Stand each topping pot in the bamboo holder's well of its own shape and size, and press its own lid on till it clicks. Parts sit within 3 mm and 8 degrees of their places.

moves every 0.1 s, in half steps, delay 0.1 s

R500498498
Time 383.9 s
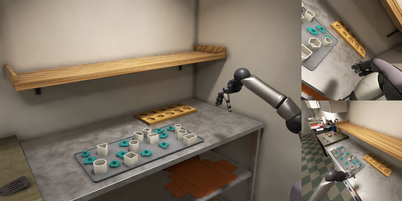C518 R588610546500600500463500593081t513490603i518589604m503590605r489590602e646606483

hold
Ri501500500r500491501
Rm501500500r500464495
Ri502500500m502500500r502446473
Rr502455456
Rr502478459
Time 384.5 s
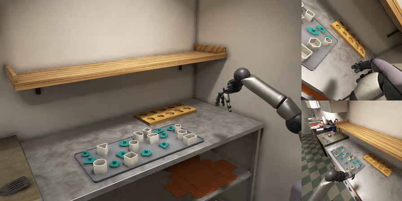C518 R588610545500600500463500593081t513490603i519589604m504590605r489556597e646606483

Rr501496477
hold
Rr500500497
R500498500
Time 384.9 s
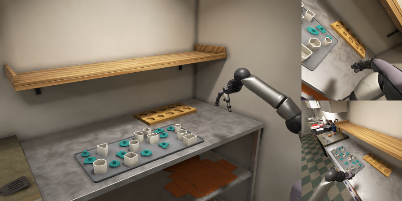C518 R588610545500600500463500593081t513489603i520589604m505590605r492534556e646606483

R500492500e500490500
R500482498e500480500
R500470498e502468498
R500458498e502458500
R500448500e498452502
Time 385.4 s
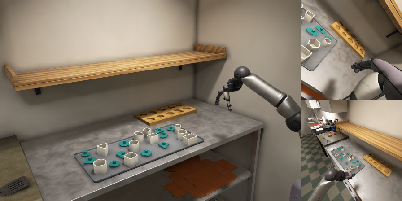C518 R588608545500600500463500593081t513489603i520589604m505590605r491534555e646604483

R500440500e494452506
R500432498e483466515
R498436498e485464513
R498438498e487462511
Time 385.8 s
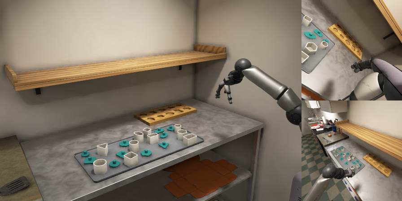C518 R588598546500600500463500593081t513489603i520589604m505590605r491534555e645597484

R500442500e496450502
R500444498e500446500
R500448498e506440496
R500446498e500446500
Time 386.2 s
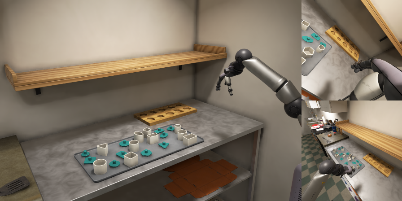C518 R588588546500600500463500593081t513489603i520589604m505590605r491534555e644589486

R500446500e502444498
R500444500e500446500
R500442498e498448502
R500444498e498448502
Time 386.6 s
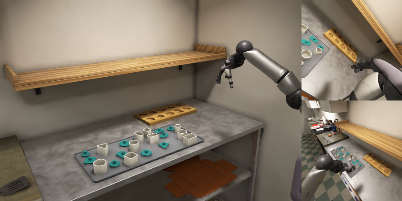C518 R588579546500600500463500593081t513489603i520589604m505590605r491534555e644580485

R500446498e502446500
R500446498e498448502
R500446498e500448500
R500448498e500446498
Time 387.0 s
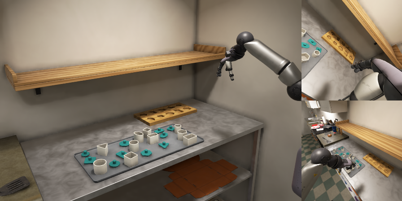C518 R588570546500600500463500593081t513489603i520589604m505590605r491534555e644571486

R498446500e498450502
R500444498e500444500
R500444498e500446500
R500446498e502444498
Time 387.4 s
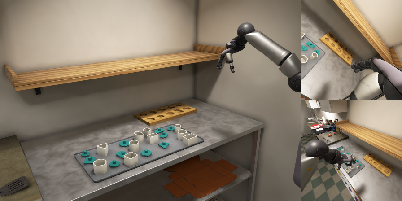C518 R588561546500600500463500593081t513489603i520589604m505590605r491534555e644562486

R500446498e504442498
R500444498e498448502
R500444500e498448502
R500446500e500444500
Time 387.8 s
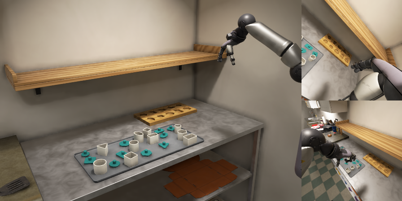C518 R588552545500600500463500593081t513489603i520589604m505590605r491534555e644553485

R500446498e502442498
R500446498e504442496
R500450498e511434489
R500460498e517428485
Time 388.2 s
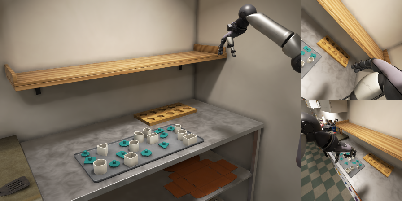C518 R588543546500600500463500593081t513489603i520589604m505590605r491534555e644544485

R500472498e515444487
Re507470491
R500492498
hold
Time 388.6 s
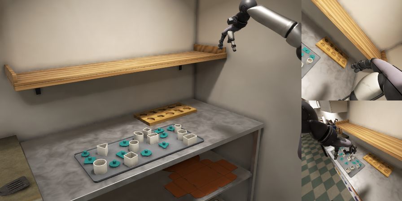C518 R588538546500600500463500593081t513489603i520589604m505590605r491534555e646534483

hold
hold
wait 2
Re506498506
hold
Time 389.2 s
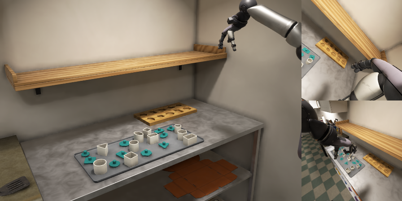C518 R588538546500600500463500593081t513489603i520589604m505590605r491534555e646534483

Re511500513
hold
hold
hold
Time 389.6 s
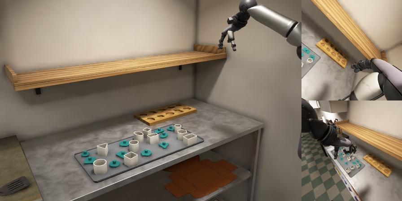C518 R588538546500600500463500593081t513489603i520589604m505590605r491534555e647534485

hold
hold
B500500501
B501498505
B502497511
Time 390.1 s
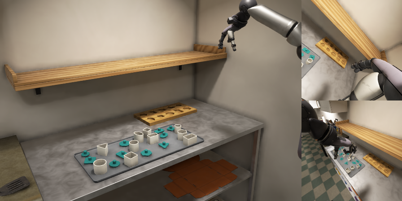C518 R588538546500600500463500593081t513489603i520589604m505590605r491534555e647534485

B503495518
B504493524
B506490530
B507489536
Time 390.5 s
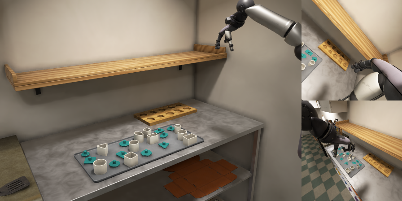C518 R585538544500600500459500591081t513489603i520589604m505590605r491534555e646534487

B508487542
B509486548
B510484553
B511483558
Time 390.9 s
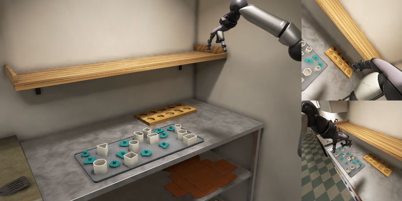C518 R575538541500600500449500586081t513489603i520589604m505590605r491534555e642534491

B512482563
B513481567
B514479571
B514478575
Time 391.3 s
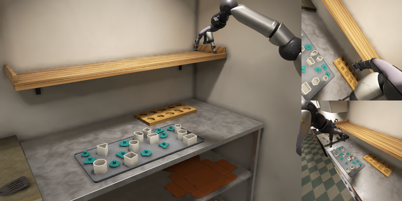C518 R558538532500600500433500574081t513489603i520589604m505590605r491534555e634534496

B515477579
B516476581
B516476583
B517476585
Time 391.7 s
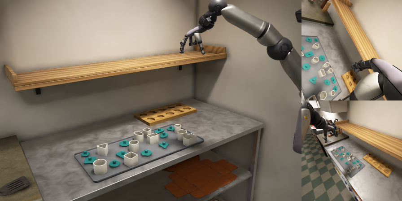C518 R544538521500600500420500560081t513489603i520589604m505590605r491534555e624534501

B517475587
B517474588
B517474588
B518475588
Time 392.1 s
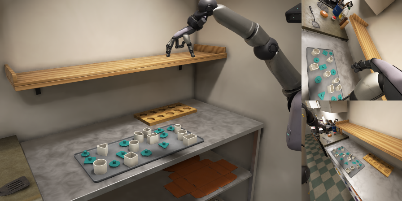C518 R528538499500600500406500535081t513489603i520589604m505590605r491534555e612534503

B518475587
B517475587
B516475585
B516476583
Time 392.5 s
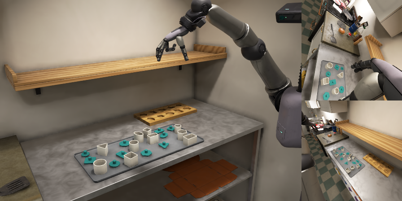C518 R519538477500600500400500510081t513489603i520589604m505590605r491534555e600534501

B516476581
B516477579
B515478575
B514480571
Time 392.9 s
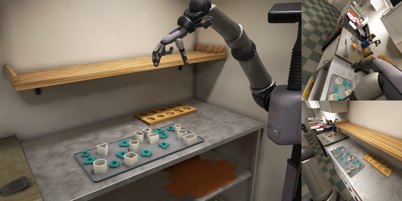C518 R516538455500600500401500486081t513489603i520589604m505590605r491534555e589534498

B513481568
B512481564
B511482559
B510484553
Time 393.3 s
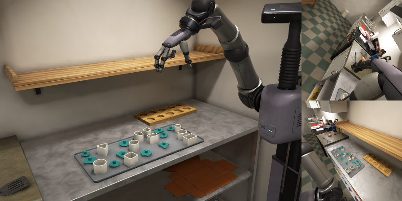C518 R518538435500600500406500466081t513489603i520589604m505590605r491534555e580534492

B509486548
B508488543
B506489537
B505491531
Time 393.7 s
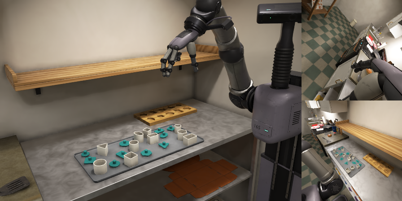C518 R521538422500600500412500453081t513489603i520589604m505590605r491534555e575534488

B504493524
B504494518
B502496512
hold
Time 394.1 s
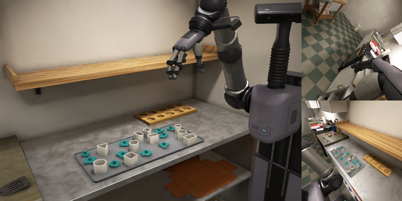C518 R524538416500600500416500446081t513489603i520589604m505590605r491534555e573534485

hold
hold
hold
hold
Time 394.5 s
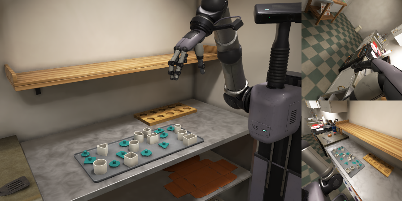C518 R525538415500600500416500445081t513489603i520589604m505590605r491534555e572534485

hold
R500502500
R492512501502498496500
R480528501503494492500
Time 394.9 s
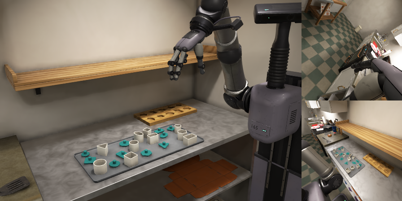C518 R524538415500600500416500445081t513489603i520589604m505590605r491534555e572534485

R462548505503490488500e476510502
R446568508503486482500e468514504
R433588513503486478500e460518505
R419604519500484474500e450526505
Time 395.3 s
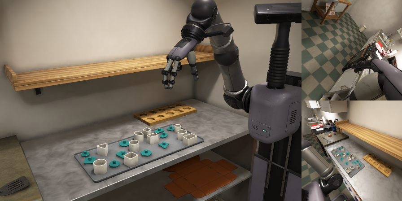C518 R519545415506600502419506442081t513489603i520589604m505590605r491534555e569536485

R406620528496486472500e443530510
R393632541492488470500e437538512
R383640556486494473500e435542514
R374646571482500475500e435548518
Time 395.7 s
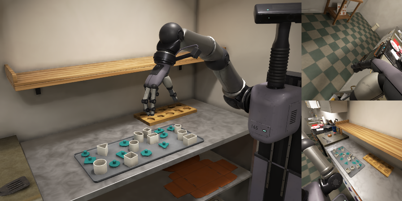C518 R505564419522597502427518435081t513489603i520589604m505590605r491534555e560541486

R367646587479508481500e435552522
R365644605477516489500e437552524
R362636623478522499500e444552526
R365626641481528509500e450550525
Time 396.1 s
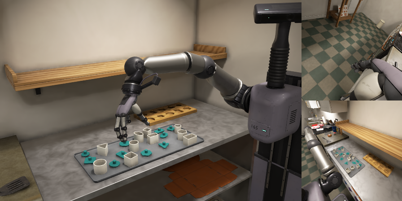C518 R486585430534594493428521433081t513489603i520589604m505590605r491534555e548549489

R370612655485532517500e454550525
R381596662491536523500e460548525
R393578665498536526500e466544524
R408560660502534528500e471540522
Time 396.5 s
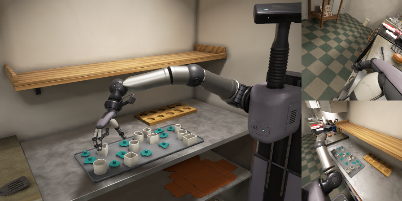C518 R460609456526594477416510446081t513489603i520589604m505590605r491534555e540558494

R426544647506530528500e477532520
R442530628508526524500e483528515
R459518601507520520500e487522511
R475508570507514514500e490516507
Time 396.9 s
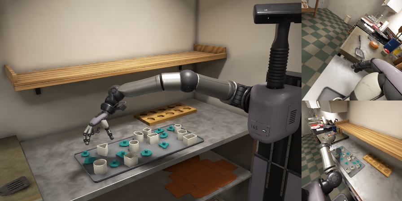C518 R445618482507597476408497462081t513489603i520589604m505590605r491534555e536564497

R487504539
hold
hold
R504498500500500502500
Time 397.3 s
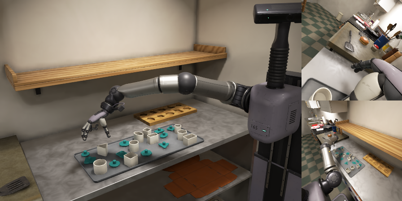C518 R441620491500598478406493467081t513489603i520589604m505590605r491534555e534566499

hold
hold
R504516494506498504500t500505501i500496501m500495500
R505538490514498505500t500510503i500492503m500495501
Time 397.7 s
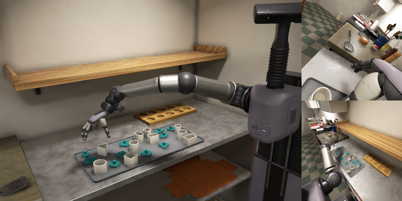C518 R441620491499598478406492468081t513489603i520589604m505590605r491534555e535566498

R507570485524498502500t500502501i500496501m500497500
R507590484530498500500t500501500i500499500m500499500
R509590483528502496500
R509576485524506496500
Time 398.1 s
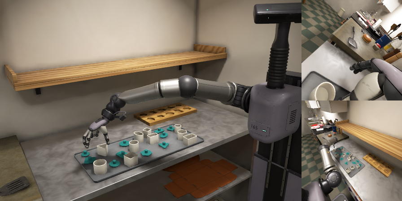C518 R441629490498599489406494466077t513495605i520583606m505585606r491534555e535570495

R509546489
Rt500499500
R504504498502502500500
hold
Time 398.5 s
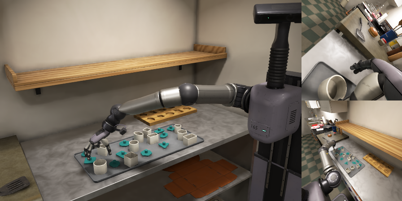C518 R442640488500600500405499468078t513494604i520584605m505585605r491534555e535576491

hold
hold
R504514500t500505500i500495500m500496500
R504532500e496524498
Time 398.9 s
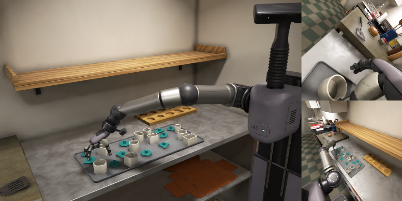C518 R442640488500600500405500468079t513494604i520584605m505585605r491534555e535576491

R502550502t500505500m500496500
R502552502502500500500t500504500i500496500m500495500
R502544500t500505500i500495500
R502528498m500495500
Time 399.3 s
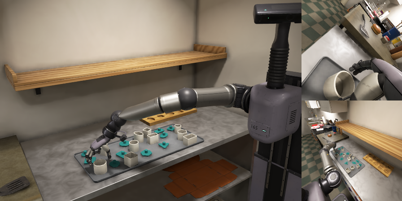C518 R442648488500600500405500468066t513500605i520578605m505579605r491534555e534581491

R504516498t500504500i500496500m500495500
Rt500505500i500495500m500495500
Rm500495500
Rt500504500i500495500m500495500
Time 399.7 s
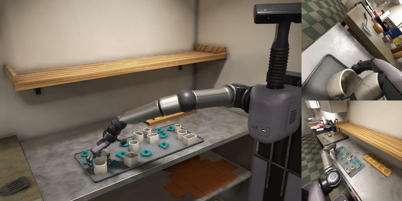C518 R442651488500600501405500468055t513505605i520572605m505574605r491534555e534583491

Rt500504500i500495500m500495500
Rt500499500i500501500m500495500
Rt500506500i500498500m500498499
Rt500514499i500495500m500496499r500500498
Rt501520498i499491499m500493498
Rt501518498r500500497
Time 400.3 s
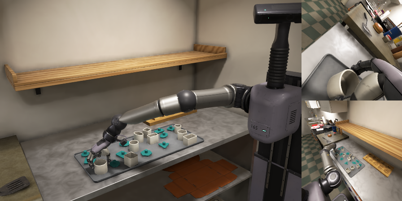C518 R442651488500600501405500468051t513507605i520570605m505570605r491534555e534583491

R502496500t501518498i499490499m500490498
Rr500500498
R504494500r500500498
R504492500r500500498
hold
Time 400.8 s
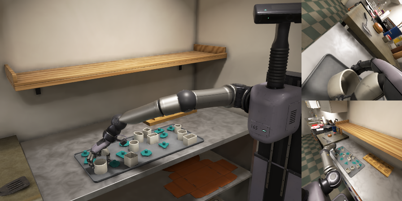C518 R443651488500600501405500468049t513508605i520569605m505570605r491534551e534583491

Rr500501498
hold
hold
R504474500r500501498
R506448506500502500500
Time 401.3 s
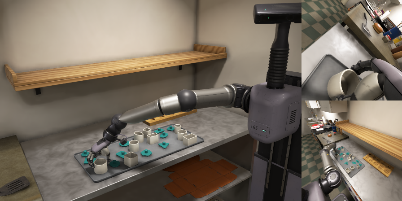C518 R443650488500600501405500468049t513508605i520569605m505570605r491535549e534582491

R520428531500506500500
R538426562500510500500e523424486
R556444592500512500500e522422493
R565466610500512500500e522428501
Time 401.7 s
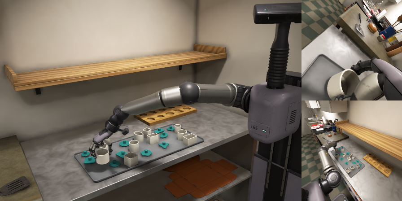C518 R446640494500600500404500472049t513508605i520569605m505570605r491535547e536574490

R572484619500514500500e515438513
R572494621500516500500e511446521
R574498621500516498500e508452528
R574498621500518498500e504460532
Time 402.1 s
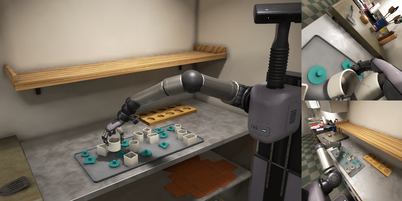C518 R457637514499600500402499480049t513508605i520569605m505570605r491535547e539563491

R574498621500518498500e500464536
R572498621502518500500e499470540
R572498621502518500500e495474544
R572498621502520500500e493480549
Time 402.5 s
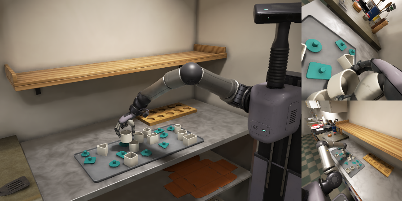C518 R469637535500600500401500490049t513508605i520569605m505570605r491535547e540556497

R572498621500520500500e491484553
R572498621500520500500e490488557
R572498621500520500500e490492561
R572498621500520498500e490494565
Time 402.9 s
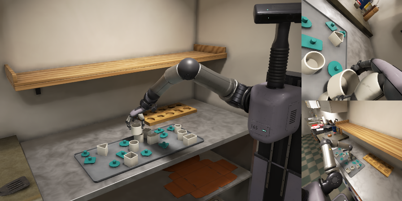C518 R480637555500600500400500501049t513508605i520569605m505570605r491535547e539553505

R572498621500520498500e491498569
R572498621502520500500e491500573
R572498621502520500500e491504577
R572498621502520500500e493508581
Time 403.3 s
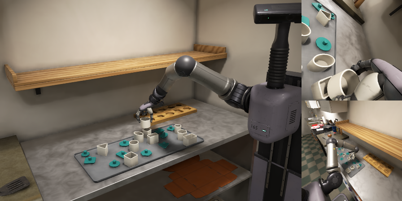C518 R492637576500600500401500513049t513508605i520569605m505570605r491535547e537552517

R572498621500520500500e497512582
R572498621500520500500e500518586
R572498621500518500500
R570498622500518500500
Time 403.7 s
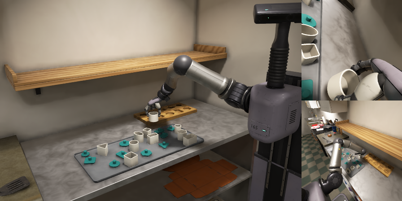C518 R503637597500600500403500524049t513508605i520569605m505570605r491535547e536554530

R570498622502518500500
R570498620502518500500
R572498619502518500500
R572498619500516500500
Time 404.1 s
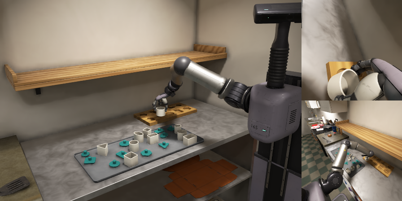C518 R515637618500600500406500534049t513508605i520569605m505570605r491535547e538557545

R572502619500514500500e530552592
R568510616500514500500
R556524594502512500500
R543532569502510500500
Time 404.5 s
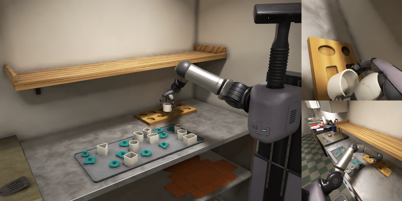C518 R525638636500600499409501541049t513508605i520569605m505570605r491535547e543565561

R525526538
hold
hold
hold
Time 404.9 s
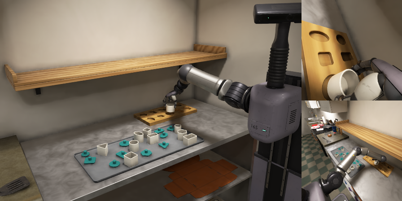C518 R531642645500600500411501545049t513508605i520569605m505570605r491535547e547571568

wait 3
R498500496
Rt502519498m500491499r500501499
hold
hold
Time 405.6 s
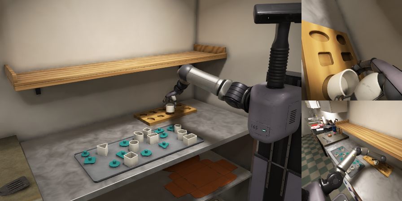C518 R530643645500600500411500545049t513508605i520569605m505570605r491536547e547571568

hold
R500508496
R498518496
R498524496500500502500
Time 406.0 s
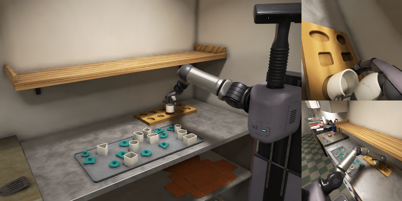C518 R530643645500600500411500545049t513508605i520569605m505570605r491536546e547571568

R498522498
R500520498
R500520498
R500520498
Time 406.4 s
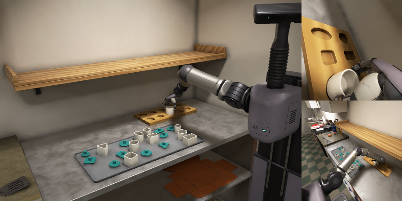C518 R530647645500600500411500545049t513508605i520569605m505570605r491536546e547572570

R500516498
R500510498
hold
hold
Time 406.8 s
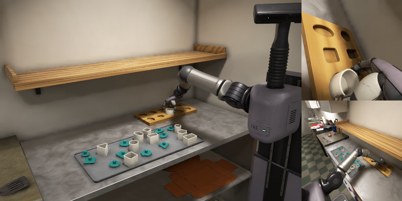C518 R530650645500600500411500545049t514508605i520569605m505570605r491536546e548574570

hold
R502498498t500509500i499495500m500496500
Rt500501500i500500501m500499500
R500496498t500498500i500502500m500501500
R500496494t500497500i500503500m500503500
R494488476500494500500t500496500i500504500m500504500
R485482451500488500500t500493500i500508500m500508500r500499502
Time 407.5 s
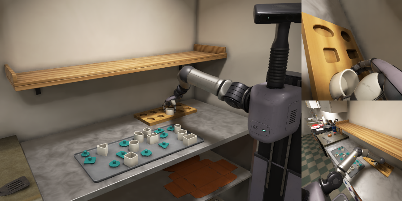C518 R530650645500600500411500545054t513505605i520572606m505572606r491536546e548573570

R472478416500478500500t500489500i500512500m500512500r500499504
R464480386500470500500t499491500r500500505
R459482368500462500500r500499505
R457484361500456500500r500499504
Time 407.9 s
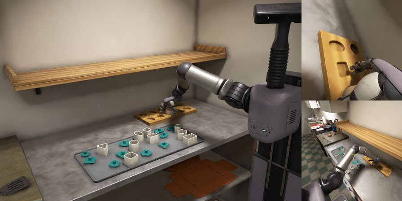C518 R525647631499600500406499533077t513494605i520585606m505584606r491536551e544567564

R455486361500452500500r500499503
R455486359500450500500r500499503
R457486361498450498500e483464425
R457486361498450498500e485468425
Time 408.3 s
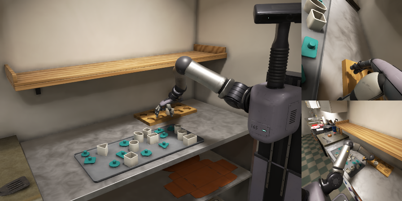C518 R518645608499600501400499507078t513494605i520585606m505585606r491534555e540558551

R457486363498448498500e489472425
R457488363498448500500e493472426
R457486361498450500500
R457486361498452500500
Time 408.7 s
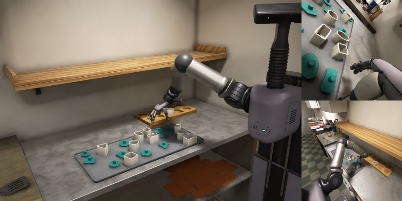C518 R511643585500600500403500477078t513494605i520585606m505585606r491534555e538552538

R457486361500456500500
R459486364500458500500
R464488378500466500500e507486429
R471490402498474500500
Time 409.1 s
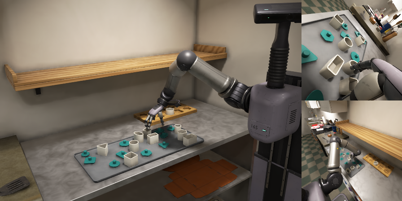C518 R503641562500600500412500453078t513494605i520585606m505585606r491534555e539548525

R482494437498484500500
hold
hold
hold
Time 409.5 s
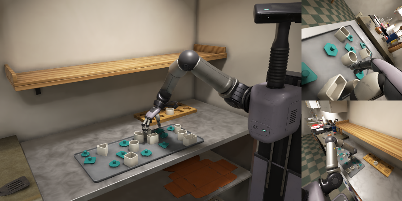C518 R500640552500600500416500445078t513494605i520585606m505585606r491534555e540546518

R502498498
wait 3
R502498500
hold
hold
R502516500t500504500i500496500m500496500
R504536500502500500500
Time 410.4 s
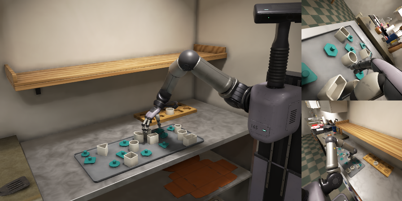C518 R500640552500600499416499445078t513494605i520585606m505585606r491534555e540546518

R504550500t500504500
R502552500t500503500i500497500m500496500
R502542500t500504500i500497500m500496500
R500530500i500497500m500496500
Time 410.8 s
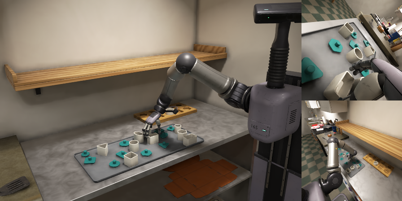C518 R500648552500600500416500445068t513499605i520580606m505580606r491534555e538550520

R502516498t500503500i500497500m500495500
Rt500503500i500497500m500495500
Rt500503500i500497500m500495500
Rt500503500i500497500m500495500
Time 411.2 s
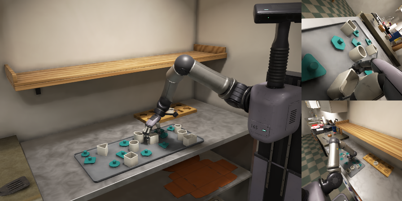C518 R500651552500600500416500445060t513503605i520576606m505574606r491534555e537552522

Rt500503500i500497500m500495500
Rt500503500i500497500m500495500
Rt500498500i500497500m500500499
Ri500497500
Ri500497500
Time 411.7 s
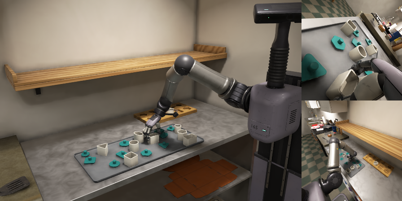C518 R500651552500600500416500445054t513504605i520572606m505571606r491534555e537552522

Ri500496500
Rt500499500
Ri500501500
Rt500508500i500498499m500497500r500500499
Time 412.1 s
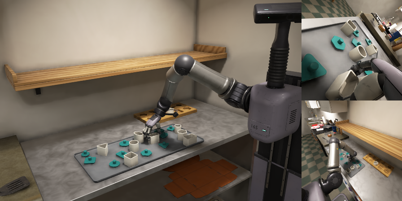C518 R500651552500600500416500445056t513502605i520569606m505571605r491534555e537552522

Rt500515500i500495499m500493499r500500497
Rt501518499i499492499m500492499
hold
Rt501517499i499490499m500491499r500500498
Ri499489499r500500498
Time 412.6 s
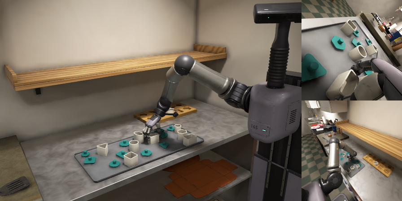C518 R500651552500600500416500445051t513505605i520569605m505569605r491534552e537552522

Rr500500498
Rr500500498
R502494500
R502474500500502500500r500501498e507490485
R500448506500508500500e517476479
R502424532500520500500e523466484
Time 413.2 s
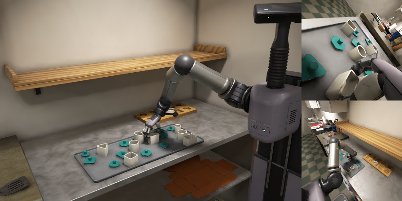C518 R500650552500600500416500445051t513505605i520569605m505569605r491534550e537551521

R502416564500532500500i500490499r500501498e522466501
R504434596500542500500e512482523
R504460616500548500500e501500542
R504482622500550500500e493512551
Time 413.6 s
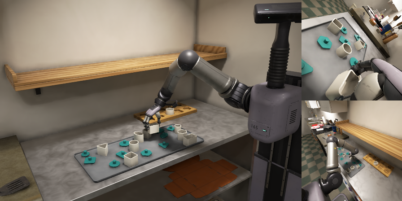C518 R500638561500600500409500459051t513505605i520568605m505569605r491535547e540546520

R504492620502550500500e491518553
R506496614502552500500e491522551
R505498610502552500500e491524547
R505498606500552502500e491526547
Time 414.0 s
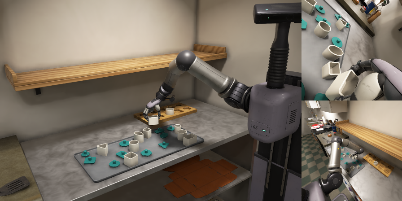C518 R501636581500600500401500487051t513505605i520568605m505569605r491536547e539549529

R503498606500550502500
R503498604502550502500
R505498604502550500500
R505498604502550500500
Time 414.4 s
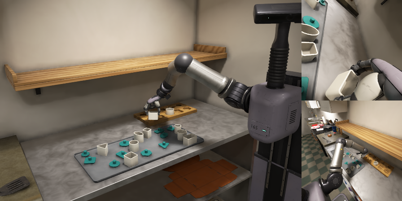C518 R501636599500600499401500516051t513505605i520568605m505569605r491536547e538553537

R505498604502550500500
R503498608502550500500
R503498610502552500500
R504498614500552502500
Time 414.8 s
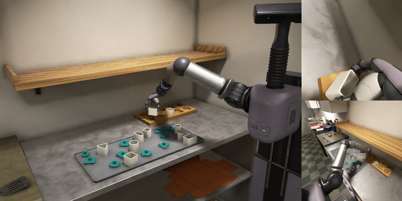C518 R502636617501600500410501544051t513505605i520568605m505569605r491536547e537558544

R504498618502552502500e502566560
R504504624502550502500e511578571
R504514624502548500500e522590583
R503532604502542500500
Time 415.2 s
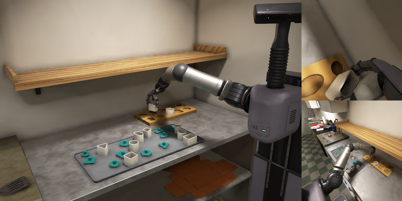C518 R502636637500600500427500569051t513505605i520568605m505569605r491536547e537569554

R503544576502532500500
R503534542502520502500
R503518518
hold
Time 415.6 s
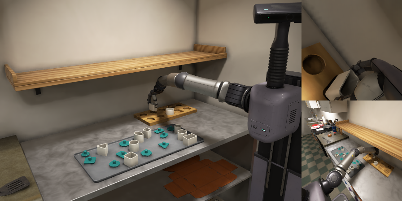C518 R502642651501600500442501581051t513505605i520568605m505569605r491536547e542581566

hold
hold
R498506498502500498500
R496514498504500496500
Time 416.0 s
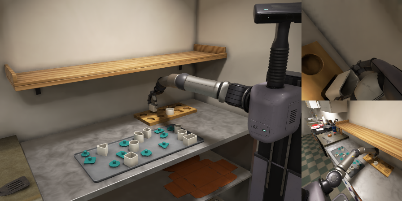C518 R502643653500600500444500583051t513505605i520568605m505569605r491536547e542582566

R496518498
R500520496
R500520496t502517498m500491498r500501500
R502520496
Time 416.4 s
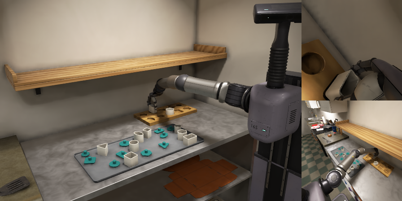C518 R501646653502600502444500583051t513505605i520568605m505569605r491536547e543584567

R502518498
R502516498
hold
hold
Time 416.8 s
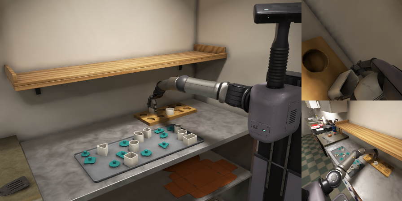C518 R501650653502600502444500583051t514505604i520568605m505568605r491536547e543585567

R502500496
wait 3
Rt500509500i499495500m500496499
R502498496t500501500i500499500m500499500
R502496496t500498500i500502500m500501500
R500492496t500497500i500503500m500503500
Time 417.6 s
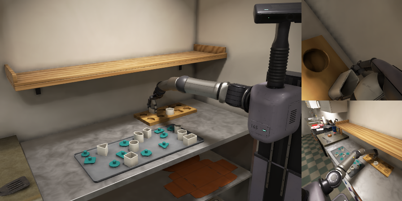C518 R501650653502600502444499583053t514504604i520569605m505569605r491536547e543586568

R500472496t500497500i500504500m500504500
R495450486500498500500t500493500i500509500m500510500r500499502
R479446453500492500500t500495500i500509500m500509500r500499504
R460454414502486500500t499498500m500507500r500499504e455446423
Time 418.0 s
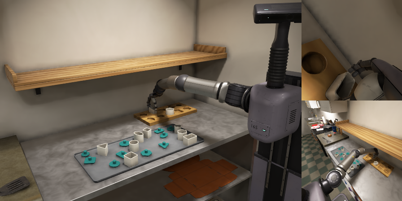C518 R501645652502600502444500583065t514498604i520576605m505576605r491536548e542584566

R444470383502480502500r500499505e450444405
R439484370502476502500r500499504
R437492366502474502500r500499504
R437496368502472502500
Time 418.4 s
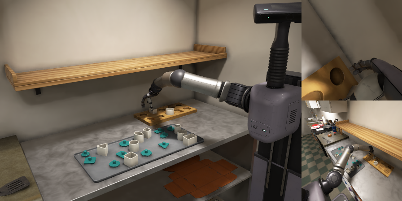C518 R492641634501600503434498575070t513498604i520580605m505580605r491534553e535574552

R437496368502470502500
R437496368500468502500e491464426
R437498366500468502500e493470430
R437498368500468504500e495478432
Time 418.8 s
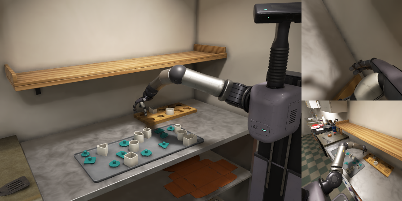C518 R481641612499600504422496563070t513498604i520580605m505580605r491534555e532566539

R437498368500466504500
R437496368500466504500
R437496368500466504500
R437496368500466504500
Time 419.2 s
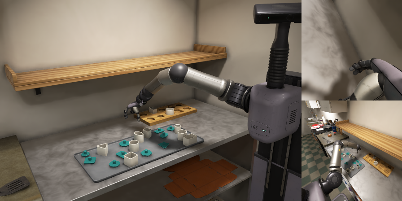C518 R470640590496600504412494547070t513498604i520580605m505580605r491534555e532562528

R437498368500466504500e500500446
R437498368500468504500
R437498368500468504500
R435496368498470504500
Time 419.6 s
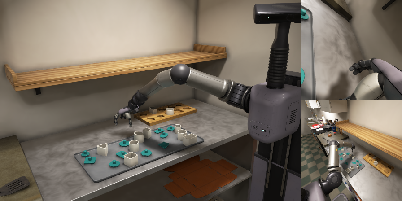C518 R459640568493600504405492529070t513498604i520580605m505580605r491534555e532561518

R437496370498470504500
R437496368498470504500e497526456
R437496370498472504500
R437496372498476504500
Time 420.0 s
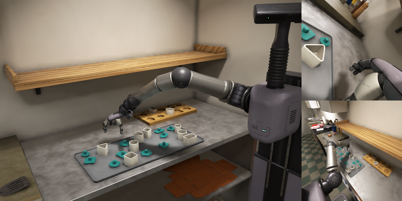C518 R448640546490600502401490512070t513498604i520580605m505580605r491534555e532563511

R446498385500480504500
R458498407500484502500
R474498442500490502500
R488496471
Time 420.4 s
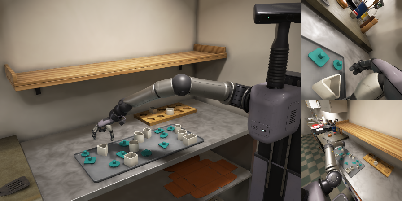C518 R439640527489599501401489501070t513498604i520580605m505580605r491534555e531570505

hold
R502496498
hold
hold
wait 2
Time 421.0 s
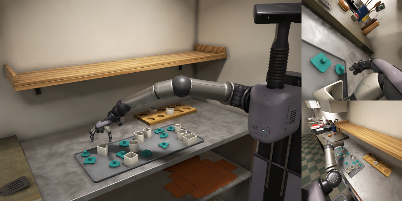C518 R438640525488599500401488500070t513498604i520580605m505580605r491534555e531571504

R504496502
hold
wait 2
R502516500t500505500i500496500m500495500
R502534502t500506500i500495500
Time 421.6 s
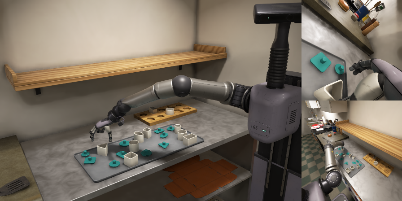C518 R438640526488599500401488500070t513498604i520580605m505580605r491534555e531571504

R504550502t500506500i500495500m500495500e490530507
R504552502t500506500i500495500m500495500e490532507
R504542502t500506500i500495500m500495500e492526507
R502530500t500506500i500495500m500495500e495520508
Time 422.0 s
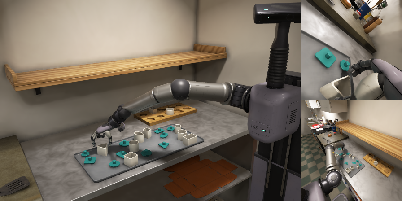C518 R438648526488599500401488500056t513505604i520574605m505574605r491534555e530574505

R502514500t500505500i500495500m500495500e496512504
Rt500505500i500495500m500495500e498506502
Rt500505500i500495500m500495500
Ri500495500m500495500
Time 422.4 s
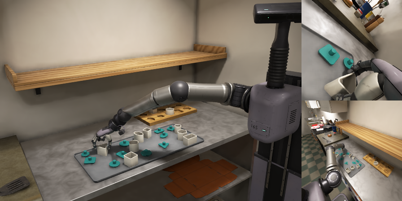C518 R438651526488599500401488500044t513511604i520568605m505568605r491534555e529577506

Rt500499500i500498500m500495500
Rt500505500i499498500m500498500
Rt501513498i499495499m500496499r500500498
Rt501520497i499493499m500494498
Rt501518497r500500498
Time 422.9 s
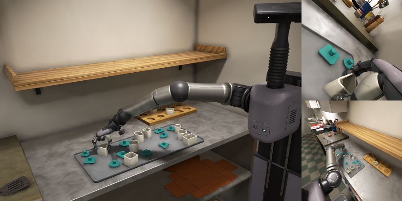C518 R438651526488599500401488500041t513512604i520566605m505565605r491534554e529577506

Rt501518497i499490499m500491498r500500498
R504482500r500500498
R504458502r500500498
R515438521500504502500r500500498
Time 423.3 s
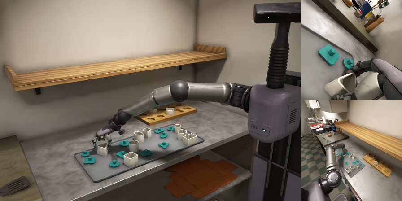C518 R438650526488599500401488500039t513513604i520565605m505565605r492534552e529577506

R538432554500510502500e516436501
R560444586500514500500m500493498r500500498
R575464609500518500500
R580480621500520500500
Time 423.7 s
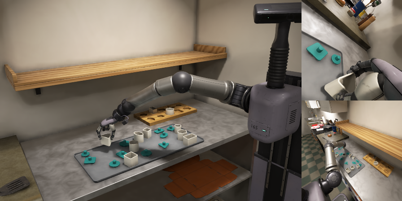C518 R444640535488599501401487505039t513513604i521565606m505564605r492534550e532567506

R582490623500520500500r500501498e511456541
R584494623500522498500e509468540
R584496621500522498500e507476540
R582496623500524500500e505482544
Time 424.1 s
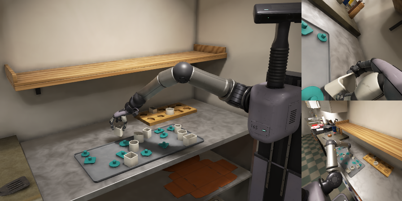C518 R457638556488599502402488517039t513513604i521565606m505564605r491535548e534558513

R582496623500524500500r500501499e503486546
R582496623500526500500
R582494623500526500500
R582494623500526500500
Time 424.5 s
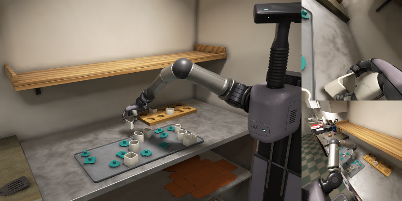C518 R471638577488599503406488531039t513513604i521565606m505564605r491536547e535555520

R582494623500526500500
R582496623502526500500
R580496621502526500500
R580496621502528500500
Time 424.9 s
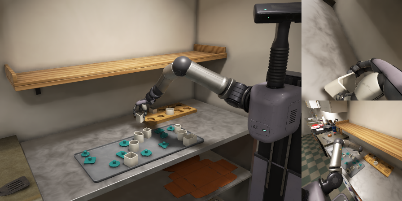C518 R484638598489599505411488545039t513513604i521565606m505564605r491536547e535555530

R580494621500528500500
R582494621500526500500
R582494623500526500500
R582496623502526500500
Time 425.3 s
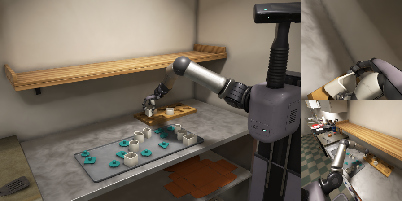C518 R497637619490599506419488558039t513513604i521565606m505564605r491536547e537557542

R580496621502526500500
R580496621502524500500
R580494621500524500500
R582494621500522500500
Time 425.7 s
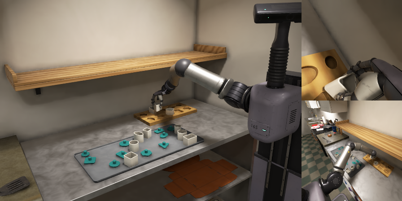C518 R510637640491599508429488569039t513513604i521565606m505564605r491536547e540561554

R582496621500522500500
R580500621502520500500
R580504621502520500500
R569518606502518500500
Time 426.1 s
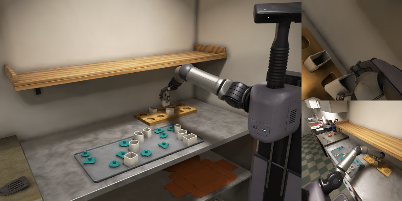C518 R524636661492599509438488577039t513513604i521565606m505564605r491536547e547570568

R553538581502514500500
R535540550502510500500
R518528523
hold
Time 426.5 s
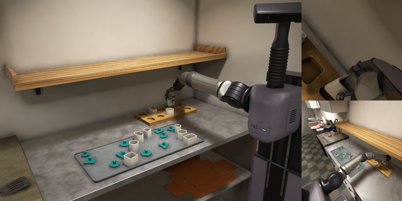C518 R533642674493599509444489582039t513513604i521565606m505564605r491536547e556583580

hold
hold
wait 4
R498496494
hold
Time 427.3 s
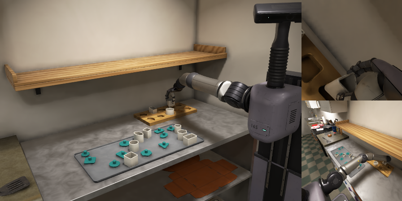C518 R533643675493599510444488582039t513513604i521565606m505564605r491536547e558585581

hold
R500498496
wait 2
R502506496498502502500
R504516496496504504500
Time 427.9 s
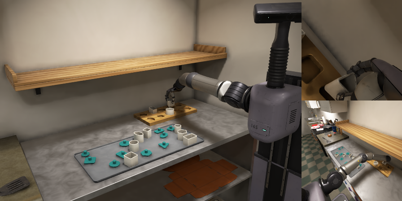C518 R532643675493599510444488582039t513513604i521565606m505564605r491536547e557584580

R504522498
R504522498
R502520496498500500500
R500518496t502518497i498489498m501494499
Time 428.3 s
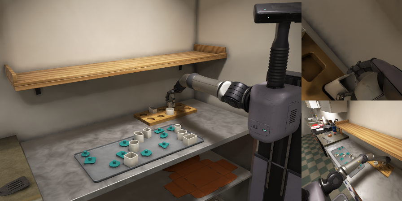C518 R533646675492599508446488583039t513513604i521565606m505564605r491536547e559586581

R500518496
R500516498
R500510496
hold
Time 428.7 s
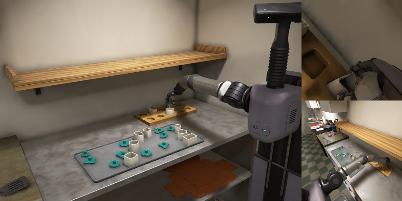C518 R533650675492599508446489583039t513513604i520565605m505564605r491536547e560588582

hold
hold
R502498498t502513498i498492499m500495499
Rt500504500i499497500m500498500
R502496498t500499500i500501500m500501500
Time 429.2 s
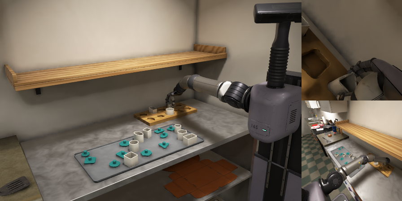C518 R533650674492599508446489583039t513514605i520566605m505565605r491536547e560588582

R502492496t500498500i500502500m500502500
R501474490500498500500t500497500i500503500m500504500
R502456476500494502500t500496500i500504500m500504500
R506452437498484502500t500489500i500511500m500512500r500499504
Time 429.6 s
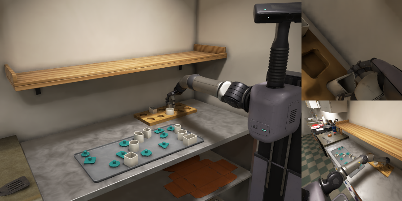C518 R533648674492599507445489583045t513511605i520569606m505568605r491536547e559587582

R511462397494472504500t500482499i500518499m500518500
R513476367492462505500t500482499i499514500m500519500r500499504
R515488357490456507500m501514499r500499505
R516498357488452505500t500495499i499504499
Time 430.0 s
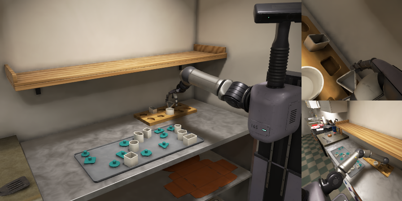C518 R535642658488599504433489574081t513493604i520586605m504591605r492535551e551575574

R515498363486450505500i500502499m501500500r500499504
R515496367486448503500m500497500
R515496371484448503500m500496501
R514496375484450501500
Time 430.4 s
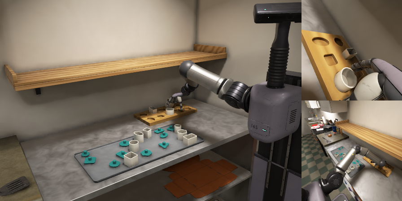C518 R537642635486599494416491553081t513490603i520588604m505591605r492534555e547566566

R512496379484450501500
R512496381486450501500e488484473
R512498381486448499500
R512498381486448499500
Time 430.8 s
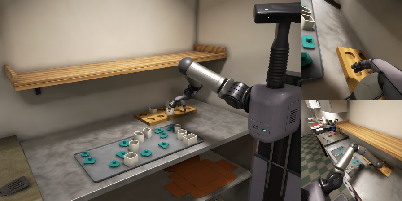C518 R540641615488598483404493527081t513490603i520588604m505589606r492534555e545561562

R512498381486450497500
R512496381486450497500
R512496379486450495500
R512496377486448495500
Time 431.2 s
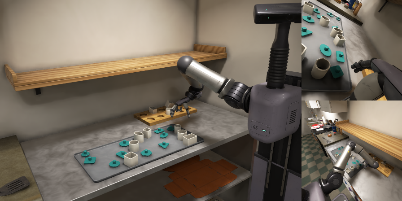C518 R542641597495597475400495503081t513490603i520588604m505589606r492534555e543558556

R514498373487448493500e482482447
R513498369487448493500e482480439
R513496363487450493500e483478429
R515496359489452491500e487476421
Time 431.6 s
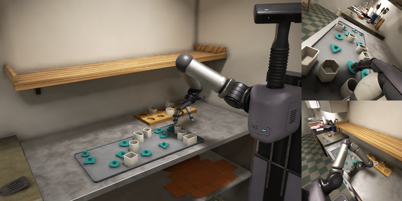C518 R544640577506595468403497474081t513490603i520588604m505589606r492534555e540554547

R515496359489454491500e492474414
R514498373491460493500e497476420
R511498395494470494500e501482432
R508498433496480496500
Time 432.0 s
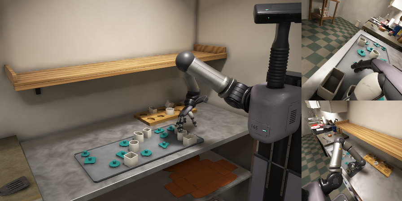C518 R547640551519592466414499448081t513490603i520588604m505589606r492534555e539550533

R506498468
hold
hold
hold
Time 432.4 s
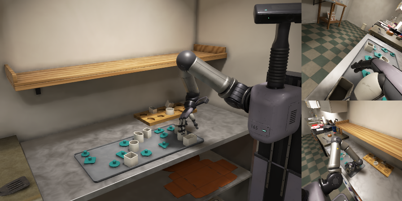C518 R548640545523591466418500443081t513490603i520588604m505589606r492534555e539548527

hold
hold
hold
R500500500
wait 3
R502518498t500504501i500496501m500496500
R502536498t500507502i500495502m500499500
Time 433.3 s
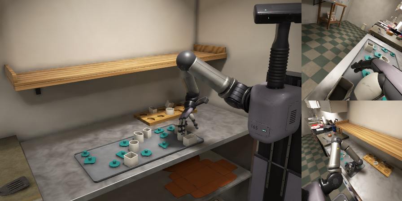C518 R548640546523591466418499443081t513490603i520588604m505589606r492534555e539548528

R502550500502500498500t500511503i500493502m500497500r500500498
R502552500t500501500i500499500r500500501
R502542500m500498500r500500501
R502530498r500500501
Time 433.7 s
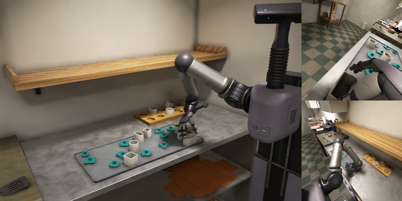C518 R548647546524591467418500443073t513498606i520582606m505586606r492534555e538552532

R502516498
Rt500499500
hold
hold
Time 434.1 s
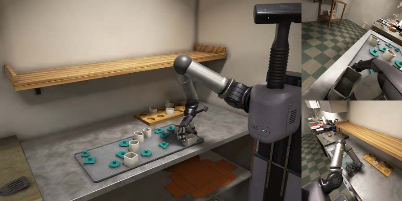C518 R548651546524591467418501443078t513494604i520585605m505585606r492534556e537554535

hold
Rt500505500i500494500m500496500
hold
Rt500505500i500495500m500496500
Rt500504500i500495500m500496500
Rt500505500i500494500m500496500
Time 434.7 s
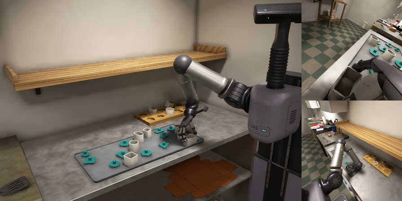C518 R548651546524591467418501443069t513499605i520579605m505581606r492534556e537554535

Rm500496500
Rt500499500i500499500m500495500
Rt500499500m500495500
Rm500495500
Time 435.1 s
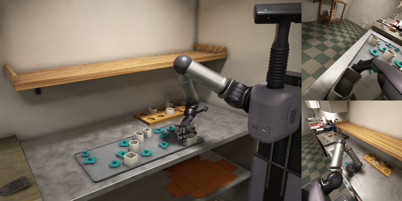C518 R548651546524591467418501443062t513501604i520575605m505577606r492534556e537554535

Rm500499500
Rt500508500i500496500m500498499r500500499
Rt500515500i500493500m500495499r500500497
Rt501520500i499491500m500492499
Rt501518500i499491500m500491499
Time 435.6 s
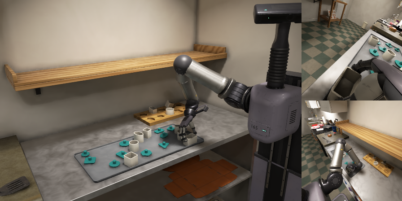C518 R548651546524591467418501443060t512502604i520574605m505575605r492534554e537554535

Rt501519500i499489500m500489499r500500498
Rr500500498
Rm500490499r500500498
hold
Rt501519499r500500498
hold
R500496498
R500474498r500501498
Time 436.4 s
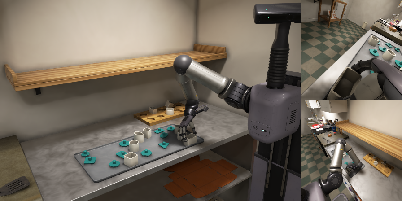C518 R548651546524591467418501443059t512502605i520573605m505574605r492534550e537554535

R500448502500502502500e508476467
R501420520500510502500e514466465
R503408544500518500500e517468479
R503424580500530500500r500501499e513484519
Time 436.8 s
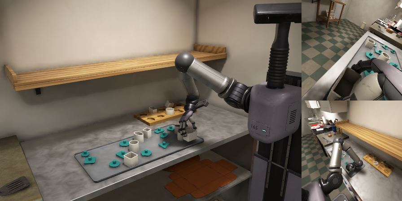C518 R548642547522592467416500445059t512502605i520573605m505574605r492535548e538551531

R501450610498540500500e510504559
R503478628498546500500e508520586
R503492632500550500500e510528592
R504498626500550500500e512530585
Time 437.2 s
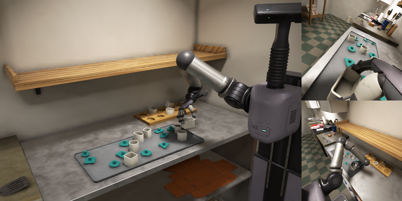C518 R547634565514591462406500465059t512502605i520573605m505574605r492536547e540550537

R504498620502550500500
R504500616502550500500
R503500612502550500500
R501500610500550500500
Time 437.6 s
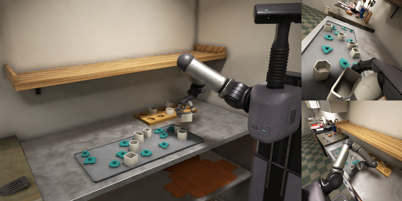C518 R547634586503591459400500494059t512502605i520573605m505574605r492536547e542554551

R501500608500550500500
R501500608502550500500
R501498608502550502500
R501498608502552502500
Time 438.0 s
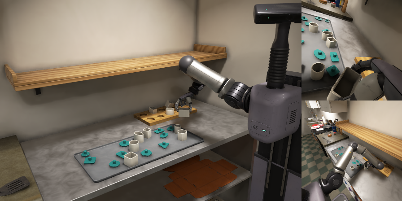C518 R547634604492591460402501522059t512502605i520573605m505574605r492536547e546559560

R501498608502552502500
R501500610502552500500
R502500614502550500500
R500500618502550500500
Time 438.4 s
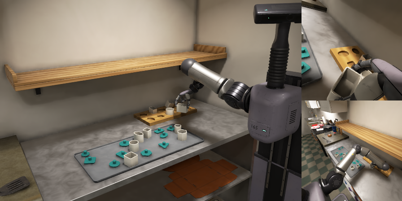C518 R547634623480591464413500549059t512502605i520573605m505574605r492536547e549563567

R500500622502550500500
R500510626502550500500
R500524624502548502500
R499542598502542502500
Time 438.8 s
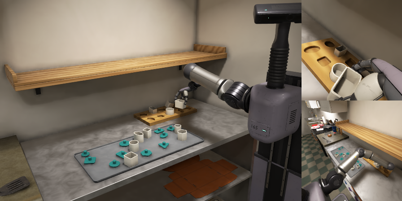C518 R547635644472591471430501571059t512502604i520573605m505574605r492536547e553571575

R499552568502534502500
R498542534
hold
hold
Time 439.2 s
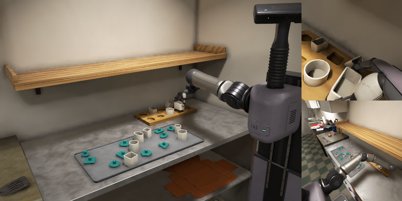C518 R546642655467591476443501582059t512502604i520573605m505574605r492536547e558579580

R500500498502502500500
hold
hold
hold
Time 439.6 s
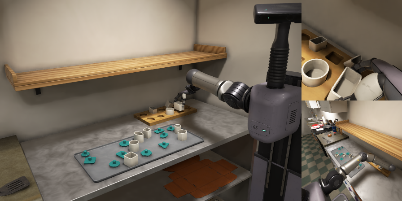C518 R546643656466591478444500583059t512502604i520573605m505574605r492536547e558580580

R498506498
R494512500498502500500
R494518500
R496520498
R500520498
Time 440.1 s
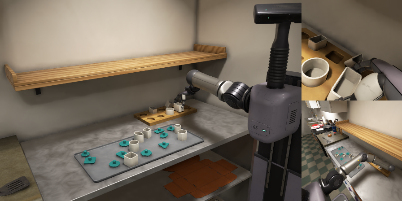C518 R546646656466591477445500583059t512502604i520573605m505574605r492536547e558581580

R500520496
R500518498
R500516498
R500510498
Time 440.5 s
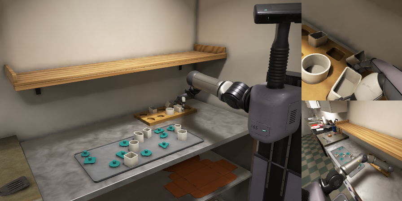C518 R545649656466591477445500584059t512502604i520573605m505574605r492536547e559582581

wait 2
R500498496t501514500i500493500m499493499
Rt500505500i500498500m500498500
R500496496t500499500i500501500m500501500
R500492496t500498500i500502500m500502500
R500470498t500497500i500503500m500503500
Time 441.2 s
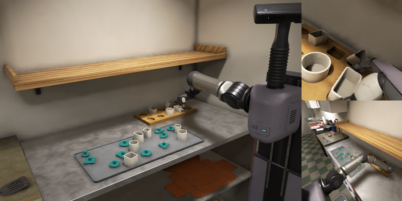C518 R545650656466591477445500584060t513501604i520574605m505574605r492536547e559583581

R497448492500498500500t500496500i500504500m500504500
R484432467502490498500t500495500i500506500m500506500r500499504
R470434434502482496500t500498500i500505500m500505500
R453450403504472494500r500499504
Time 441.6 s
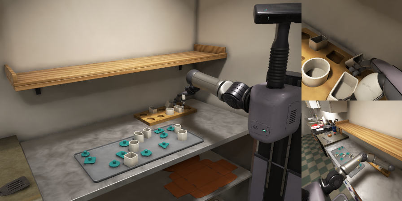C518 R545644655466591477444500583070t512496604i520579605m505579605r492535548e557579580

R444472381506468494500r500499505
R439488370506462494500
R437498366506460494500
R437500366506456494500r500500502
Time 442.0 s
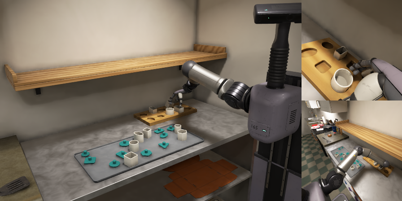C518 R537638638473593475431500573073t512496604i520582605m505582605r492534554e550565569

R435500366508454493500
R437500366508454493500
R437500366510452493500e473462420
R439502366510452493500e475470420
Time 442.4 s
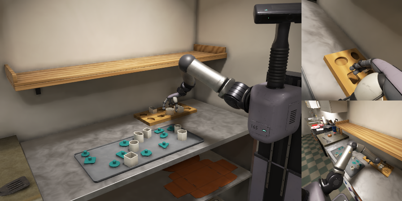C518 R528638618482595473417500556073t512496604i520582605m505582605r492534555e545556557

R439500370510450495500e479474419
R439500370510450495500e483476421
R439500372510452497500e489478423
R441500372510452497500e491480422
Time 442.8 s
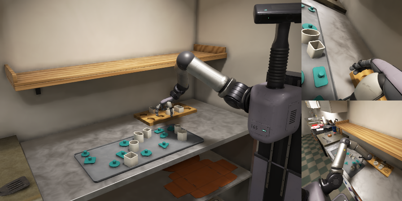C518 R517638594493597476404500527073t512496604i520582605m505582605r492534556e541551543

R443500373510452499500e495484422
R443500373510452499500e497488422
R443500373510452501500e499492424
R441500372510452501500
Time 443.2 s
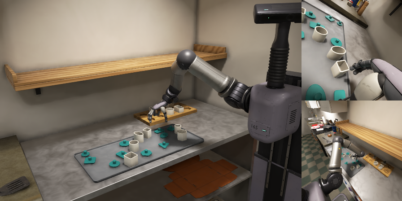C518 R507639573500598481400500500073t512496604i520582605m505582605r492534556e540548529

R441500370510452501500
R441500370510452503500
R441500368510452503500e505506425
R441500368510454505500e505510427
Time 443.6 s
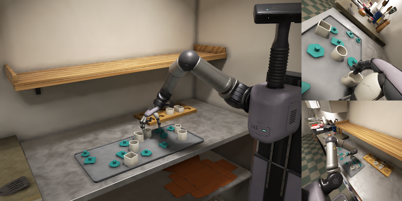C518 R497639552504599488404500472073t512496604i520582605m505582605r492534556e541547516

R441500366508454505500e505514429
R443500365508458505500e508516437
R443502367506460506500e506520441
R443500369506462506500e506524445
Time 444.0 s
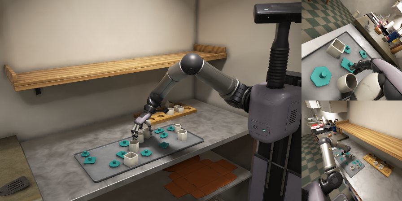C518 R487639530504600495415500448073t512496604i520582605m505582605r492534556e542548504

R445500371506464506500e503526450
R450500387504470506500e503526458
R462500408502478504500
R476500441500488504500
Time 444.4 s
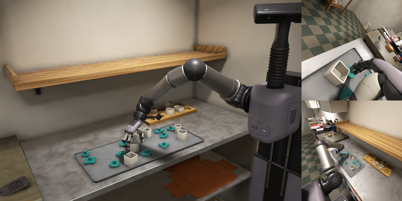C518 R478640509501600500427501431073t512496604i520582605m505582605r492534556e543553495

R490498471500494502500
hold
hold
hold
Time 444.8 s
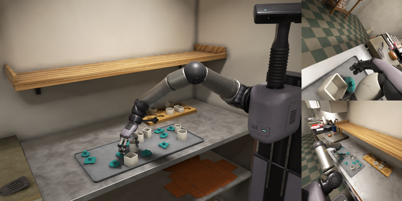C518 R474640501500600500431500427073t512496604i520582605m505582605r492534556e543555493

R502498500
hold
hold
R504496502
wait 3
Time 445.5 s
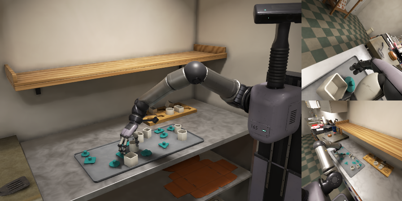C518 R474640502500600500431500427073t512496604i520582605m505582605r492534556e543554493

hold
R502516498t500506500i500495500m500495500
R502534500
R504550500i500495500m500495500
R502552500500502502500t500505500i500495500m500495500
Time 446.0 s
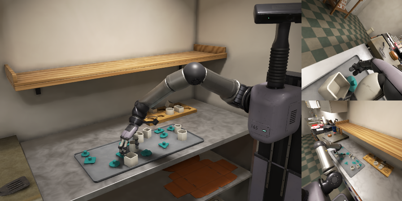C518 R475643502500600500432500427064t513501604i520578605m505578605r492534556e542555493

R502544500t500505500i500495500m500495500
R502530498t500505500i500495500m500495500
R502516498t500505500i500495500m500495500
Rt500505500i500495500m500495500
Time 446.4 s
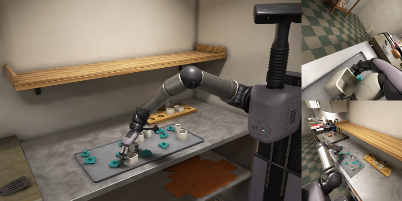C518 R474650502500600500431500428055t513506604i520573605m505573605r492534556e539559494

Rt500505500i500495500m500495500
Rt500505500i500495500m500495500
Rt500499500i500498500m500495500
Rt500504500m500498500
Rt501512499i499496500m500496499r500500498
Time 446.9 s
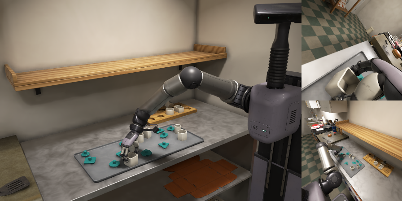C518 R474651502500600500431500428046t512509604i520567605m505567606r492534556e539560494

Rt501519497i499493499m500494498
Rt501519497i499492499m500493498r500500497
Rt501518497i499490499m500490498
Rr500500498
Rr500500498
R504484500r500500498e506494494
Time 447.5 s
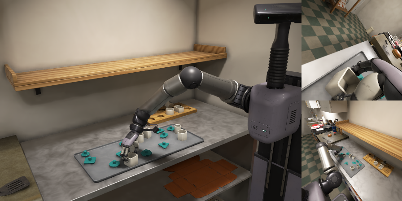C518 R474651502500600500431500428043t513512604i520567605m505567605r492534552e539560494

R504460502e513482491
R507438520500508500500r500500498
R517426551500516500500
R526434586500526500500
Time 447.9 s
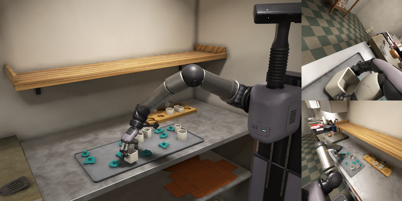C518 R475645503500600500429500429043t513511604i520567606m505567605r492534550e541557493

R534454614500532500500r500501498
R539476630500536500500e501472540
R539488636500538500500e493484545
R539494636502540500500
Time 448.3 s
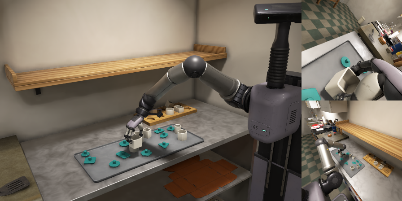C518 R480638522500600500418499443043t513511604i520567606m505567605r492535548e543550499

R541496636502542500500i500490499r500501499
R541496636502544500500
R541496638500546500500
R541498636500546500500e486504557
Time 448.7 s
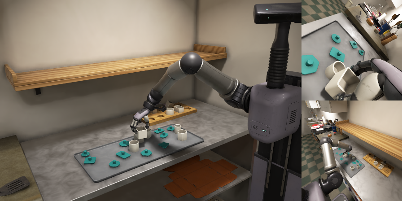C518 R486637545499600500406500465043t513511604i520567606m505567605r492536547e541548507

R539498636500548500500
R539498636502548500500
R539496636502550500500
R539496636502550500500
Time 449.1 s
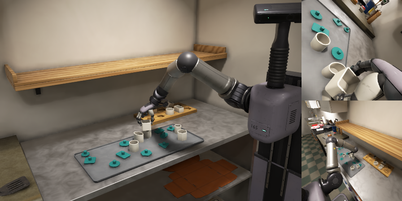C518 R492637568500600500400500492043t513511604i520567606m506567605r492536547e539548517

R539496634500550500500
R539496634500548500500e490524565
R539496636500548500500e490528565
R539496636502548500500
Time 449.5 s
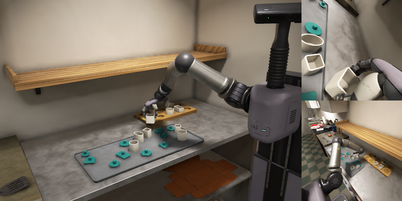C518 R498637591500600500402500520043t513511604i520567606m506567605r492536547e538551529

R539496636502548500500
R541496636502548500500
R541496636502548500500
R539496636502546500500
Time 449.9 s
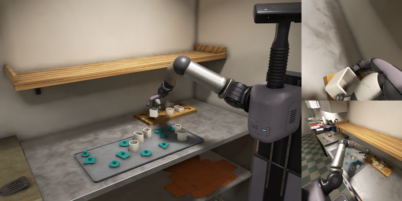C518 R505636614500600500411500547043t513511604i520567606m506567605r492536547e537556540

R539496636502544500500
R539496636502542500500
R539496636502540502500e522568583
R539500634502538502500
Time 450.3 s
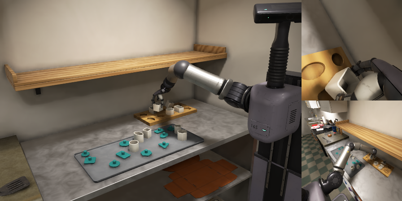C518 R511636637501600500426501567043t513511604i520567606m506567605r492536547e539563553

R539506632502534502500
R534520614500530500500
R526538582500522500500
R513540547
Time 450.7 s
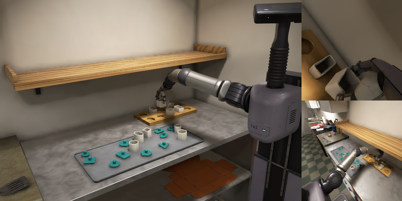C518 R517638659501600499441501581043t513511604i520567606m506567605r492536547e545576568

R505526520502506502500
R500510504
hold
hold
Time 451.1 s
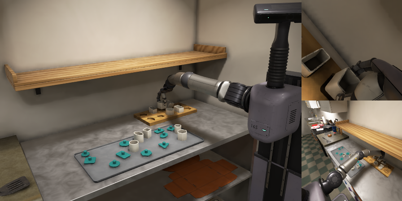C518 R518643663500600500444500583043t513511604i520567606m506567605r492536547e550582575

hold
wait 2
R502496494
R499496492
hold
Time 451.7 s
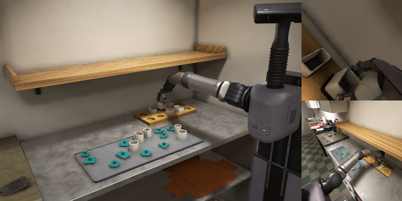C518 R518643663500600500444500583043t513511604i520567606m506567605r492536547e550582574

R500498494
hold
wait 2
R502506500
R502514500502500502500
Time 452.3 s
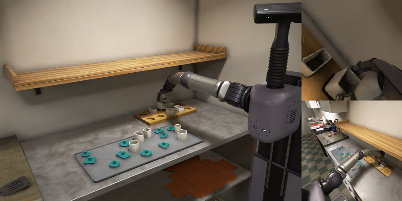C518 R518643663500600500444500583043t513511604i520567606m506567605r492536547e550582574

R502520502
R500520500
R500520498
R502518498
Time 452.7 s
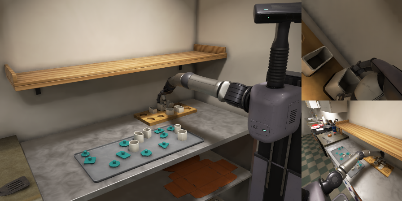C518 R518646663499600501444499583043t513511604i520567606m506567605r492536547e550583575

R502518496
R502514496500500502500
R502510496
hold
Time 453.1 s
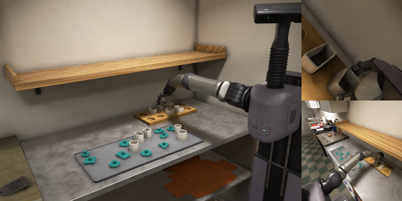C518 R518650663499600501444499583043t513511604i520567606m506567605r492536547e551584576

hold
hold
R500498498t501514498i499493499m499493498
R500496498t500505500i500498500m500498500
Rt500499500i500501500m500501500
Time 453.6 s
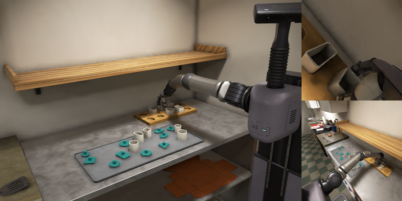C518 R518650663498600501444498583043t513511604i520567606m505567605r492536547e552584576

R502492498t500498500i500502500m500502500
R502470496t500497500i500503500m500503500
R499448492t500496500i500504500m500504500
R492428466500498500500t500493500i500507500m500507500r500499504
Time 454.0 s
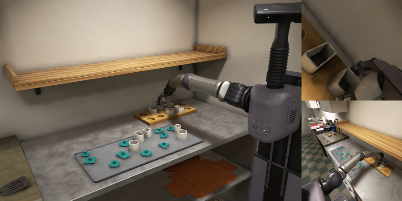C518 R518649663499600501444499583048t512509604i520569606m505569606r492536547e551584576

R484426437500494500500t500495500
R474444404500490500500r500500505
R468468380500486498500r500499505
R465488366500484498500e451434397
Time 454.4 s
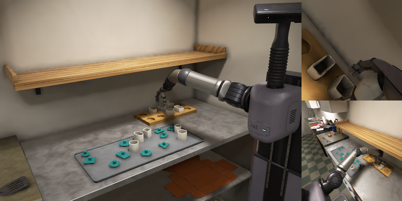C518 R515638655498600501442498581060t512503605i520575606m505576606r492535551e544575567

R465500360500482498500r500499503e461442398
R465504360500482498500e469448400
R465506360498482498500r500500501e480452403
R463504360498480498500e486458405
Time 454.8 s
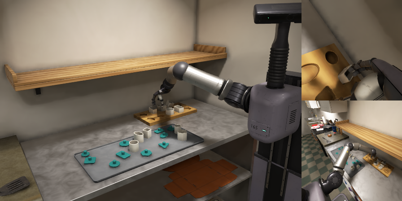C518 R509637633499600501434498576061t512503604i520576606m505576606r492534555e537564549

R463504360498480498500
R463504360500480498500
R465506360500482498500
R465506360500482498500
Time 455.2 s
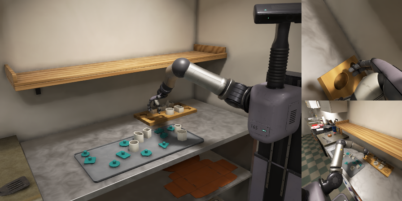C518 R503638610499600501426499568061t512503604i520576606m505576606r492534555e535557533

R465504362498482498500
R465504364498482498500
R467504368498484500500
R470504382500488500500
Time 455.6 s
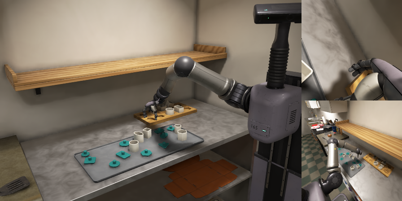C518 R497639587500600501420500560061t512503604i520576606m505576606r492534555e537553517

R476502403500490500500
R486500439
hold
hold
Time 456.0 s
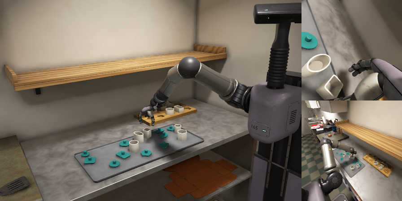C518 R492639570500600501416500555061t512503604i520576606m505576606r492534555e539552505

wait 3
R502498500
hold
R502498502
hold
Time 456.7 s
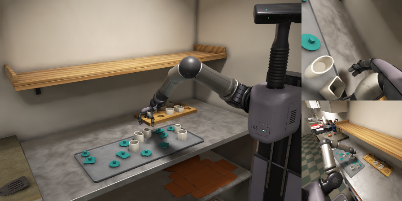C518 R492640569500600500416500554061t512503604i520576606m505576606r492534555e540551505

R502498500
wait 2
R502518498t500505500i499496500m500495500
R504536498498500500500
R504552498t500505500m500495500
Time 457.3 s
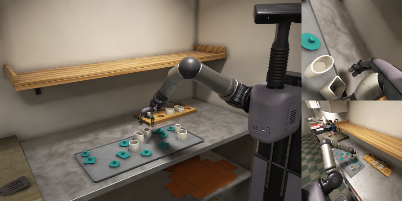C518 R492641569500600500416500554057t512505604i520574606m505574606r492534555e539552505

R502554498t500505500i500496500m500495500
R502544498t500504500i500496500m500495500
R502530500t500504500m500495500
R502516498t500504500i500496500m500494500
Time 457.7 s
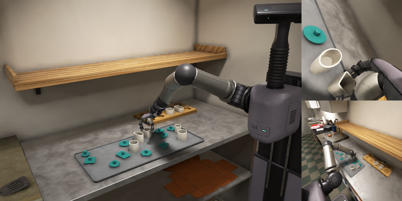C518 R492649569500600500416500554046t513510604i520569606m505568606r492534555e536559505

Rt500504500i500495500m500494500
Rt500504500m500494500
Rt500504500i500495500m500494500
Rt500499500i500494500m500499500
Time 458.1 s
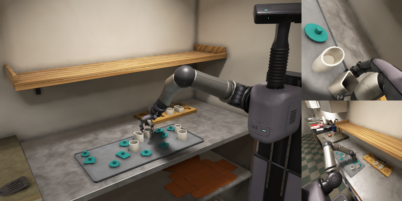C518 R492651569500600499416500554037t513513605i520564606m505562606r492534555e535561505

Ri500494500m500500499
Ri500496500
Rt501509499i500498499m500495499
Rt501516497i500496498m500492498r500500498
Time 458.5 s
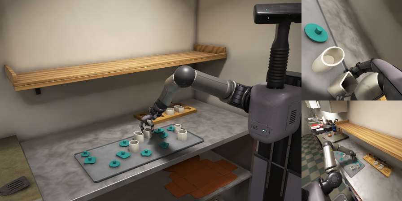C518 R492651569500600500416500554037t512511605i520560606m505561605r492534555e535561505

Rt502521496i499493498m500490497
Rt501519496i499492498r500500497
hold
Rm499490497r500500498
Rr500500498
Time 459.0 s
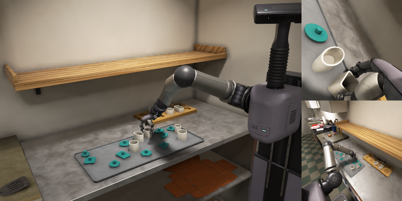C518 R492651569500600500416500554033t513515604i520560605m506560605r492534552e535561505

hold
Rr500500498
hold
Rr500500498
R502494500
R504476506500502500500
R509458517500504500500r500501499
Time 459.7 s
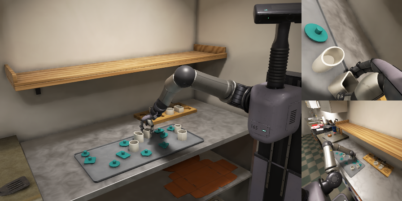C518 R492651569500600500416500554033t513514604i520560605m505560605r492534549e535561505

R520458553500508500500
R534468590500514500500
R542482619500520500500
R547490633500524500500r500501499
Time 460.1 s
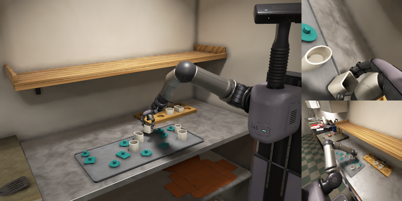C518 R495645576500600500418500558033t513514604i520560605m505560605r492535548e536556510

R549494635500526500500
R551494635502528500500
R549494633502528500500
R549494633502528500500
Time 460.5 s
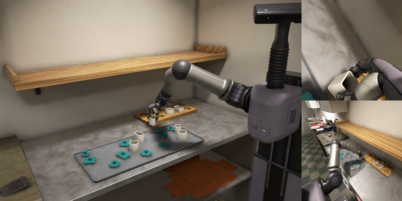C518 R502644599500600499427501569033t513515604i520560605m505560605r492536547e534557525

R549494635502526502500e504534594
R547494631502524502500
R542494615502520500500
R534496592500514500500
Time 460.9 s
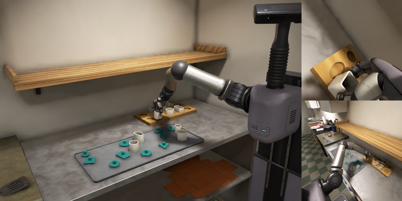C518 R510643621500600500439500579033t513515604i520560605m505560605r492536547e534562541

R522496559
hold
R505496508502502500500
hold
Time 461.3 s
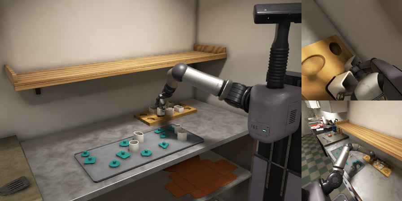C518 R514643634500600499444501583033t513515604i520560605m505560605r492536547e536566550

hold
hold
Rt500518497
hold
R500498496
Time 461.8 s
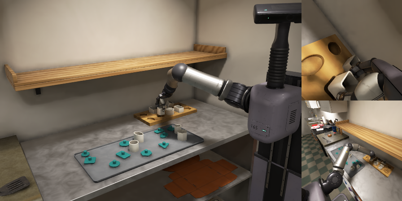C518 R514643634500600500444500583033t513514604i520560605m505560605r492536547e536566550

hold
hold
R500498498
hold
hold
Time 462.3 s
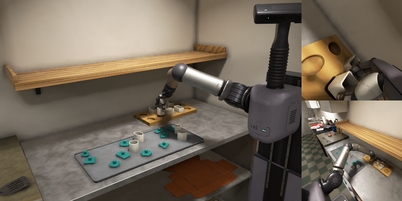C518 R514643634500600500444500583033t512514605i520560605m505560605r492536547e536566550

R500506500502496498500
R498514502502492498500
R498520502502492498500
R500522500
R500520498
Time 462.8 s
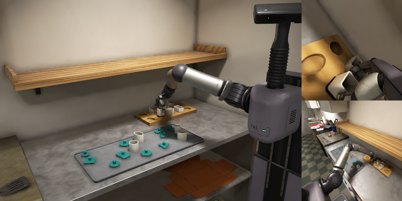C518 R514645634501600501442500581033t512514605i520560605m505560605r492536547e536567551

R500520498
R500518498
R502518498
hold
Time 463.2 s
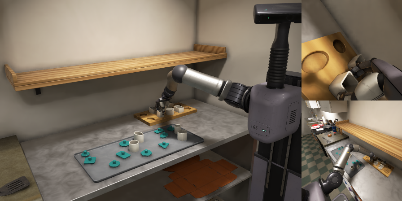C518 R514649634502600501441500581033t512514605i520560605m505560605r492536547e536568552

R502504498
hold
hold
Rt500513497i500494499m500492497
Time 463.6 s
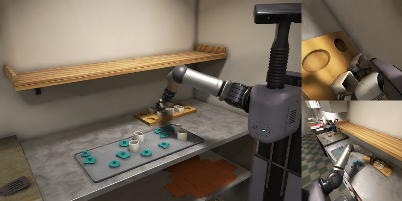C518 R514650635501600501441500581033t512515605i520560605m505560605r492536547e537569553

R500498498t500505500i500498500m500497500
R500496498t500499500i500501500m500501500
R500492496t500498500i500502500m500502500
R497474488500498500500t500497500i500504500m500503500
R492454472500496502500t500496500i500504500m500504500
R480446437498492502500t500490500i500512500m500513500r500499504
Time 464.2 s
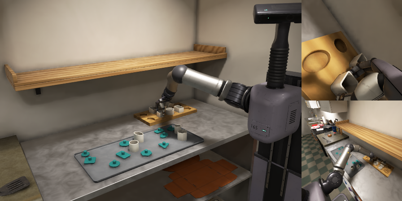C518 R513649634502600501441500581038t512512605i520563605m505562605r492536547e536568552

R468452404496488504500t500487500i500516500m500517500e487454423
R456466377494484506500r500499504e488456411
R451482365494482506500r500499505
R451492361494480506500
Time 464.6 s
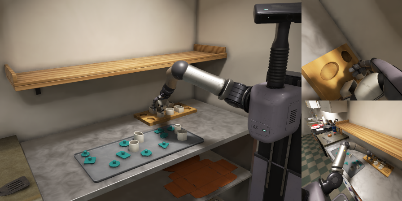C518 R509641621499600499436500577065t512500605i520578605m505578606r492535551e535561541

R451496361492480507500
R451498361492480507500r500500502
R451498361492480507500t500501500r500500501
R451498361492478507500
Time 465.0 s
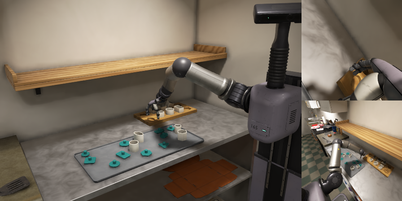C518 R500640598495600496428500569070t512498605i520580605m505580605r492534555e535555526

R451498361490478507500
R451498363490478507500
R451496363490480507500
R451496363492480507500
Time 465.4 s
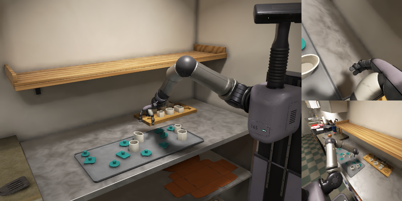C518 R491640575493599490420500560069t512499605i520580605m505580605r492534555e538552513

R451496361492482505500
R451498361492482505500
R453496365492484505500
R458498381494486504500
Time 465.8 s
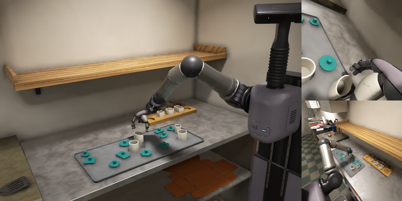C518 R483640551491598485414500551069t512499605i520580605m505580605r492534555e542550502

R465496402494490502500
R480498437
hold
R499498490
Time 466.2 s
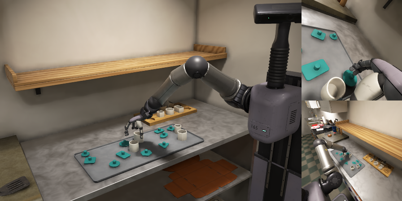C518 R477640534490598482411500545069t512499605i520580605m505580605r492534555e545549496

hold
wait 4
R502498502
hold
hold
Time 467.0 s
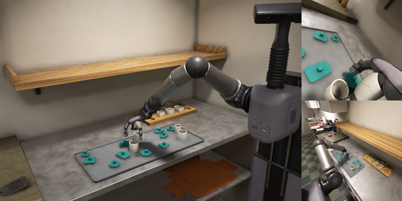C518 R476640533491598481411500545069t512499605i520580605m505580605r492534555e545549495

hold
R504516500t500503500i500496500m500496500
R506534500t500504500i500495500m500495500
R506550500502498500500t500504500i500495500
R504552500t500504500i500495500m500495500
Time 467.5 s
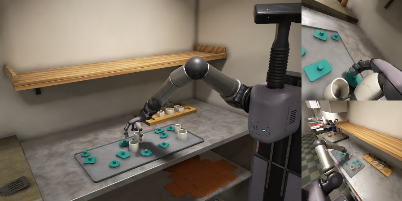C518 R477642533491598481411500545064t512501605i520577605m505577605r492534555e544551495

R502544498t500504500i500495500m500495500
R502530498t500504500i500495500m500495500
R502516500t500504500i500495500m500495500
R504506500t500504500i500495500m500495500
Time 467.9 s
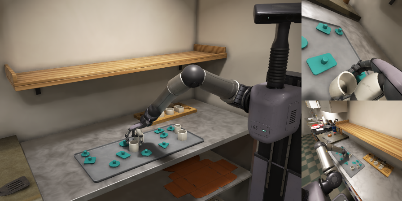C518 R477650533491598482410500544053t513505605i520571605m505572606r492534555e541558493

Rt500504500i500495500m500495500
Rt500504500i500495500m500495500
Rt500504500i500495500m500495500
Rt500499500i500501500m500494500
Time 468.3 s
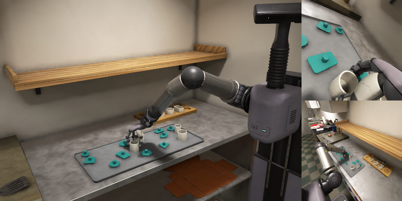C518 R477651533491598482410500544044t513509605i520566605m505566606r492534555e540559492

Rt500504500i500499500m500498499
Rt501512498i499496499m500496498r500500498
Rt501519498i499492499m500494498
Rt501518497i499492499m500493498r500500497
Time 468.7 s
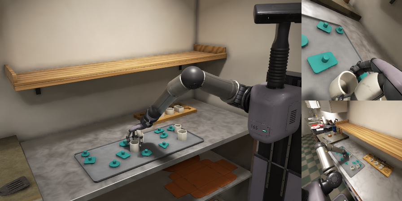C518 R477651533491598482410500544043t513509605i520565605m505564605r492534555e540559492

Rt501518498i499490499m500490498
Rt501517497r500500498
Rr500500498
Rt501518497r500500498
hold
Rr500500498
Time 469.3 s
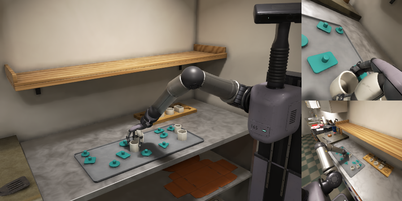C518 R477651533491598482410500544041t513511605i520564605m505564605r492534551e540559492

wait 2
R502472500500502500500t500518497i500491498r500501498
R502446506500504500500
R504422532500510500500
R508416566500514500500
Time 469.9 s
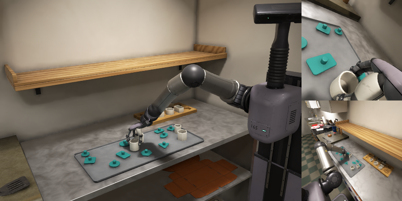C518 R477648533491598482411500545040t512511604i520564605m505564605r492535548e542556493

R513434601500520500500r500501499
R514460625500524500500
R517482637500526500500
R517492641500528500500
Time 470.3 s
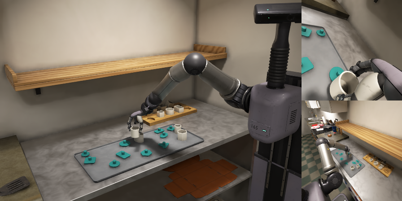C518 R478636547489598483416500554040t512511604i521563605m505564605r492536547e543547503

R517496641500530500500t502519497
R517496641500532500500
R518498643502532500500e477524576
R516498643502532502500e479530574
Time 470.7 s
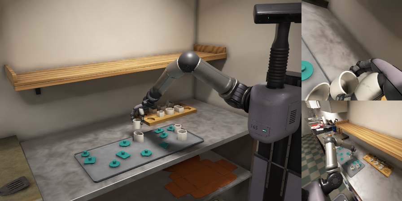C518 R480636571486598484426501567040t512511604i521563605m505564605r492536547e540548517

R515498641502532502500e479538574
R515498641500532502500e481544573
R517498641500532500500
R518498643502532500500
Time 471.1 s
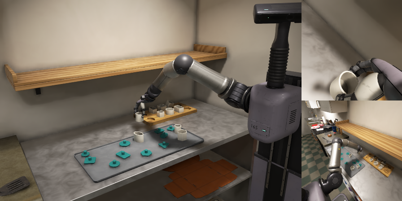C518 R482636592484598487438500578040t512511604i521563605m505564605r492536547e536553529

R517498641502530500500
R515498641502530500500
R515504641502528500500
R515514635502524500500t503519497
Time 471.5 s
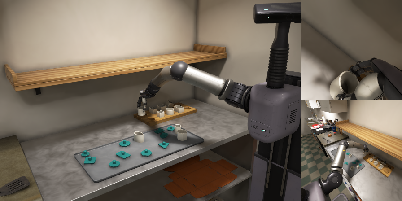C518 R484636620482598490454500589040t512511604i521563605m505564605r492536547e534564542

R513532607502520502500
R511542575500516502500
R507534540
hold
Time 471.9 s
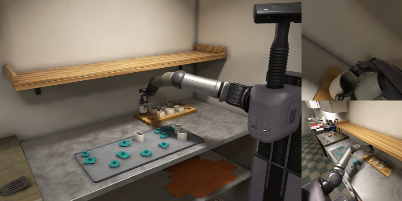C518 R486641640481598493466500594040t513511605i521564605m505564605r492536547e536578556

hold
hold
hold
hold
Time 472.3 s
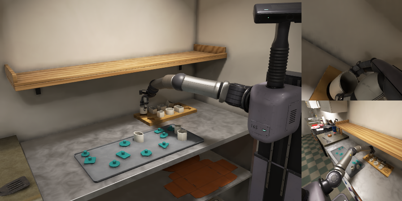C518 R487643642480598493468500595040t514511605i521564605m505564605r492536547e537580559

hold
R500498496
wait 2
R502498498
Rt500519497i498491499
hold
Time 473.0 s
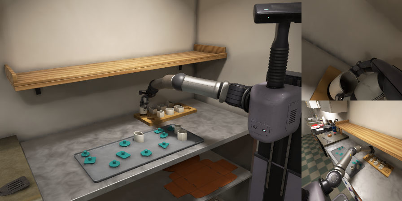C518 R486643642480598493468500595040t514511605i521564605m505564605r492536547e537580559

hold
R502506498502500500500
R502514500504500500500
R502520500
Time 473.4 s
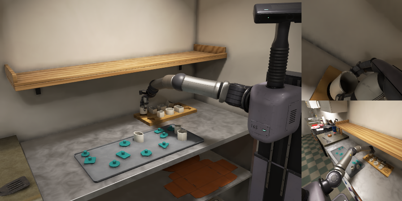C518 R486643642480598493468500595041t513511605i520564606m505564605r492536547e537581559

R500520500
R500518498
R502518498
R502518496
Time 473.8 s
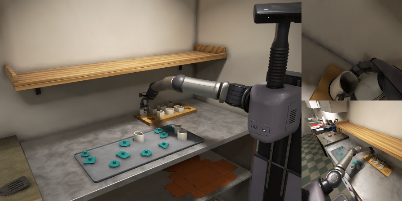C518 R486647642481598495468499595041t513511605i520564606m505564605r492536547e537583559

R502516498
R502510498
hold
hold
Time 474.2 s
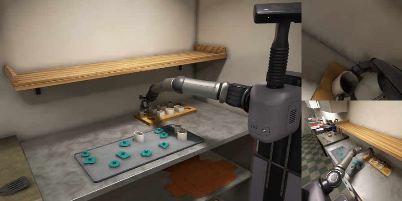C518 R486650642481598495468499595041t513511605i520564606m505564605r492536547e538584560

hold
R502498498t500514498i500493499m500493498
R502496498t500505500i500498500m500498500
Rt500499500i500501500m500501500
R502492498t500498500i499502500m500502500
R502470498t500497500i500503500m500503500
R501446492500502500500t500496500i500504500m500504500e491480479
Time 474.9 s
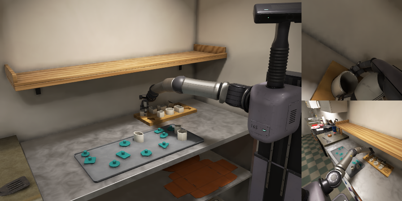C518 R486650642481598495468499595044t513509605i520565606m505565606r492536547e538584560

R497428462500512498500t500492500i500510500m500510500r500499504
R495426428500522500500t500495500r500498505
R493446390500534500500t500498500r500498507
R493470368500542500500
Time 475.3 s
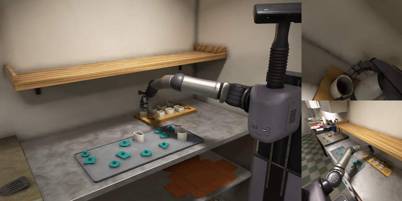C518 R486641638481598495473499596059t513502605i520574606m505574606r492535550e534579552

R495490358500548500500r500500504
R495502358500550500500
R495506364500552500500e488556356
R495506366500552498500e499566372
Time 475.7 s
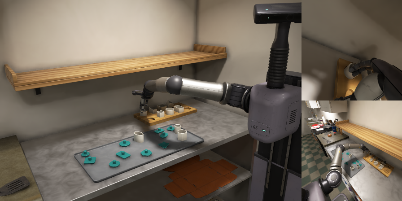C518 R485637616479598501498499600060t513503605i520576606m505576606r492534555e528577526

R495508368500552498500e510566385
R493508366500552500500e517554399
R495508364500554500500e522546412
R493506362500552500500e525540424
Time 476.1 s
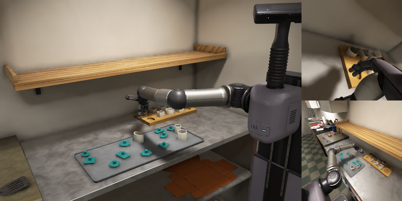C518 R483638594480598506527499596060t513503605i520576606m505576606r492534555e529587506

R495506358500550500500e524532434
R493508358500548500500e526524442
R495506370500540500500e519512455
R497504394500532498500e518510467
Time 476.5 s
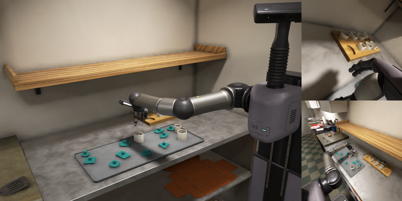C518 R482639571482598512554500584060t513503605i520576606m505576606r492534555e533593493

R499502432
R500502466
hold
hold
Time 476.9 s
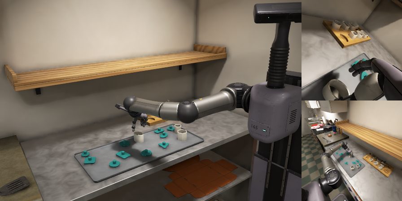C518 R481639558485598515565499576060t513503605i520576606m505576606r492534555e535594489

hold
hold
R504516500498500500500t500504500i500497500m500495500
R504534500498500502500
R504550500t500504500i500497500
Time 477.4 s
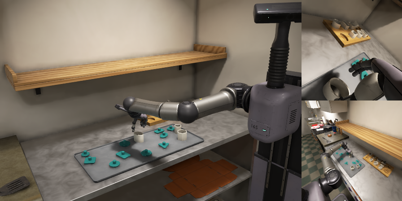C518 R481640557485598514565499576059t513503605i520575606m505575606r492534555e535594489

R504552500t500504500i500497500m500495500
R504542500t500504500i500497500m500495500
R502530500t500504500i500497500m500495500
R502516500498500500500t500504500i500496500m500494500
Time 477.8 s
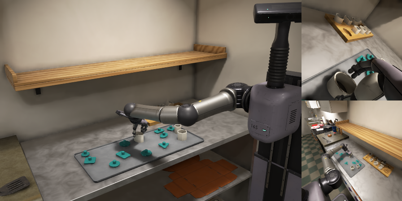C518 R482648557484598513565500576051t513508605i519572606m505570606r492534555e536597489

Rt500504500i500496500m500494500
Rt500504500i500496500m500494500
Rt500504500i500495500m500494500
Rt500504500i500495500m500494500
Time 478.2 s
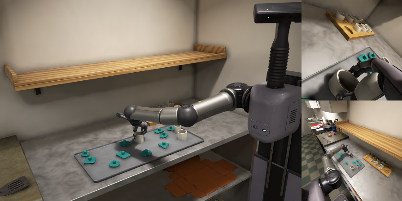C518 R482651557484598513565501576039t513513605i519567606m505562606r492534555e535598490

Rt500499500i500494500m500499500
Ri500494500m500500499
Ri500494500
Ri500493499
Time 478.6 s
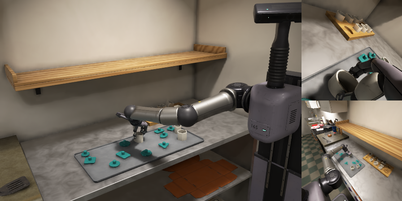C518 R482651557484598513565501576036t513512605i519561606m505560606r492534555e535598490

Rt500508499i500497499m500496499
Rt501515497i500495498m500493498r500500498
Rt502521496i499494498m500491497
Ri499492498r500500497
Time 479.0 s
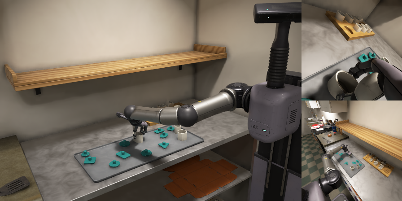C518 R482651557484598513565501576033t512513604i520559605m505558605r492534555e535598490

Ri499490498m500491497
Rr500500498
Rr500500498
hold
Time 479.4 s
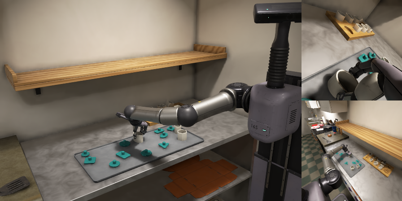C518 R482651557484598513565501576032t513514604i520559605m505558605r492534552e535598490

Rr500500498
hold
Rr500500498
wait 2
Rr500501498
R504496500
hold
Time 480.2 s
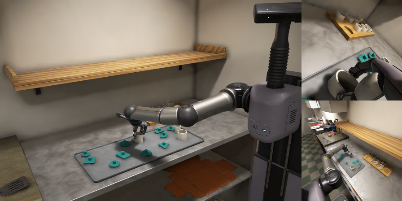C518 R482651557484598513565501576032t513514604i520558605m506558605r492535548e535598490

hold
R502498500r499501500
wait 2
R505480508
R507464520500502500500
R518462555500506500500e487488523
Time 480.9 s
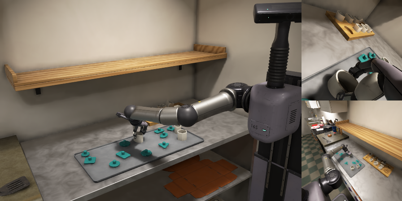C518 R482651558484598513565501576032t513514604i520558605m506558605r491536547e535598490

R528474592500510500500e479496545
R536486622500514500500
R537490634500516500500
R539490636502518500500
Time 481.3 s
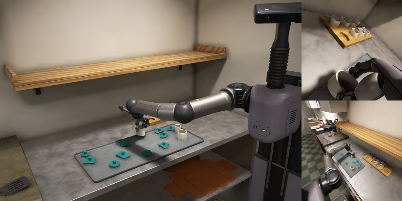C518 R485646570485598513568501573032t513514604i520558605m506558605r491536547e532596496

R539490634502518502500
R539490634502518502500
R539490636500518502500e488504617
R539490636500518500500
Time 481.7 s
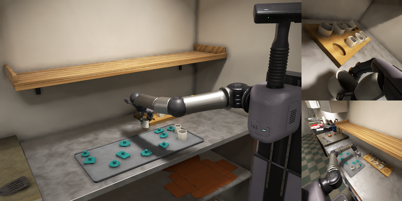C518 R491645593486598515576500565032t513514604i520558605m506558605r491536547e528595512

R539490632500516500500
R534490616500512500500
R528492594500510502500
R520494559t503518496
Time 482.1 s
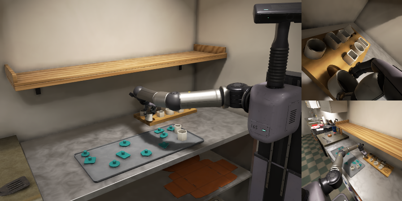C518 R497643616488598516582500558032t513514604i520558605m506558605r491536547e528595533

hold
R504496506502500500500
hold
hold
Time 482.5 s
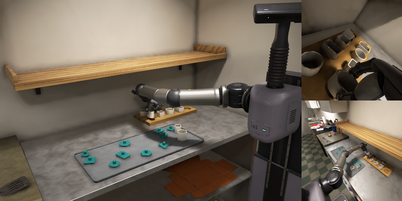C518 R499643623488598516583501556032t515514604i520559606m506558605r491536547e529595540

hold
R504506498502492498500
R504512498502486496500
R504518498t500518496
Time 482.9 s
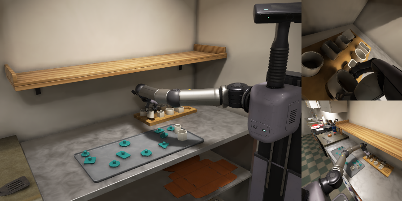C518 R499643623488598517582500557032t515514604i520559606m506558605r491536547e529595540

R504520498500492498500
R504522500
R502520498
R502518498
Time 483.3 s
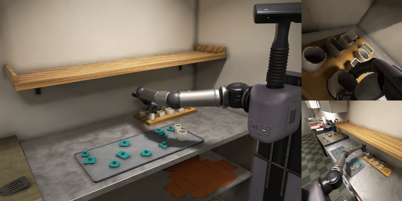C518 R499647623489598516579498561032t514514604i520559606m506558605r491536547e529597538

R502516498
hold
hold
R502500498
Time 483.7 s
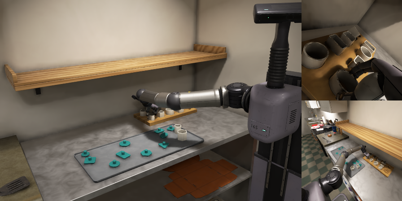C518 R499650623489598516579498561032t514514604i520559606m506558605r491536547e529598539

hold
R502498498
hold
Rt500509499i499495499m500495499
Rt501500500i500499500m500499500
Rt500499500i500502500m500501500
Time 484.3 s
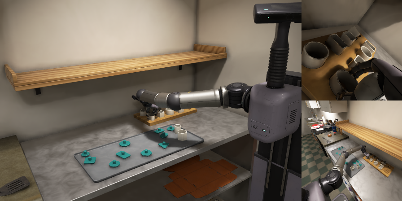C518 R499650623489598516579499561032t514514604i520559606m506558605r491536547e529599539

Rt500498500i500503500m500503500
Rt500497500i500504500m500504500
Rt499493500i500510500m500511500r500499502
Rt499485500i500517500m500518500r500499504
Ri500517500m500518500r500499504
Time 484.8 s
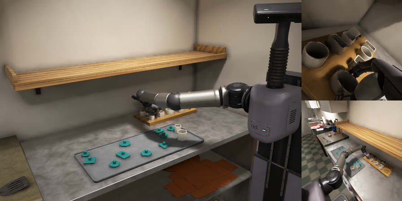C518 R499650623489598516579499561042t514509604i520564606m506563605r491536547e529599539

Rt499492500r501499505
Rr501499504
R502496498r501499504
Rr500500502
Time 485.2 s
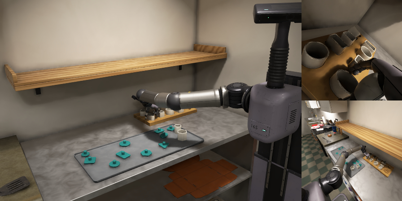C518 R499650623489598516579499561071t513497605i520581606m506580605r492534553e529599539

R504484498
R506464494500504500500
R518450475500510500500e492484466
R536448441500518500500
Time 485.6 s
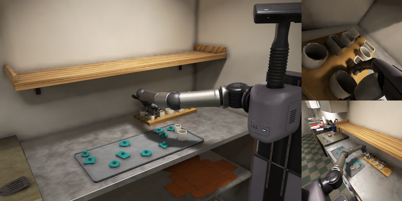C518 R500648623489598516579499561071t513497605i520581606m506581605r492534555e529597538

R554458410502526502500
R565472391500532502500
R572486383500536500500e500498386
R574494383500540500500e509502391
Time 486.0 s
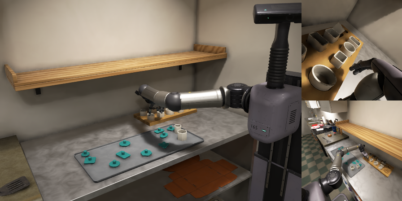C518 R507641611490598518586499551071t513497605i520581606m506581605r492534555e527594523

R574498383500542500500e515504397
R574498383500542500500e520504404
R574496381500542500500e526502406
R574496381500542498500e530500410
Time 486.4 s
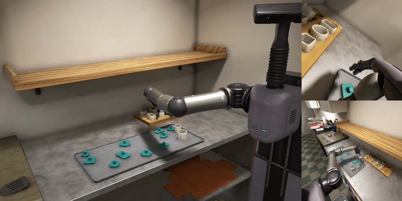C518 R519640592494598520595500530071t513497605i520581606m506581605r492534555e529595505

R574498383500540498500e536496409
R574498383498538498500e540494413
R569498393500532500500e543494421
R560498408500526500500e542494431
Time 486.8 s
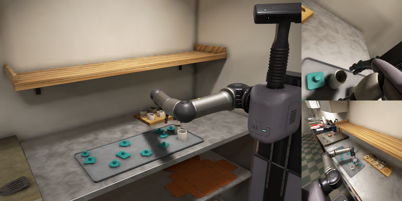C518 R531640573498598521600500508071t513497605i520581606m506581605r492534555e535594490

R544498433500518500500e533500452
R526498462e518500475
hold
hold
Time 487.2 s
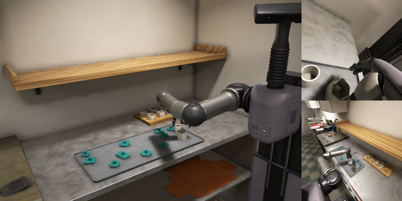C518 R539639560500598521600501496071t513497605i520581606m506581605r492534555e541594480

hold
hold
R504518498t500505500i500497500m500495500
R504536498500502498500
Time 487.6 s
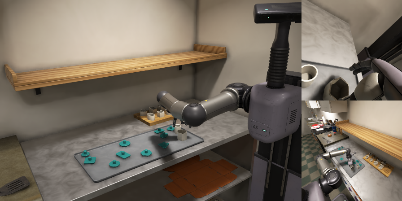C518 R539640560501598521600500495071t513497605i520581606m506581605r492534555e541594480

R504552498
R502552498t500504500i500497500m500495500
R502544498t500504500m500495500
R502530498t500504500i500497500m500495500
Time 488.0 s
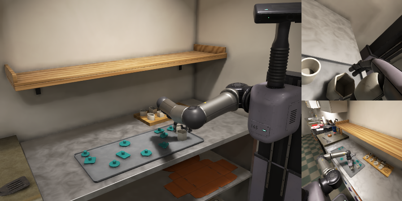C518 R540648560502598521600499494060t513503605i520577606m506575605r492534555e541597481

R502516500t500504500i500497500m500495500
Rt500504500m500495500
Rt500504500i500497500m500495500
Rt500504500i500497500m500495500
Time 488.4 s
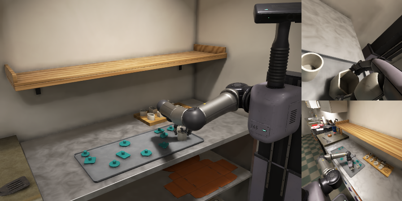C518 R540651560502598521600499494051t513508605i520574606m506569605r492534555e541598481

R502498498t500504500m500498500
Rt500499500i500497500m500500499
Ri500497500
Ri500497500
Ri500496500
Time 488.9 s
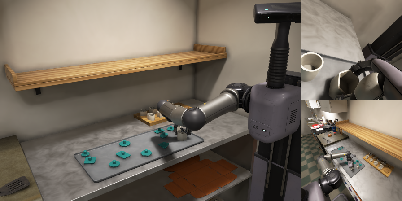C518 R540651560502598521600499494048t513508605i520570606m506568605r492534555e541598481

Ri500495500m500500501
Ri500495500
Rt500502500i500499499
Rt500509499i499497499m500497499
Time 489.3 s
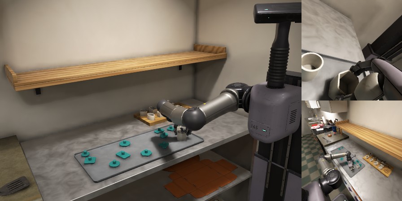C518 R540651560502598521600499494048t513507605i520566606m506568605r492534555e541598481

Rt501516499i499495499m500493499r500500497
Rt501519498i499491499m499492498
Rt501517498
Rt501518498i499488499m500491498r500500498
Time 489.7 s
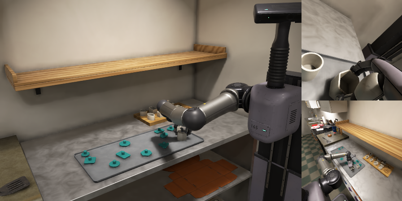C518 R540651560502598521600499494044t513510605i520566605m506567605r492534553e541598481

Rm500491498r500500498
R502494498t501518497r500500498
R502472500498498500500r500500498e500494498
R504448506
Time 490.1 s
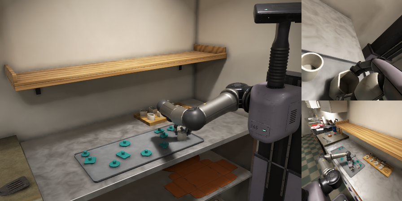C518 R540651560502598521600499494043t512510605i520565606m505566605r492534551e541598481

R510424531500492500500t502519497i499490498r500501498
R516418563500488500500
R522434597500482500500
R528458620500480500500r500501498e453490581
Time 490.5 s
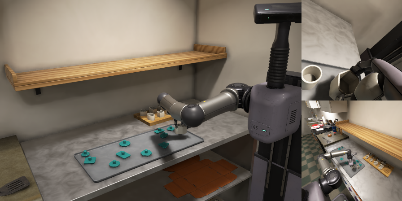C518 R540641564501598520600499498043t512510604i520565606m505566605r492535549e539594483

R533478634500478500500
R533488640502476500500
R534494642502476500500
R534496642502474500500
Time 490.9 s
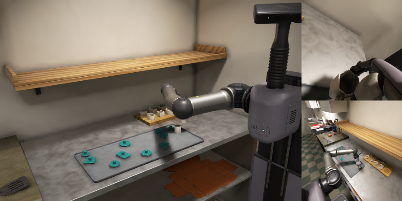C518 R545635585499598520599499510043t512510605i520565605m505566605r492536547e531592498

R534496642502474500500e480498618
R533496640502472502500
R533496640502472502500
R533496640502472502500
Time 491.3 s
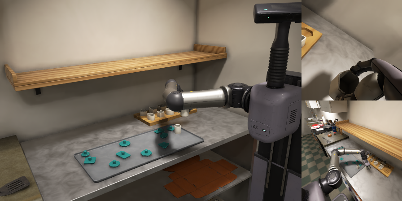C518 R550635609496598519597499525043t512510605i520565605m505566605r492536547e527591518

R534496642502474500500
R532496642502474500500
R532498642502476502500
R532500642502476502500e549498629
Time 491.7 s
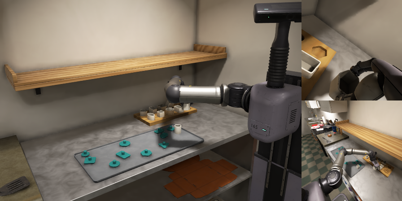C518 R555634633493598518592499539043t512510605i520565605m505566605r492536547e529588539

R531508640502478502500e563504626
R529520632502478502500e574510619
R521538603502482502500e566512594
R515550569502486502500e550514563
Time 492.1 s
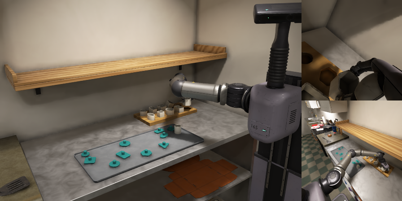C518 R560636657491598517586499550043t512510605i520565605m505566605r492536547e538588561

R506540534
R501522512
hold
hold
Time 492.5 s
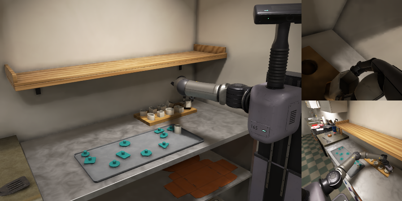C518 R562643666489598517583499556043t512510605i520565605m505566605r492536547e544590569

hold
R500498498
hold
R500502498
R500512498502500502500
R502518500502500504500
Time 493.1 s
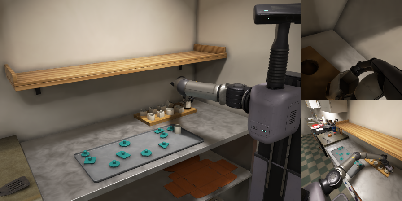C518 R562643666489598517583499556043t512510605i520565605m505566605r492536547e544590569

R502520500
R502520498
R500520498
R500520496
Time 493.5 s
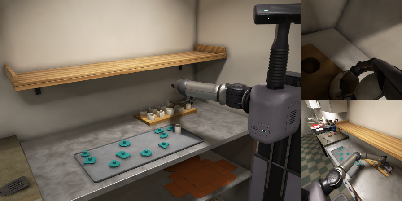C518 R562647666487598518583500556043t512510605i520565605m505566605r492536547e545591570

R500518498
R500514496
R500506498
hold
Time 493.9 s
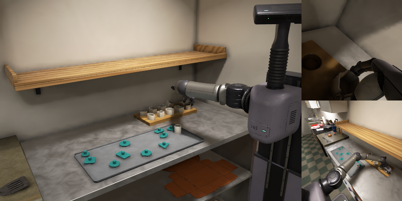C518 R562650666487597518583500556043t513510605i520565605m505566605r492536547e545592570

hold
R500500498t501514498i500492499m500494499
R500498498t500505500i500497500m500498500
R500496498t500499500i500501500m500501500
R500492496t500498500i500502500m500502500
R500470496t500497500i500504500m500504500
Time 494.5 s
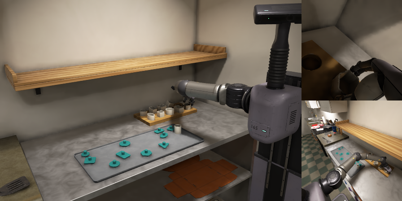C518 R562650666487597518583500556046t512508605i520566606m505567605r492536547e546592570

R497446490t500496500i500504500m500504500
R489432461502502500500t500494500i500508500m500508500r500499504
R479434425504506502500t500497500m500506500r500498505
R467454390506508504500r500498506
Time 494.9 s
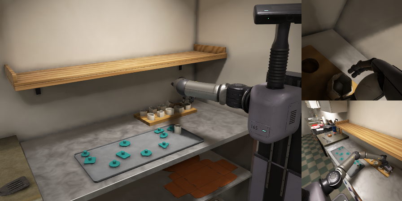C518 R561642663487597519583500555057t512503605i520573606m505573605r492535548e543590568

R461474368506510504500r500499505e427492373
R458492358508512503500r500500504
R460500356508514503500
R460504354508514503500
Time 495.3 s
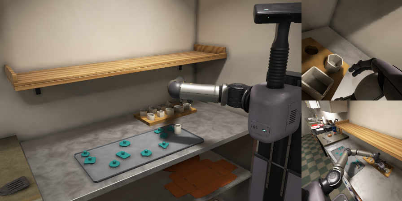C518 R554638643486596524586500550060t512503604i520575606m505575605r492534555e531587548

R460504354508514503500
R460504354508514503500e490518350
R460504354508516503500e506526349
R458506354508516503500e520532348
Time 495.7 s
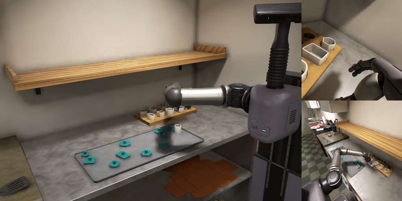C518 R548638622486594530590500544060t512503604i520575606m505575605r492534555e527588523

R458504354508514503500e534526351
R460508354506512502500e545524363
R463506360506512502500e555522368
R466504376504510502500e555516392
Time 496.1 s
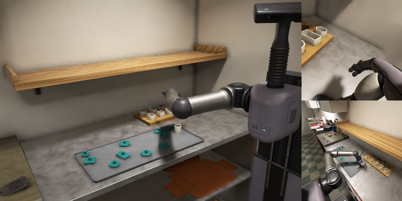C518 R540639595486592536593500536060t512503604i520575606m505575605r492534555e531593498

R473502400504508502500e551516416
R484502435502506500500e533506450
Re516506477
hold
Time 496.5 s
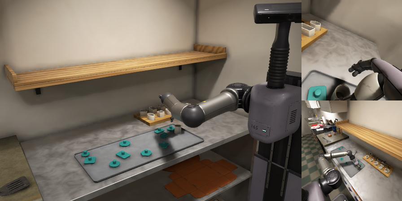C518 R536640579487591539595500532060t512503604i520575606m505575605r492534555e540595482

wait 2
R502498498
hold
R502502498t500504500i500497500m500496500
R502518498t500505500i500496500m500495500
R502534498t500505500i500496500m500495500
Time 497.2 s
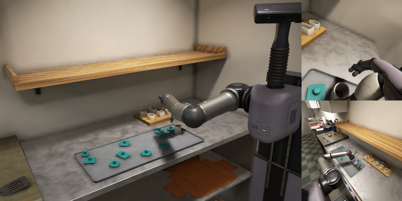C518 R536640579487591539595500532059t512503604i520575606m505575605r492534555e541596481

R502548498t500505500i500496500m500495500
R502552498t500504500i500496500m500495500
R502544500t500504500i500496500m500495500
R502530500t500504500i500495500m500495500
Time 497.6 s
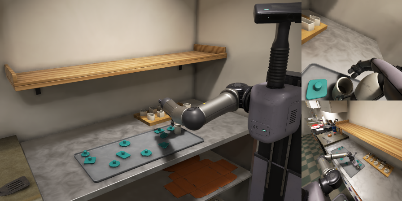C518 R536646579487591539595500532049t513508605i520571606m505569605r492534555e541599481

Rt500504500i500495500m500495500
R502506498t500504500i500495500m500495500
Rt500504500i500494500m500495500
Rt500504500i500494500m500495500
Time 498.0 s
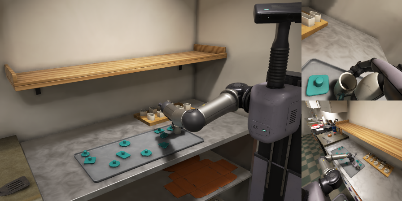C518 R536651579487591539595500532037t513513605i520564606m505562605r492534555e541600482

Rt500499500i500494500m500499500
Rt500503499i500498499m500498499
Rt501511498i499496499m500496498r500500499
Rt501518496i499494498m500493497r500500497
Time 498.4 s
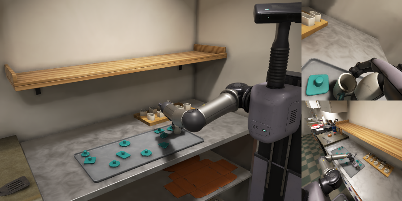C518 R536651579487591539595500532034t513513604i520560605m505560605r492534555e541600482

Rt501519496i499492498m500492497
hold
R504484500r500500498
R504462500m499492498r500500498
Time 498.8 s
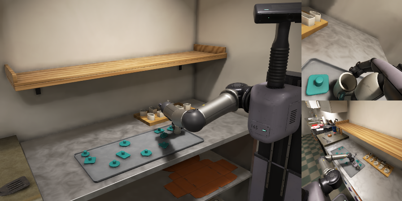C518 R536651579487591539595500532031t513516604i520560605m506559605r492534552e541600482

R505440518500494500500r500500498e490474507
R509428549500488500500e476468528
R514434585500482500500r500500498e460466557
R518454615500478500500e448466590
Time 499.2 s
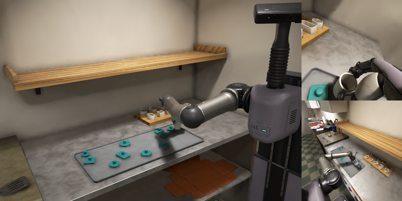C518 R537642583486591538593500536031t512516604i520560605m505559605r492534550e539597483

R521474629500474500500e449470604
R521488637500472502500r500501498
R523492637502470502500
R523496639502470502500
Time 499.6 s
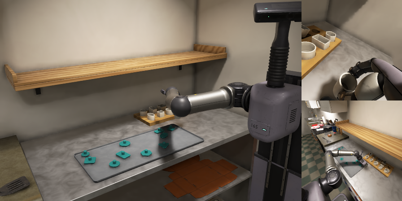C518 R539637605480592535587500549031t512516604i520560605m505559605r492534548e531591499

R523496639502468500500
R523496639502468500500i499492498r500501499e495464641
R523496639502468500500
R523496639502468502500
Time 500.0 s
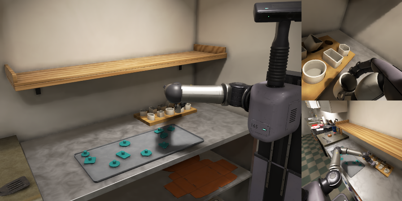C518 R542637628474592531577500564031t512516604i520560605m505559605r492535547e527584522

R521494639502468502500
R521496639502468502500
R519496639502468502500
R519496639502470500500
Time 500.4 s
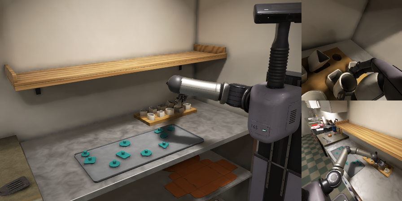C518 R545637651469592525564501577031t512516604i520560605m505559605r492536546e531580546

R519500637502472500500
R519506635502474502500
R516520617502476502500
R512536589500480502500
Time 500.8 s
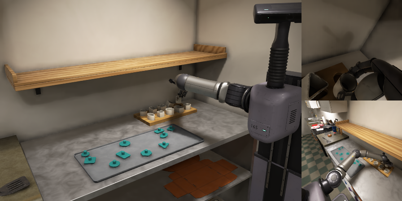C518 R548638674466592520551500586031t512516604i520560605m505559605r492536546e544583568

R508536556502486502500
R502522526
hold
hold
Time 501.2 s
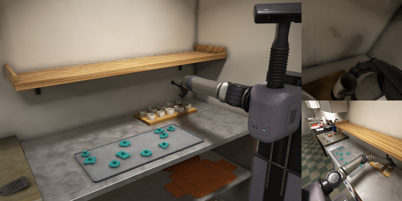C518 R550643684464592518545500590031t512516604i520560605m505559605r492536546e557588581

hold
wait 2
R500498496
R498498494
hold
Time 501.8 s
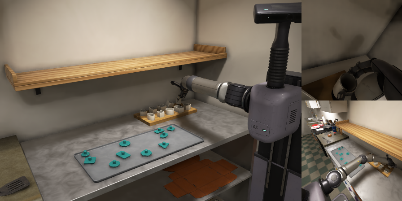C518 R550643684464591518545500590031t512516604i520560605m505559605r492536546e558589581

R498498494
hold
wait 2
R502506496498500494500
R504512498495500490500
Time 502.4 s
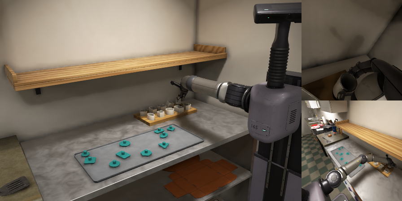C518 R549643684464591518545500590031t512516604i520560605m505559605r492536546e558588581

R504518500
R502518500
R500518498
R500518496
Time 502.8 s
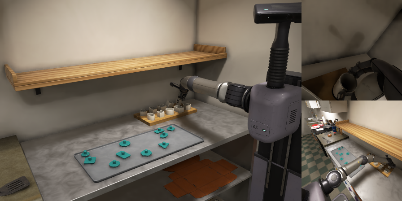C518 R550646684467593516544500590031t512516604i520560605m505559605r492536546e560590582

R500518496
R500516496
hold
hold
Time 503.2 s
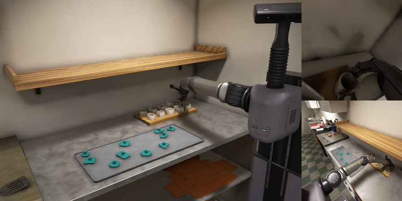C518 R550650684468593516545500590031t512516604i520560605m505559605r492536546e561591583

R502500496
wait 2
R502498496t501509499i499496499m500496499
R502496496t499500500i500499500m500499500
Rt500498500i500501500m500502500
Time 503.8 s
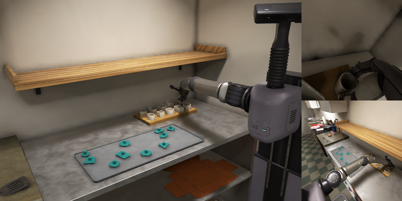C518 R550650684467593516544500590032t513515604i520560605m505559605r492536546e561591583

Rt500497500i500503500m500503500
Rt500497500i500504500m500504500
R500494496502498498500t500493500i500509500m500509500r500499502
R498482494502488494500t500487500i500515500m500515500r500499504
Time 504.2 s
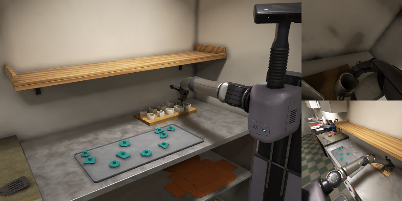C518 R550650684468593516544500590039t512512604i520563605m505563605r492536546e561591583

R493470492503474488500t500490500r500499504
R489462491505464484500r500499505
R485464487507458484500r500499505
R483468485507458484500
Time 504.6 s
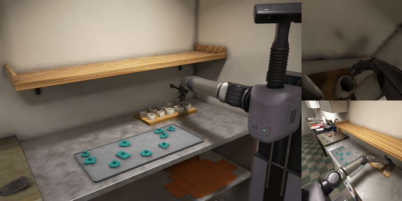C518 R549647684471595514534496594062t512502604i520577605m505576605r492535551e559589582

R479474483509458483500r500500503
R479478483509458483500
R477482482511456483500
R477484482511456485500
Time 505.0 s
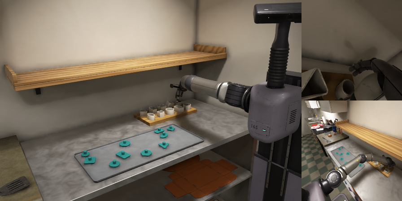C518 R545642681478597512506489599064t512501604i520577605m505577605r492534555e556588580

R477486480513456485500
R477488480513458487500
R477490480513458487500
R475490480515456489500
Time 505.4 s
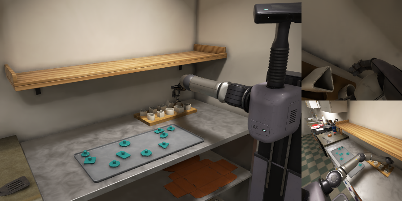C518 R542640679482597514484483597064t512501604i520577605m505577605r492534555e553586578

R477490480515456489500
R477490480515456491500
R474490478516456493500
R472490476518456493500
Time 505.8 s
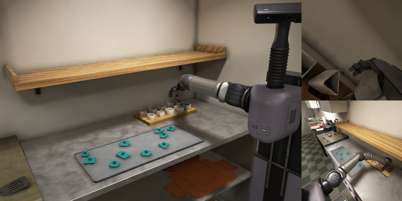C518 R538639676484597518459477588064t512501604i520577605m505577605r492534555e552585576

R470490474516460495500
R479492479512472497500
hold
hold
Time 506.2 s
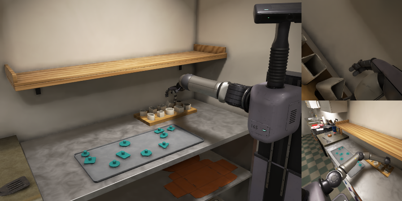C518 R533638672483596523438471573064t512501604i520577605m505577605r492534555e551585575

hold
R500498498
hold
R498506500
R496522504500498498500
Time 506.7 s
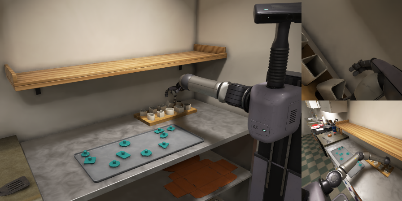C518 R533638672482596523438471573064t512501604i520577605m505577605r492534555e550585575

R495538508
R493546511
R493542511
R494532506
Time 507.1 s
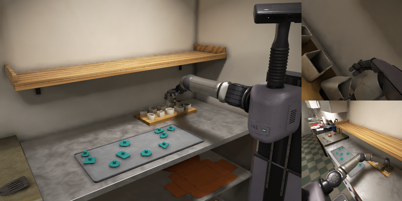C518 R532644674483596523437472572064t512501604i520577605m505577605r492534555e553586577

R496518502
hold
hold
hold
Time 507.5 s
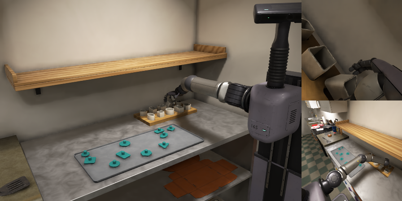C518 R531647675483596523437472572064t512501604i520577605m505577605r492534555e556588579

Rt500505500i499495500m500496500
Rt500506500i499494500m500495500
Rt500506500i500494500
Rt500506500i500494500m500495500
Rt500505500i500494500m501495500
Rt500505500i500495500m501495500
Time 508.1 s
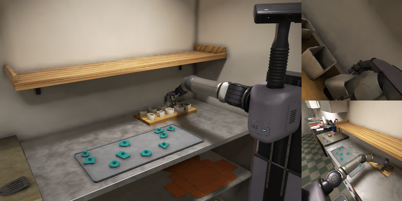C518 R531647675483596523437472572052t512507604i520571605m505572605r492534555e556588579

Rt500505500i500495500m500495500
Rt500504500i500495500m500495500
Rt500499500i500501500m500495500
Rt500501500i500499500m500499500
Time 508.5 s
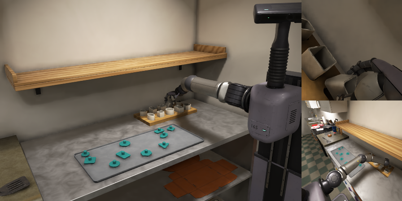C518 R531647675483596523437472572042t512511604i520566605m505566605r492534555e556588579

Rt501508499i500497499m500498499r500500499
Rt501516498i499493499m500495498r500500497
Rt502519497i499492499m500493498
Ri499492499
Rt501518497i499490499m500491498r500500498
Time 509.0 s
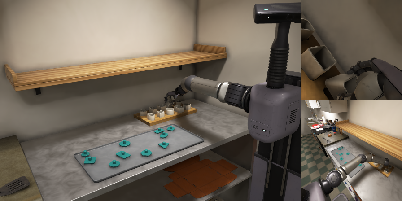C518 R531647675483596523437472572040t512513604i520565605m505565605r492534553e556588579

Rt501517497r500500498
Rr500500498
Rr500500498
hold
R500494498r500500498
R500488498
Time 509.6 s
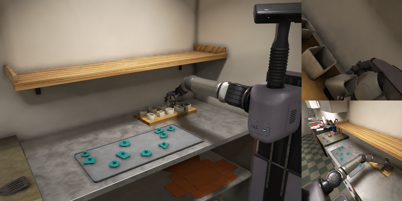C518 R531647675483596523437472572040t512513604i520565605m505565605r492534550e556588579

R500478498
R500470496t501518497r500501499
R500472496501502492500
R500480494501508480500
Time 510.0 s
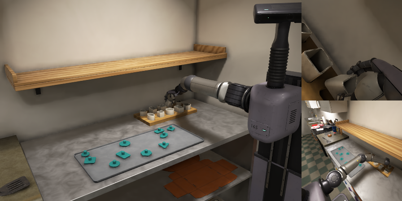C518 R531644675483596523437472572040t512513604i520565605m505565605r492535548e555588579

R498488496500512468500
R498492496499514462500t501512498i499494499m500494499r500501499
R496496496499516458500
R498500496499516456500
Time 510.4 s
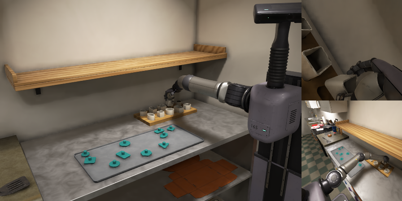C518 R532643675501597523437483576040t512512604i520565605m505565605r492536547e552587576

R496502496501516456500t501514498i499493499
R498504496501514460500
R500502496502512470500
hold
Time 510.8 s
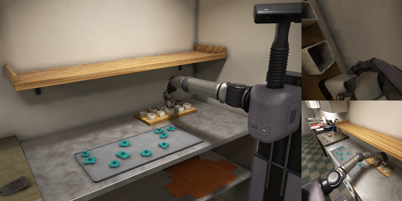C518 R532644675527594522442498581040t512512604i520565605m505565605r492536547e551588575

hold
R502498496500500498500
hold
hold
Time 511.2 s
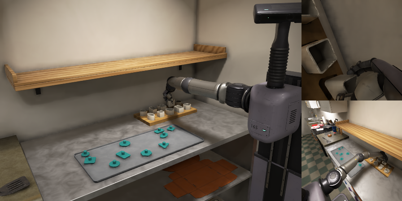C518 R532644675532592521444500583040t512512604i520565605m505565605r492536547e551590576

R504504496498500504500
R506510496497502508500
R506516496497502508500
R502518496
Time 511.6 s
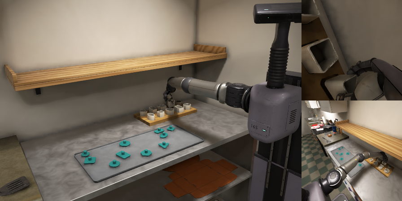C518 R532645675530593520444500583040t512512604i520565605m505565605r492536547e552590576

R500518496
R500518496
R502518496
R502516498
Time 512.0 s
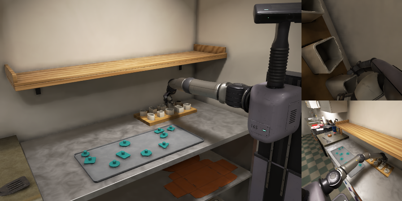C518 R532649674529594519444500583040t512512604i520565605m505565605r492536547e553590577

hold
hold
hold
hold
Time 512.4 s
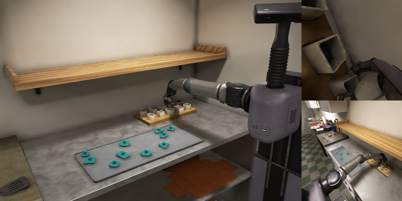C518 R532650675529594519444500583040t512512604i520565605m505565605r492536547e554591578

Rt502514498
hold
R502498496t501507500i499496500m500497500
R502496496t499500500i500499500m500499500
Rt500498500i500502500m500501500
Rt500497500i500503500m500503500
Rt500497500i500504500m500504500
Rt500493500i500507500m500508500r500499502
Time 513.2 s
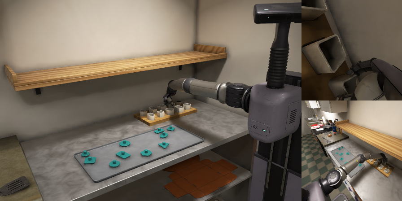C518 R532650675529594519444500583043t512510604i520566605m505566606r492536547e554591578

Rt500495500i500506500r500499504
Rr500499504
R502484496t501499500r500499505
R502460496r500499504
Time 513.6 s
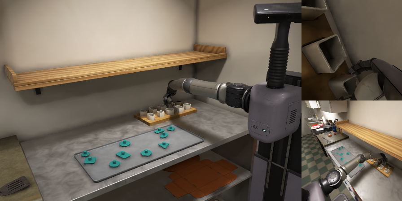C518 R532650675529594519444500583056t512505604i520573605m505574606r492535550e554591578

R493444478498498502500r500499504
R474436448498494502500
R456446417498488504500e418464415
R443464394496484506500e419458401
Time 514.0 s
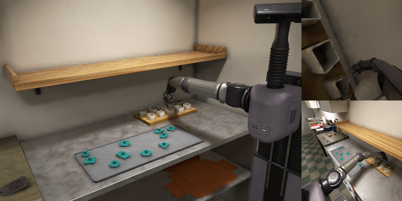C518 R532645673528594519444500583057t513504604i520574605m505574605r492534555e549588574

R438482380496482506500e427460399
R438496376494480506500e441458400
R438500376494480506500e451464403
R437504374492478507500
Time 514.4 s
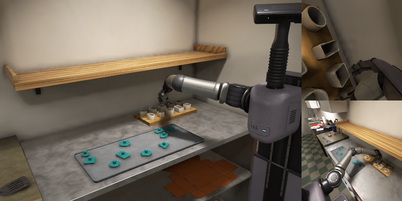C518 R521639654522595520435499576057t513504604i520574605m505574605r492534555e536581556

R435504374492478507500
R435504374490476507500
R436504376490476507500
R436504378490474507500e489478423
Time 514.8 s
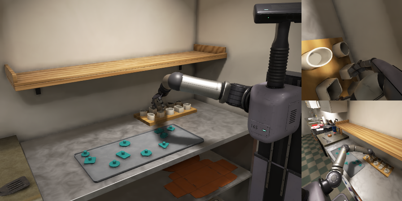C518 R510640633516597518426499567057t513504604i520574605m505574605r492534555e530574541

R436504378490474507500
R436504376490474505500
R436504376490476505500
R436502376490476505500
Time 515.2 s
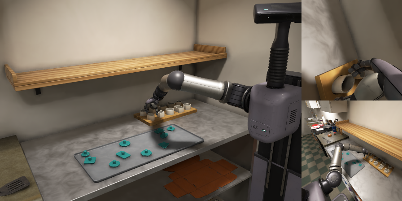C518 R499641612510598515417499556057t513504604i520574605m505574605r492534555e529570527

R436502378488476505500e506486435
R436502378488474505500e508490439
R434504378488474505500e508494441
R436504378490476505500
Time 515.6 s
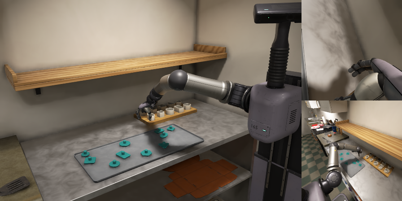C518 R488642592505599511410500543057t513504604i520574605m505574605r492534555e530567516

R436504376490478505500
R436504376490480503500
R436502378490480503500
R434502378492480503500e511508455
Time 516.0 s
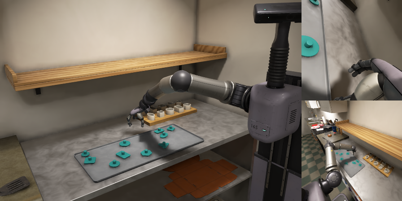C518 R476643571502600505405500531057t513504604i520574605m505574605r492534555e532566506

R440502388492482503500
R449502403494486502500
R465502430
R481500461498496500500
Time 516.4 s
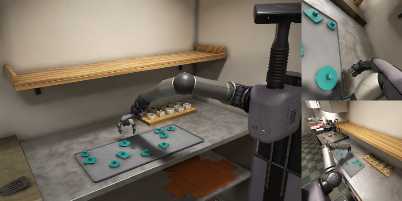C518 R466644552501600501402500521057t513504604i520574605m505574605r492534555e534567500

hold
hold
hold
hold
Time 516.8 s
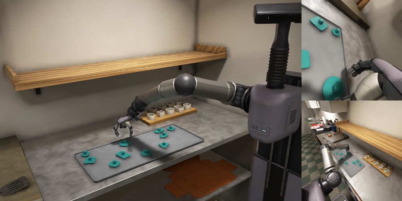C518 R463644547501600500402501519057t513504604i520574605m505574605r492534555e534568498

hold
hold
R504498502
R504496504
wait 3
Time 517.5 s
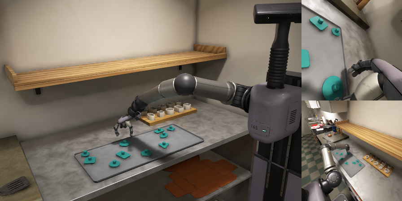C518 R464644547501600500402501519057t513504604i520574605m505574605r492534555e534567498

R502514500t500503500i500498500m500498500
R502532500500500502500t500505500i500495500m500495500
R504546500t500505500
R502548498t500505500i500495500m500495500e490532503
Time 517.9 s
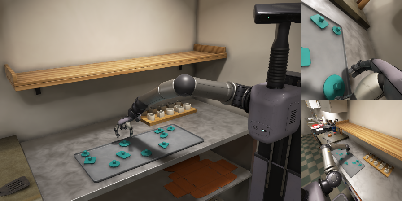C518 R464647548500600500402500519051t513507604i520571605m505571606r492534555e534568499

R502538498t500505500i500495500m500495500
R502528498t500505500i500495500m500495500
Rt500504500i500495500m500495500
Rt500504500i500495500m500495500
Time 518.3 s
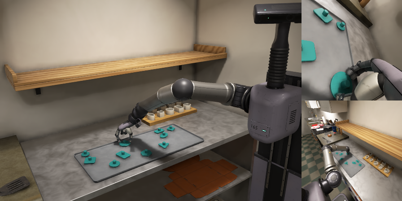C518 R464654547500600500402500519040t513513604i520565605m505566606r492534555e532573499

Rt500504500i500495500m500494500
R504498500t500504500i500495500m500494500
Rt500504500i500495500m500494500
Rt500504500i500495500m500494500
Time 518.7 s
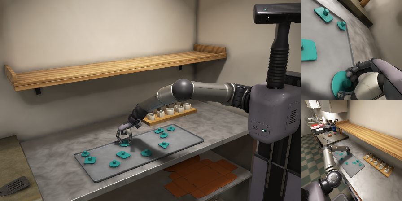C518 R464654547500600500402500519030t513517604i520559605m505559606r492534555e532573499

Rt500504500i500495500m500494500
Rt500504500i500495500m500494500
Rt500505500i500494500m500494500
Rt500505500i500494500m500494500
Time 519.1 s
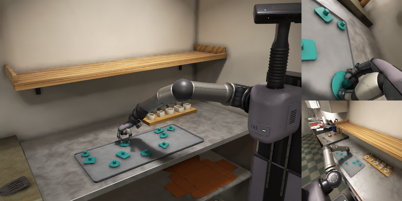C518 R464654547500600500402500519019t513521605i520553605m505552606r492534555e532573499

Rt500505500i500494500m500494500
Rt500505500i500494500m500494500
Rt499503500i500494500m500494500
Rt500503499i499498499m500498499
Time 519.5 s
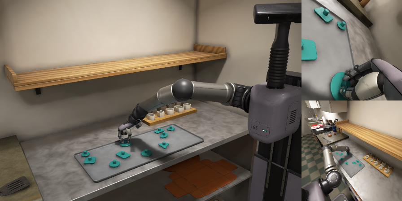C518 R464654547500600500402500519009t513525605i521547606m505546606r492534555e532573499

Rt500508497i499497498m500497497r500500499
Rt501512497m500497497r500500497
Rt501511497
Ri499496499m499495498
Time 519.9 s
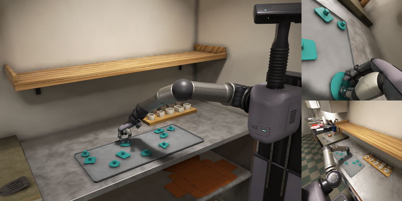C518 R464654547500600500402500519008t513526604i521547605m506546605r492534554e532573499

R502486500r500500498
R502464500r500500498
R511440513
R529426538i498495498r500500498
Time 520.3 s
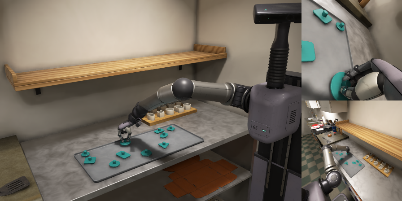C518 R464651548500600500402500519007t513526604i521547606m505546606r492534551e533572499

R551432569e506454526
R566452592r500500498e499466540
R575474605e493478553
R577488609e490484565
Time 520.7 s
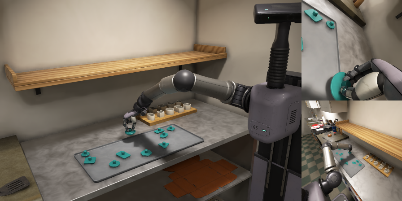C518 R471641559500600500402500519008t513526604i520547606m505546606r492534549e534565502

R580494611r500501499e489490573
R582496611e489496577
R582496611e491500583
R582496611e494504587
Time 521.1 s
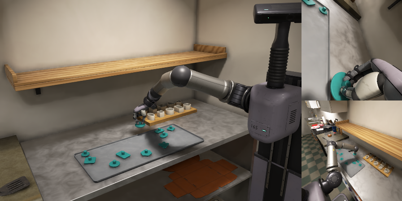C518 R484640578500600500402500519008t513526604i520547606m505546606r492535548e532562513

R580496611500500500500t500509498r499501499e498506592
R580496611e502510594
R580496611e507514598
R580496611e513518599
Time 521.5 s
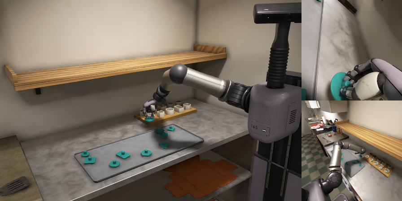C518 R497640597500600500402500519008t513526605i520547606m505546606r491536547e532563528

R580496611e517522599
R580496611
R580496611
R580498611
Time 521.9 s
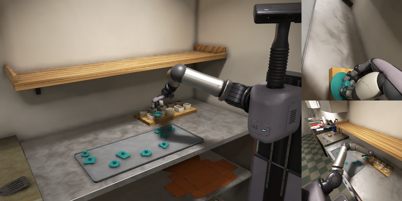C518 R510640616500600500402500519008t513526605i520547606m505546606r491536547e534566544

R579498609
R579498609
R573498599
R564498584
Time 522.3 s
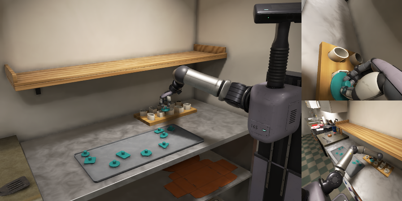C518 R521639632500600500402500519008t513526605i520547606m505546606r491536547e541571561

R546498559
R526498532
hold
hold
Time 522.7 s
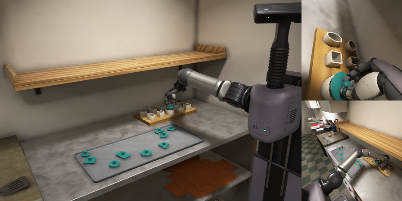C518 R530639645500600500402500519008t513526605i520547606m505546606r491536547e548577572

hold
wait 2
R498496496
hold
R498498496
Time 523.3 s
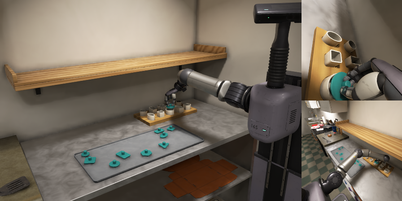C518 R530639645500600500402500519008t513526605i520547606m505546606r491536547e548577572

R498498496
hold
hold
hold
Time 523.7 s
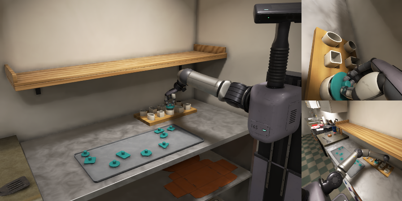C518 R530639645500600500402500519008t513526605i520547606m505546606r491536547e548577572

R500502498
R498506498498500500500
R498510498
R498508498
R498508498
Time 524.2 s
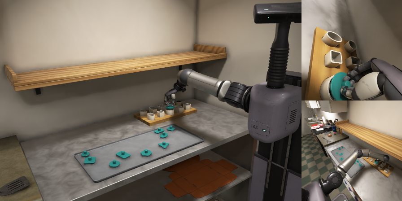C518 R529640645500600499402500519008t513526605i520547606m505546606r491536547e548578572

R500506498
R500508498
R502510498
R500512498
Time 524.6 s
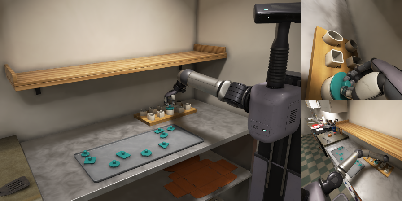C518 R529642645500600499402500519008t513526605i520547606m505546606r491536547e549578573

R500514498
R500514496
R502518496
R500518498
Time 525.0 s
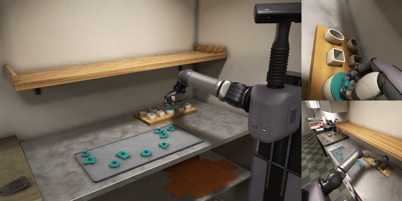C518 R529643645500600499402500519008t513526605i520546605m505546605r491536547e549579573

hold
hold
hold
R500506498t500505499i500498499m500497499
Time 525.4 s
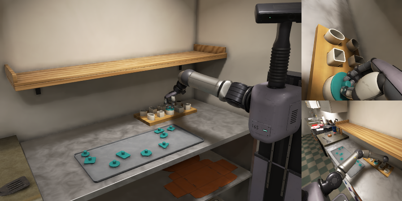C518 R529644645500600500402500519007t512526605i520546605m505546605r491536547e549579573

R502498498t500501500i500501500m500500501
R500496498t500498500i500502500m500502500
R500492498t500497500i500503500m500503500
R500472496t500496500i500504500m500505500
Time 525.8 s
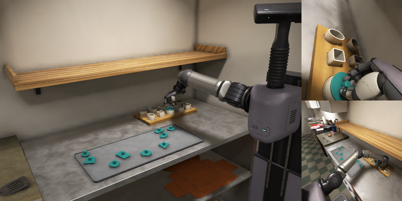C518 R529643645500600499402500519010t513524605i520548605m505547606r491536547e549579573

R499452488500496500500t500493500i500510500m500511500r500499502
R487452453500490500500t500489500i500514500m500515500r500499504
R474468414500480500500t500493500i500512500r501499504e454466439
R462490382502472500500r501499505
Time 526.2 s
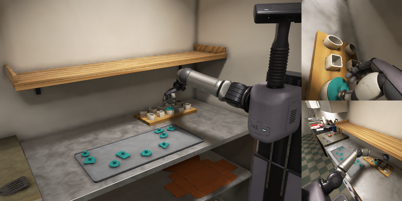C518 R528637641500600499401500516030t512516605i520559605m505559606r491535550e547576571

R459506368500466500500r500499505
R457514365500462500500
R459518362500460500500r500500502
R459520362500460500500t500501500
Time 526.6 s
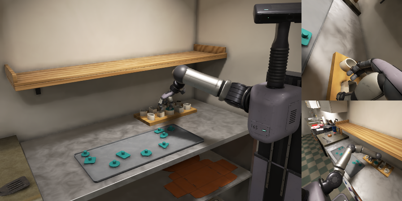C518 R521638620499600500400499497037t512514605i520564605m505563606r491533555e539570557

R459520362500460498500e470482416
R457520365500462498500
R459520368500464498500
R464518384498470500500
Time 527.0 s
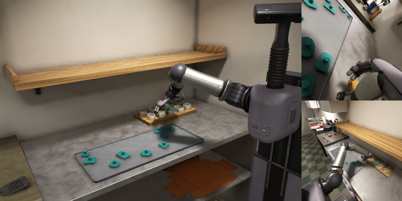C518 R514642598500600501403500475036t512515605i520564605m505563606r492534555e534565542

R474514406498478500500
R484508441
R492502470
R497498490500498500500
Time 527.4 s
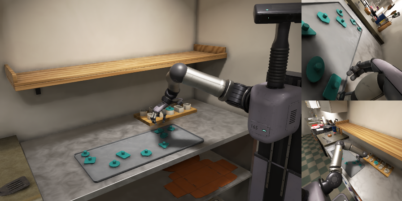C518 R510644583500600500407500463036t512515605i520564605m505563606r492534555e532563532

R500498496
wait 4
R502500500
hold
hold
hold
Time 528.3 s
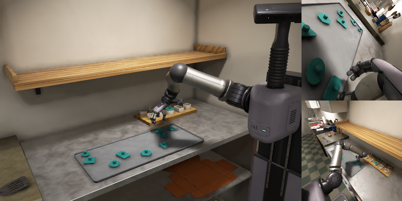C518 R510644583500600500407500463036t512515605i520564605m505563606r492534555e532562531

R504514500t500505500i500495500m501495500
R504530500t500506500
R502544500t500506500i500495500m500494500e493526516
R500544500t500506500i500495500m500494500
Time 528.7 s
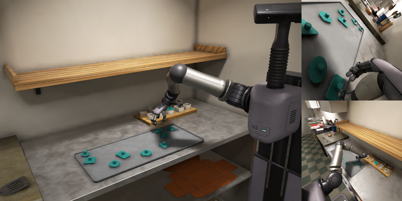C518 R510647583500600500407500463028t513519605i520560605m506559606r492534555e532563532

R502538498t500505500i500495500m500494500
R502526498t500505500i500494500m500494500
Rt500506500i500494500m500494500
Rt500506500i500494500m500494500
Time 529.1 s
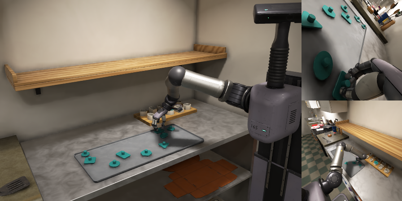C518 R510653583500600500407500463015t513525605i520554606m505552606r492534555e531567534

Rt500506500i500494500m500494500
Rt500501499i500494499m500499499
R502500498t500505498i500498499m500497498
Rt501510497i499497499m500496498r500500499
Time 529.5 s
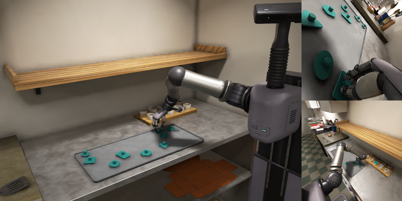C518 R510654583500600500407500463009t513527606i520549606m506549606r492534555e531567534

Rt501512497i499498499r500500497
Rt501509498
hold
Rr500500498
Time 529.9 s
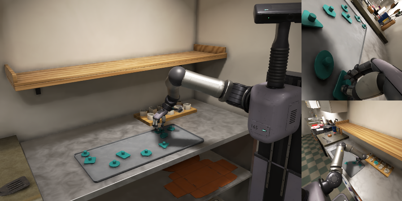C518 R510654583500600500407500463008t513529605i520549606m506549606r492534552e531567535

R500484500500502500500r500500498
R500460500500506500500
R499438512500516500500
R498426530500530500500r500501499
R495434550500542500500e506482496
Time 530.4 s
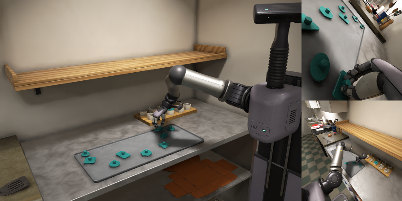C518 R510649583500600500406500466008t513529605i520550606m506549606r492534551e532565533

R494450567500548500500e505492508
R493470575500550500500e501504518
R493484577500552500500e502510526
R493492575500552500500e500514526
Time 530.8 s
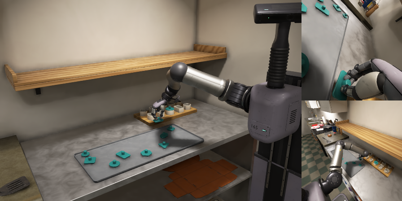C518 R509640593500600500400500491008t513529605i520550606m506549606r492535550e532562533

R493494573500552502500
R495496571502550502500i499496499m499495498r500501499
R495498569502550500500t501509497
R495498569502550500500t501510497i499495498m499494497r500501498
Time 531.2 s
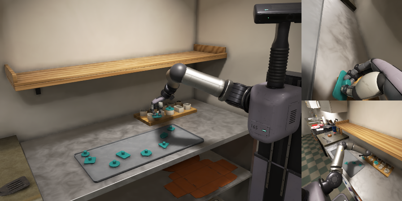C518 R507639606500600499402500520008t513529605i520550606m506549606r492535550e533564537

R493498569500552500500
R493498569500552502500
R493498569502552500500t500510497m500495498r500500499
R495498569502550500500
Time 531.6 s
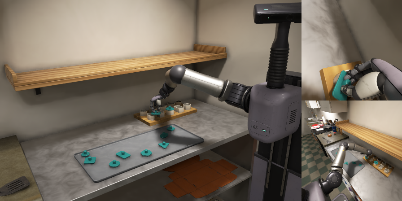C518 R506639618500600499412501548007t513529605i520549605m505548605r492536548e533567541

R493498569502550500500e498536524
R493498571502550500500
R493498573502550502500
R493498577502552502500
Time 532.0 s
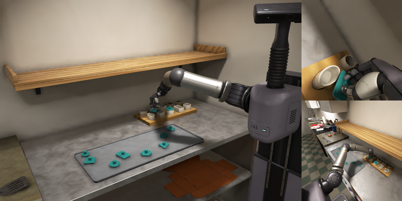C518 R505639630500600499430501571007t513529605i520549605m505549606r492536547e532572545

R493498583502552502500
R492498585500550500500
R492498585500544500500
R494498567500534500500
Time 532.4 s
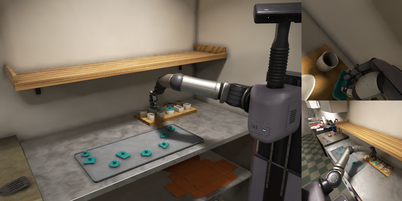C518 R503639643500600500454501589007t513529605i520549605m505549606r492536547e534580553

R497496540502522502500
hold
hold
hold
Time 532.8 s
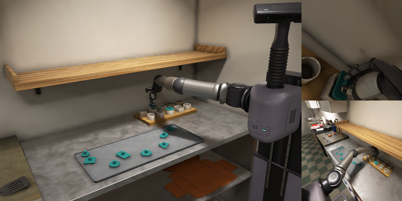C518 R502639652500600499468501595007t513529605i520549605m505549606r492536547e539586562

hold
R502502496502494500500
R502506494504490498500
R501508492504490498500
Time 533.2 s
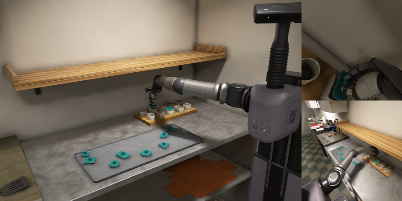C518 R502639652500600500468500595007t513529605i520549605m505549606r492536547e539586562

R502508494
R502506496
R502506498
R502506498
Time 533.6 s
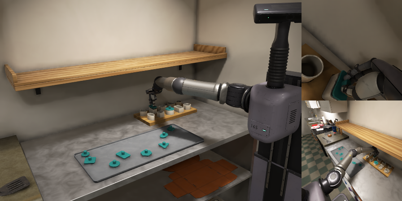C518 R502641652501600502464499593007t513529605i520549605m505549606r492536547e538586561

R502508498
R502512498
R502514498
R500516498
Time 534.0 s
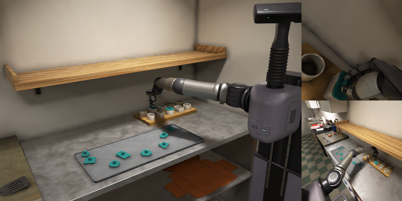C518 R502643652501600502464499593007t513529605i520549605m505549606r492536547e538586561

R502516498
hold
Rt499509497
R500514500
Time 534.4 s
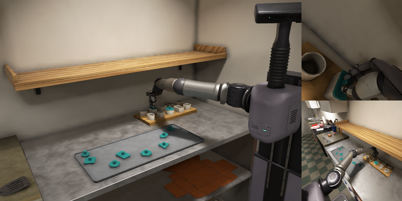C518 R502644652501600502464498593007t513530604i520550605m505549606r492536547e539587562

hold
Rt500509498
hold
R500510500t500505499i500497499m500497499
R500502500t500500499i500499500m500499500
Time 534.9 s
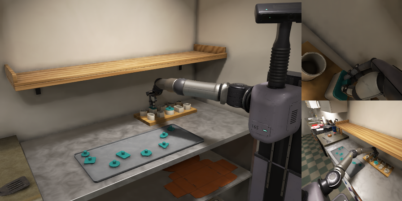C518 R502644652501600502464498593007t513530605i520550605m505549606r492536547e539587562

R500498500t500498500i500502500m500501500
Rt500497500i500503500m500503500
R500484496t500496500i500505500m500505500
R500460494t500492500i500508500m500509500r500499502e493492492
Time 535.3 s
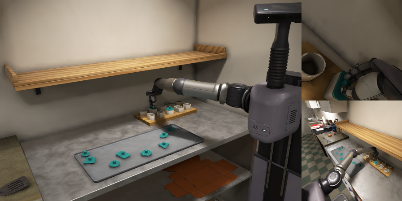C518 R502643652501600501464499593012t513527605i520552605m505551606r492536547e539587562

R494448470t500487500i500511500m500512500r500499504
R483452431500504500500t500490500r500498505
R471470392500506500500r500499505
R463486370500508500500r500499504
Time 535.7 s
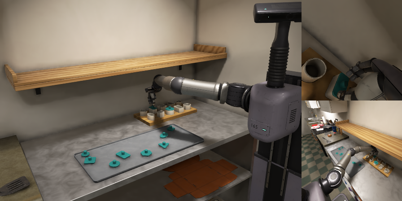C518 R500637646501600501465499594034t513516605i520563605m505563606r492534551e535584556

R461500362500508500500r500500503
R463506360500510500500e469504370
R463510360500510500500r500500501e480512373
R463510360500512500500e490522374
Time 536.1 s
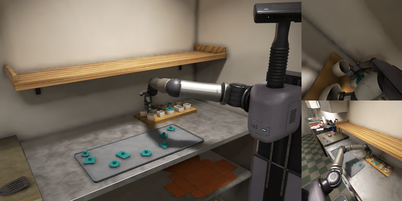C518 R494636624500600502469498595036t513515604i520564605m505564606r492534555e528581534

R463510360498512500500e500522380
R463510360498512498500e508524385
R463508362498512498500e515528393
R463508362498512500500e519530398
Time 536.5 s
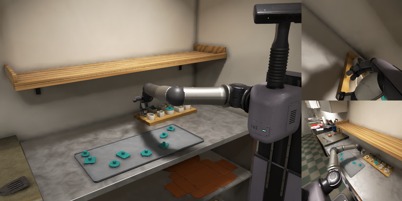C518 R487638600500600501476499597036t513515604i520564605m505564606r492534555e527584513

R463508362500512500500
R463510362500512500500
R461508362500510500500
R461508362498510500500e532526434
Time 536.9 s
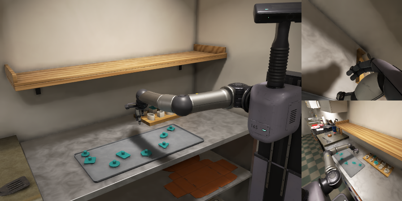C518 R481640577500600501483499598036t513515604i520564605m505564606r492534555e532589496

R463508362498510500500e534526440
R463510362498512500500e531526450
R463508362500512500500e527518458
R463510362500510500500e524516466
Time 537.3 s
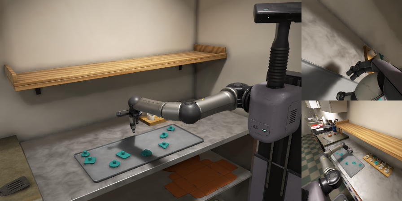C518 R474642554500600501489499599036t513515604i520564605m505564606r492534555e537593486

R463508362500510500500e516510477
R463508364498508500500e509510487
R466506374498508502500
R471504392498506502500
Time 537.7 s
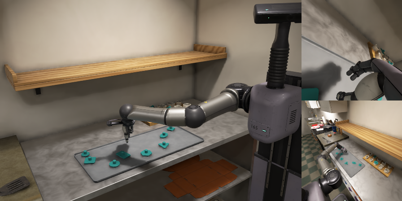C518 R467643531500600501494499600036t513515604i520564605m505564606r492534555e541596481

R481504421
R491500456500502500500
hold
R502498496
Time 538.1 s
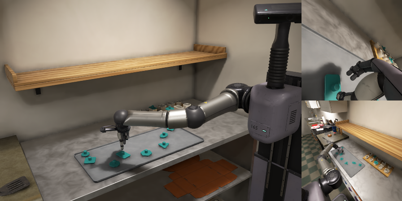C518 R464644519500600501497499600036t513515604i520564605m505564606r492534555e540596481

hold
hold
R502514500498500500500t500504500i499495500m500495500
R502530500t500505500m500494500
R502542500t500505500i500495500
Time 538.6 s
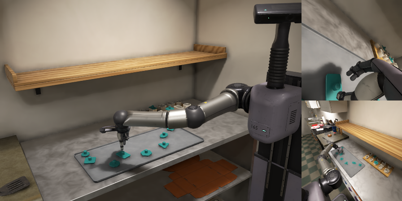C518 R464645519500600500497500600033t513516604i520562605m505562606r492534555e540596481

R502546500t500504500i500495500m500494499
R502536500t500504500i500495500m500494500
R502526500t500504500i500495500m500494500
Rt500504500i500494500m500495500
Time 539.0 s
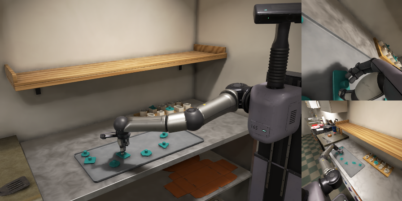C518 R464653519500600500497500600021t513521605i520555605m505554606r492534555e540599483

R504504500t500504500i500494500m500494500
Rt500504500i500494500m500494500
Rt499505500i500494500m500494500
Rt499505500i500494500m500494500
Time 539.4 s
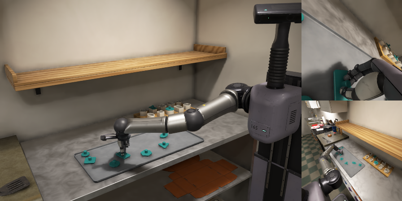C518 R464654519500600500497500600011t513525605i520549606m505548606r492534555e540600483

Rt499500500m500499500
Rt500506498i499497499m500497498
Rt501511497i499497498m500496497r500500498
Rt501512496
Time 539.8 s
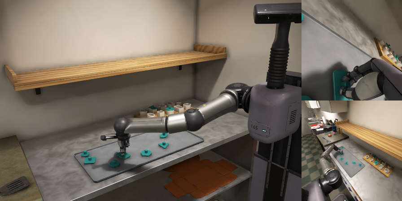C518 R464654519500600500497500600009t512525605i520546606m505546606r492534555e540600483

Rt501512497i499495498m500494498r500500497
hold
Rr500500498
Rm499494497r500500498
hold
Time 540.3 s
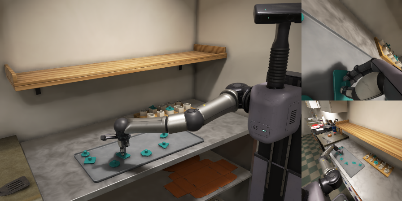C518 R464654519500600500497500600007t513526605i520546606m506546606r492534552e540600483

Rt501511497r500500498
hold
Rr500500498
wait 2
R504472500r500501499
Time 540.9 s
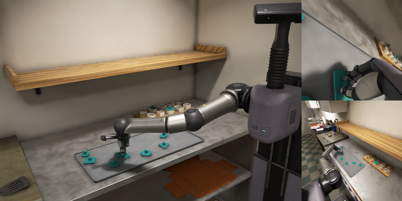C518 R464654519500600500497500600007t513526605i520546606m505546606r492534549e540600483

R506446506e503482490
R522430533500502500500
R542434565
R560450594500504500500r500501499
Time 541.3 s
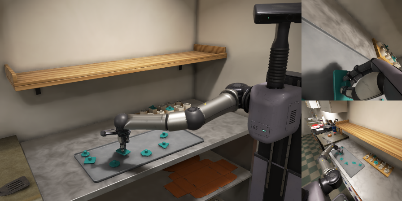C518 R465648520500600500497500600007t513526605i520546606m505546606r492535548e541598481

R574468611500504500500e513488481
R578482619500506500500
R578488623
R578490623500506500500
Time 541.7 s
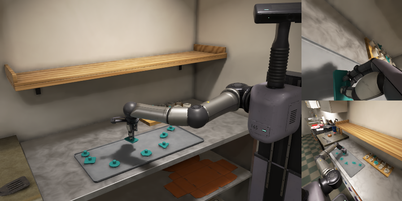C518 R475641537500600499499501600007t513526605i520546606m505546606r492536547e543594478

R578490623502506500500e483486519
R578488623502508500500e478492530
R578490623e474490536
R578488623500506500500e469482546
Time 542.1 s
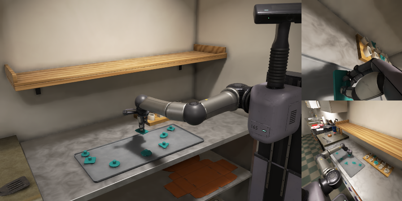C518 R487640558500600499503501600007t513526605i520546606m505546606r492536547e540592481

R578492623500506500500e466484556
R578490623500508500500
R578490623502508500500
R578490623502508500500
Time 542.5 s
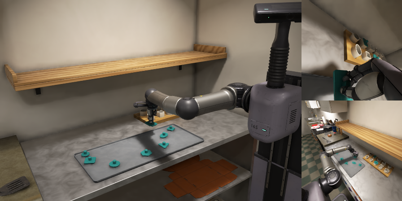C518 R500639579500600499506501600007t513526605i520546606m505546606r492536547e535589490

R578490621502506500500e468478592
R578490621500506500500e472480598
R578490621500506500500e477488608
R576488623500506500500
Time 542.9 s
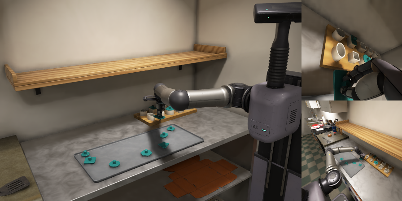C518 R512638600500600499510501599007t513526605i520546606m505546606r492536547e529585504

R576490623502506500500
R578490623502506502500e500486618
R578490621502506502500e508496622
R578490621500506500500
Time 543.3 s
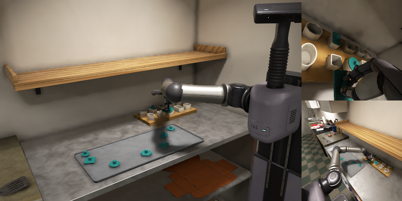C518 R525636621500600499514501599007t513526605i520546606m505546606r492536547e527582524

R576490621500506500500
R576494621502506500500
R574498617
R560514594502504502500
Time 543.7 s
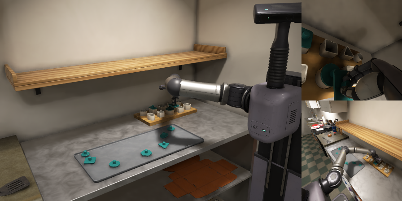C518 R537635642500600499517501598007t513526605i520546606m505546606r492536547e531582545

R542528565
R522526533
hold
hold
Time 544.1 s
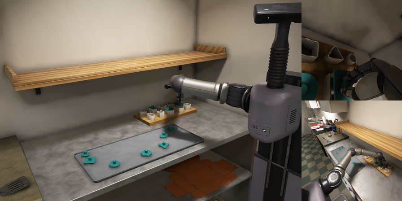C518 R546638655499600499519501598007t513526605i520546606m505546606r492536547e537583558

R502500498
hold
hold
hold
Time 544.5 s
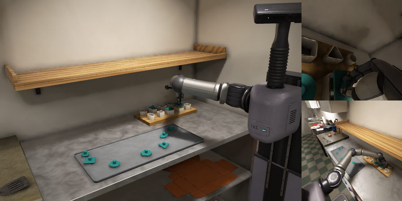C518 R546639656499600499519501598007t513526605i520546606m505546606r492536547e537584559

Rt502511497i498494498m500496498r499501500
R498498496
hold
hold
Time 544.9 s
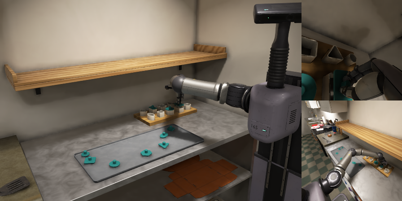C518 R546639656499600500519501598007t513526605i520547606m505546606r491536547e537584559

hold
hold
R502502498502494500500
R502504498504490498500
R502508498504490498500
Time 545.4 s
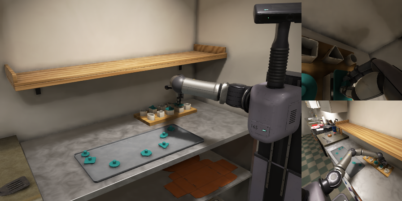C518 R546639656499600500519501598007t514526605i520547606m505546606r491536547e537584559

R502508496
R500506498
R500506498
R500508498
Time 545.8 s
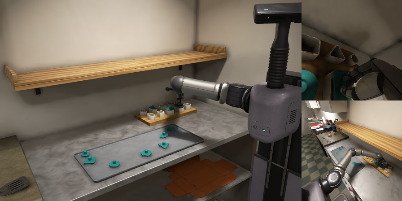C518 R546641656500600501514499599007t514526605i520547606m505546606r491536547e537583559

R502510498
R502512498e500512500
R502514498t500511497
R500514498
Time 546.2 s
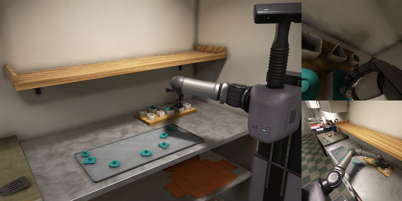C518 R546643656500600501514499599007t514526605i520547606m505546606r491536547e537584559

R500516498t500510497i499494498
R500516498t500511497
hold
hold
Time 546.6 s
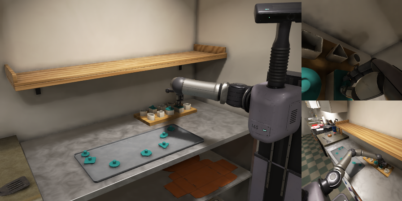C518 R546644656500600502514498599007t514527605i520547606m505546606r491536547e537585559

R500506498t499508498i499495498m500497499
R500498498t500503499i500498499m500499499
R500496498t500499500i500501500m500501500
R500492496t500498500i500502500m500502500
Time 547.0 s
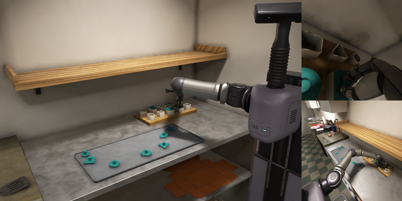C518 R546644656500600501514499599008t513526605i520547606m505546606r491536547e537585559

R499472490t500497500i500504500m500504500
R495452478500504500500t500496500i500505500m500505500
R480448443500508500500t500489500i499514500m500514500r500499504
R464460406500512500500i499514500m500514500r501498505
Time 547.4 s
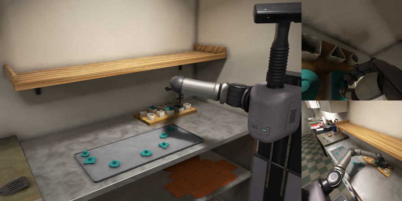C518 R545640655500600501514499599015t513523605i520551606m505550606r491536547e536584557

R450480377500516500500t499494500r501498505
R445494363500520500500i500504499r500499505e459508368
R445504359500522500500r500499504e469522362
R445508359498522500500e479532363
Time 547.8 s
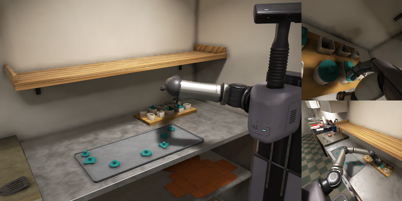C518 R537636635500600502524498597036t513515605i519564605m505564606r492534553e529582540

R445510361498524500500e491536364
R447510361498524498500e501534372
R447514361498526498500e514540375
R447510361498526498500e522538382
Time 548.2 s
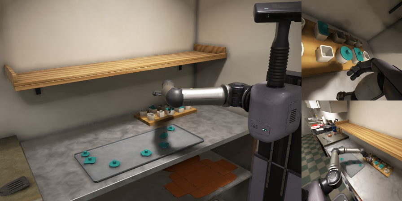C518 R528637612500600501537499593036t512515605i520564605m505564606r492534555e527587517

R447508361498526500500
R447510361500526500500
R445510361500526500500e536522411
R445510361500528498500e539520419
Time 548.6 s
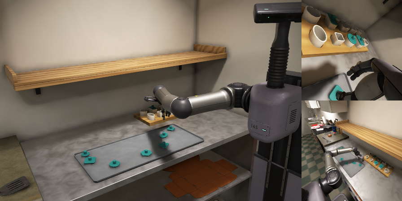C518 R519639589500600501550499587036t512515605i520564605m505564606r492534555e531592498

R445510361498526500500e538516431
R447508361498526500500e536512441
R447508361498526500500e533504450
R445508361498524500500e527502460
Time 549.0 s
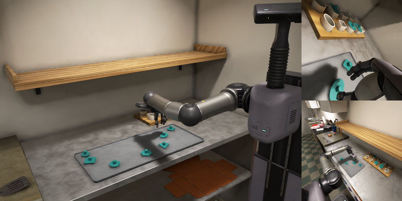C518 R509641566500600501562499578036t512515605i520564605m505564606r492534555e538595485

R445510361498524500500e522498468
R445508361498522500500e516498477
R445508361498520500500e513496483
R447508365500518500500e507492489
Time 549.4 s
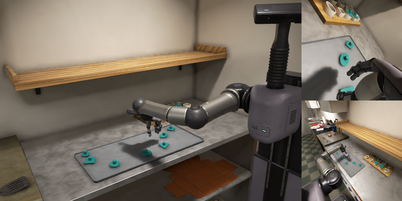C518 R500643543500600500573500569036t512515605i520564605m505564606r492534555e542596479

R454506381500516500500e500492498
R463506402498512500500e496486502
R478502437498508500500
R490500469
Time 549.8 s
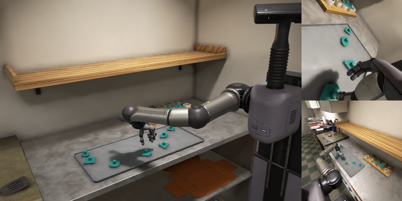C518 R492644524501600501578499562036t512515605i520564605m505564606r492534555e543595477

hold
hold
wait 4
R504498502
hold
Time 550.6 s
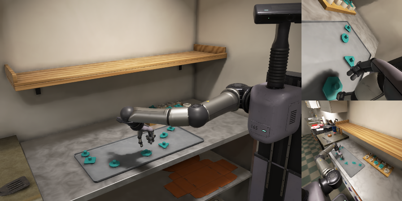C518 R491644521501600500579500561036t512515605i520564605m505564606r492534555e543594478

hold
hold
R502514500t500505499i500497500m500495499
R502530500t500506499i500496500m500494499
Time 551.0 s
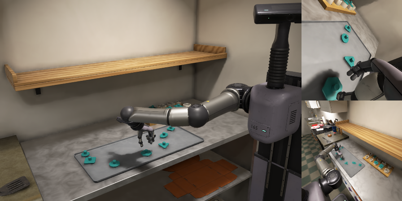C518 R492644521500600500579500561036t512515605i520564605m505564606r492534555e543594478

R502544500500500502500t500506500
R502546500i500496500m500495500
R502538500t500503500i500496500m500496500
R502526500t500504500i500496500m500496500
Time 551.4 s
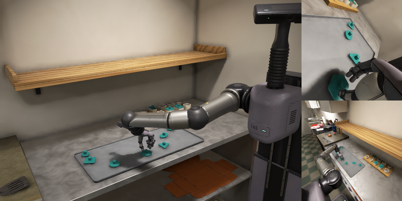C518 R492651521500600500579500561025t513521605i520559605m505557605r492534555e543596478

Rt500505500i500496500m500496500
Ri500496500m500496500
Rt500504500i500496500m500496500
R504500498t500504500i500496500m500496500
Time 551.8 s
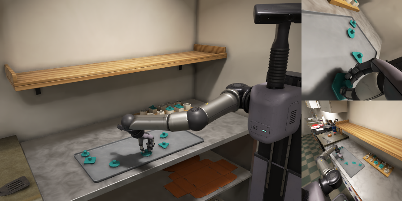C518 R491654522500600500579500561015t513526605i520554605m505552605r492534555e543598479

Rt500505500i500496500m500496500
Rt500505500i500496500m500495500
R502498500t500499500i500495500m500501500
Rt500504498i500499499m500499499
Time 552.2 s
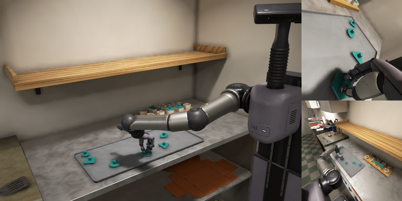C518 R492654521500600500579500561009t513528605i520550605m505549606r492534555e543598479

Rt500509497i499498499m500497498r500500498
hold
Rt501507498m500497499r500500497
hold
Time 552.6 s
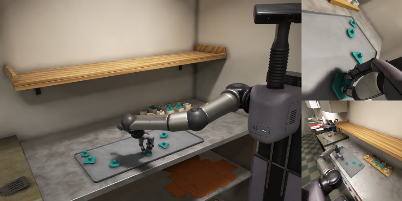C518 R491654521500600500579500561008t513529604i519551605m505550605r492534554e543598479

Ri500497499r500500498
Rr500500498
hold
Rr500501498
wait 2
R506478504r500501499
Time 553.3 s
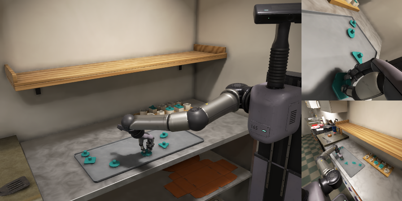C518 R491654521500600500579500561008t513529604i520550605m505550605r492534550e543598479

R511458515
R527452548500498500500e505488492
R544462583
R557476610500496500500
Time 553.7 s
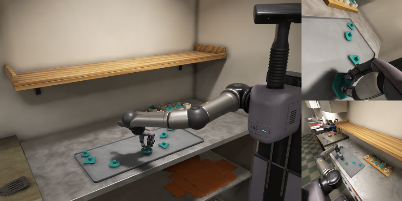C518 R493649524500600500579500562008t513529604i520550605m505550605r492535549e543595478

R562482622500496500500
R565484626502496500500i499496499m500496498r500500499e485502519
R565486626502496500500t500507498e480506527
R567488626502494500500t500508498r500501499e476506534
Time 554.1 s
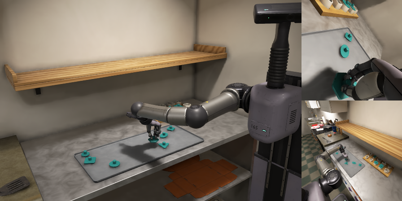C518 R502646544500600499577501563008t513529604i520550605m505550605r492535549e542595479

R567488626r500501499e471504544
R566488624502494500500e467500552
R564486624e466502560
R564486624502494500500e464498569
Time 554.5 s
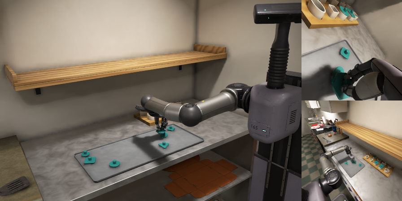C518 R512644565500600499576501565008t513529604i520550605m505549605r492536547e537596486

R565486626500494500500e465494575
R565488626500494500500e466496586
R565488626500494500500
R564488624502494500500
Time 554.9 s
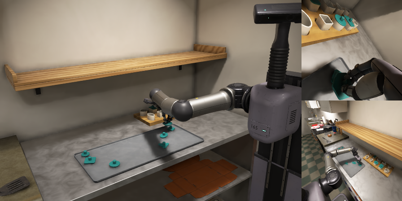C518 R523642586500600499573501568008t513529604i520550605m505549605r492536547e531595498

R564488624502494500500
R564488624502494500500e485490609
R564488624e494494615
R565488626502494500500e500494620
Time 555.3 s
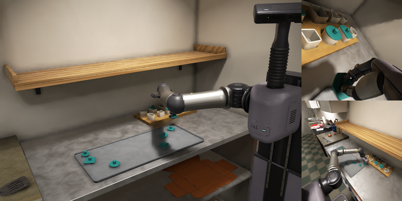C518 R533641607500600499571500570008t513529604i520550605m505549605r492536547e527593515

R565486626e510492620
R564488624500494502500e518488623
R564486624e530488622
R566488624500494502500e540492626
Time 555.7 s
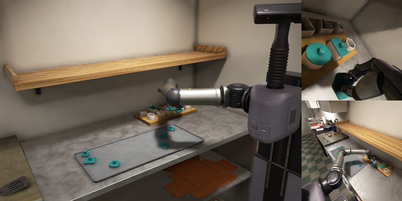C518 R543639629500600499569500572008t513529604i520550605m505549605r492536547e528591536

R565486626
R564490624502496500500
R562494620502496500500
R553504603
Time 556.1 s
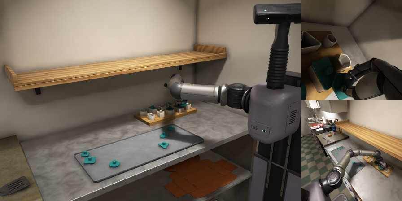C518 R552637648500600499567501574008t513529604i520550605m505549605r492536547e536590557

R541512579
R523512547502498502500
hold
hold
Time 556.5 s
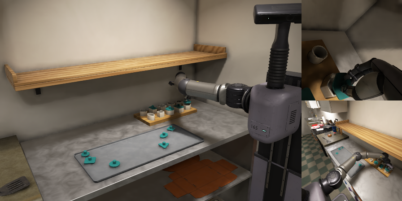C518 R562639665500600499566501575008t513529604i520550605m505549605r492536547e547590572

hold
R500498498502500500500
hold
hold
R500498496
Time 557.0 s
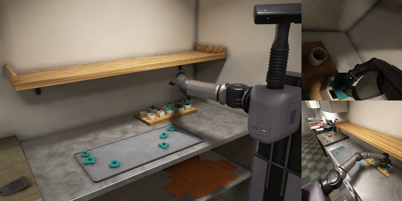C518 R562639666500600500566500575008t513529604i520550605m505549605r492536547e547590572

R500500494
R496504494504504500500
R496508494
R496508494
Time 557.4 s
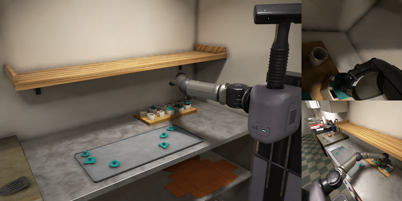C518 R561640666500600501566499575008t513529604i520550605m505549605r492536547e547590572

R500508496
hold
R502506498
R500508498
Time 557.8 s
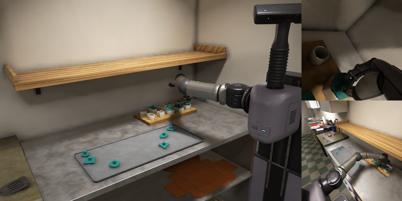C518 R561641666500600502567499574008t513529604i520550605m505549605r492536547e547591571

R500512498
R500514496
R502514496
R500516496
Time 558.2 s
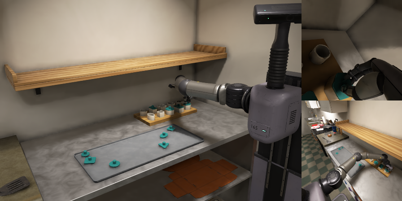C518 R561643666500600502567498574008t513529604i520550605m505549605r492536547e547591572

R500518498
R500516498
Rt501507498i499495498m500496499
hold
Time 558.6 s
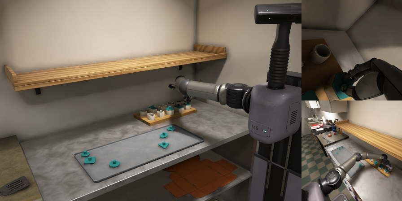C518 R561644666500600503567498574008t513530604i520550605m505549605r492536547e547591572

Rt500508498i500496499
hold
R500514498t500506498i500497499m500497499
R500506498t500502500i499499500m500499500
R500500498t500499500i499501500m500501500
R500498498t500497500i499502500m500502500
R500494498t500496500i500504500m500504500
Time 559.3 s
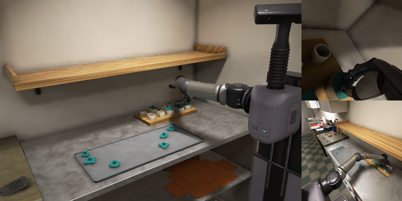C518 R561644666500600502567499574009t513529604i520551605m505550605r492536547e547591572

R500474496t500495500i500505500m500505500
R497454490t500486500i500512500m500512500r500498503
R483450459500504500500t500489500i500509500m500511500r500499504
R465460424500506500500r500499504
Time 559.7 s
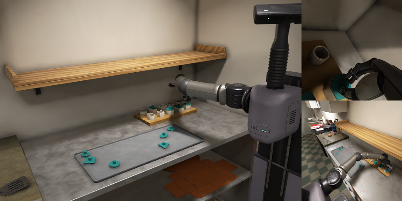C518 R561642666500600502567499574017t513525604i520555605m505554605r492536547e546591571

R449480393500508500500i500502500r500499505
R444494379500508500500e431508390
R444504375500510500500r500499503e440516386
R444510375498512500500r500500502
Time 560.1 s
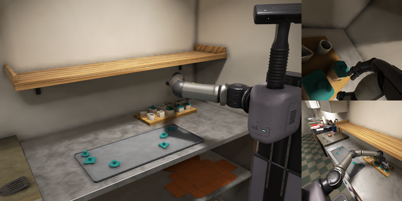C518 R554636651500600502570499572036t513515604i520563605m505564605r492534554e536590557

R444512375498512498500
R443514373498512498500
R443512373498512498500
R444512375498512500500e487516389
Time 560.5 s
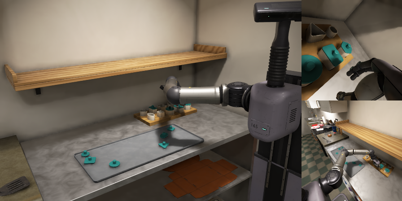C518 R545638631500600502574499567036t513515604i520563605m505564605r492534555e529592538

R444512375498512500500
R444512375498512500500
R444510375498512498500
R444510375498512498500e514508403
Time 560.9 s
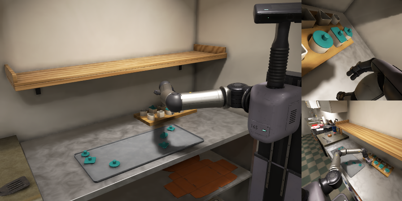C518 R536640613500600501578499563036t513515604i520563605m505564605r492534556e527594519

R444512377498512500500e518512411
R444512377498512500500e522508414
R444512377498510500500e525508422
R446510381498510500500e525504430
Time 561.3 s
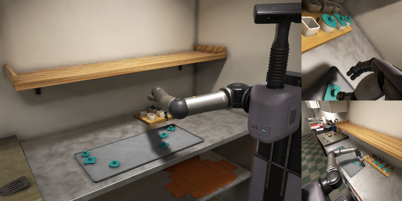C518 R525642590500600501583500556036t513515604i520563605m505564605r492534556e530596503

R453508395
R462506416498506500500
R476504447
R490502475
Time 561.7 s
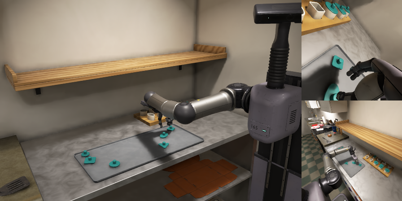C518 R518644573500600501585500553036t513515604i520563605m505564605r492534556e534596492

hold
R502498498
hold
hold
R502514500t500505500i500495500m500495500
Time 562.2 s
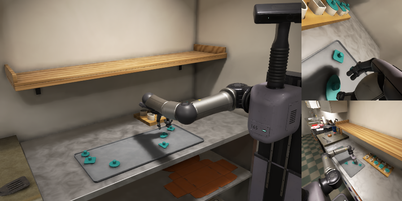C518 R515644568500600500586500552036t513515604i520563605m505564605r492534556e535596490

R502530500502500500500
R502544500i500495500m500495500
R502544500t499504500i500495500m500495500
R502536500t499504500i500495500m500495500e502524504
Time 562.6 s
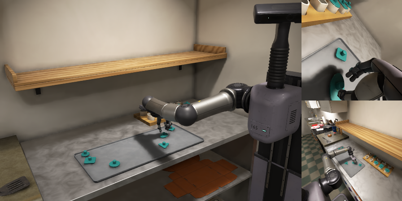C518 R515649568500600500586500552027t513519604i520558605m505559605r492534556e535597491

R502526500i500495500m500495500
R502514498t500504500i500494500m500495500
Rt500504500i500494500m500495500
Rt500504500i500494500m500495500
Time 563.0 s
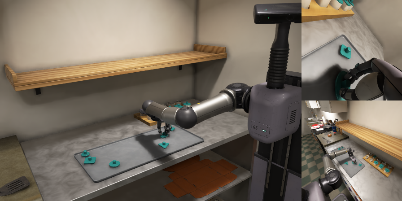C518 R515654568500600500586500552017t512523604i520552606m505553605r492534556e535601491

Rt500504500i500494500m500495500
Rt500505500i500494500m500495500
Rt501500500i500499499m500495500
Rt500503499i500497499m500499499
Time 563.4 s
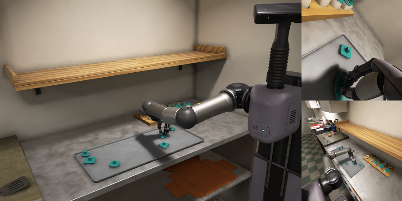C518 R515654568500600500586500552009t512526605i520547606m505548606r492534556e535601491

Rt501508498i499496498m500498498r500500499
Rt501510497i499495498r500500497
Rt500508498i499496499
R502484500
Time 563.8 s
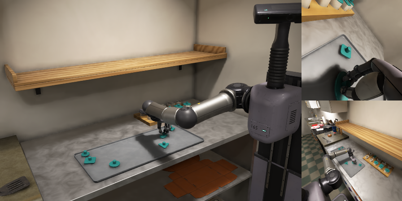C518 R515654568500600500586500552008t513527604i520546606m506548605r492534554e535601491

R502462502500496500500m499497499r500500498
R499440514500486500500t501507498i499495498r500500498
R493430539500472500500
R484436561500462500500r500500498e486478525
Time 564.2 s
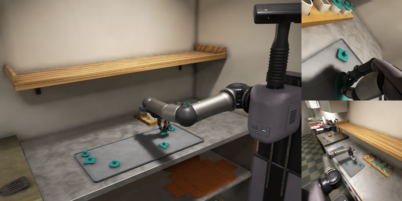C518 R515648570500600500583500555008t512527604i520546606m505548605r492534551e535598491

R479454578500454500500
R477472582500452500500r500501498
R477486582500450500500t502508498m500496498
R477492580502450500500t502509498i498495498
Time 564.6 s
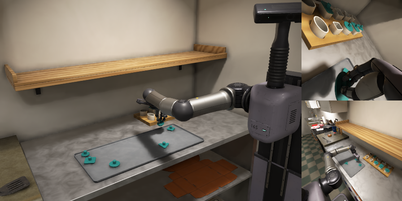C518 R511640582500600500566500575008t512527604i521546606m505548605r492535549e532594496

R477496578502450502500r500501498
R479496578502452502500e485490549
R479496578500452502500
R479496578500452500500
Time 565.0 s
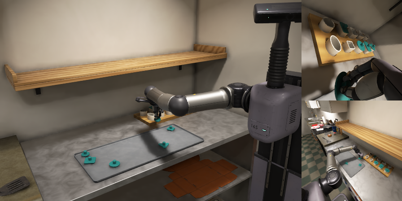C518 R507640595500600500542500591008t513527605i520546606m505547605r492536547e529592503

R477496580500450500500
R477496582502450502500
R476496588502450502500e493472581
R476496588500454502500e498476588
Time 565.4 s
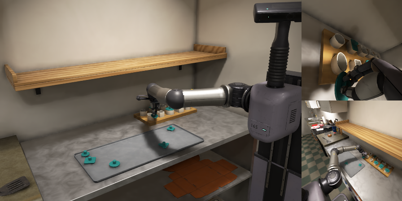C518 R503640607501600500519500598008t513527605i520547606m505547605r492536547e527588514

R476496586500460502500
R482494567500470502500
R491496539
hold
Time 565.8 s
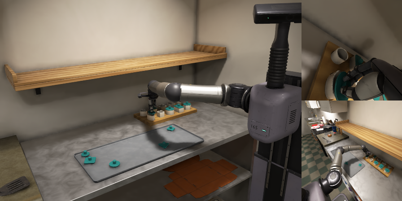C518 R499639623500600500493500600008t513527605i520547606m505547605r492536547e527584528

Rt500509497
R500498498
hold
hold
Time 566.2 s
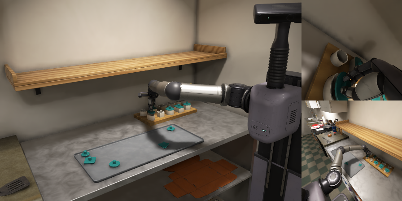C518 R499639623500600500491500600007t512527604i520546606m505547605r492536547e527583530

R500502500500496502500
R498506500500492504500
R498508500
R500508498500496504500
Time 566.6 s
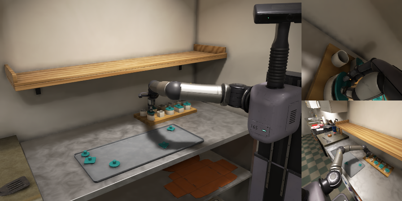C518 R498640624499600500489500599007t512527604i520546606m505547605r492536547e527583531

R500506498500498502500
R500506498
R502506498
R502510500
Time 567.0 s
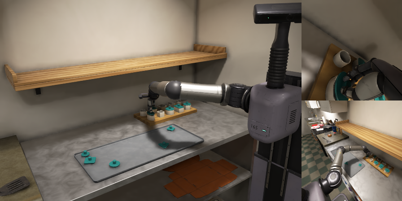C518 R498641624497600500488500599007t512527604i520546606m505547605r492536547e527582531

R502512500
R502514500
R502516498
R502516498
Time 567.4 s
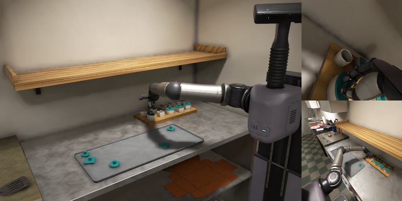C518 R498643624497600500488500599007t512527604i520546605m505547605r492536547e527583532

R502516498
hold
R500514498
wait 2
R500506498t501507499i499496499m500498500
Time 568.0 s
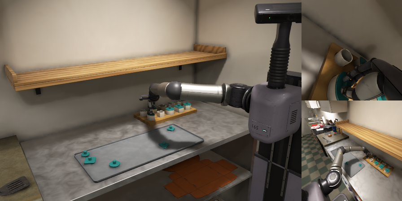C518 R498644624497600501488499599007t512527604i520546605m505547605r492536547e527584532

R500500498t500502500i500499500m500499500
R500498498t500499500i500501500m500501500
R500494498t500498500i500502500m500502500
R499476492t500497500i500504500m500504500
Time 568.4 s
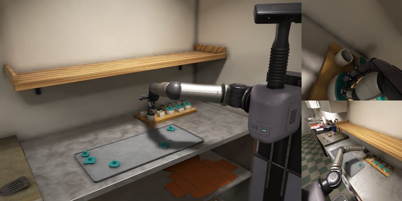C518 R498644624498600500488500599010t512525605i520547606m505548605r492536547e527583532

R493456482500498500500t500496500i500505500m500505500e499486482
R477450451502494500500t501489500i500515500m500513500r500499504e497484454
R458458419504490500500t501491500i500514500m500512500e497490426
R445478391504488500500t501494500r500500505e498496412
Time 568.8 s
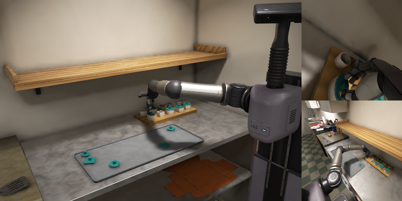C518 R496638620498600500486500599025t512519605i520556606m505557605r492535549e527581529

R438494380504486500500r500499505e504506404
R436506376504484500500e508516405
R436510376504484500500m501501500r500499503e514520407
R436510376506482500500e516520415
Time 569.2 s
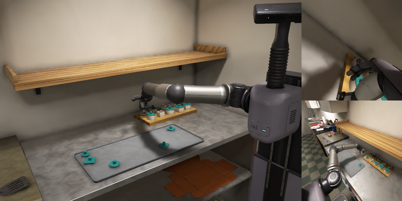C518 R485637600497600503478497597036t513515605i520564606m505563605r492534554e528581513

R436510376506482502500e521522418
R436510376506482502500e523524424
R438510376504482502500e524528432
R438510376504480500500
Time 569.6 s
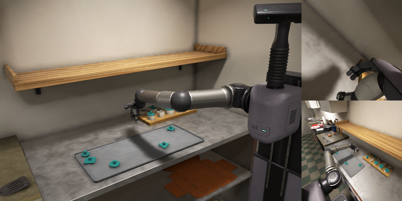C518 R474639580497600506468493594036t513515605i520564606m506564605r492534555e531585499

R438510378504480502500
R436510376506480502500
R436510376506482502500e522530462
R436510376506482502500e518530471
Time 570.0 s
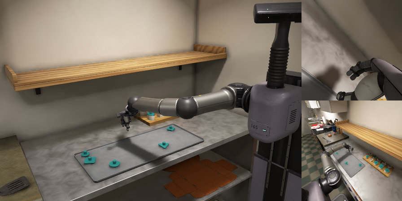C518 R463641559495600509457490590036t513515605i520564606m506564605r492534555e535589489

R438508376504484502500e513534481
R438508378504484502500
R440510382504486502500
R447508395502488502500
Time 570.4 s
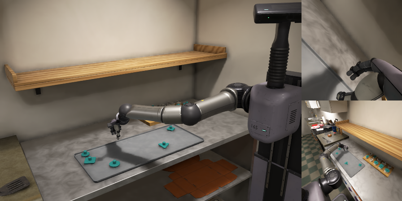C518 R452642538494599511449487585036t513515605i520564606m506564605r492534555e537595485

R458506415502492502500
R474502448500494502500
R490500473
hold
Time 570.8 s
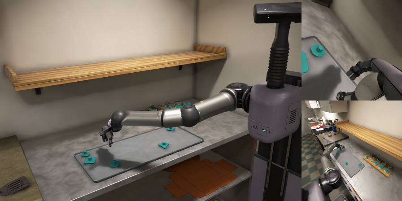C518 R445644525493599512445486582036t513515605i520564606m506564605r492534555e537597487

hold
hold
hold
B504498500
B514491501
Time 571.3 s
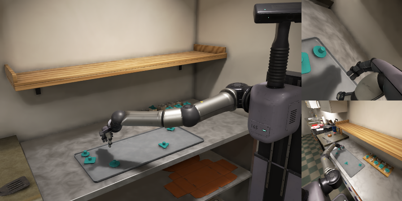C518 R445644525492599512445486582036t513515605i520564606m506564605r492534555e537597487

B528483502
B539477502
B543474502
R496502498 B540476502
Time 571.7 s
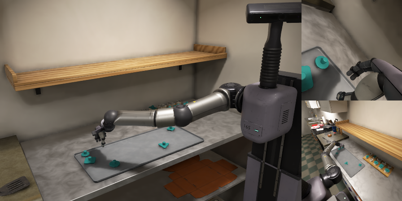C518 R434643524492599511445486582036t513515605i520564606m506564605r492534555e525597486

B530482502
B515491501
hold
hold
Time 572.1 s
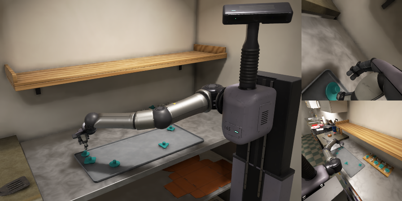C518 R417645522493599512444486582036t513515605i520564606m506564605r492534555e510597485

hold
hold
hold
hold
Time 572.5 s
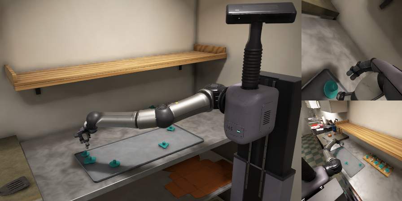C518 R419644522492599512444486582036t513515605i520564606m506564605r492534555e510597485

hold
hold
hold
R500514500t500503500i500497500m500498500
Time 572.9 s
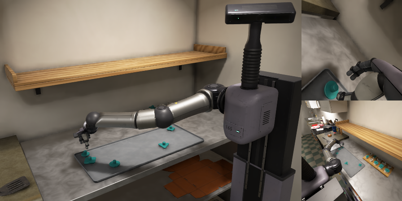C518 R419644522492599512444486582036t513515605i520564606m506564605r492534555e510597485

R500530502t500506500i500494500m500495500
R500542502
R500544502t500505500i500494500m500495500
R502536500t500504500i500494500m500495500
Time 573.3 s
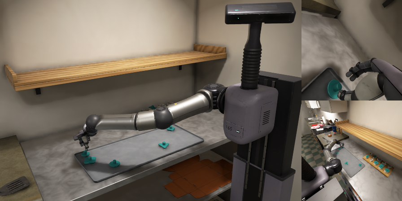C518 R418648522492599512444486582028t513519605i520559606m506560605r492534555e510599487

R502524498t500504500i500494500m500495500
R502512500t500505500i500494500m500495500
R502504500i500494500m500495500
Rt500505500i500494500m500495500
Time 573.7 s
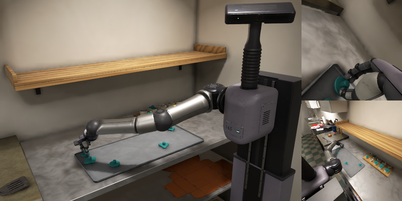C518 R418653522492599512444486582017t513524605i520552606m506554605r492534555e510602488

Rt500505500i500493500m500495500
Rt500505500i500493499m500495500
Rt500502500i500497499m500499500
Rt500506498i499496498m499498499
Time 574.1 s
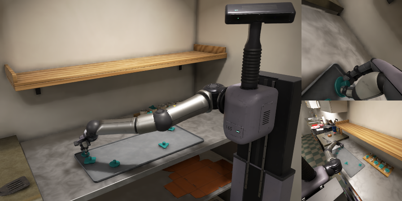C518 R418653522492599512444486582009t513527605i521547607m506549606r492534555e510602488

Rt501511496i498495498m499497498r500500497
hold
Rt502511497i498494498m500495498
R504484500r500500498
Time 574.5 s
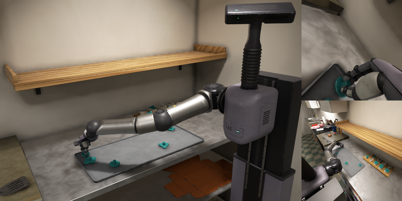C518 R418653522492599512444486582007t512528604i520547606m505549605r492534553e510602488

R504458500500502500500t501510497i499493498r500500498
R513428511500504500500
R526404528500506500500r500500498e512454469
R548406553500510500500
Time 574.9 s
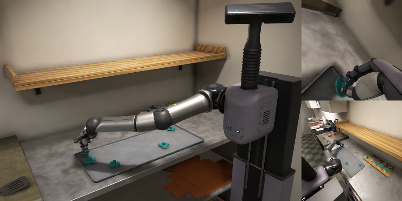C518 R418648523492599512445486582007t512528605i521546606m505549605r492534551e510599487

R569426580500512500500r500500498
R585456599500512500500
R593480608500514500500e516470475
R596490612502514500500t502510497r500501498e509476485
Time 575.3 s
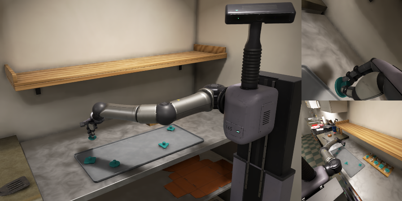C518 R427635534493599511450486585007t512528605i521545606m505549605r492534549e513591480

R596496612502516500500e502482496
R596496612502516500500e496474506
R596496612500516500500e489470517
R598498612500516500500r500501500e485470523
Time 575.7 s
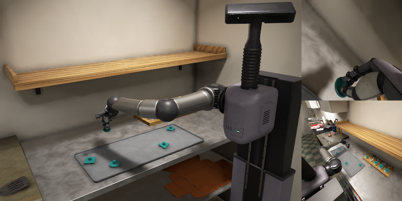C518 R443635553493599512457486589007t513528605i521545606m505549605r492535547e514587479

R596496614500516500500e480468533
R596498614502518498500e477468542
R596496614502518498500e473468552
R596496612500518498500e472466562
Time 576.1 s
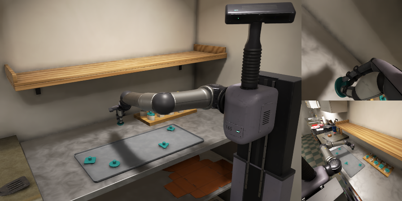C518 R458634572495599513465486593007t513528605i521545606m505549605r492536547e511581484

R596496612500518500500e473464570
R596498612500518500500e473468578
R598498612500518500500e474474588
R596498612500518500500e476482592
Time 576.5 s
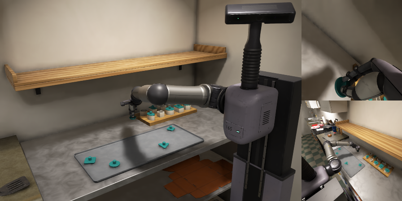C518 R474634592496599513475486596007t513528605i521545606m505549605r492536547e506575495

R596496612502518500500e480488596
R596496612502518500500e485494599
R596498612502518500500e489502605
R596498612500518500500e495504611
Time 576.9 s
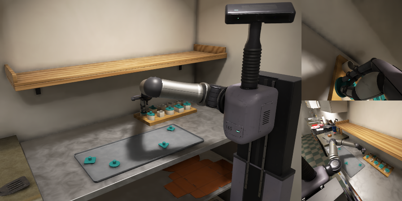C518 R490634611498599514485486598007t513528605i521545606m505549605r492536547e502572511

R596496612500518500500e502508614
R594496610500516500500e507514612
R594496610502516500500
R596498612502516500500
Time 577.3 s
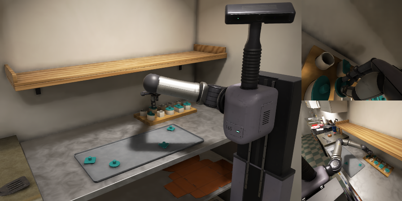C518 R505634630500599513495487599007t513528605i521545606m505549605r492536547e502573530

R596498612502516502500
R596496612502516502500
R594496610502516500500
R594498610500514500500
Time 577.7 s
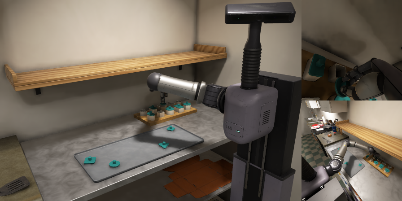C518 R521634649501599514505486599007t513528605i521545606m505549605r492536547e507576549

R594498610500514500500
R596500610502512500500
R594502610502512500500
R585512599502510500500
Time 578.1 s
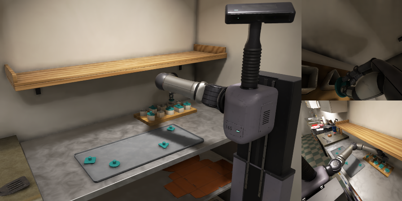C518 R536634668502599513513487598007t513528605i521545606m505549605r492536547e518581567

R567526578502510502500
R544530551
R522520525
hold
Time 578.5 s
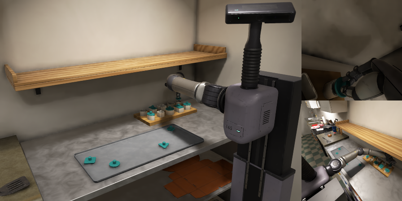C518 R549638683502599513518487597007t513528605i521545606m505549605r492536547e533588581

hold
hold
hold
hold
R498498496
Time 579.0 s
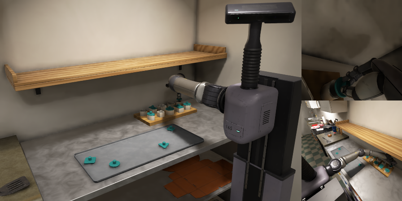C518 R550639684502599514519486597007t513528605i521545606m505549605r492536547e535588582

R498498494
hold
hold
R500496496
hold
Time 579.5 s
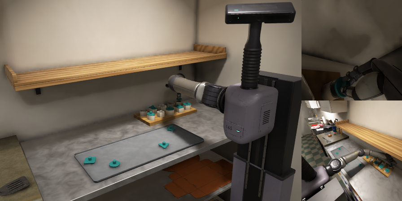C518 R549639684502599514519486597007t513528605i521545606m505549605r492536547e535588582

hold
R498502496t503510497i498493497
R498506498500500502500
R498510498
R500510498
R500510496t501508498i498496498m500497498
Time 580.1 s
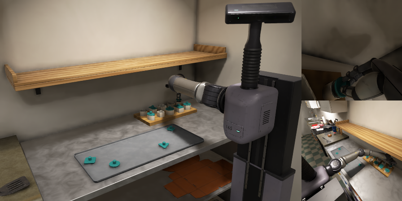C518 R549640684502599514519486597007t513528605i521545606m505548605r492536547e535588582

R498512496r500500501
R498512496m500497499
R500514496
R500514496
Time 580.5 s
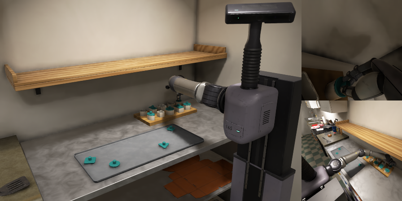C518 R549642684501599514519486597007t514527605i520546605m505548605r492536548e535589582

R500516496
hold
R500514498t501509497i498493498m500496498
Rt501510497m500495498
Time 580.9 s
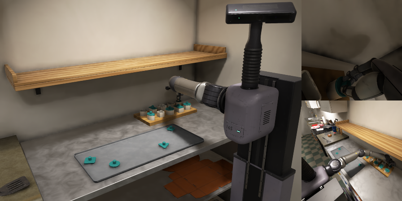C518 R549643684501599514519486597007t514528605i520547606m506549605r492536548e536589582

Rr500500499
Rt501509498
hold
R502508498t500504499i499496499m500497499
R502500498t500500499i501500500m500499500r500500501
R502496498t500498500i500501500m500501500
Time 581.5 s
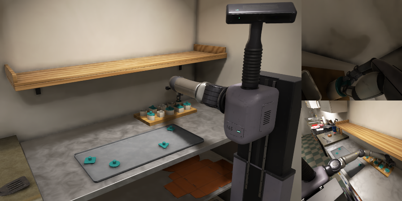C518 R549643684501599514518486597007t514529604i520547606m506549605r492536547e536589582

Rt500497500i500503500m500503500
R499484492498502500500t500496500i500504500m500505500
R497464484500506500500t500492500i499512499m500509500r500499502
R489454461500512500500t499487500i499516499m500512500r500499504
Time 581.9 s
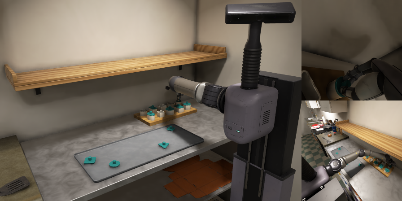C518 R549643684501599513519487597012t514526604i521550606m506552605r492536548e535589582

R481458423498522500500t499491500i499512499r500498505
R472472388498532500500r500499504
R467484368496538500500r500499503
R467494360496542500500m499500500r500500502
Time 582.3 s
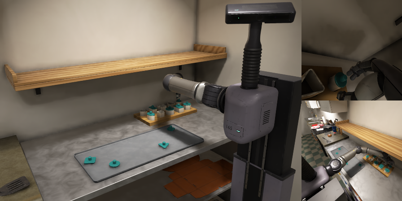C518 R546636674502599513529487595036t513515604i520564605m506563605r492534553e524585574

R467500360496546500500r500500502
R469502362496548500500
R469502366496550500500e441530392
R469502370494550500500
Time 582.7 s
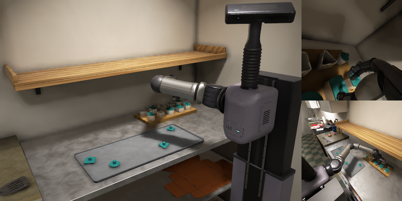C518 R541636652504599510552489585036t513515604i520564605m505564605r492534555e509582555

R472502374494550500500
R472502378496550500500
R474502379496550500500
R472502380496550502500
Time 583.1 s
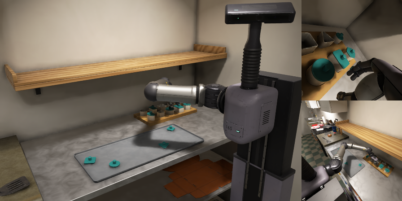C518 R536636633505600507571491570036t513515604i520564605m505564605r492534556e502587537

R472502382496550502500
R472502382496550502500e497522420
R474502381496550502500
R474502381496550502500
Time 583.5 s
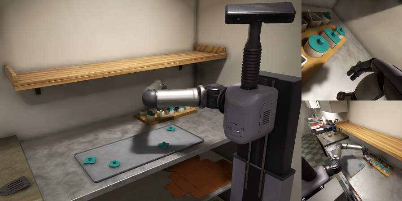C518 R531637611505600504589494544036t513515604i520564605m505564605r492534556e500590522

R472502382498550502500
R472500380498550502500
R472500378498548502500e513498425
R472500374498548504500e517494425
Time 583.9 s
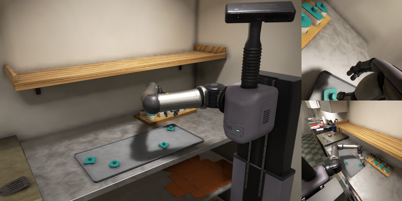C518 R526637591504600502598495517036t513515604i520564605m505564605r492534556e501592509

R469500370498550504500e521492424
R469500368498550504500e527492420
R469502364498548504500e531484424
R469504364498546502500e535456425
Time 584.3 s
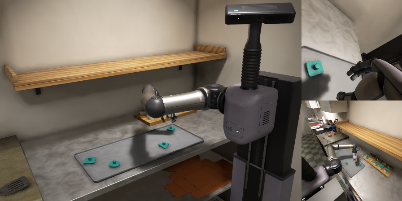C518 R521638570502600501599498490036t513515604i520564605m505564605r492534556e505591496

R469510364498542502500e540426431
R472518378498538502500e538418443
R478530403498530502500e529446460
R486532437500522502500e517474481
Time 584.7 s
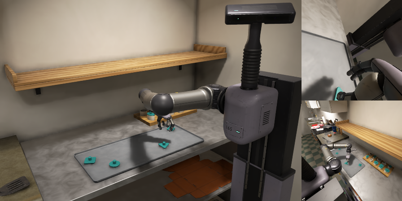C518 R517639550501600500595499468036t513515604i520564605m505564605r492534556e511582484

R494522466e507494491
hold
hold
hold
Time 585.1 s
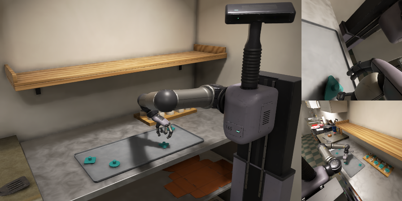C518 R514644540500600500590500457036t513515604i520564605m505564605r492534556e514578481

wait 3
R502498500
hold
R502500502
hold
hold
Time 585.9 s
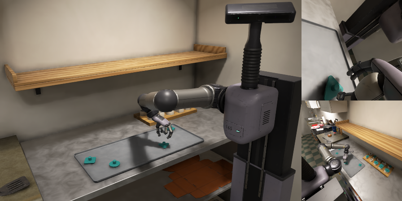C518 R514644540500600500590500457036t513515604i520564605m505564605r492534556e513578481

R502498498
hold
R504500498t500504500i500496500m500496500
R504514498t500505500i500495500m500495500
R502530498498500500500m500495500
R502544498t500504500i500495500m500495500
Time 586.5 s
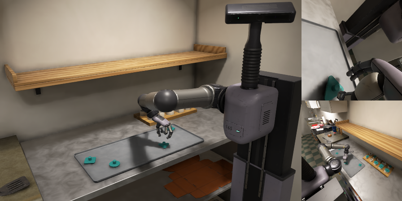C518 R514644540500600500590500457031t513517604i520561605m505561605r492534556e513579481

R502546498t500504500i500495500m500495500
R502538498500500500500i500495500m500495500
R502526498t500504500i500495500m500495500
R502514498t500504500i500495500m500495500
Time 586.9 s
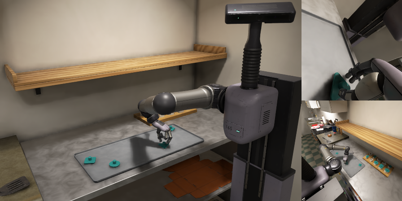C518 R514652540500600499590500457021t513522604i520555605m505555605r492534556e512582482

Rt500504500i500495500m500495500
Rt500504500i500495500m500495500
Rt500504500i500495500m500495500
Rt500502500i500495500m500495500
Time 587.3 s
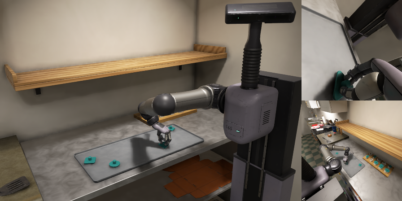C518 R514654540500600499590500457011t513526604i520550605m505549605r492534556e512583482

Ri500499500m500499500
Rt500506498i499498498m500498498r500500499
Rt501511497i499496498m500497498r500500497
Rt501510497
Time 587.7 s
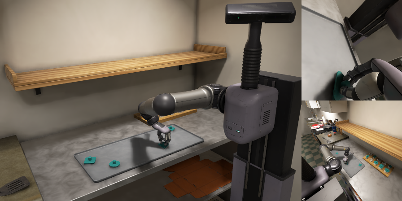C518 R514654540500600499590500457009t513526605i520548606m505547606r492534556e512583482

Rm500496498
R502486500r500500498
R502464500500498500500i499494498r500500498e506488494
R503436512500492500500r500500498e506476496
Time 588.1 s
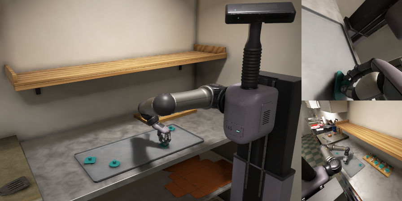C518 R514653540500600499590500457007t513528604i520548606m505547605r492534552e512583482

R506414534500482500500
R512414565500474500500r500500498
R518434597500468500500
R520460619502464500500
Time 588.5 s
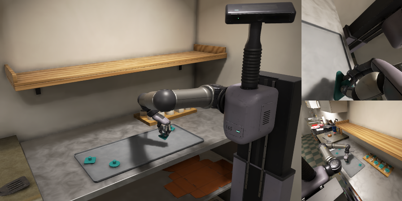C518 R515641545500600499593500464007t513527604i521548605m505547605r492534550e512578483

R521480629502460500500r500501498
R523490633502456500500e464510585
R523494635502454500500e468512584
R523496635502454500500e472512586
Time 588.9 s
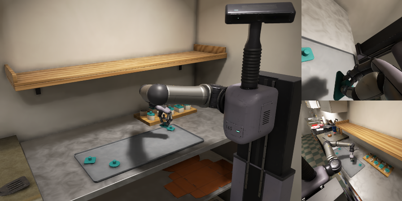C518 R518636565500600499599500486007t513527604i521548605m505547605r492535548e506576495

R523496635502452500500r500501499
R523496633502452500500
R523496631502452500500
R521496629502452500500
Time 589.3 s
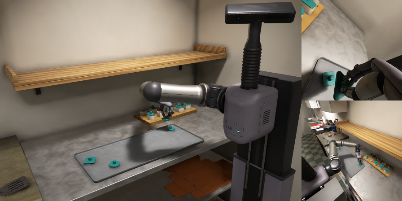C518 R521636588500600499599500513007t513527604i521548605m505547605r492536547e502577510

R521496629502450500500
R521496629502450500500
R521496629502450502500
R521496631502452502500
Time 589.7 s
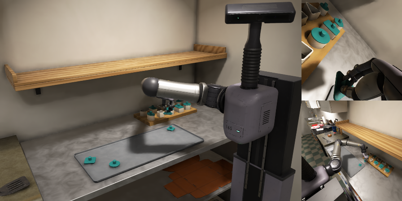C518 R525635610501600499592499540007t513527604i521548605m505547605r492536547e501576525

R521496633502452502500
R521496635502452502500
R521496635502454502500
R521496635502454502500
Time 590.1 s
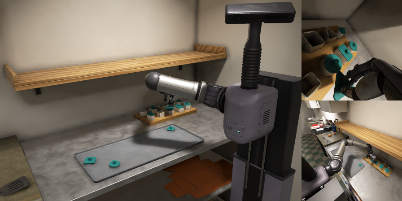C518 R528635632501600499578500563007t513527604i521548605m505547605r492536547e505573543

R521496635502456502500
R521498635502458502500
R521502635502462502500
R518514619502466502500
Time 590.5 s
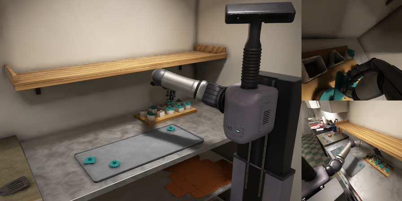C518 R531634655501600499559500581007t513527604i521548605m505547605r492536547e515574562

R512530593502472502500
R508532560502480502500
R502522530
hold
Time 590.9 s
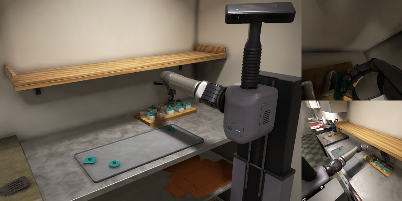C518 R534638672501600499545500589007t513527604i521548605m505547605r492536547e527582576

hold
hold
hold
hold
hold
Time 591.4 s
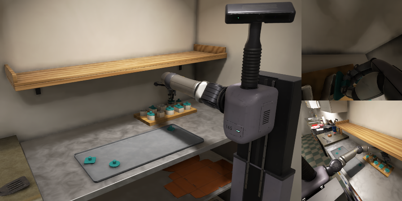C518 R534639674500600500543500590007t513527604i521548605m505547605r492536547e529583578

R500496496
R498496494
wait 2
Rt502509498i498494498
hold
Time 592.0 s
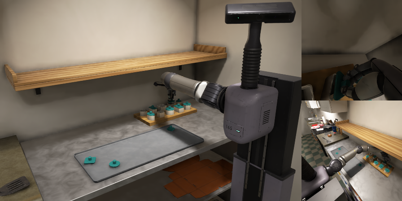C518 R534639674500600500543500590007t513527604i521548605m505547605r492536547e528583577

hold
R502502498502504502500
R504506498502506504500
R504510498502506506500
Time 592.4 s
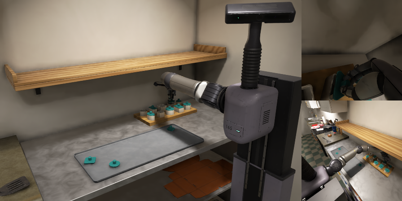C518 R534639674500600500544500590008t513527605i520548605m505547605r492536547e528583577

R504508498
R502508498
R502506498
R500508496
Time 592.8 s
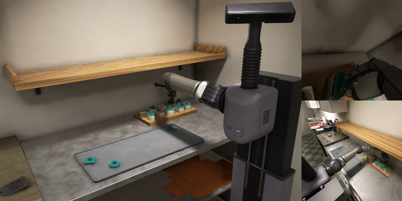C518 R534641674498600501546500589008t513527605i520548605m505547605r492536547e529583578

R500508496
R500512496
R500514498i499495498m500497499
R502520498
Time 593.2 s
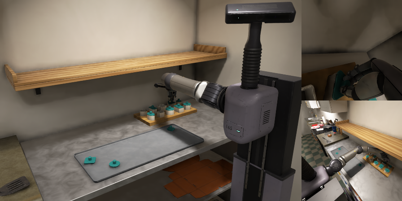C518 R534642674498600502546500589008t514527605i520547605m505546605r492536547e529584578

R502524498
R500524498498500500500
Rt500510497m500497499
hold
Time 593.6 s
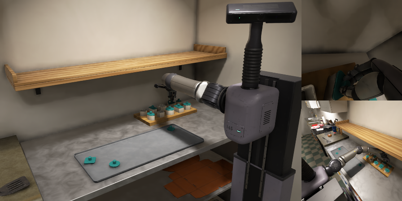C518 R534643674498600503545498589008t514526605i520547605m505546605r492536547e529584578

hold
R502510498
R502498498
R500486498
R500476498
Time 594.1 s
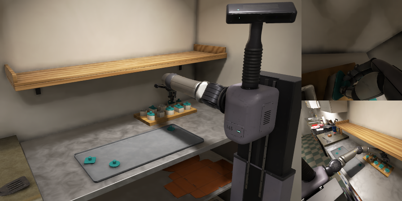C518 R534643674498600503545499589008t513526605i520547605m505546605r492536547e529584578

R500474496
hold
hold
hold
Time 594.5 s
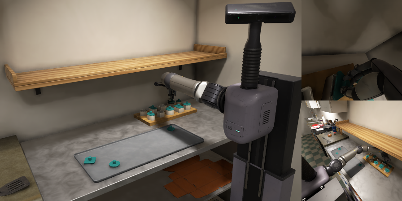C518 R534640674498600502546500589008t513527605i520547605m505546605r492536547e528583577

hold
R500502500494496498500
R502506500490492497500
R502508502490492497500
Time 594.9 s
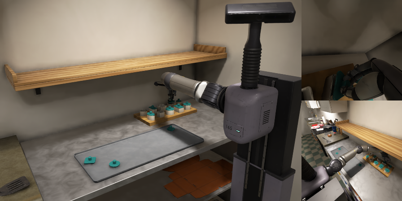C518 R534639674498600501545500589008t513527605i520547605m505546605r492536547e529583578

R500508500t501509498m500496498
R500506498
R500506496
R500508496
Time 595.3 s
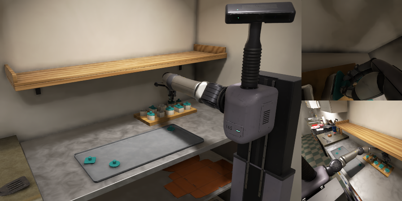C518 R534641674500600496542504591008t513527605i520547605m506546605r492536547e532585580

R500510496
R500512496
R500514496
R502514496
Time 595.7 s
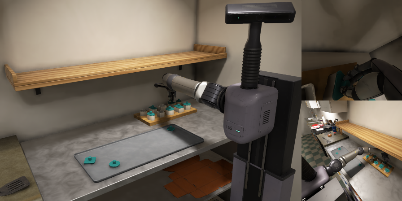C518 R534643674499600496542504591008t513527605i520547605m506546605r492536547e532586580

R502518498
R502518498
hold
R502516498498500500500
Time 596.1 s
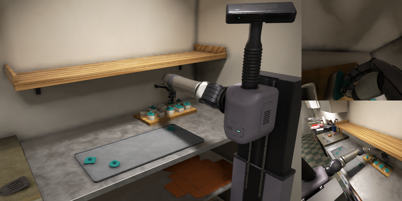C518 R534644674500600497542503591008t513527605i520547605m506546605r492536547e532586580

hold
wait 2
R502506498t500505498i500498499m500498499
R502498498t499500500i500499500m500499500
Rt500498500i500502500m500502500
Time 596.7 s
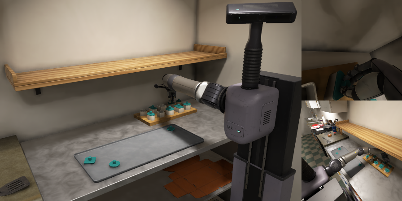C518 R534644674499600496542503591008t513526605i520547605m506546605r492536547e532586580

R502492498t500497500i500503500m500503500
R501474492500504500500t500497500i500505500m500505500
R499454482502508500500t500493499i500509500m500510500r500499502
R495448448504518498500t500490499i500514500m500515500r500499504
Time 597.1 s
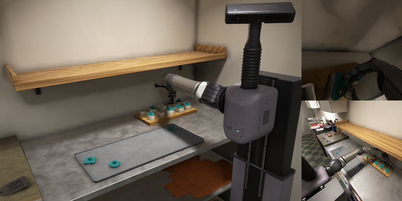C518 R534642674499600496543504590015t513523605i520551605m506550605r492536547e532586580

R490456410506528498500t500492500r500499505
R488476383506538496500t500496500r500499505
R489492370504544496500r500499504e413472396
R489502372504546494500r500499504e425492399
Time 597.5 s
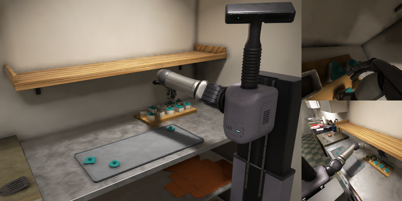C518 R533636663500600499554501584036t513514604i520563605m506563605r492535552e520577569

R490506378504548494500
R490508382504548494500
R490508386504548494500
R491506388504548494500
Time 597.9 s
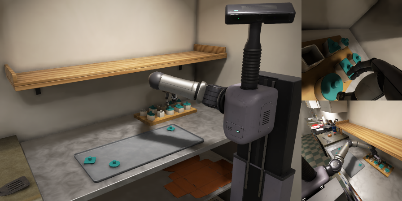C518 R531636643502600501574497567037t513515604i520564605m506564605r492534555e508576552

R491506390504548494500
R491506388504548494500
R491506388501548492500
R490506384501548492500
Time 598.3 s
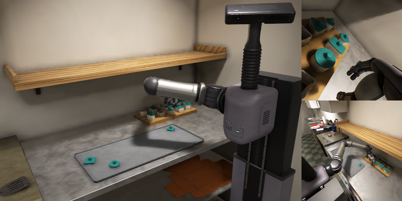C518 R530638623506600503591493541037t513515604i520564605m506564605r492534556e503579538

R490508382501548492500
R490510376501548492500
R490514374499546492500
R493522390500538494500
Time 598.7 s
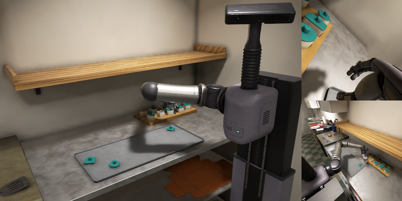C518 R528639606511599502598489518037t513515604i520564605m506564605r492534556e500582525

R494528414500530496500
R497524448
R498512476498510498500
R501504492
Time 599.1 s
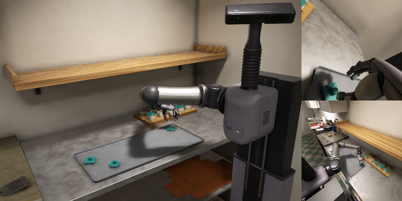C518 R527643590514599500599486500037t513515604i520564605m506564605r492534556e500583516

hold
R502498498500500500500
hold
R500506498t500505500i500496500m500496500
R500522498
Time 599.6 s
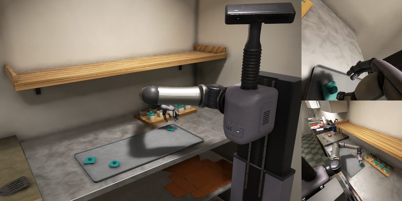C518 R527643589514599499599486498037t513515604i520564605m506564605r492534556e500583516

R500538500m500496500e498526504
R500546500t500504500i500496500m500496500
R500544498502500502500t500504500m500496500
R502534498i500497500m500496500
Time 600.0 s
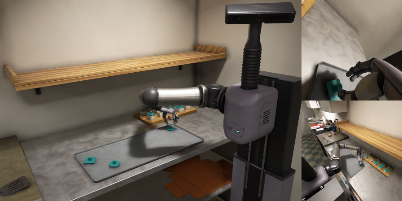C518 R527649589514599499599486499027t513520604i520560605m506559605r492534556e500587516

R502520498t500504500i500497500m500496500
Rt500504500i500497500m500496500
R500502498500500500500i500497500m500496500
Rt499504500i500497500m500496500
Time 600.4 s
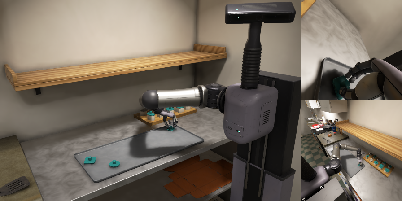C518 R527653589514599500599486499018t513524604i520556605m506554605r492534556e500589517

Rt499504500i500497500m500496500
Rt500504500i500497500m500496500
Rt500504500i500497500m500495500
Rt500499500i500496501m500501500
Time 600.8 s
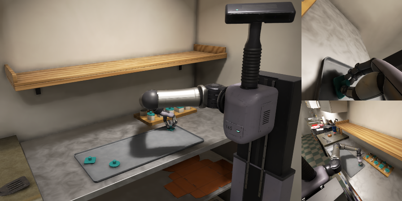C518 R527653589514599500599486499011t513528605i520552605m506550605r492534556e500589517

hold
Ri500495500
Rt500506499i499499499m499497499
Rt501510498i499499499m499495499r500500498
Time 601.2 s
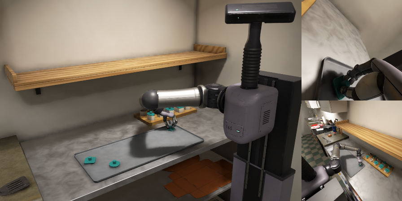C518 R527653589514599500599486499011t512526605i520549606m506551605r492534556e500589517

R502500500t501508498i499500499m500496499
R504500500t501505498r500500497
Rt501505499i500497499
Rt501506499m500496499r500500498
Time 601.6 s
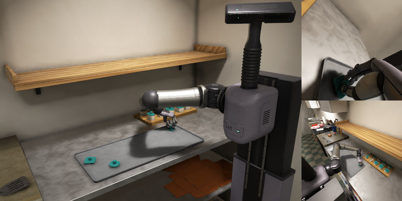C518 R527653589514599500599486499009t513529604i520550605m506550605r492534553e500589517

Rr500500498
Rt500507498i499497499
Rr500501498
R500496500
R500476500500496500500
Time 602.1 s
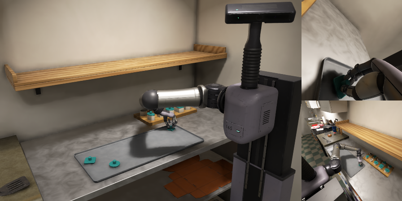C518 R527653589514599500599486499008t513529605i520550605m506549606r492534550e500589517

R500452504500492500500
R495440520500478500500
R491440541500466500500
R486454557500456500500
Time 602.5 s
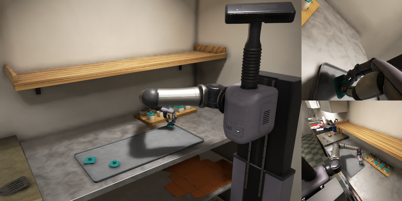C518 R526646591514599501599486506008t513529605i520550605m506549606r492535550e500586516

R484468563500452500500
R484480563500450500500
R484488561502450500500
R484492561502450500500m499496498r500501499
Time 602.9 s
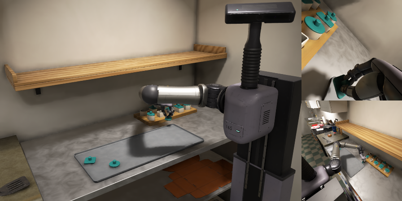C518 R523641602513599504594487532008t513529605i520550605m506549606r492535550e500583518

R484492561502452500500t500507498m499495498
R484494559500452500500t500508498i499496499r500501498
R486494559500452500500m500495498
R486494561500450500500t500509497
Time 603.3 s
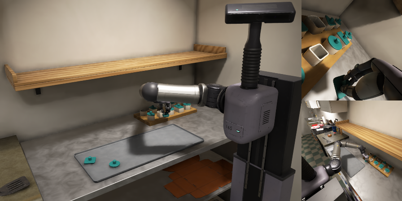C518 R520640613511599508581486557008t513529605i520550605m505549605r492536548e500581521

R484494563502450502500
R482492565502450502500
R482492567502452502500
R483492569502456500500
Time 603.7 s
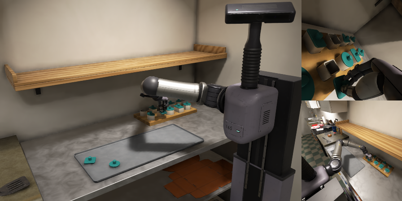C518 R517640623508599510561487578008t513529605i520550605m505549605r492536548e501576527

R484494567502460500500
R489496547500472500500
hold
R498498506t500507498i500497499r500501499
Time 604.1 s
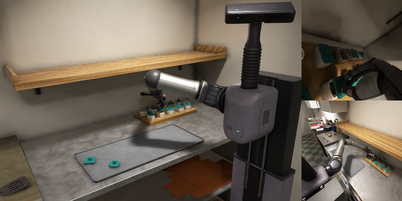C518 R515639633506599512544486589008t513529605i520550605m505549605r492536548e504571537

Rt500506498i500498499m500496498r499500500
Rr500500501
R502498498
hold
R500500496498498500500
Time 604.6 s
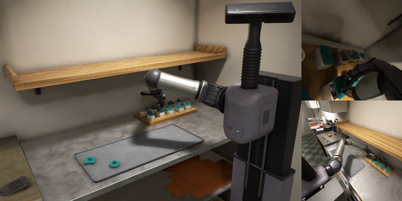C518 R514639634506599512542487590008t512528605i520550605m505549605r492536548e504570538

R498504494
R500506496
R500508496
R502506498
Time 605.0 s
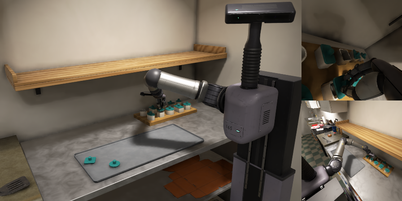C518 R514640634506599511542487590008t512528604i520550605m505549605r492536549e504570538

R502506498
R502508498
R502512498
R500514498
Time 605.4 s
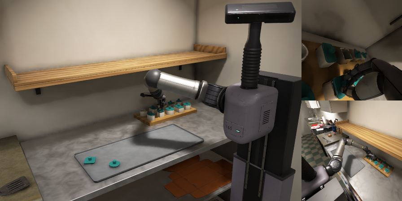C518 R514641634506599511542487590008t512528604i520550605m505549605r492536549e504570538

R500514498
R502516498
R502516498
Rt500507498
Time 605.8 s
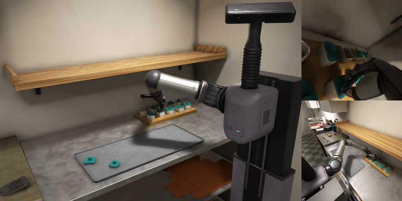C518 R514643634506599512541487590008t513529604i520550605m505549605r492536549e504572539

Rt500507498i499497499m499495498
Rt500507498i499496499r500500499
hold
hold
R502504500t500503499i500498499m500497499
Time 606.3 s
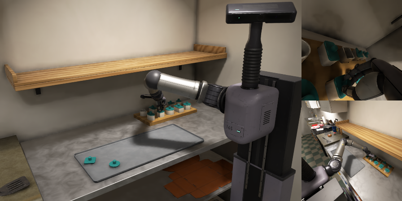C518 R514643634506599512541487590007t512530604i520550605m504549605r492536548e504572539

R502498500t500499500i500500499m501500500r500500501
R502496500t500498500i500502500m500502500
R500492498t500497500i500503500m500503500
R499476492t500497500i500505500m500504500
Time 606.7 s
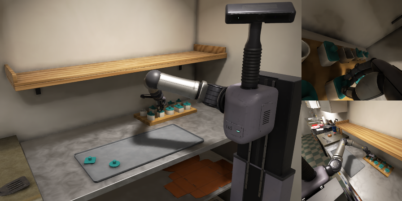C518 R514643634506599511542488590010t512528604i520551605m505550605r492536548e504571539

R495458482500502500500t500492500i500508500m500509500r500499502e496490474
R481458449498504500500t500489500i500511500m500512500r500499504
R464470414498508500500r500498505
R452488387498510500500r500499504
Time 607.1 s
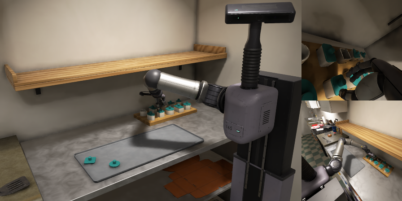C518 R512638630506599511543488590029t512519604i520561605m505560605r492535551e504570535

R448498375498512500500r500499503
R447504373498514502500m501501500
R447506373496514502500
R447506373496516502500r500500501
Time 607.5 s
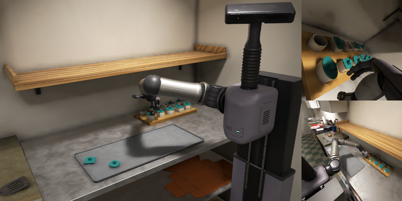C518 R503637609506599509549489586036t512516604i520564605m505564605r492534555e502572516

R445506373496516502500
R445506371496516502500
R447508371496516502500
R447506371496516502500
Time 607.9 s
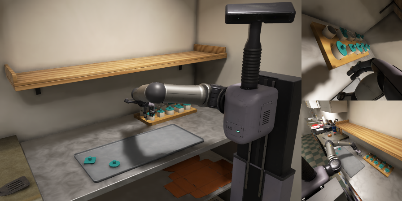C518 R494639588505600507557491582036t512515604i520564605m506564605r492534556e505576499

R447506373496518502500e530520432
R445506373496518502500e528520442
R445506373496518502500e527518450
R445506373496518502500
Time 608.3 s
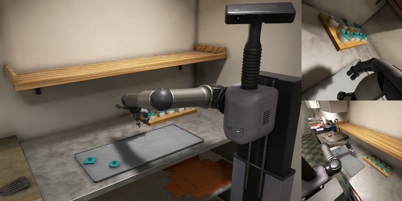C518 R485640567504600505565493576036t512515604i520564605m506564605r492534556e510579486

R447504373496516502500
R447506373496516502500
R447506373496516502500
R447506373496516504500
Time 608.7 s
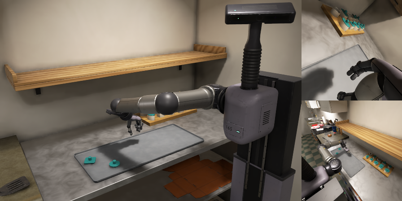C518 R476641545503600503572495569036t512515604i520564605m506564605r492534556e514581479

R447506373496516504500
R447506373498516504500e498518498
R447506373498514502500
R448504375498512502500
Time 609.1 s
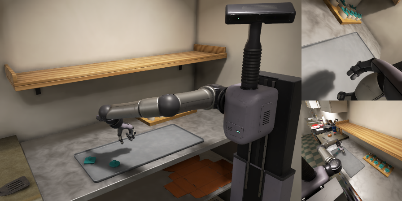C518 R467643524502600502578497562036t512515604i520564605m506564605r492534556e515582478

R450504379496512502500
R455504395496510502500
R464504414496508502500
R478502445
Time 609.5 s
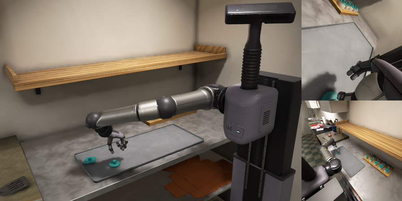C518 R458644504501600501582498557036t512515604i520564605m506564605r492534556e513585481

hold
hold
R502496498500500502500
hold
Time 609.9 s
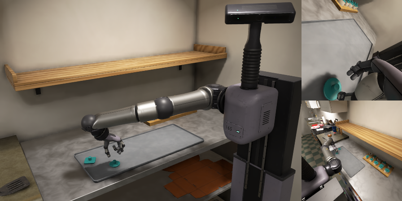C518 R456644499501600500583499556036t512515604i520564605m506564605r492534556e510587484

hold
R500514500t501504500i500496500m500496500
R500530500
R502544502t501504500m500496500
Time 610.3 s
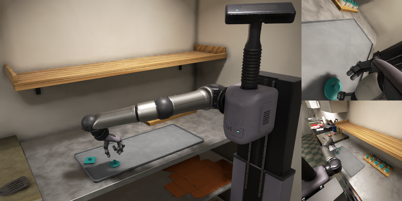C518 R456645499500600501583500556033t512517604i520562605m506562605r492534556e510587484

R502546502t500503500i500496500m500496500
R502538500498500502500t500503500i500496500m500496500
R502526500m500496500
R502514498t500503500i500496500m500496500
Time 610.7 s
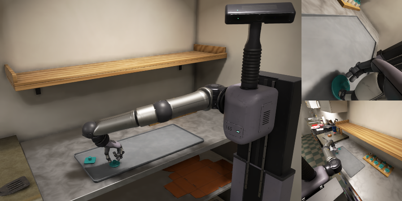C518 R456652499500600500583500556024t513521604i520557605m506557605r492534556e509591486

Rt500503500i500496500m500496500
Rt500503500m500496500
Rt500503500i500496500m500496500
Rt500503500i500496500m500496500
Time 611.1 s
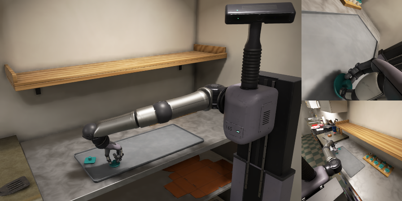C518 R456654499499600500583501556017t513524604i520553605m506553605r492534556e509592486

Rt500503500m500496500
Rt500503500i500496500m500495500
Rt500504500i500496500m500495500
Rt500499500i500496500m499500500
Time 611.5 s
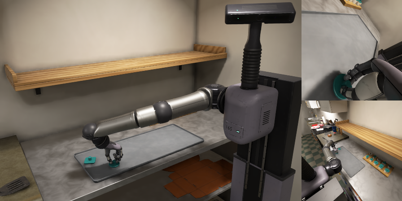C518 R456654499499600500583500556011t513526604i520549605m506549605r492534556e509592486

Ri500495500
Rt500504499i499499500m500497499
Rt500509498i499499499m500495498r500500498
Rt500507499i499501499m500496499
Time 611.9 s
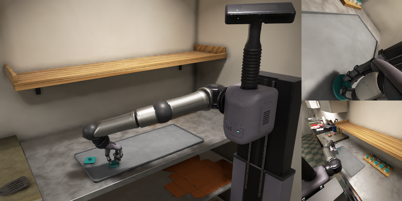C518 R456654499499600500583501556010t513525604i520547606m505548605r492534556e509592486

Ri500499499r500500497
Rt500506499i500498499
Rt500507498r500500498
Ri499497499m500496498r500500498
Rr500500498
Rr500501498
hold
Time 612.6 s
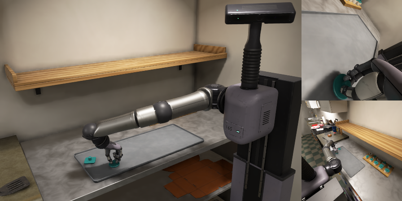C518 R456654499499600500583500556008t513527604i520548605m505548605r492534551e509592486

Rr500501498
Rt500507498
R504496500m500495498
Rr500501499
Rt500508498
hold
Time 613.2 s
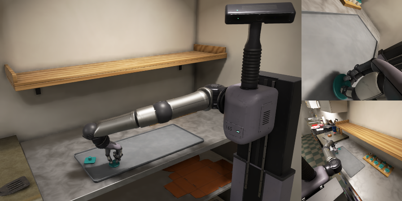C518 R456654499499600500583500556008t513527604i520548605m506548605r492535548e510592486

hold
R504476506
R507458516r500500499
R513454549500496500500t500509498e511472477
R522464587500492500500e515474477
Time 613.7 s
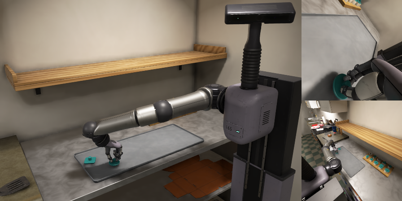C518 R456651500499600500583501556008t513527604i520548605m506548605r492536548e510590485

R528478616502490500500e511480483
R533484630502488500500e503484492
R535488634502488500500e500490500
R533488634500486500500
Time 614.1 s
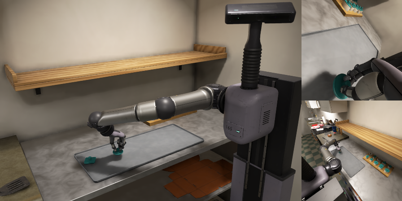C518 R460647517499600500580501560008t513527605i520548605m506548606r492536547e512586482

R533490634500486500500
R533490634502484500500
R533490636502484500500
R533490634502484500500
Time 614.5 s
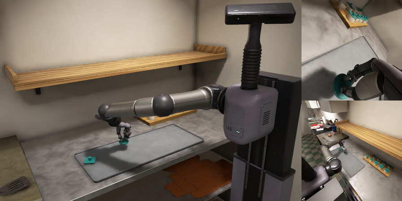C518 R464645539500600499575501566008t513527605i520548605m506548606r492536547e510584485

R533490634502484500500
R533490634502484500500
R533490634500484502500e474496562
R533490634500484502500m499494497
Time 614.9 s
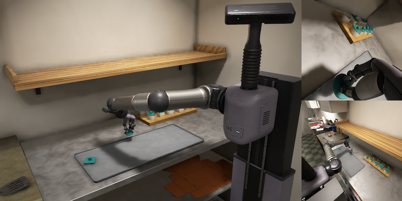C518 R469644562500600500568500573008t513527605i520548605m506548606r492536547e506582492

R533490632502484500500
R533490632502484500500
R533488632502482500500
R533490634500484502500
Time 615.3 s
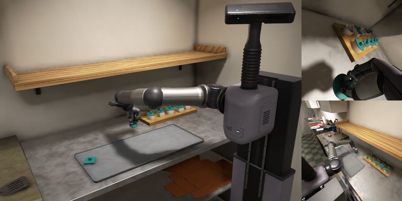C518 R474643585500600500561500579008t513527605i520548605m505548605r492536547e502581504

R533490634500484502500
R531490634502486502500
R531490632502486500500
R531490632502486500500
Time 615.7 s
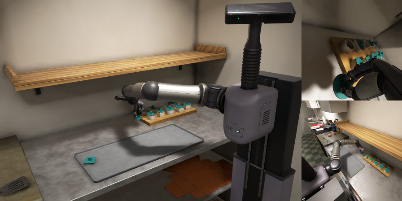C518 R479641608500600499554501584008t513527605i520548605m505548605r492536547e501579521

R533490632500486500500
R533490628500488502500
R528490612500490502500
R522492591502492502500
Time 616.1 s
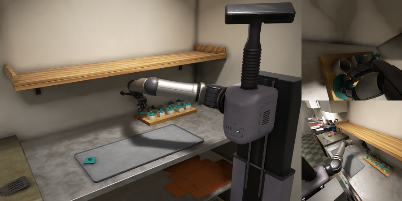C518 R484640630500600499547501588008t513527605i520548605m505548605r492536547e503580541

R514494555
R508496526
hold
hold
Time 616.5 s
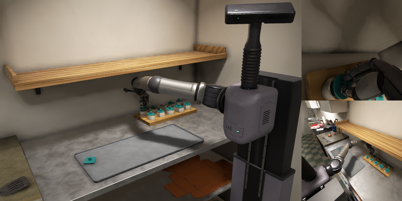C518 R487639642500600500544501590008t513527605i520548605m505548605r492536547e508581552

hold
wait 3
R500498496
hold
hold
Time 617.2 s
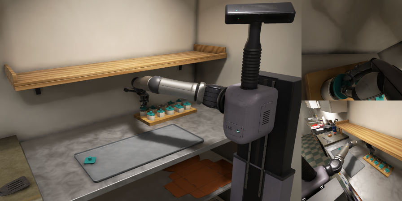C518 R486639642499600500544500590008t513527605i520548605m505548605r492536547e508581552

hold
R500502498498500498500
R500506496496500498500
R500508496
R502510498
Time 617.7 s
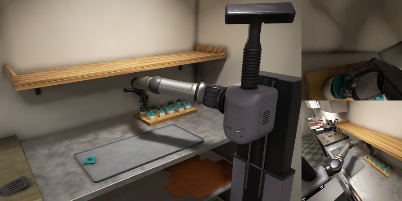C518 R486640642500600499544501590008t513527605i520548605m505548605r492536547e508582553

R502510498
R502512498
R502514498
R502516498
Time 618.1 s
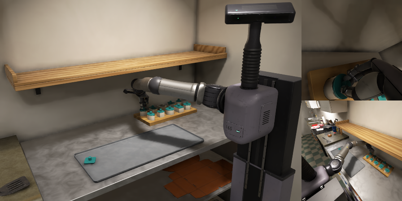C518 R486642642500600498544502590008t513527605i520548605m505548605r492536547e508583553

R502516498
R502516498
hold
hold
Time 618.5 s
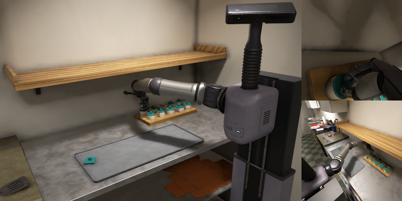C518 R486644642500600499544501590008t513527605i520548605m505547605r492536547e508584554

hold
R500504498t499506498i500498500m500496499e498508500
R500498498t500502500i500499500m500499500e498504498
R500496498t500499500i500501500m500501500e498502496
R500492496t500498500i500503500m500502500e498498496
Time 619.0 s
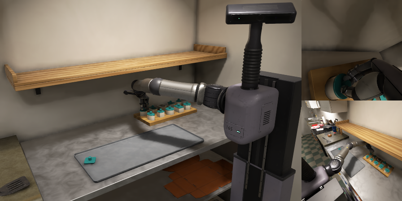C518 R486644642500600498544502590008t513527605i520548605m505548605r492536547e508584554

R499474492500498500500t500497500i500504500m500504500
R495454482500496500500t500496500i500505500m500504500
R481450451502490500500t500489500i500512500m500513500r500499504
R464458416502484500500i500512500m500513500
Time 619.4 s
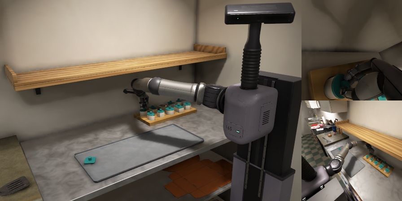C518 R486641641500600498543502590015t513524605i520552605m505551605r492536547e507582552

R450476387504480498500t500493500m500510500r500499504
R446490375504478498500r500499505
R445502371504476498500
R445506371502474498500e488490387
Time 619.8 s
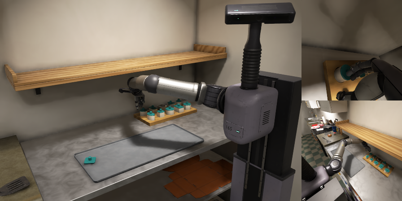C518 R479635625501600500534500594036t513515605i520563605m505563605r492534552e503576535

R445506371504472498500e497492388
R445506371504470498500r500500501e503498392
R445508371504468500500
R445508373504468500500
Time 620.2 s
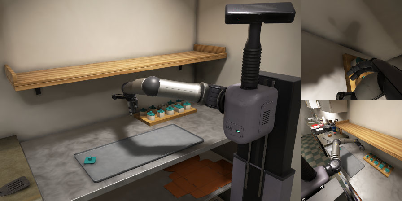C518 R471637607501600502520498598037t513514605i520563605m505564605r492534555e502574516

R445508373504468500500
R445506373504468500500
R447506371504468500500
R445506371504468502500
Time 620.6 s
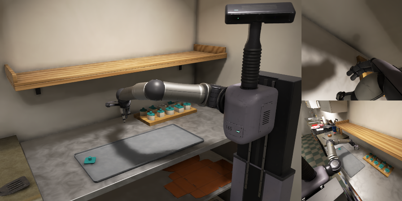C518 R460638583501600505499495600037t513514605i520563605m505564605r492534555e505574500

R447508371504468502500
R445508373504468502500
R445508373504468502500e532522438
R445508373504468502500
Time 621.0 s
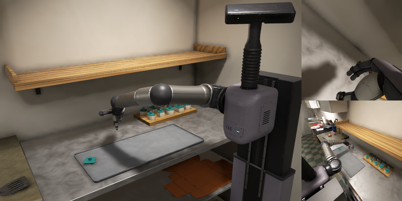C518 R451640562499600508481492598037t513514605i520563605m505564605r492534555e510575487

R445506371504470502500
R445506371504470502500
R445506371502472502500
R447506373502472502500
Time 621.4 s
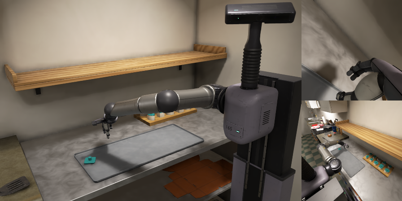C518 R441641540497599510464489593037t513514605i520563605m505564605r492534555e515579478

R447506373502474502500
R450506377502476502500
R455506391502480502500
R464504412502486502500
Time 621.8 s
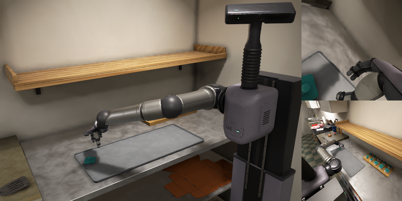C518 R432643519494599511450487586037t513514605i520563605m505564605r492534555e518583475

R478502445500492502500
hold
hold
hold
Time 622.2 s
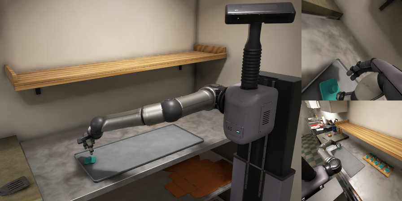C518 R427644508493599512445486582037t513514605i520563605m505564605r492534555e517586475

hold
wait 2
R504496502
hold
hold
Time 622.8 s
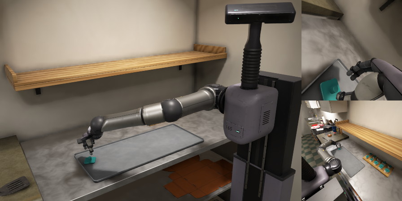C518 R427643508493599511445487582037t513514605i520563605m505564605r492534555e517586475

hold
R502514500t500506500i500496500m500496500
R502530500i500495500m500495500
R502544500t500506500m500495500
R502546500502498502500t500506500i500495500m500495500
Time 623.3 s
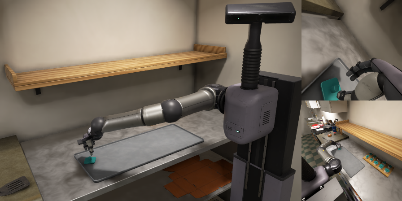C518 R427645508493599511445487582030t513518605i520561605m505561605r492534555e517587475

R504538500t500506500i500495500m500495500
R504526498t500505500i500495500m500495500
R504512498500500500500t500506500i500495500m500495500
Rt499506500i500495500m500495500
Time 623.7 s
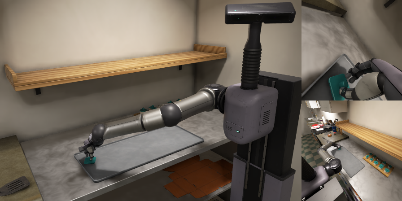C518 R427652508492599512444486582019t513524605i520556605m505556605r492534555e517591476

Rt499506500i500495500m500495500
Rt500506500i500495500m500495500
R502498500t500503499i500499500m500499500
Rt501508497i499497499m500497498r500500499
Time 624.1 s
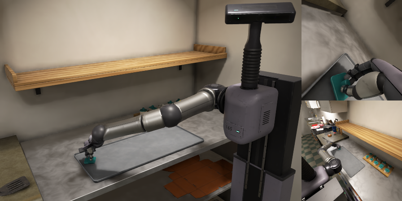C518 R427653508492599512444486582009t513529606i520551606m505550606r492534555e517592476

Rt501511496i499496498m500496497r500500497
hold
Ri499495498m500495498
Rr500500498
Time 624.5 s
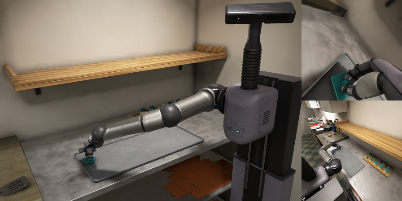C518 R427653508492599512444486582008t513530605i520550605m505550605r492534553e517592476

R502484500r500500498
R502460502500502500500e508488493
R511432513500504500500r500500498e511468485
R524410534500510502500e515446483
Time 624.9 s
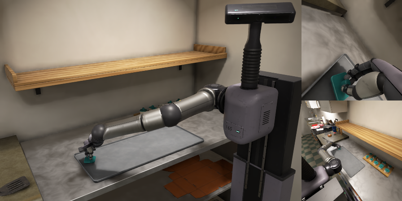C518 R427651508493599512444486582008t513530605i520550605m505550605r492534551e517591476

R540412561500514502500r500500498e519436483
R556434590500518500500e515442489
R567462608500518500500e512456493
R574482619500520500500r500501499e506464500
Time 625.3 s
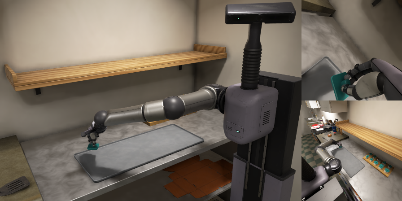C518 R432638517492599512450486586008t513530605i520550605m505550605r492534549e519582473

R576490621500522500500e497472508
R576494623500522500500
R576494623500524500500r500501499
R576496621502524500500
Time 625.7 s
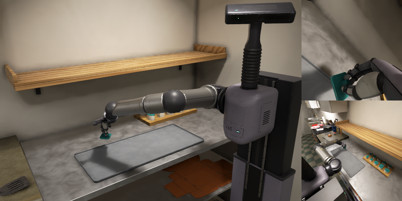C518 R444636537494599513461486591007t513530605i520550605m505550605r492535548e520576474

R576496621502526498500
R576496621502526498500
R576496623500526500500
R576494621500526500500
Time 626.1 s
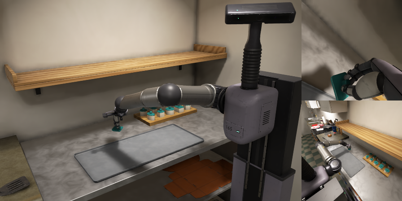C518 R456636558497599514474486596007t513530605i520550605m505550605r492536547e516572480

R576494621500526500500
R574494621502526500500
R576496621502526500500
R574496621502526500500
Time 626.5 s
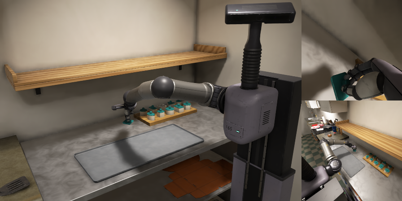C518 R467635576498599514487486598007t513530605i520550605m505550605r492536547e510567491

R576496621500526500500e472496586
R576496621500526500500
R574496621500526500500
R574496621500526500500
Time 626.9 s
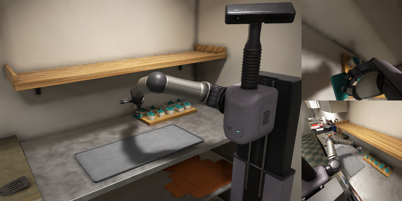C518 R480635599501599514504486599007t513530605i520550605m505550605r492536547e505566505

R574494621502526500500
R576494621502526500500
R576496621502524500500
R576496623502522502500
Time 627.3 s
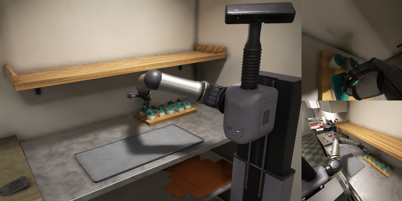C518 R492634620503599514519486597007t513530605i520550605m505550605r492536547e503567522

R574496621500522502500
R574496621500522500500
R574498621500520500500
R574502621502518500500
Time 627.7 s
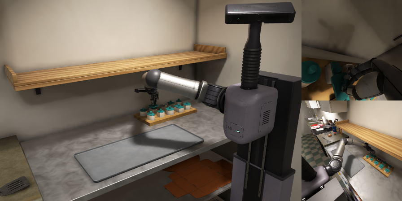C518 R504634641504599513531487594007t513530605i520550605m505550605r492536547e505571541

R567512608502516500500
R554524585502514500500
R536528554
R520518527
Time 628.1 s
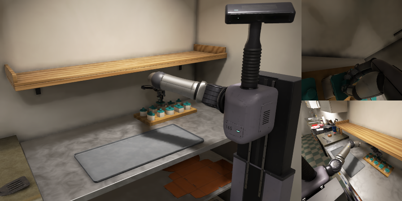C518 R516636660506599512541486590007t513530605i520550605m505550605r492536547e512578559

R509508507502502502500
hold
hold
R500498498
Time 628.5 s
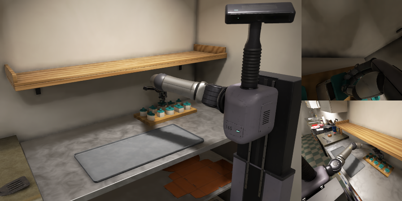C518 R518639663506599513543486589007t513530605i520550605m505550605r492536547e514581563

hold
R498500494496500500500
R497504492494502500500
R497506492
R498508496
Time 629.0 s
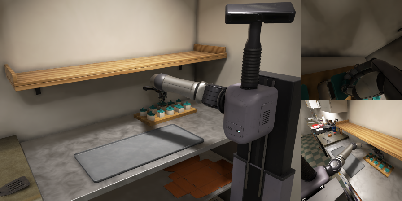C518 R518639663506599511543488589007t513530605i520550605m505550605r492536547e515581563

R500506498
R500506498
R500506496
R500510496
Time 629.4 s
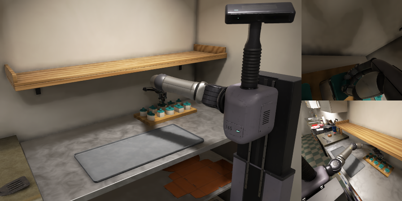C518 R517641663506599510544488589007t513530605i520550605m505550605r492536547e515582564

R502512498
R502514498
R502514498
R500516498
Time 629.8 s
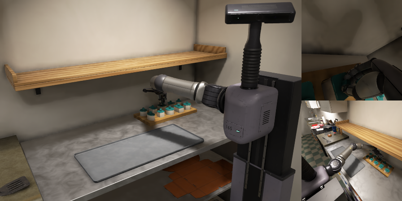C518 R517643663506599510543488589007t513530605i520550605m505550605r492536547e515582564

R500516498498500502500
hold
hold
hold
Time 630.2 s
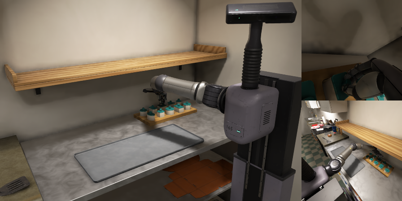C518 R517643662505599510543488589007t513531605i520551605m505550605r492536547e515583565

R500504498t500507498i499496499m500496499
R502498498t500502500i500499500m500499500
R502496498t500499500i500501500m500501500
R502494498t500498500i500502500m500502500
R500476498t500497500i500504500m500504500
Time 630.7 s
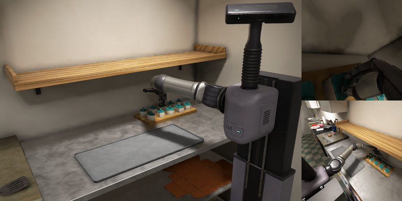C518 R517643663505599510543489589009t513530605i520551605m505551605r492536547e515582564

R501458492t500496500i500505500m500505500
R512448467t500487500i500512500m500512500r500499504
R524450436t500483500i500514500m500514500
R534462406i500511500r500499505
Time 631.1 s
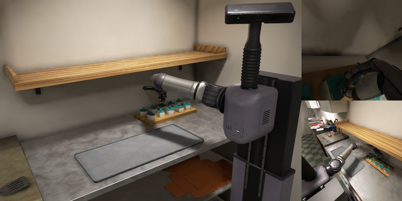C518 R518638661505599509543489589020t512525605i520557605m505557605r492535548e514579562

R541476387r500499505
R544488379e472440406
R546494377e482442409
R546496377e492440410
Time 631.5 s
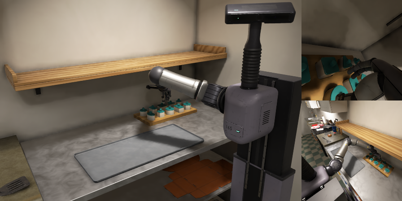C518 R524633645505599510543489589045t512511605i520568605m505568605r492534554e508568548

R546496377e502438416
R546496379e511440421
R543496387e515444427
R536496405e516456441
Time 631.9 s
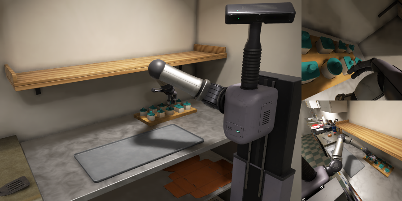C518 R531633625505599510543489589045t512510605i520568605m505568605r492534555e508557533

R527496430e513468455
R515498457e508482473
Re501494488
hold
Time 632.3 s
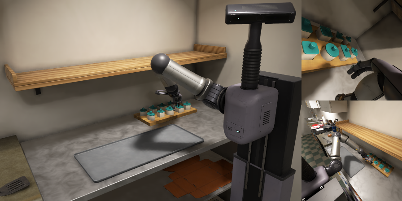C518 R536632612505599510543489589045t512510605i520568605m505568605r492534555e511550525

hold
hold
hold
hold
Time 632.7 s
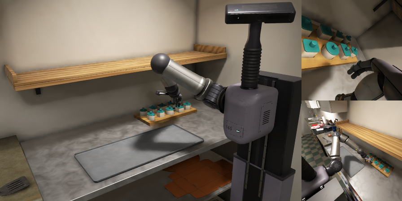C518 R536632611505599510543489589045t512510605i520568605m505568605r492534555e511550524

hold
R500500498
hold
hold
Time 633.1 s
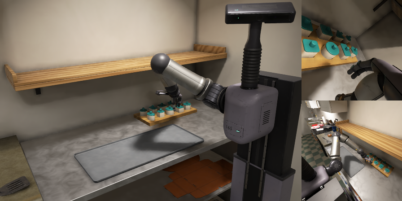C518 R536632611505599510543489589045t512510605i520568605m505568605r492534555e511550524

hold
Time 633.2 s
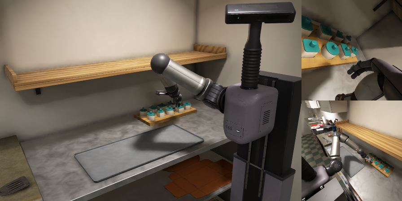C518 R536633611505599510543489589045t512510605i520568605m505568605r492534555e511550524

R502498498
done
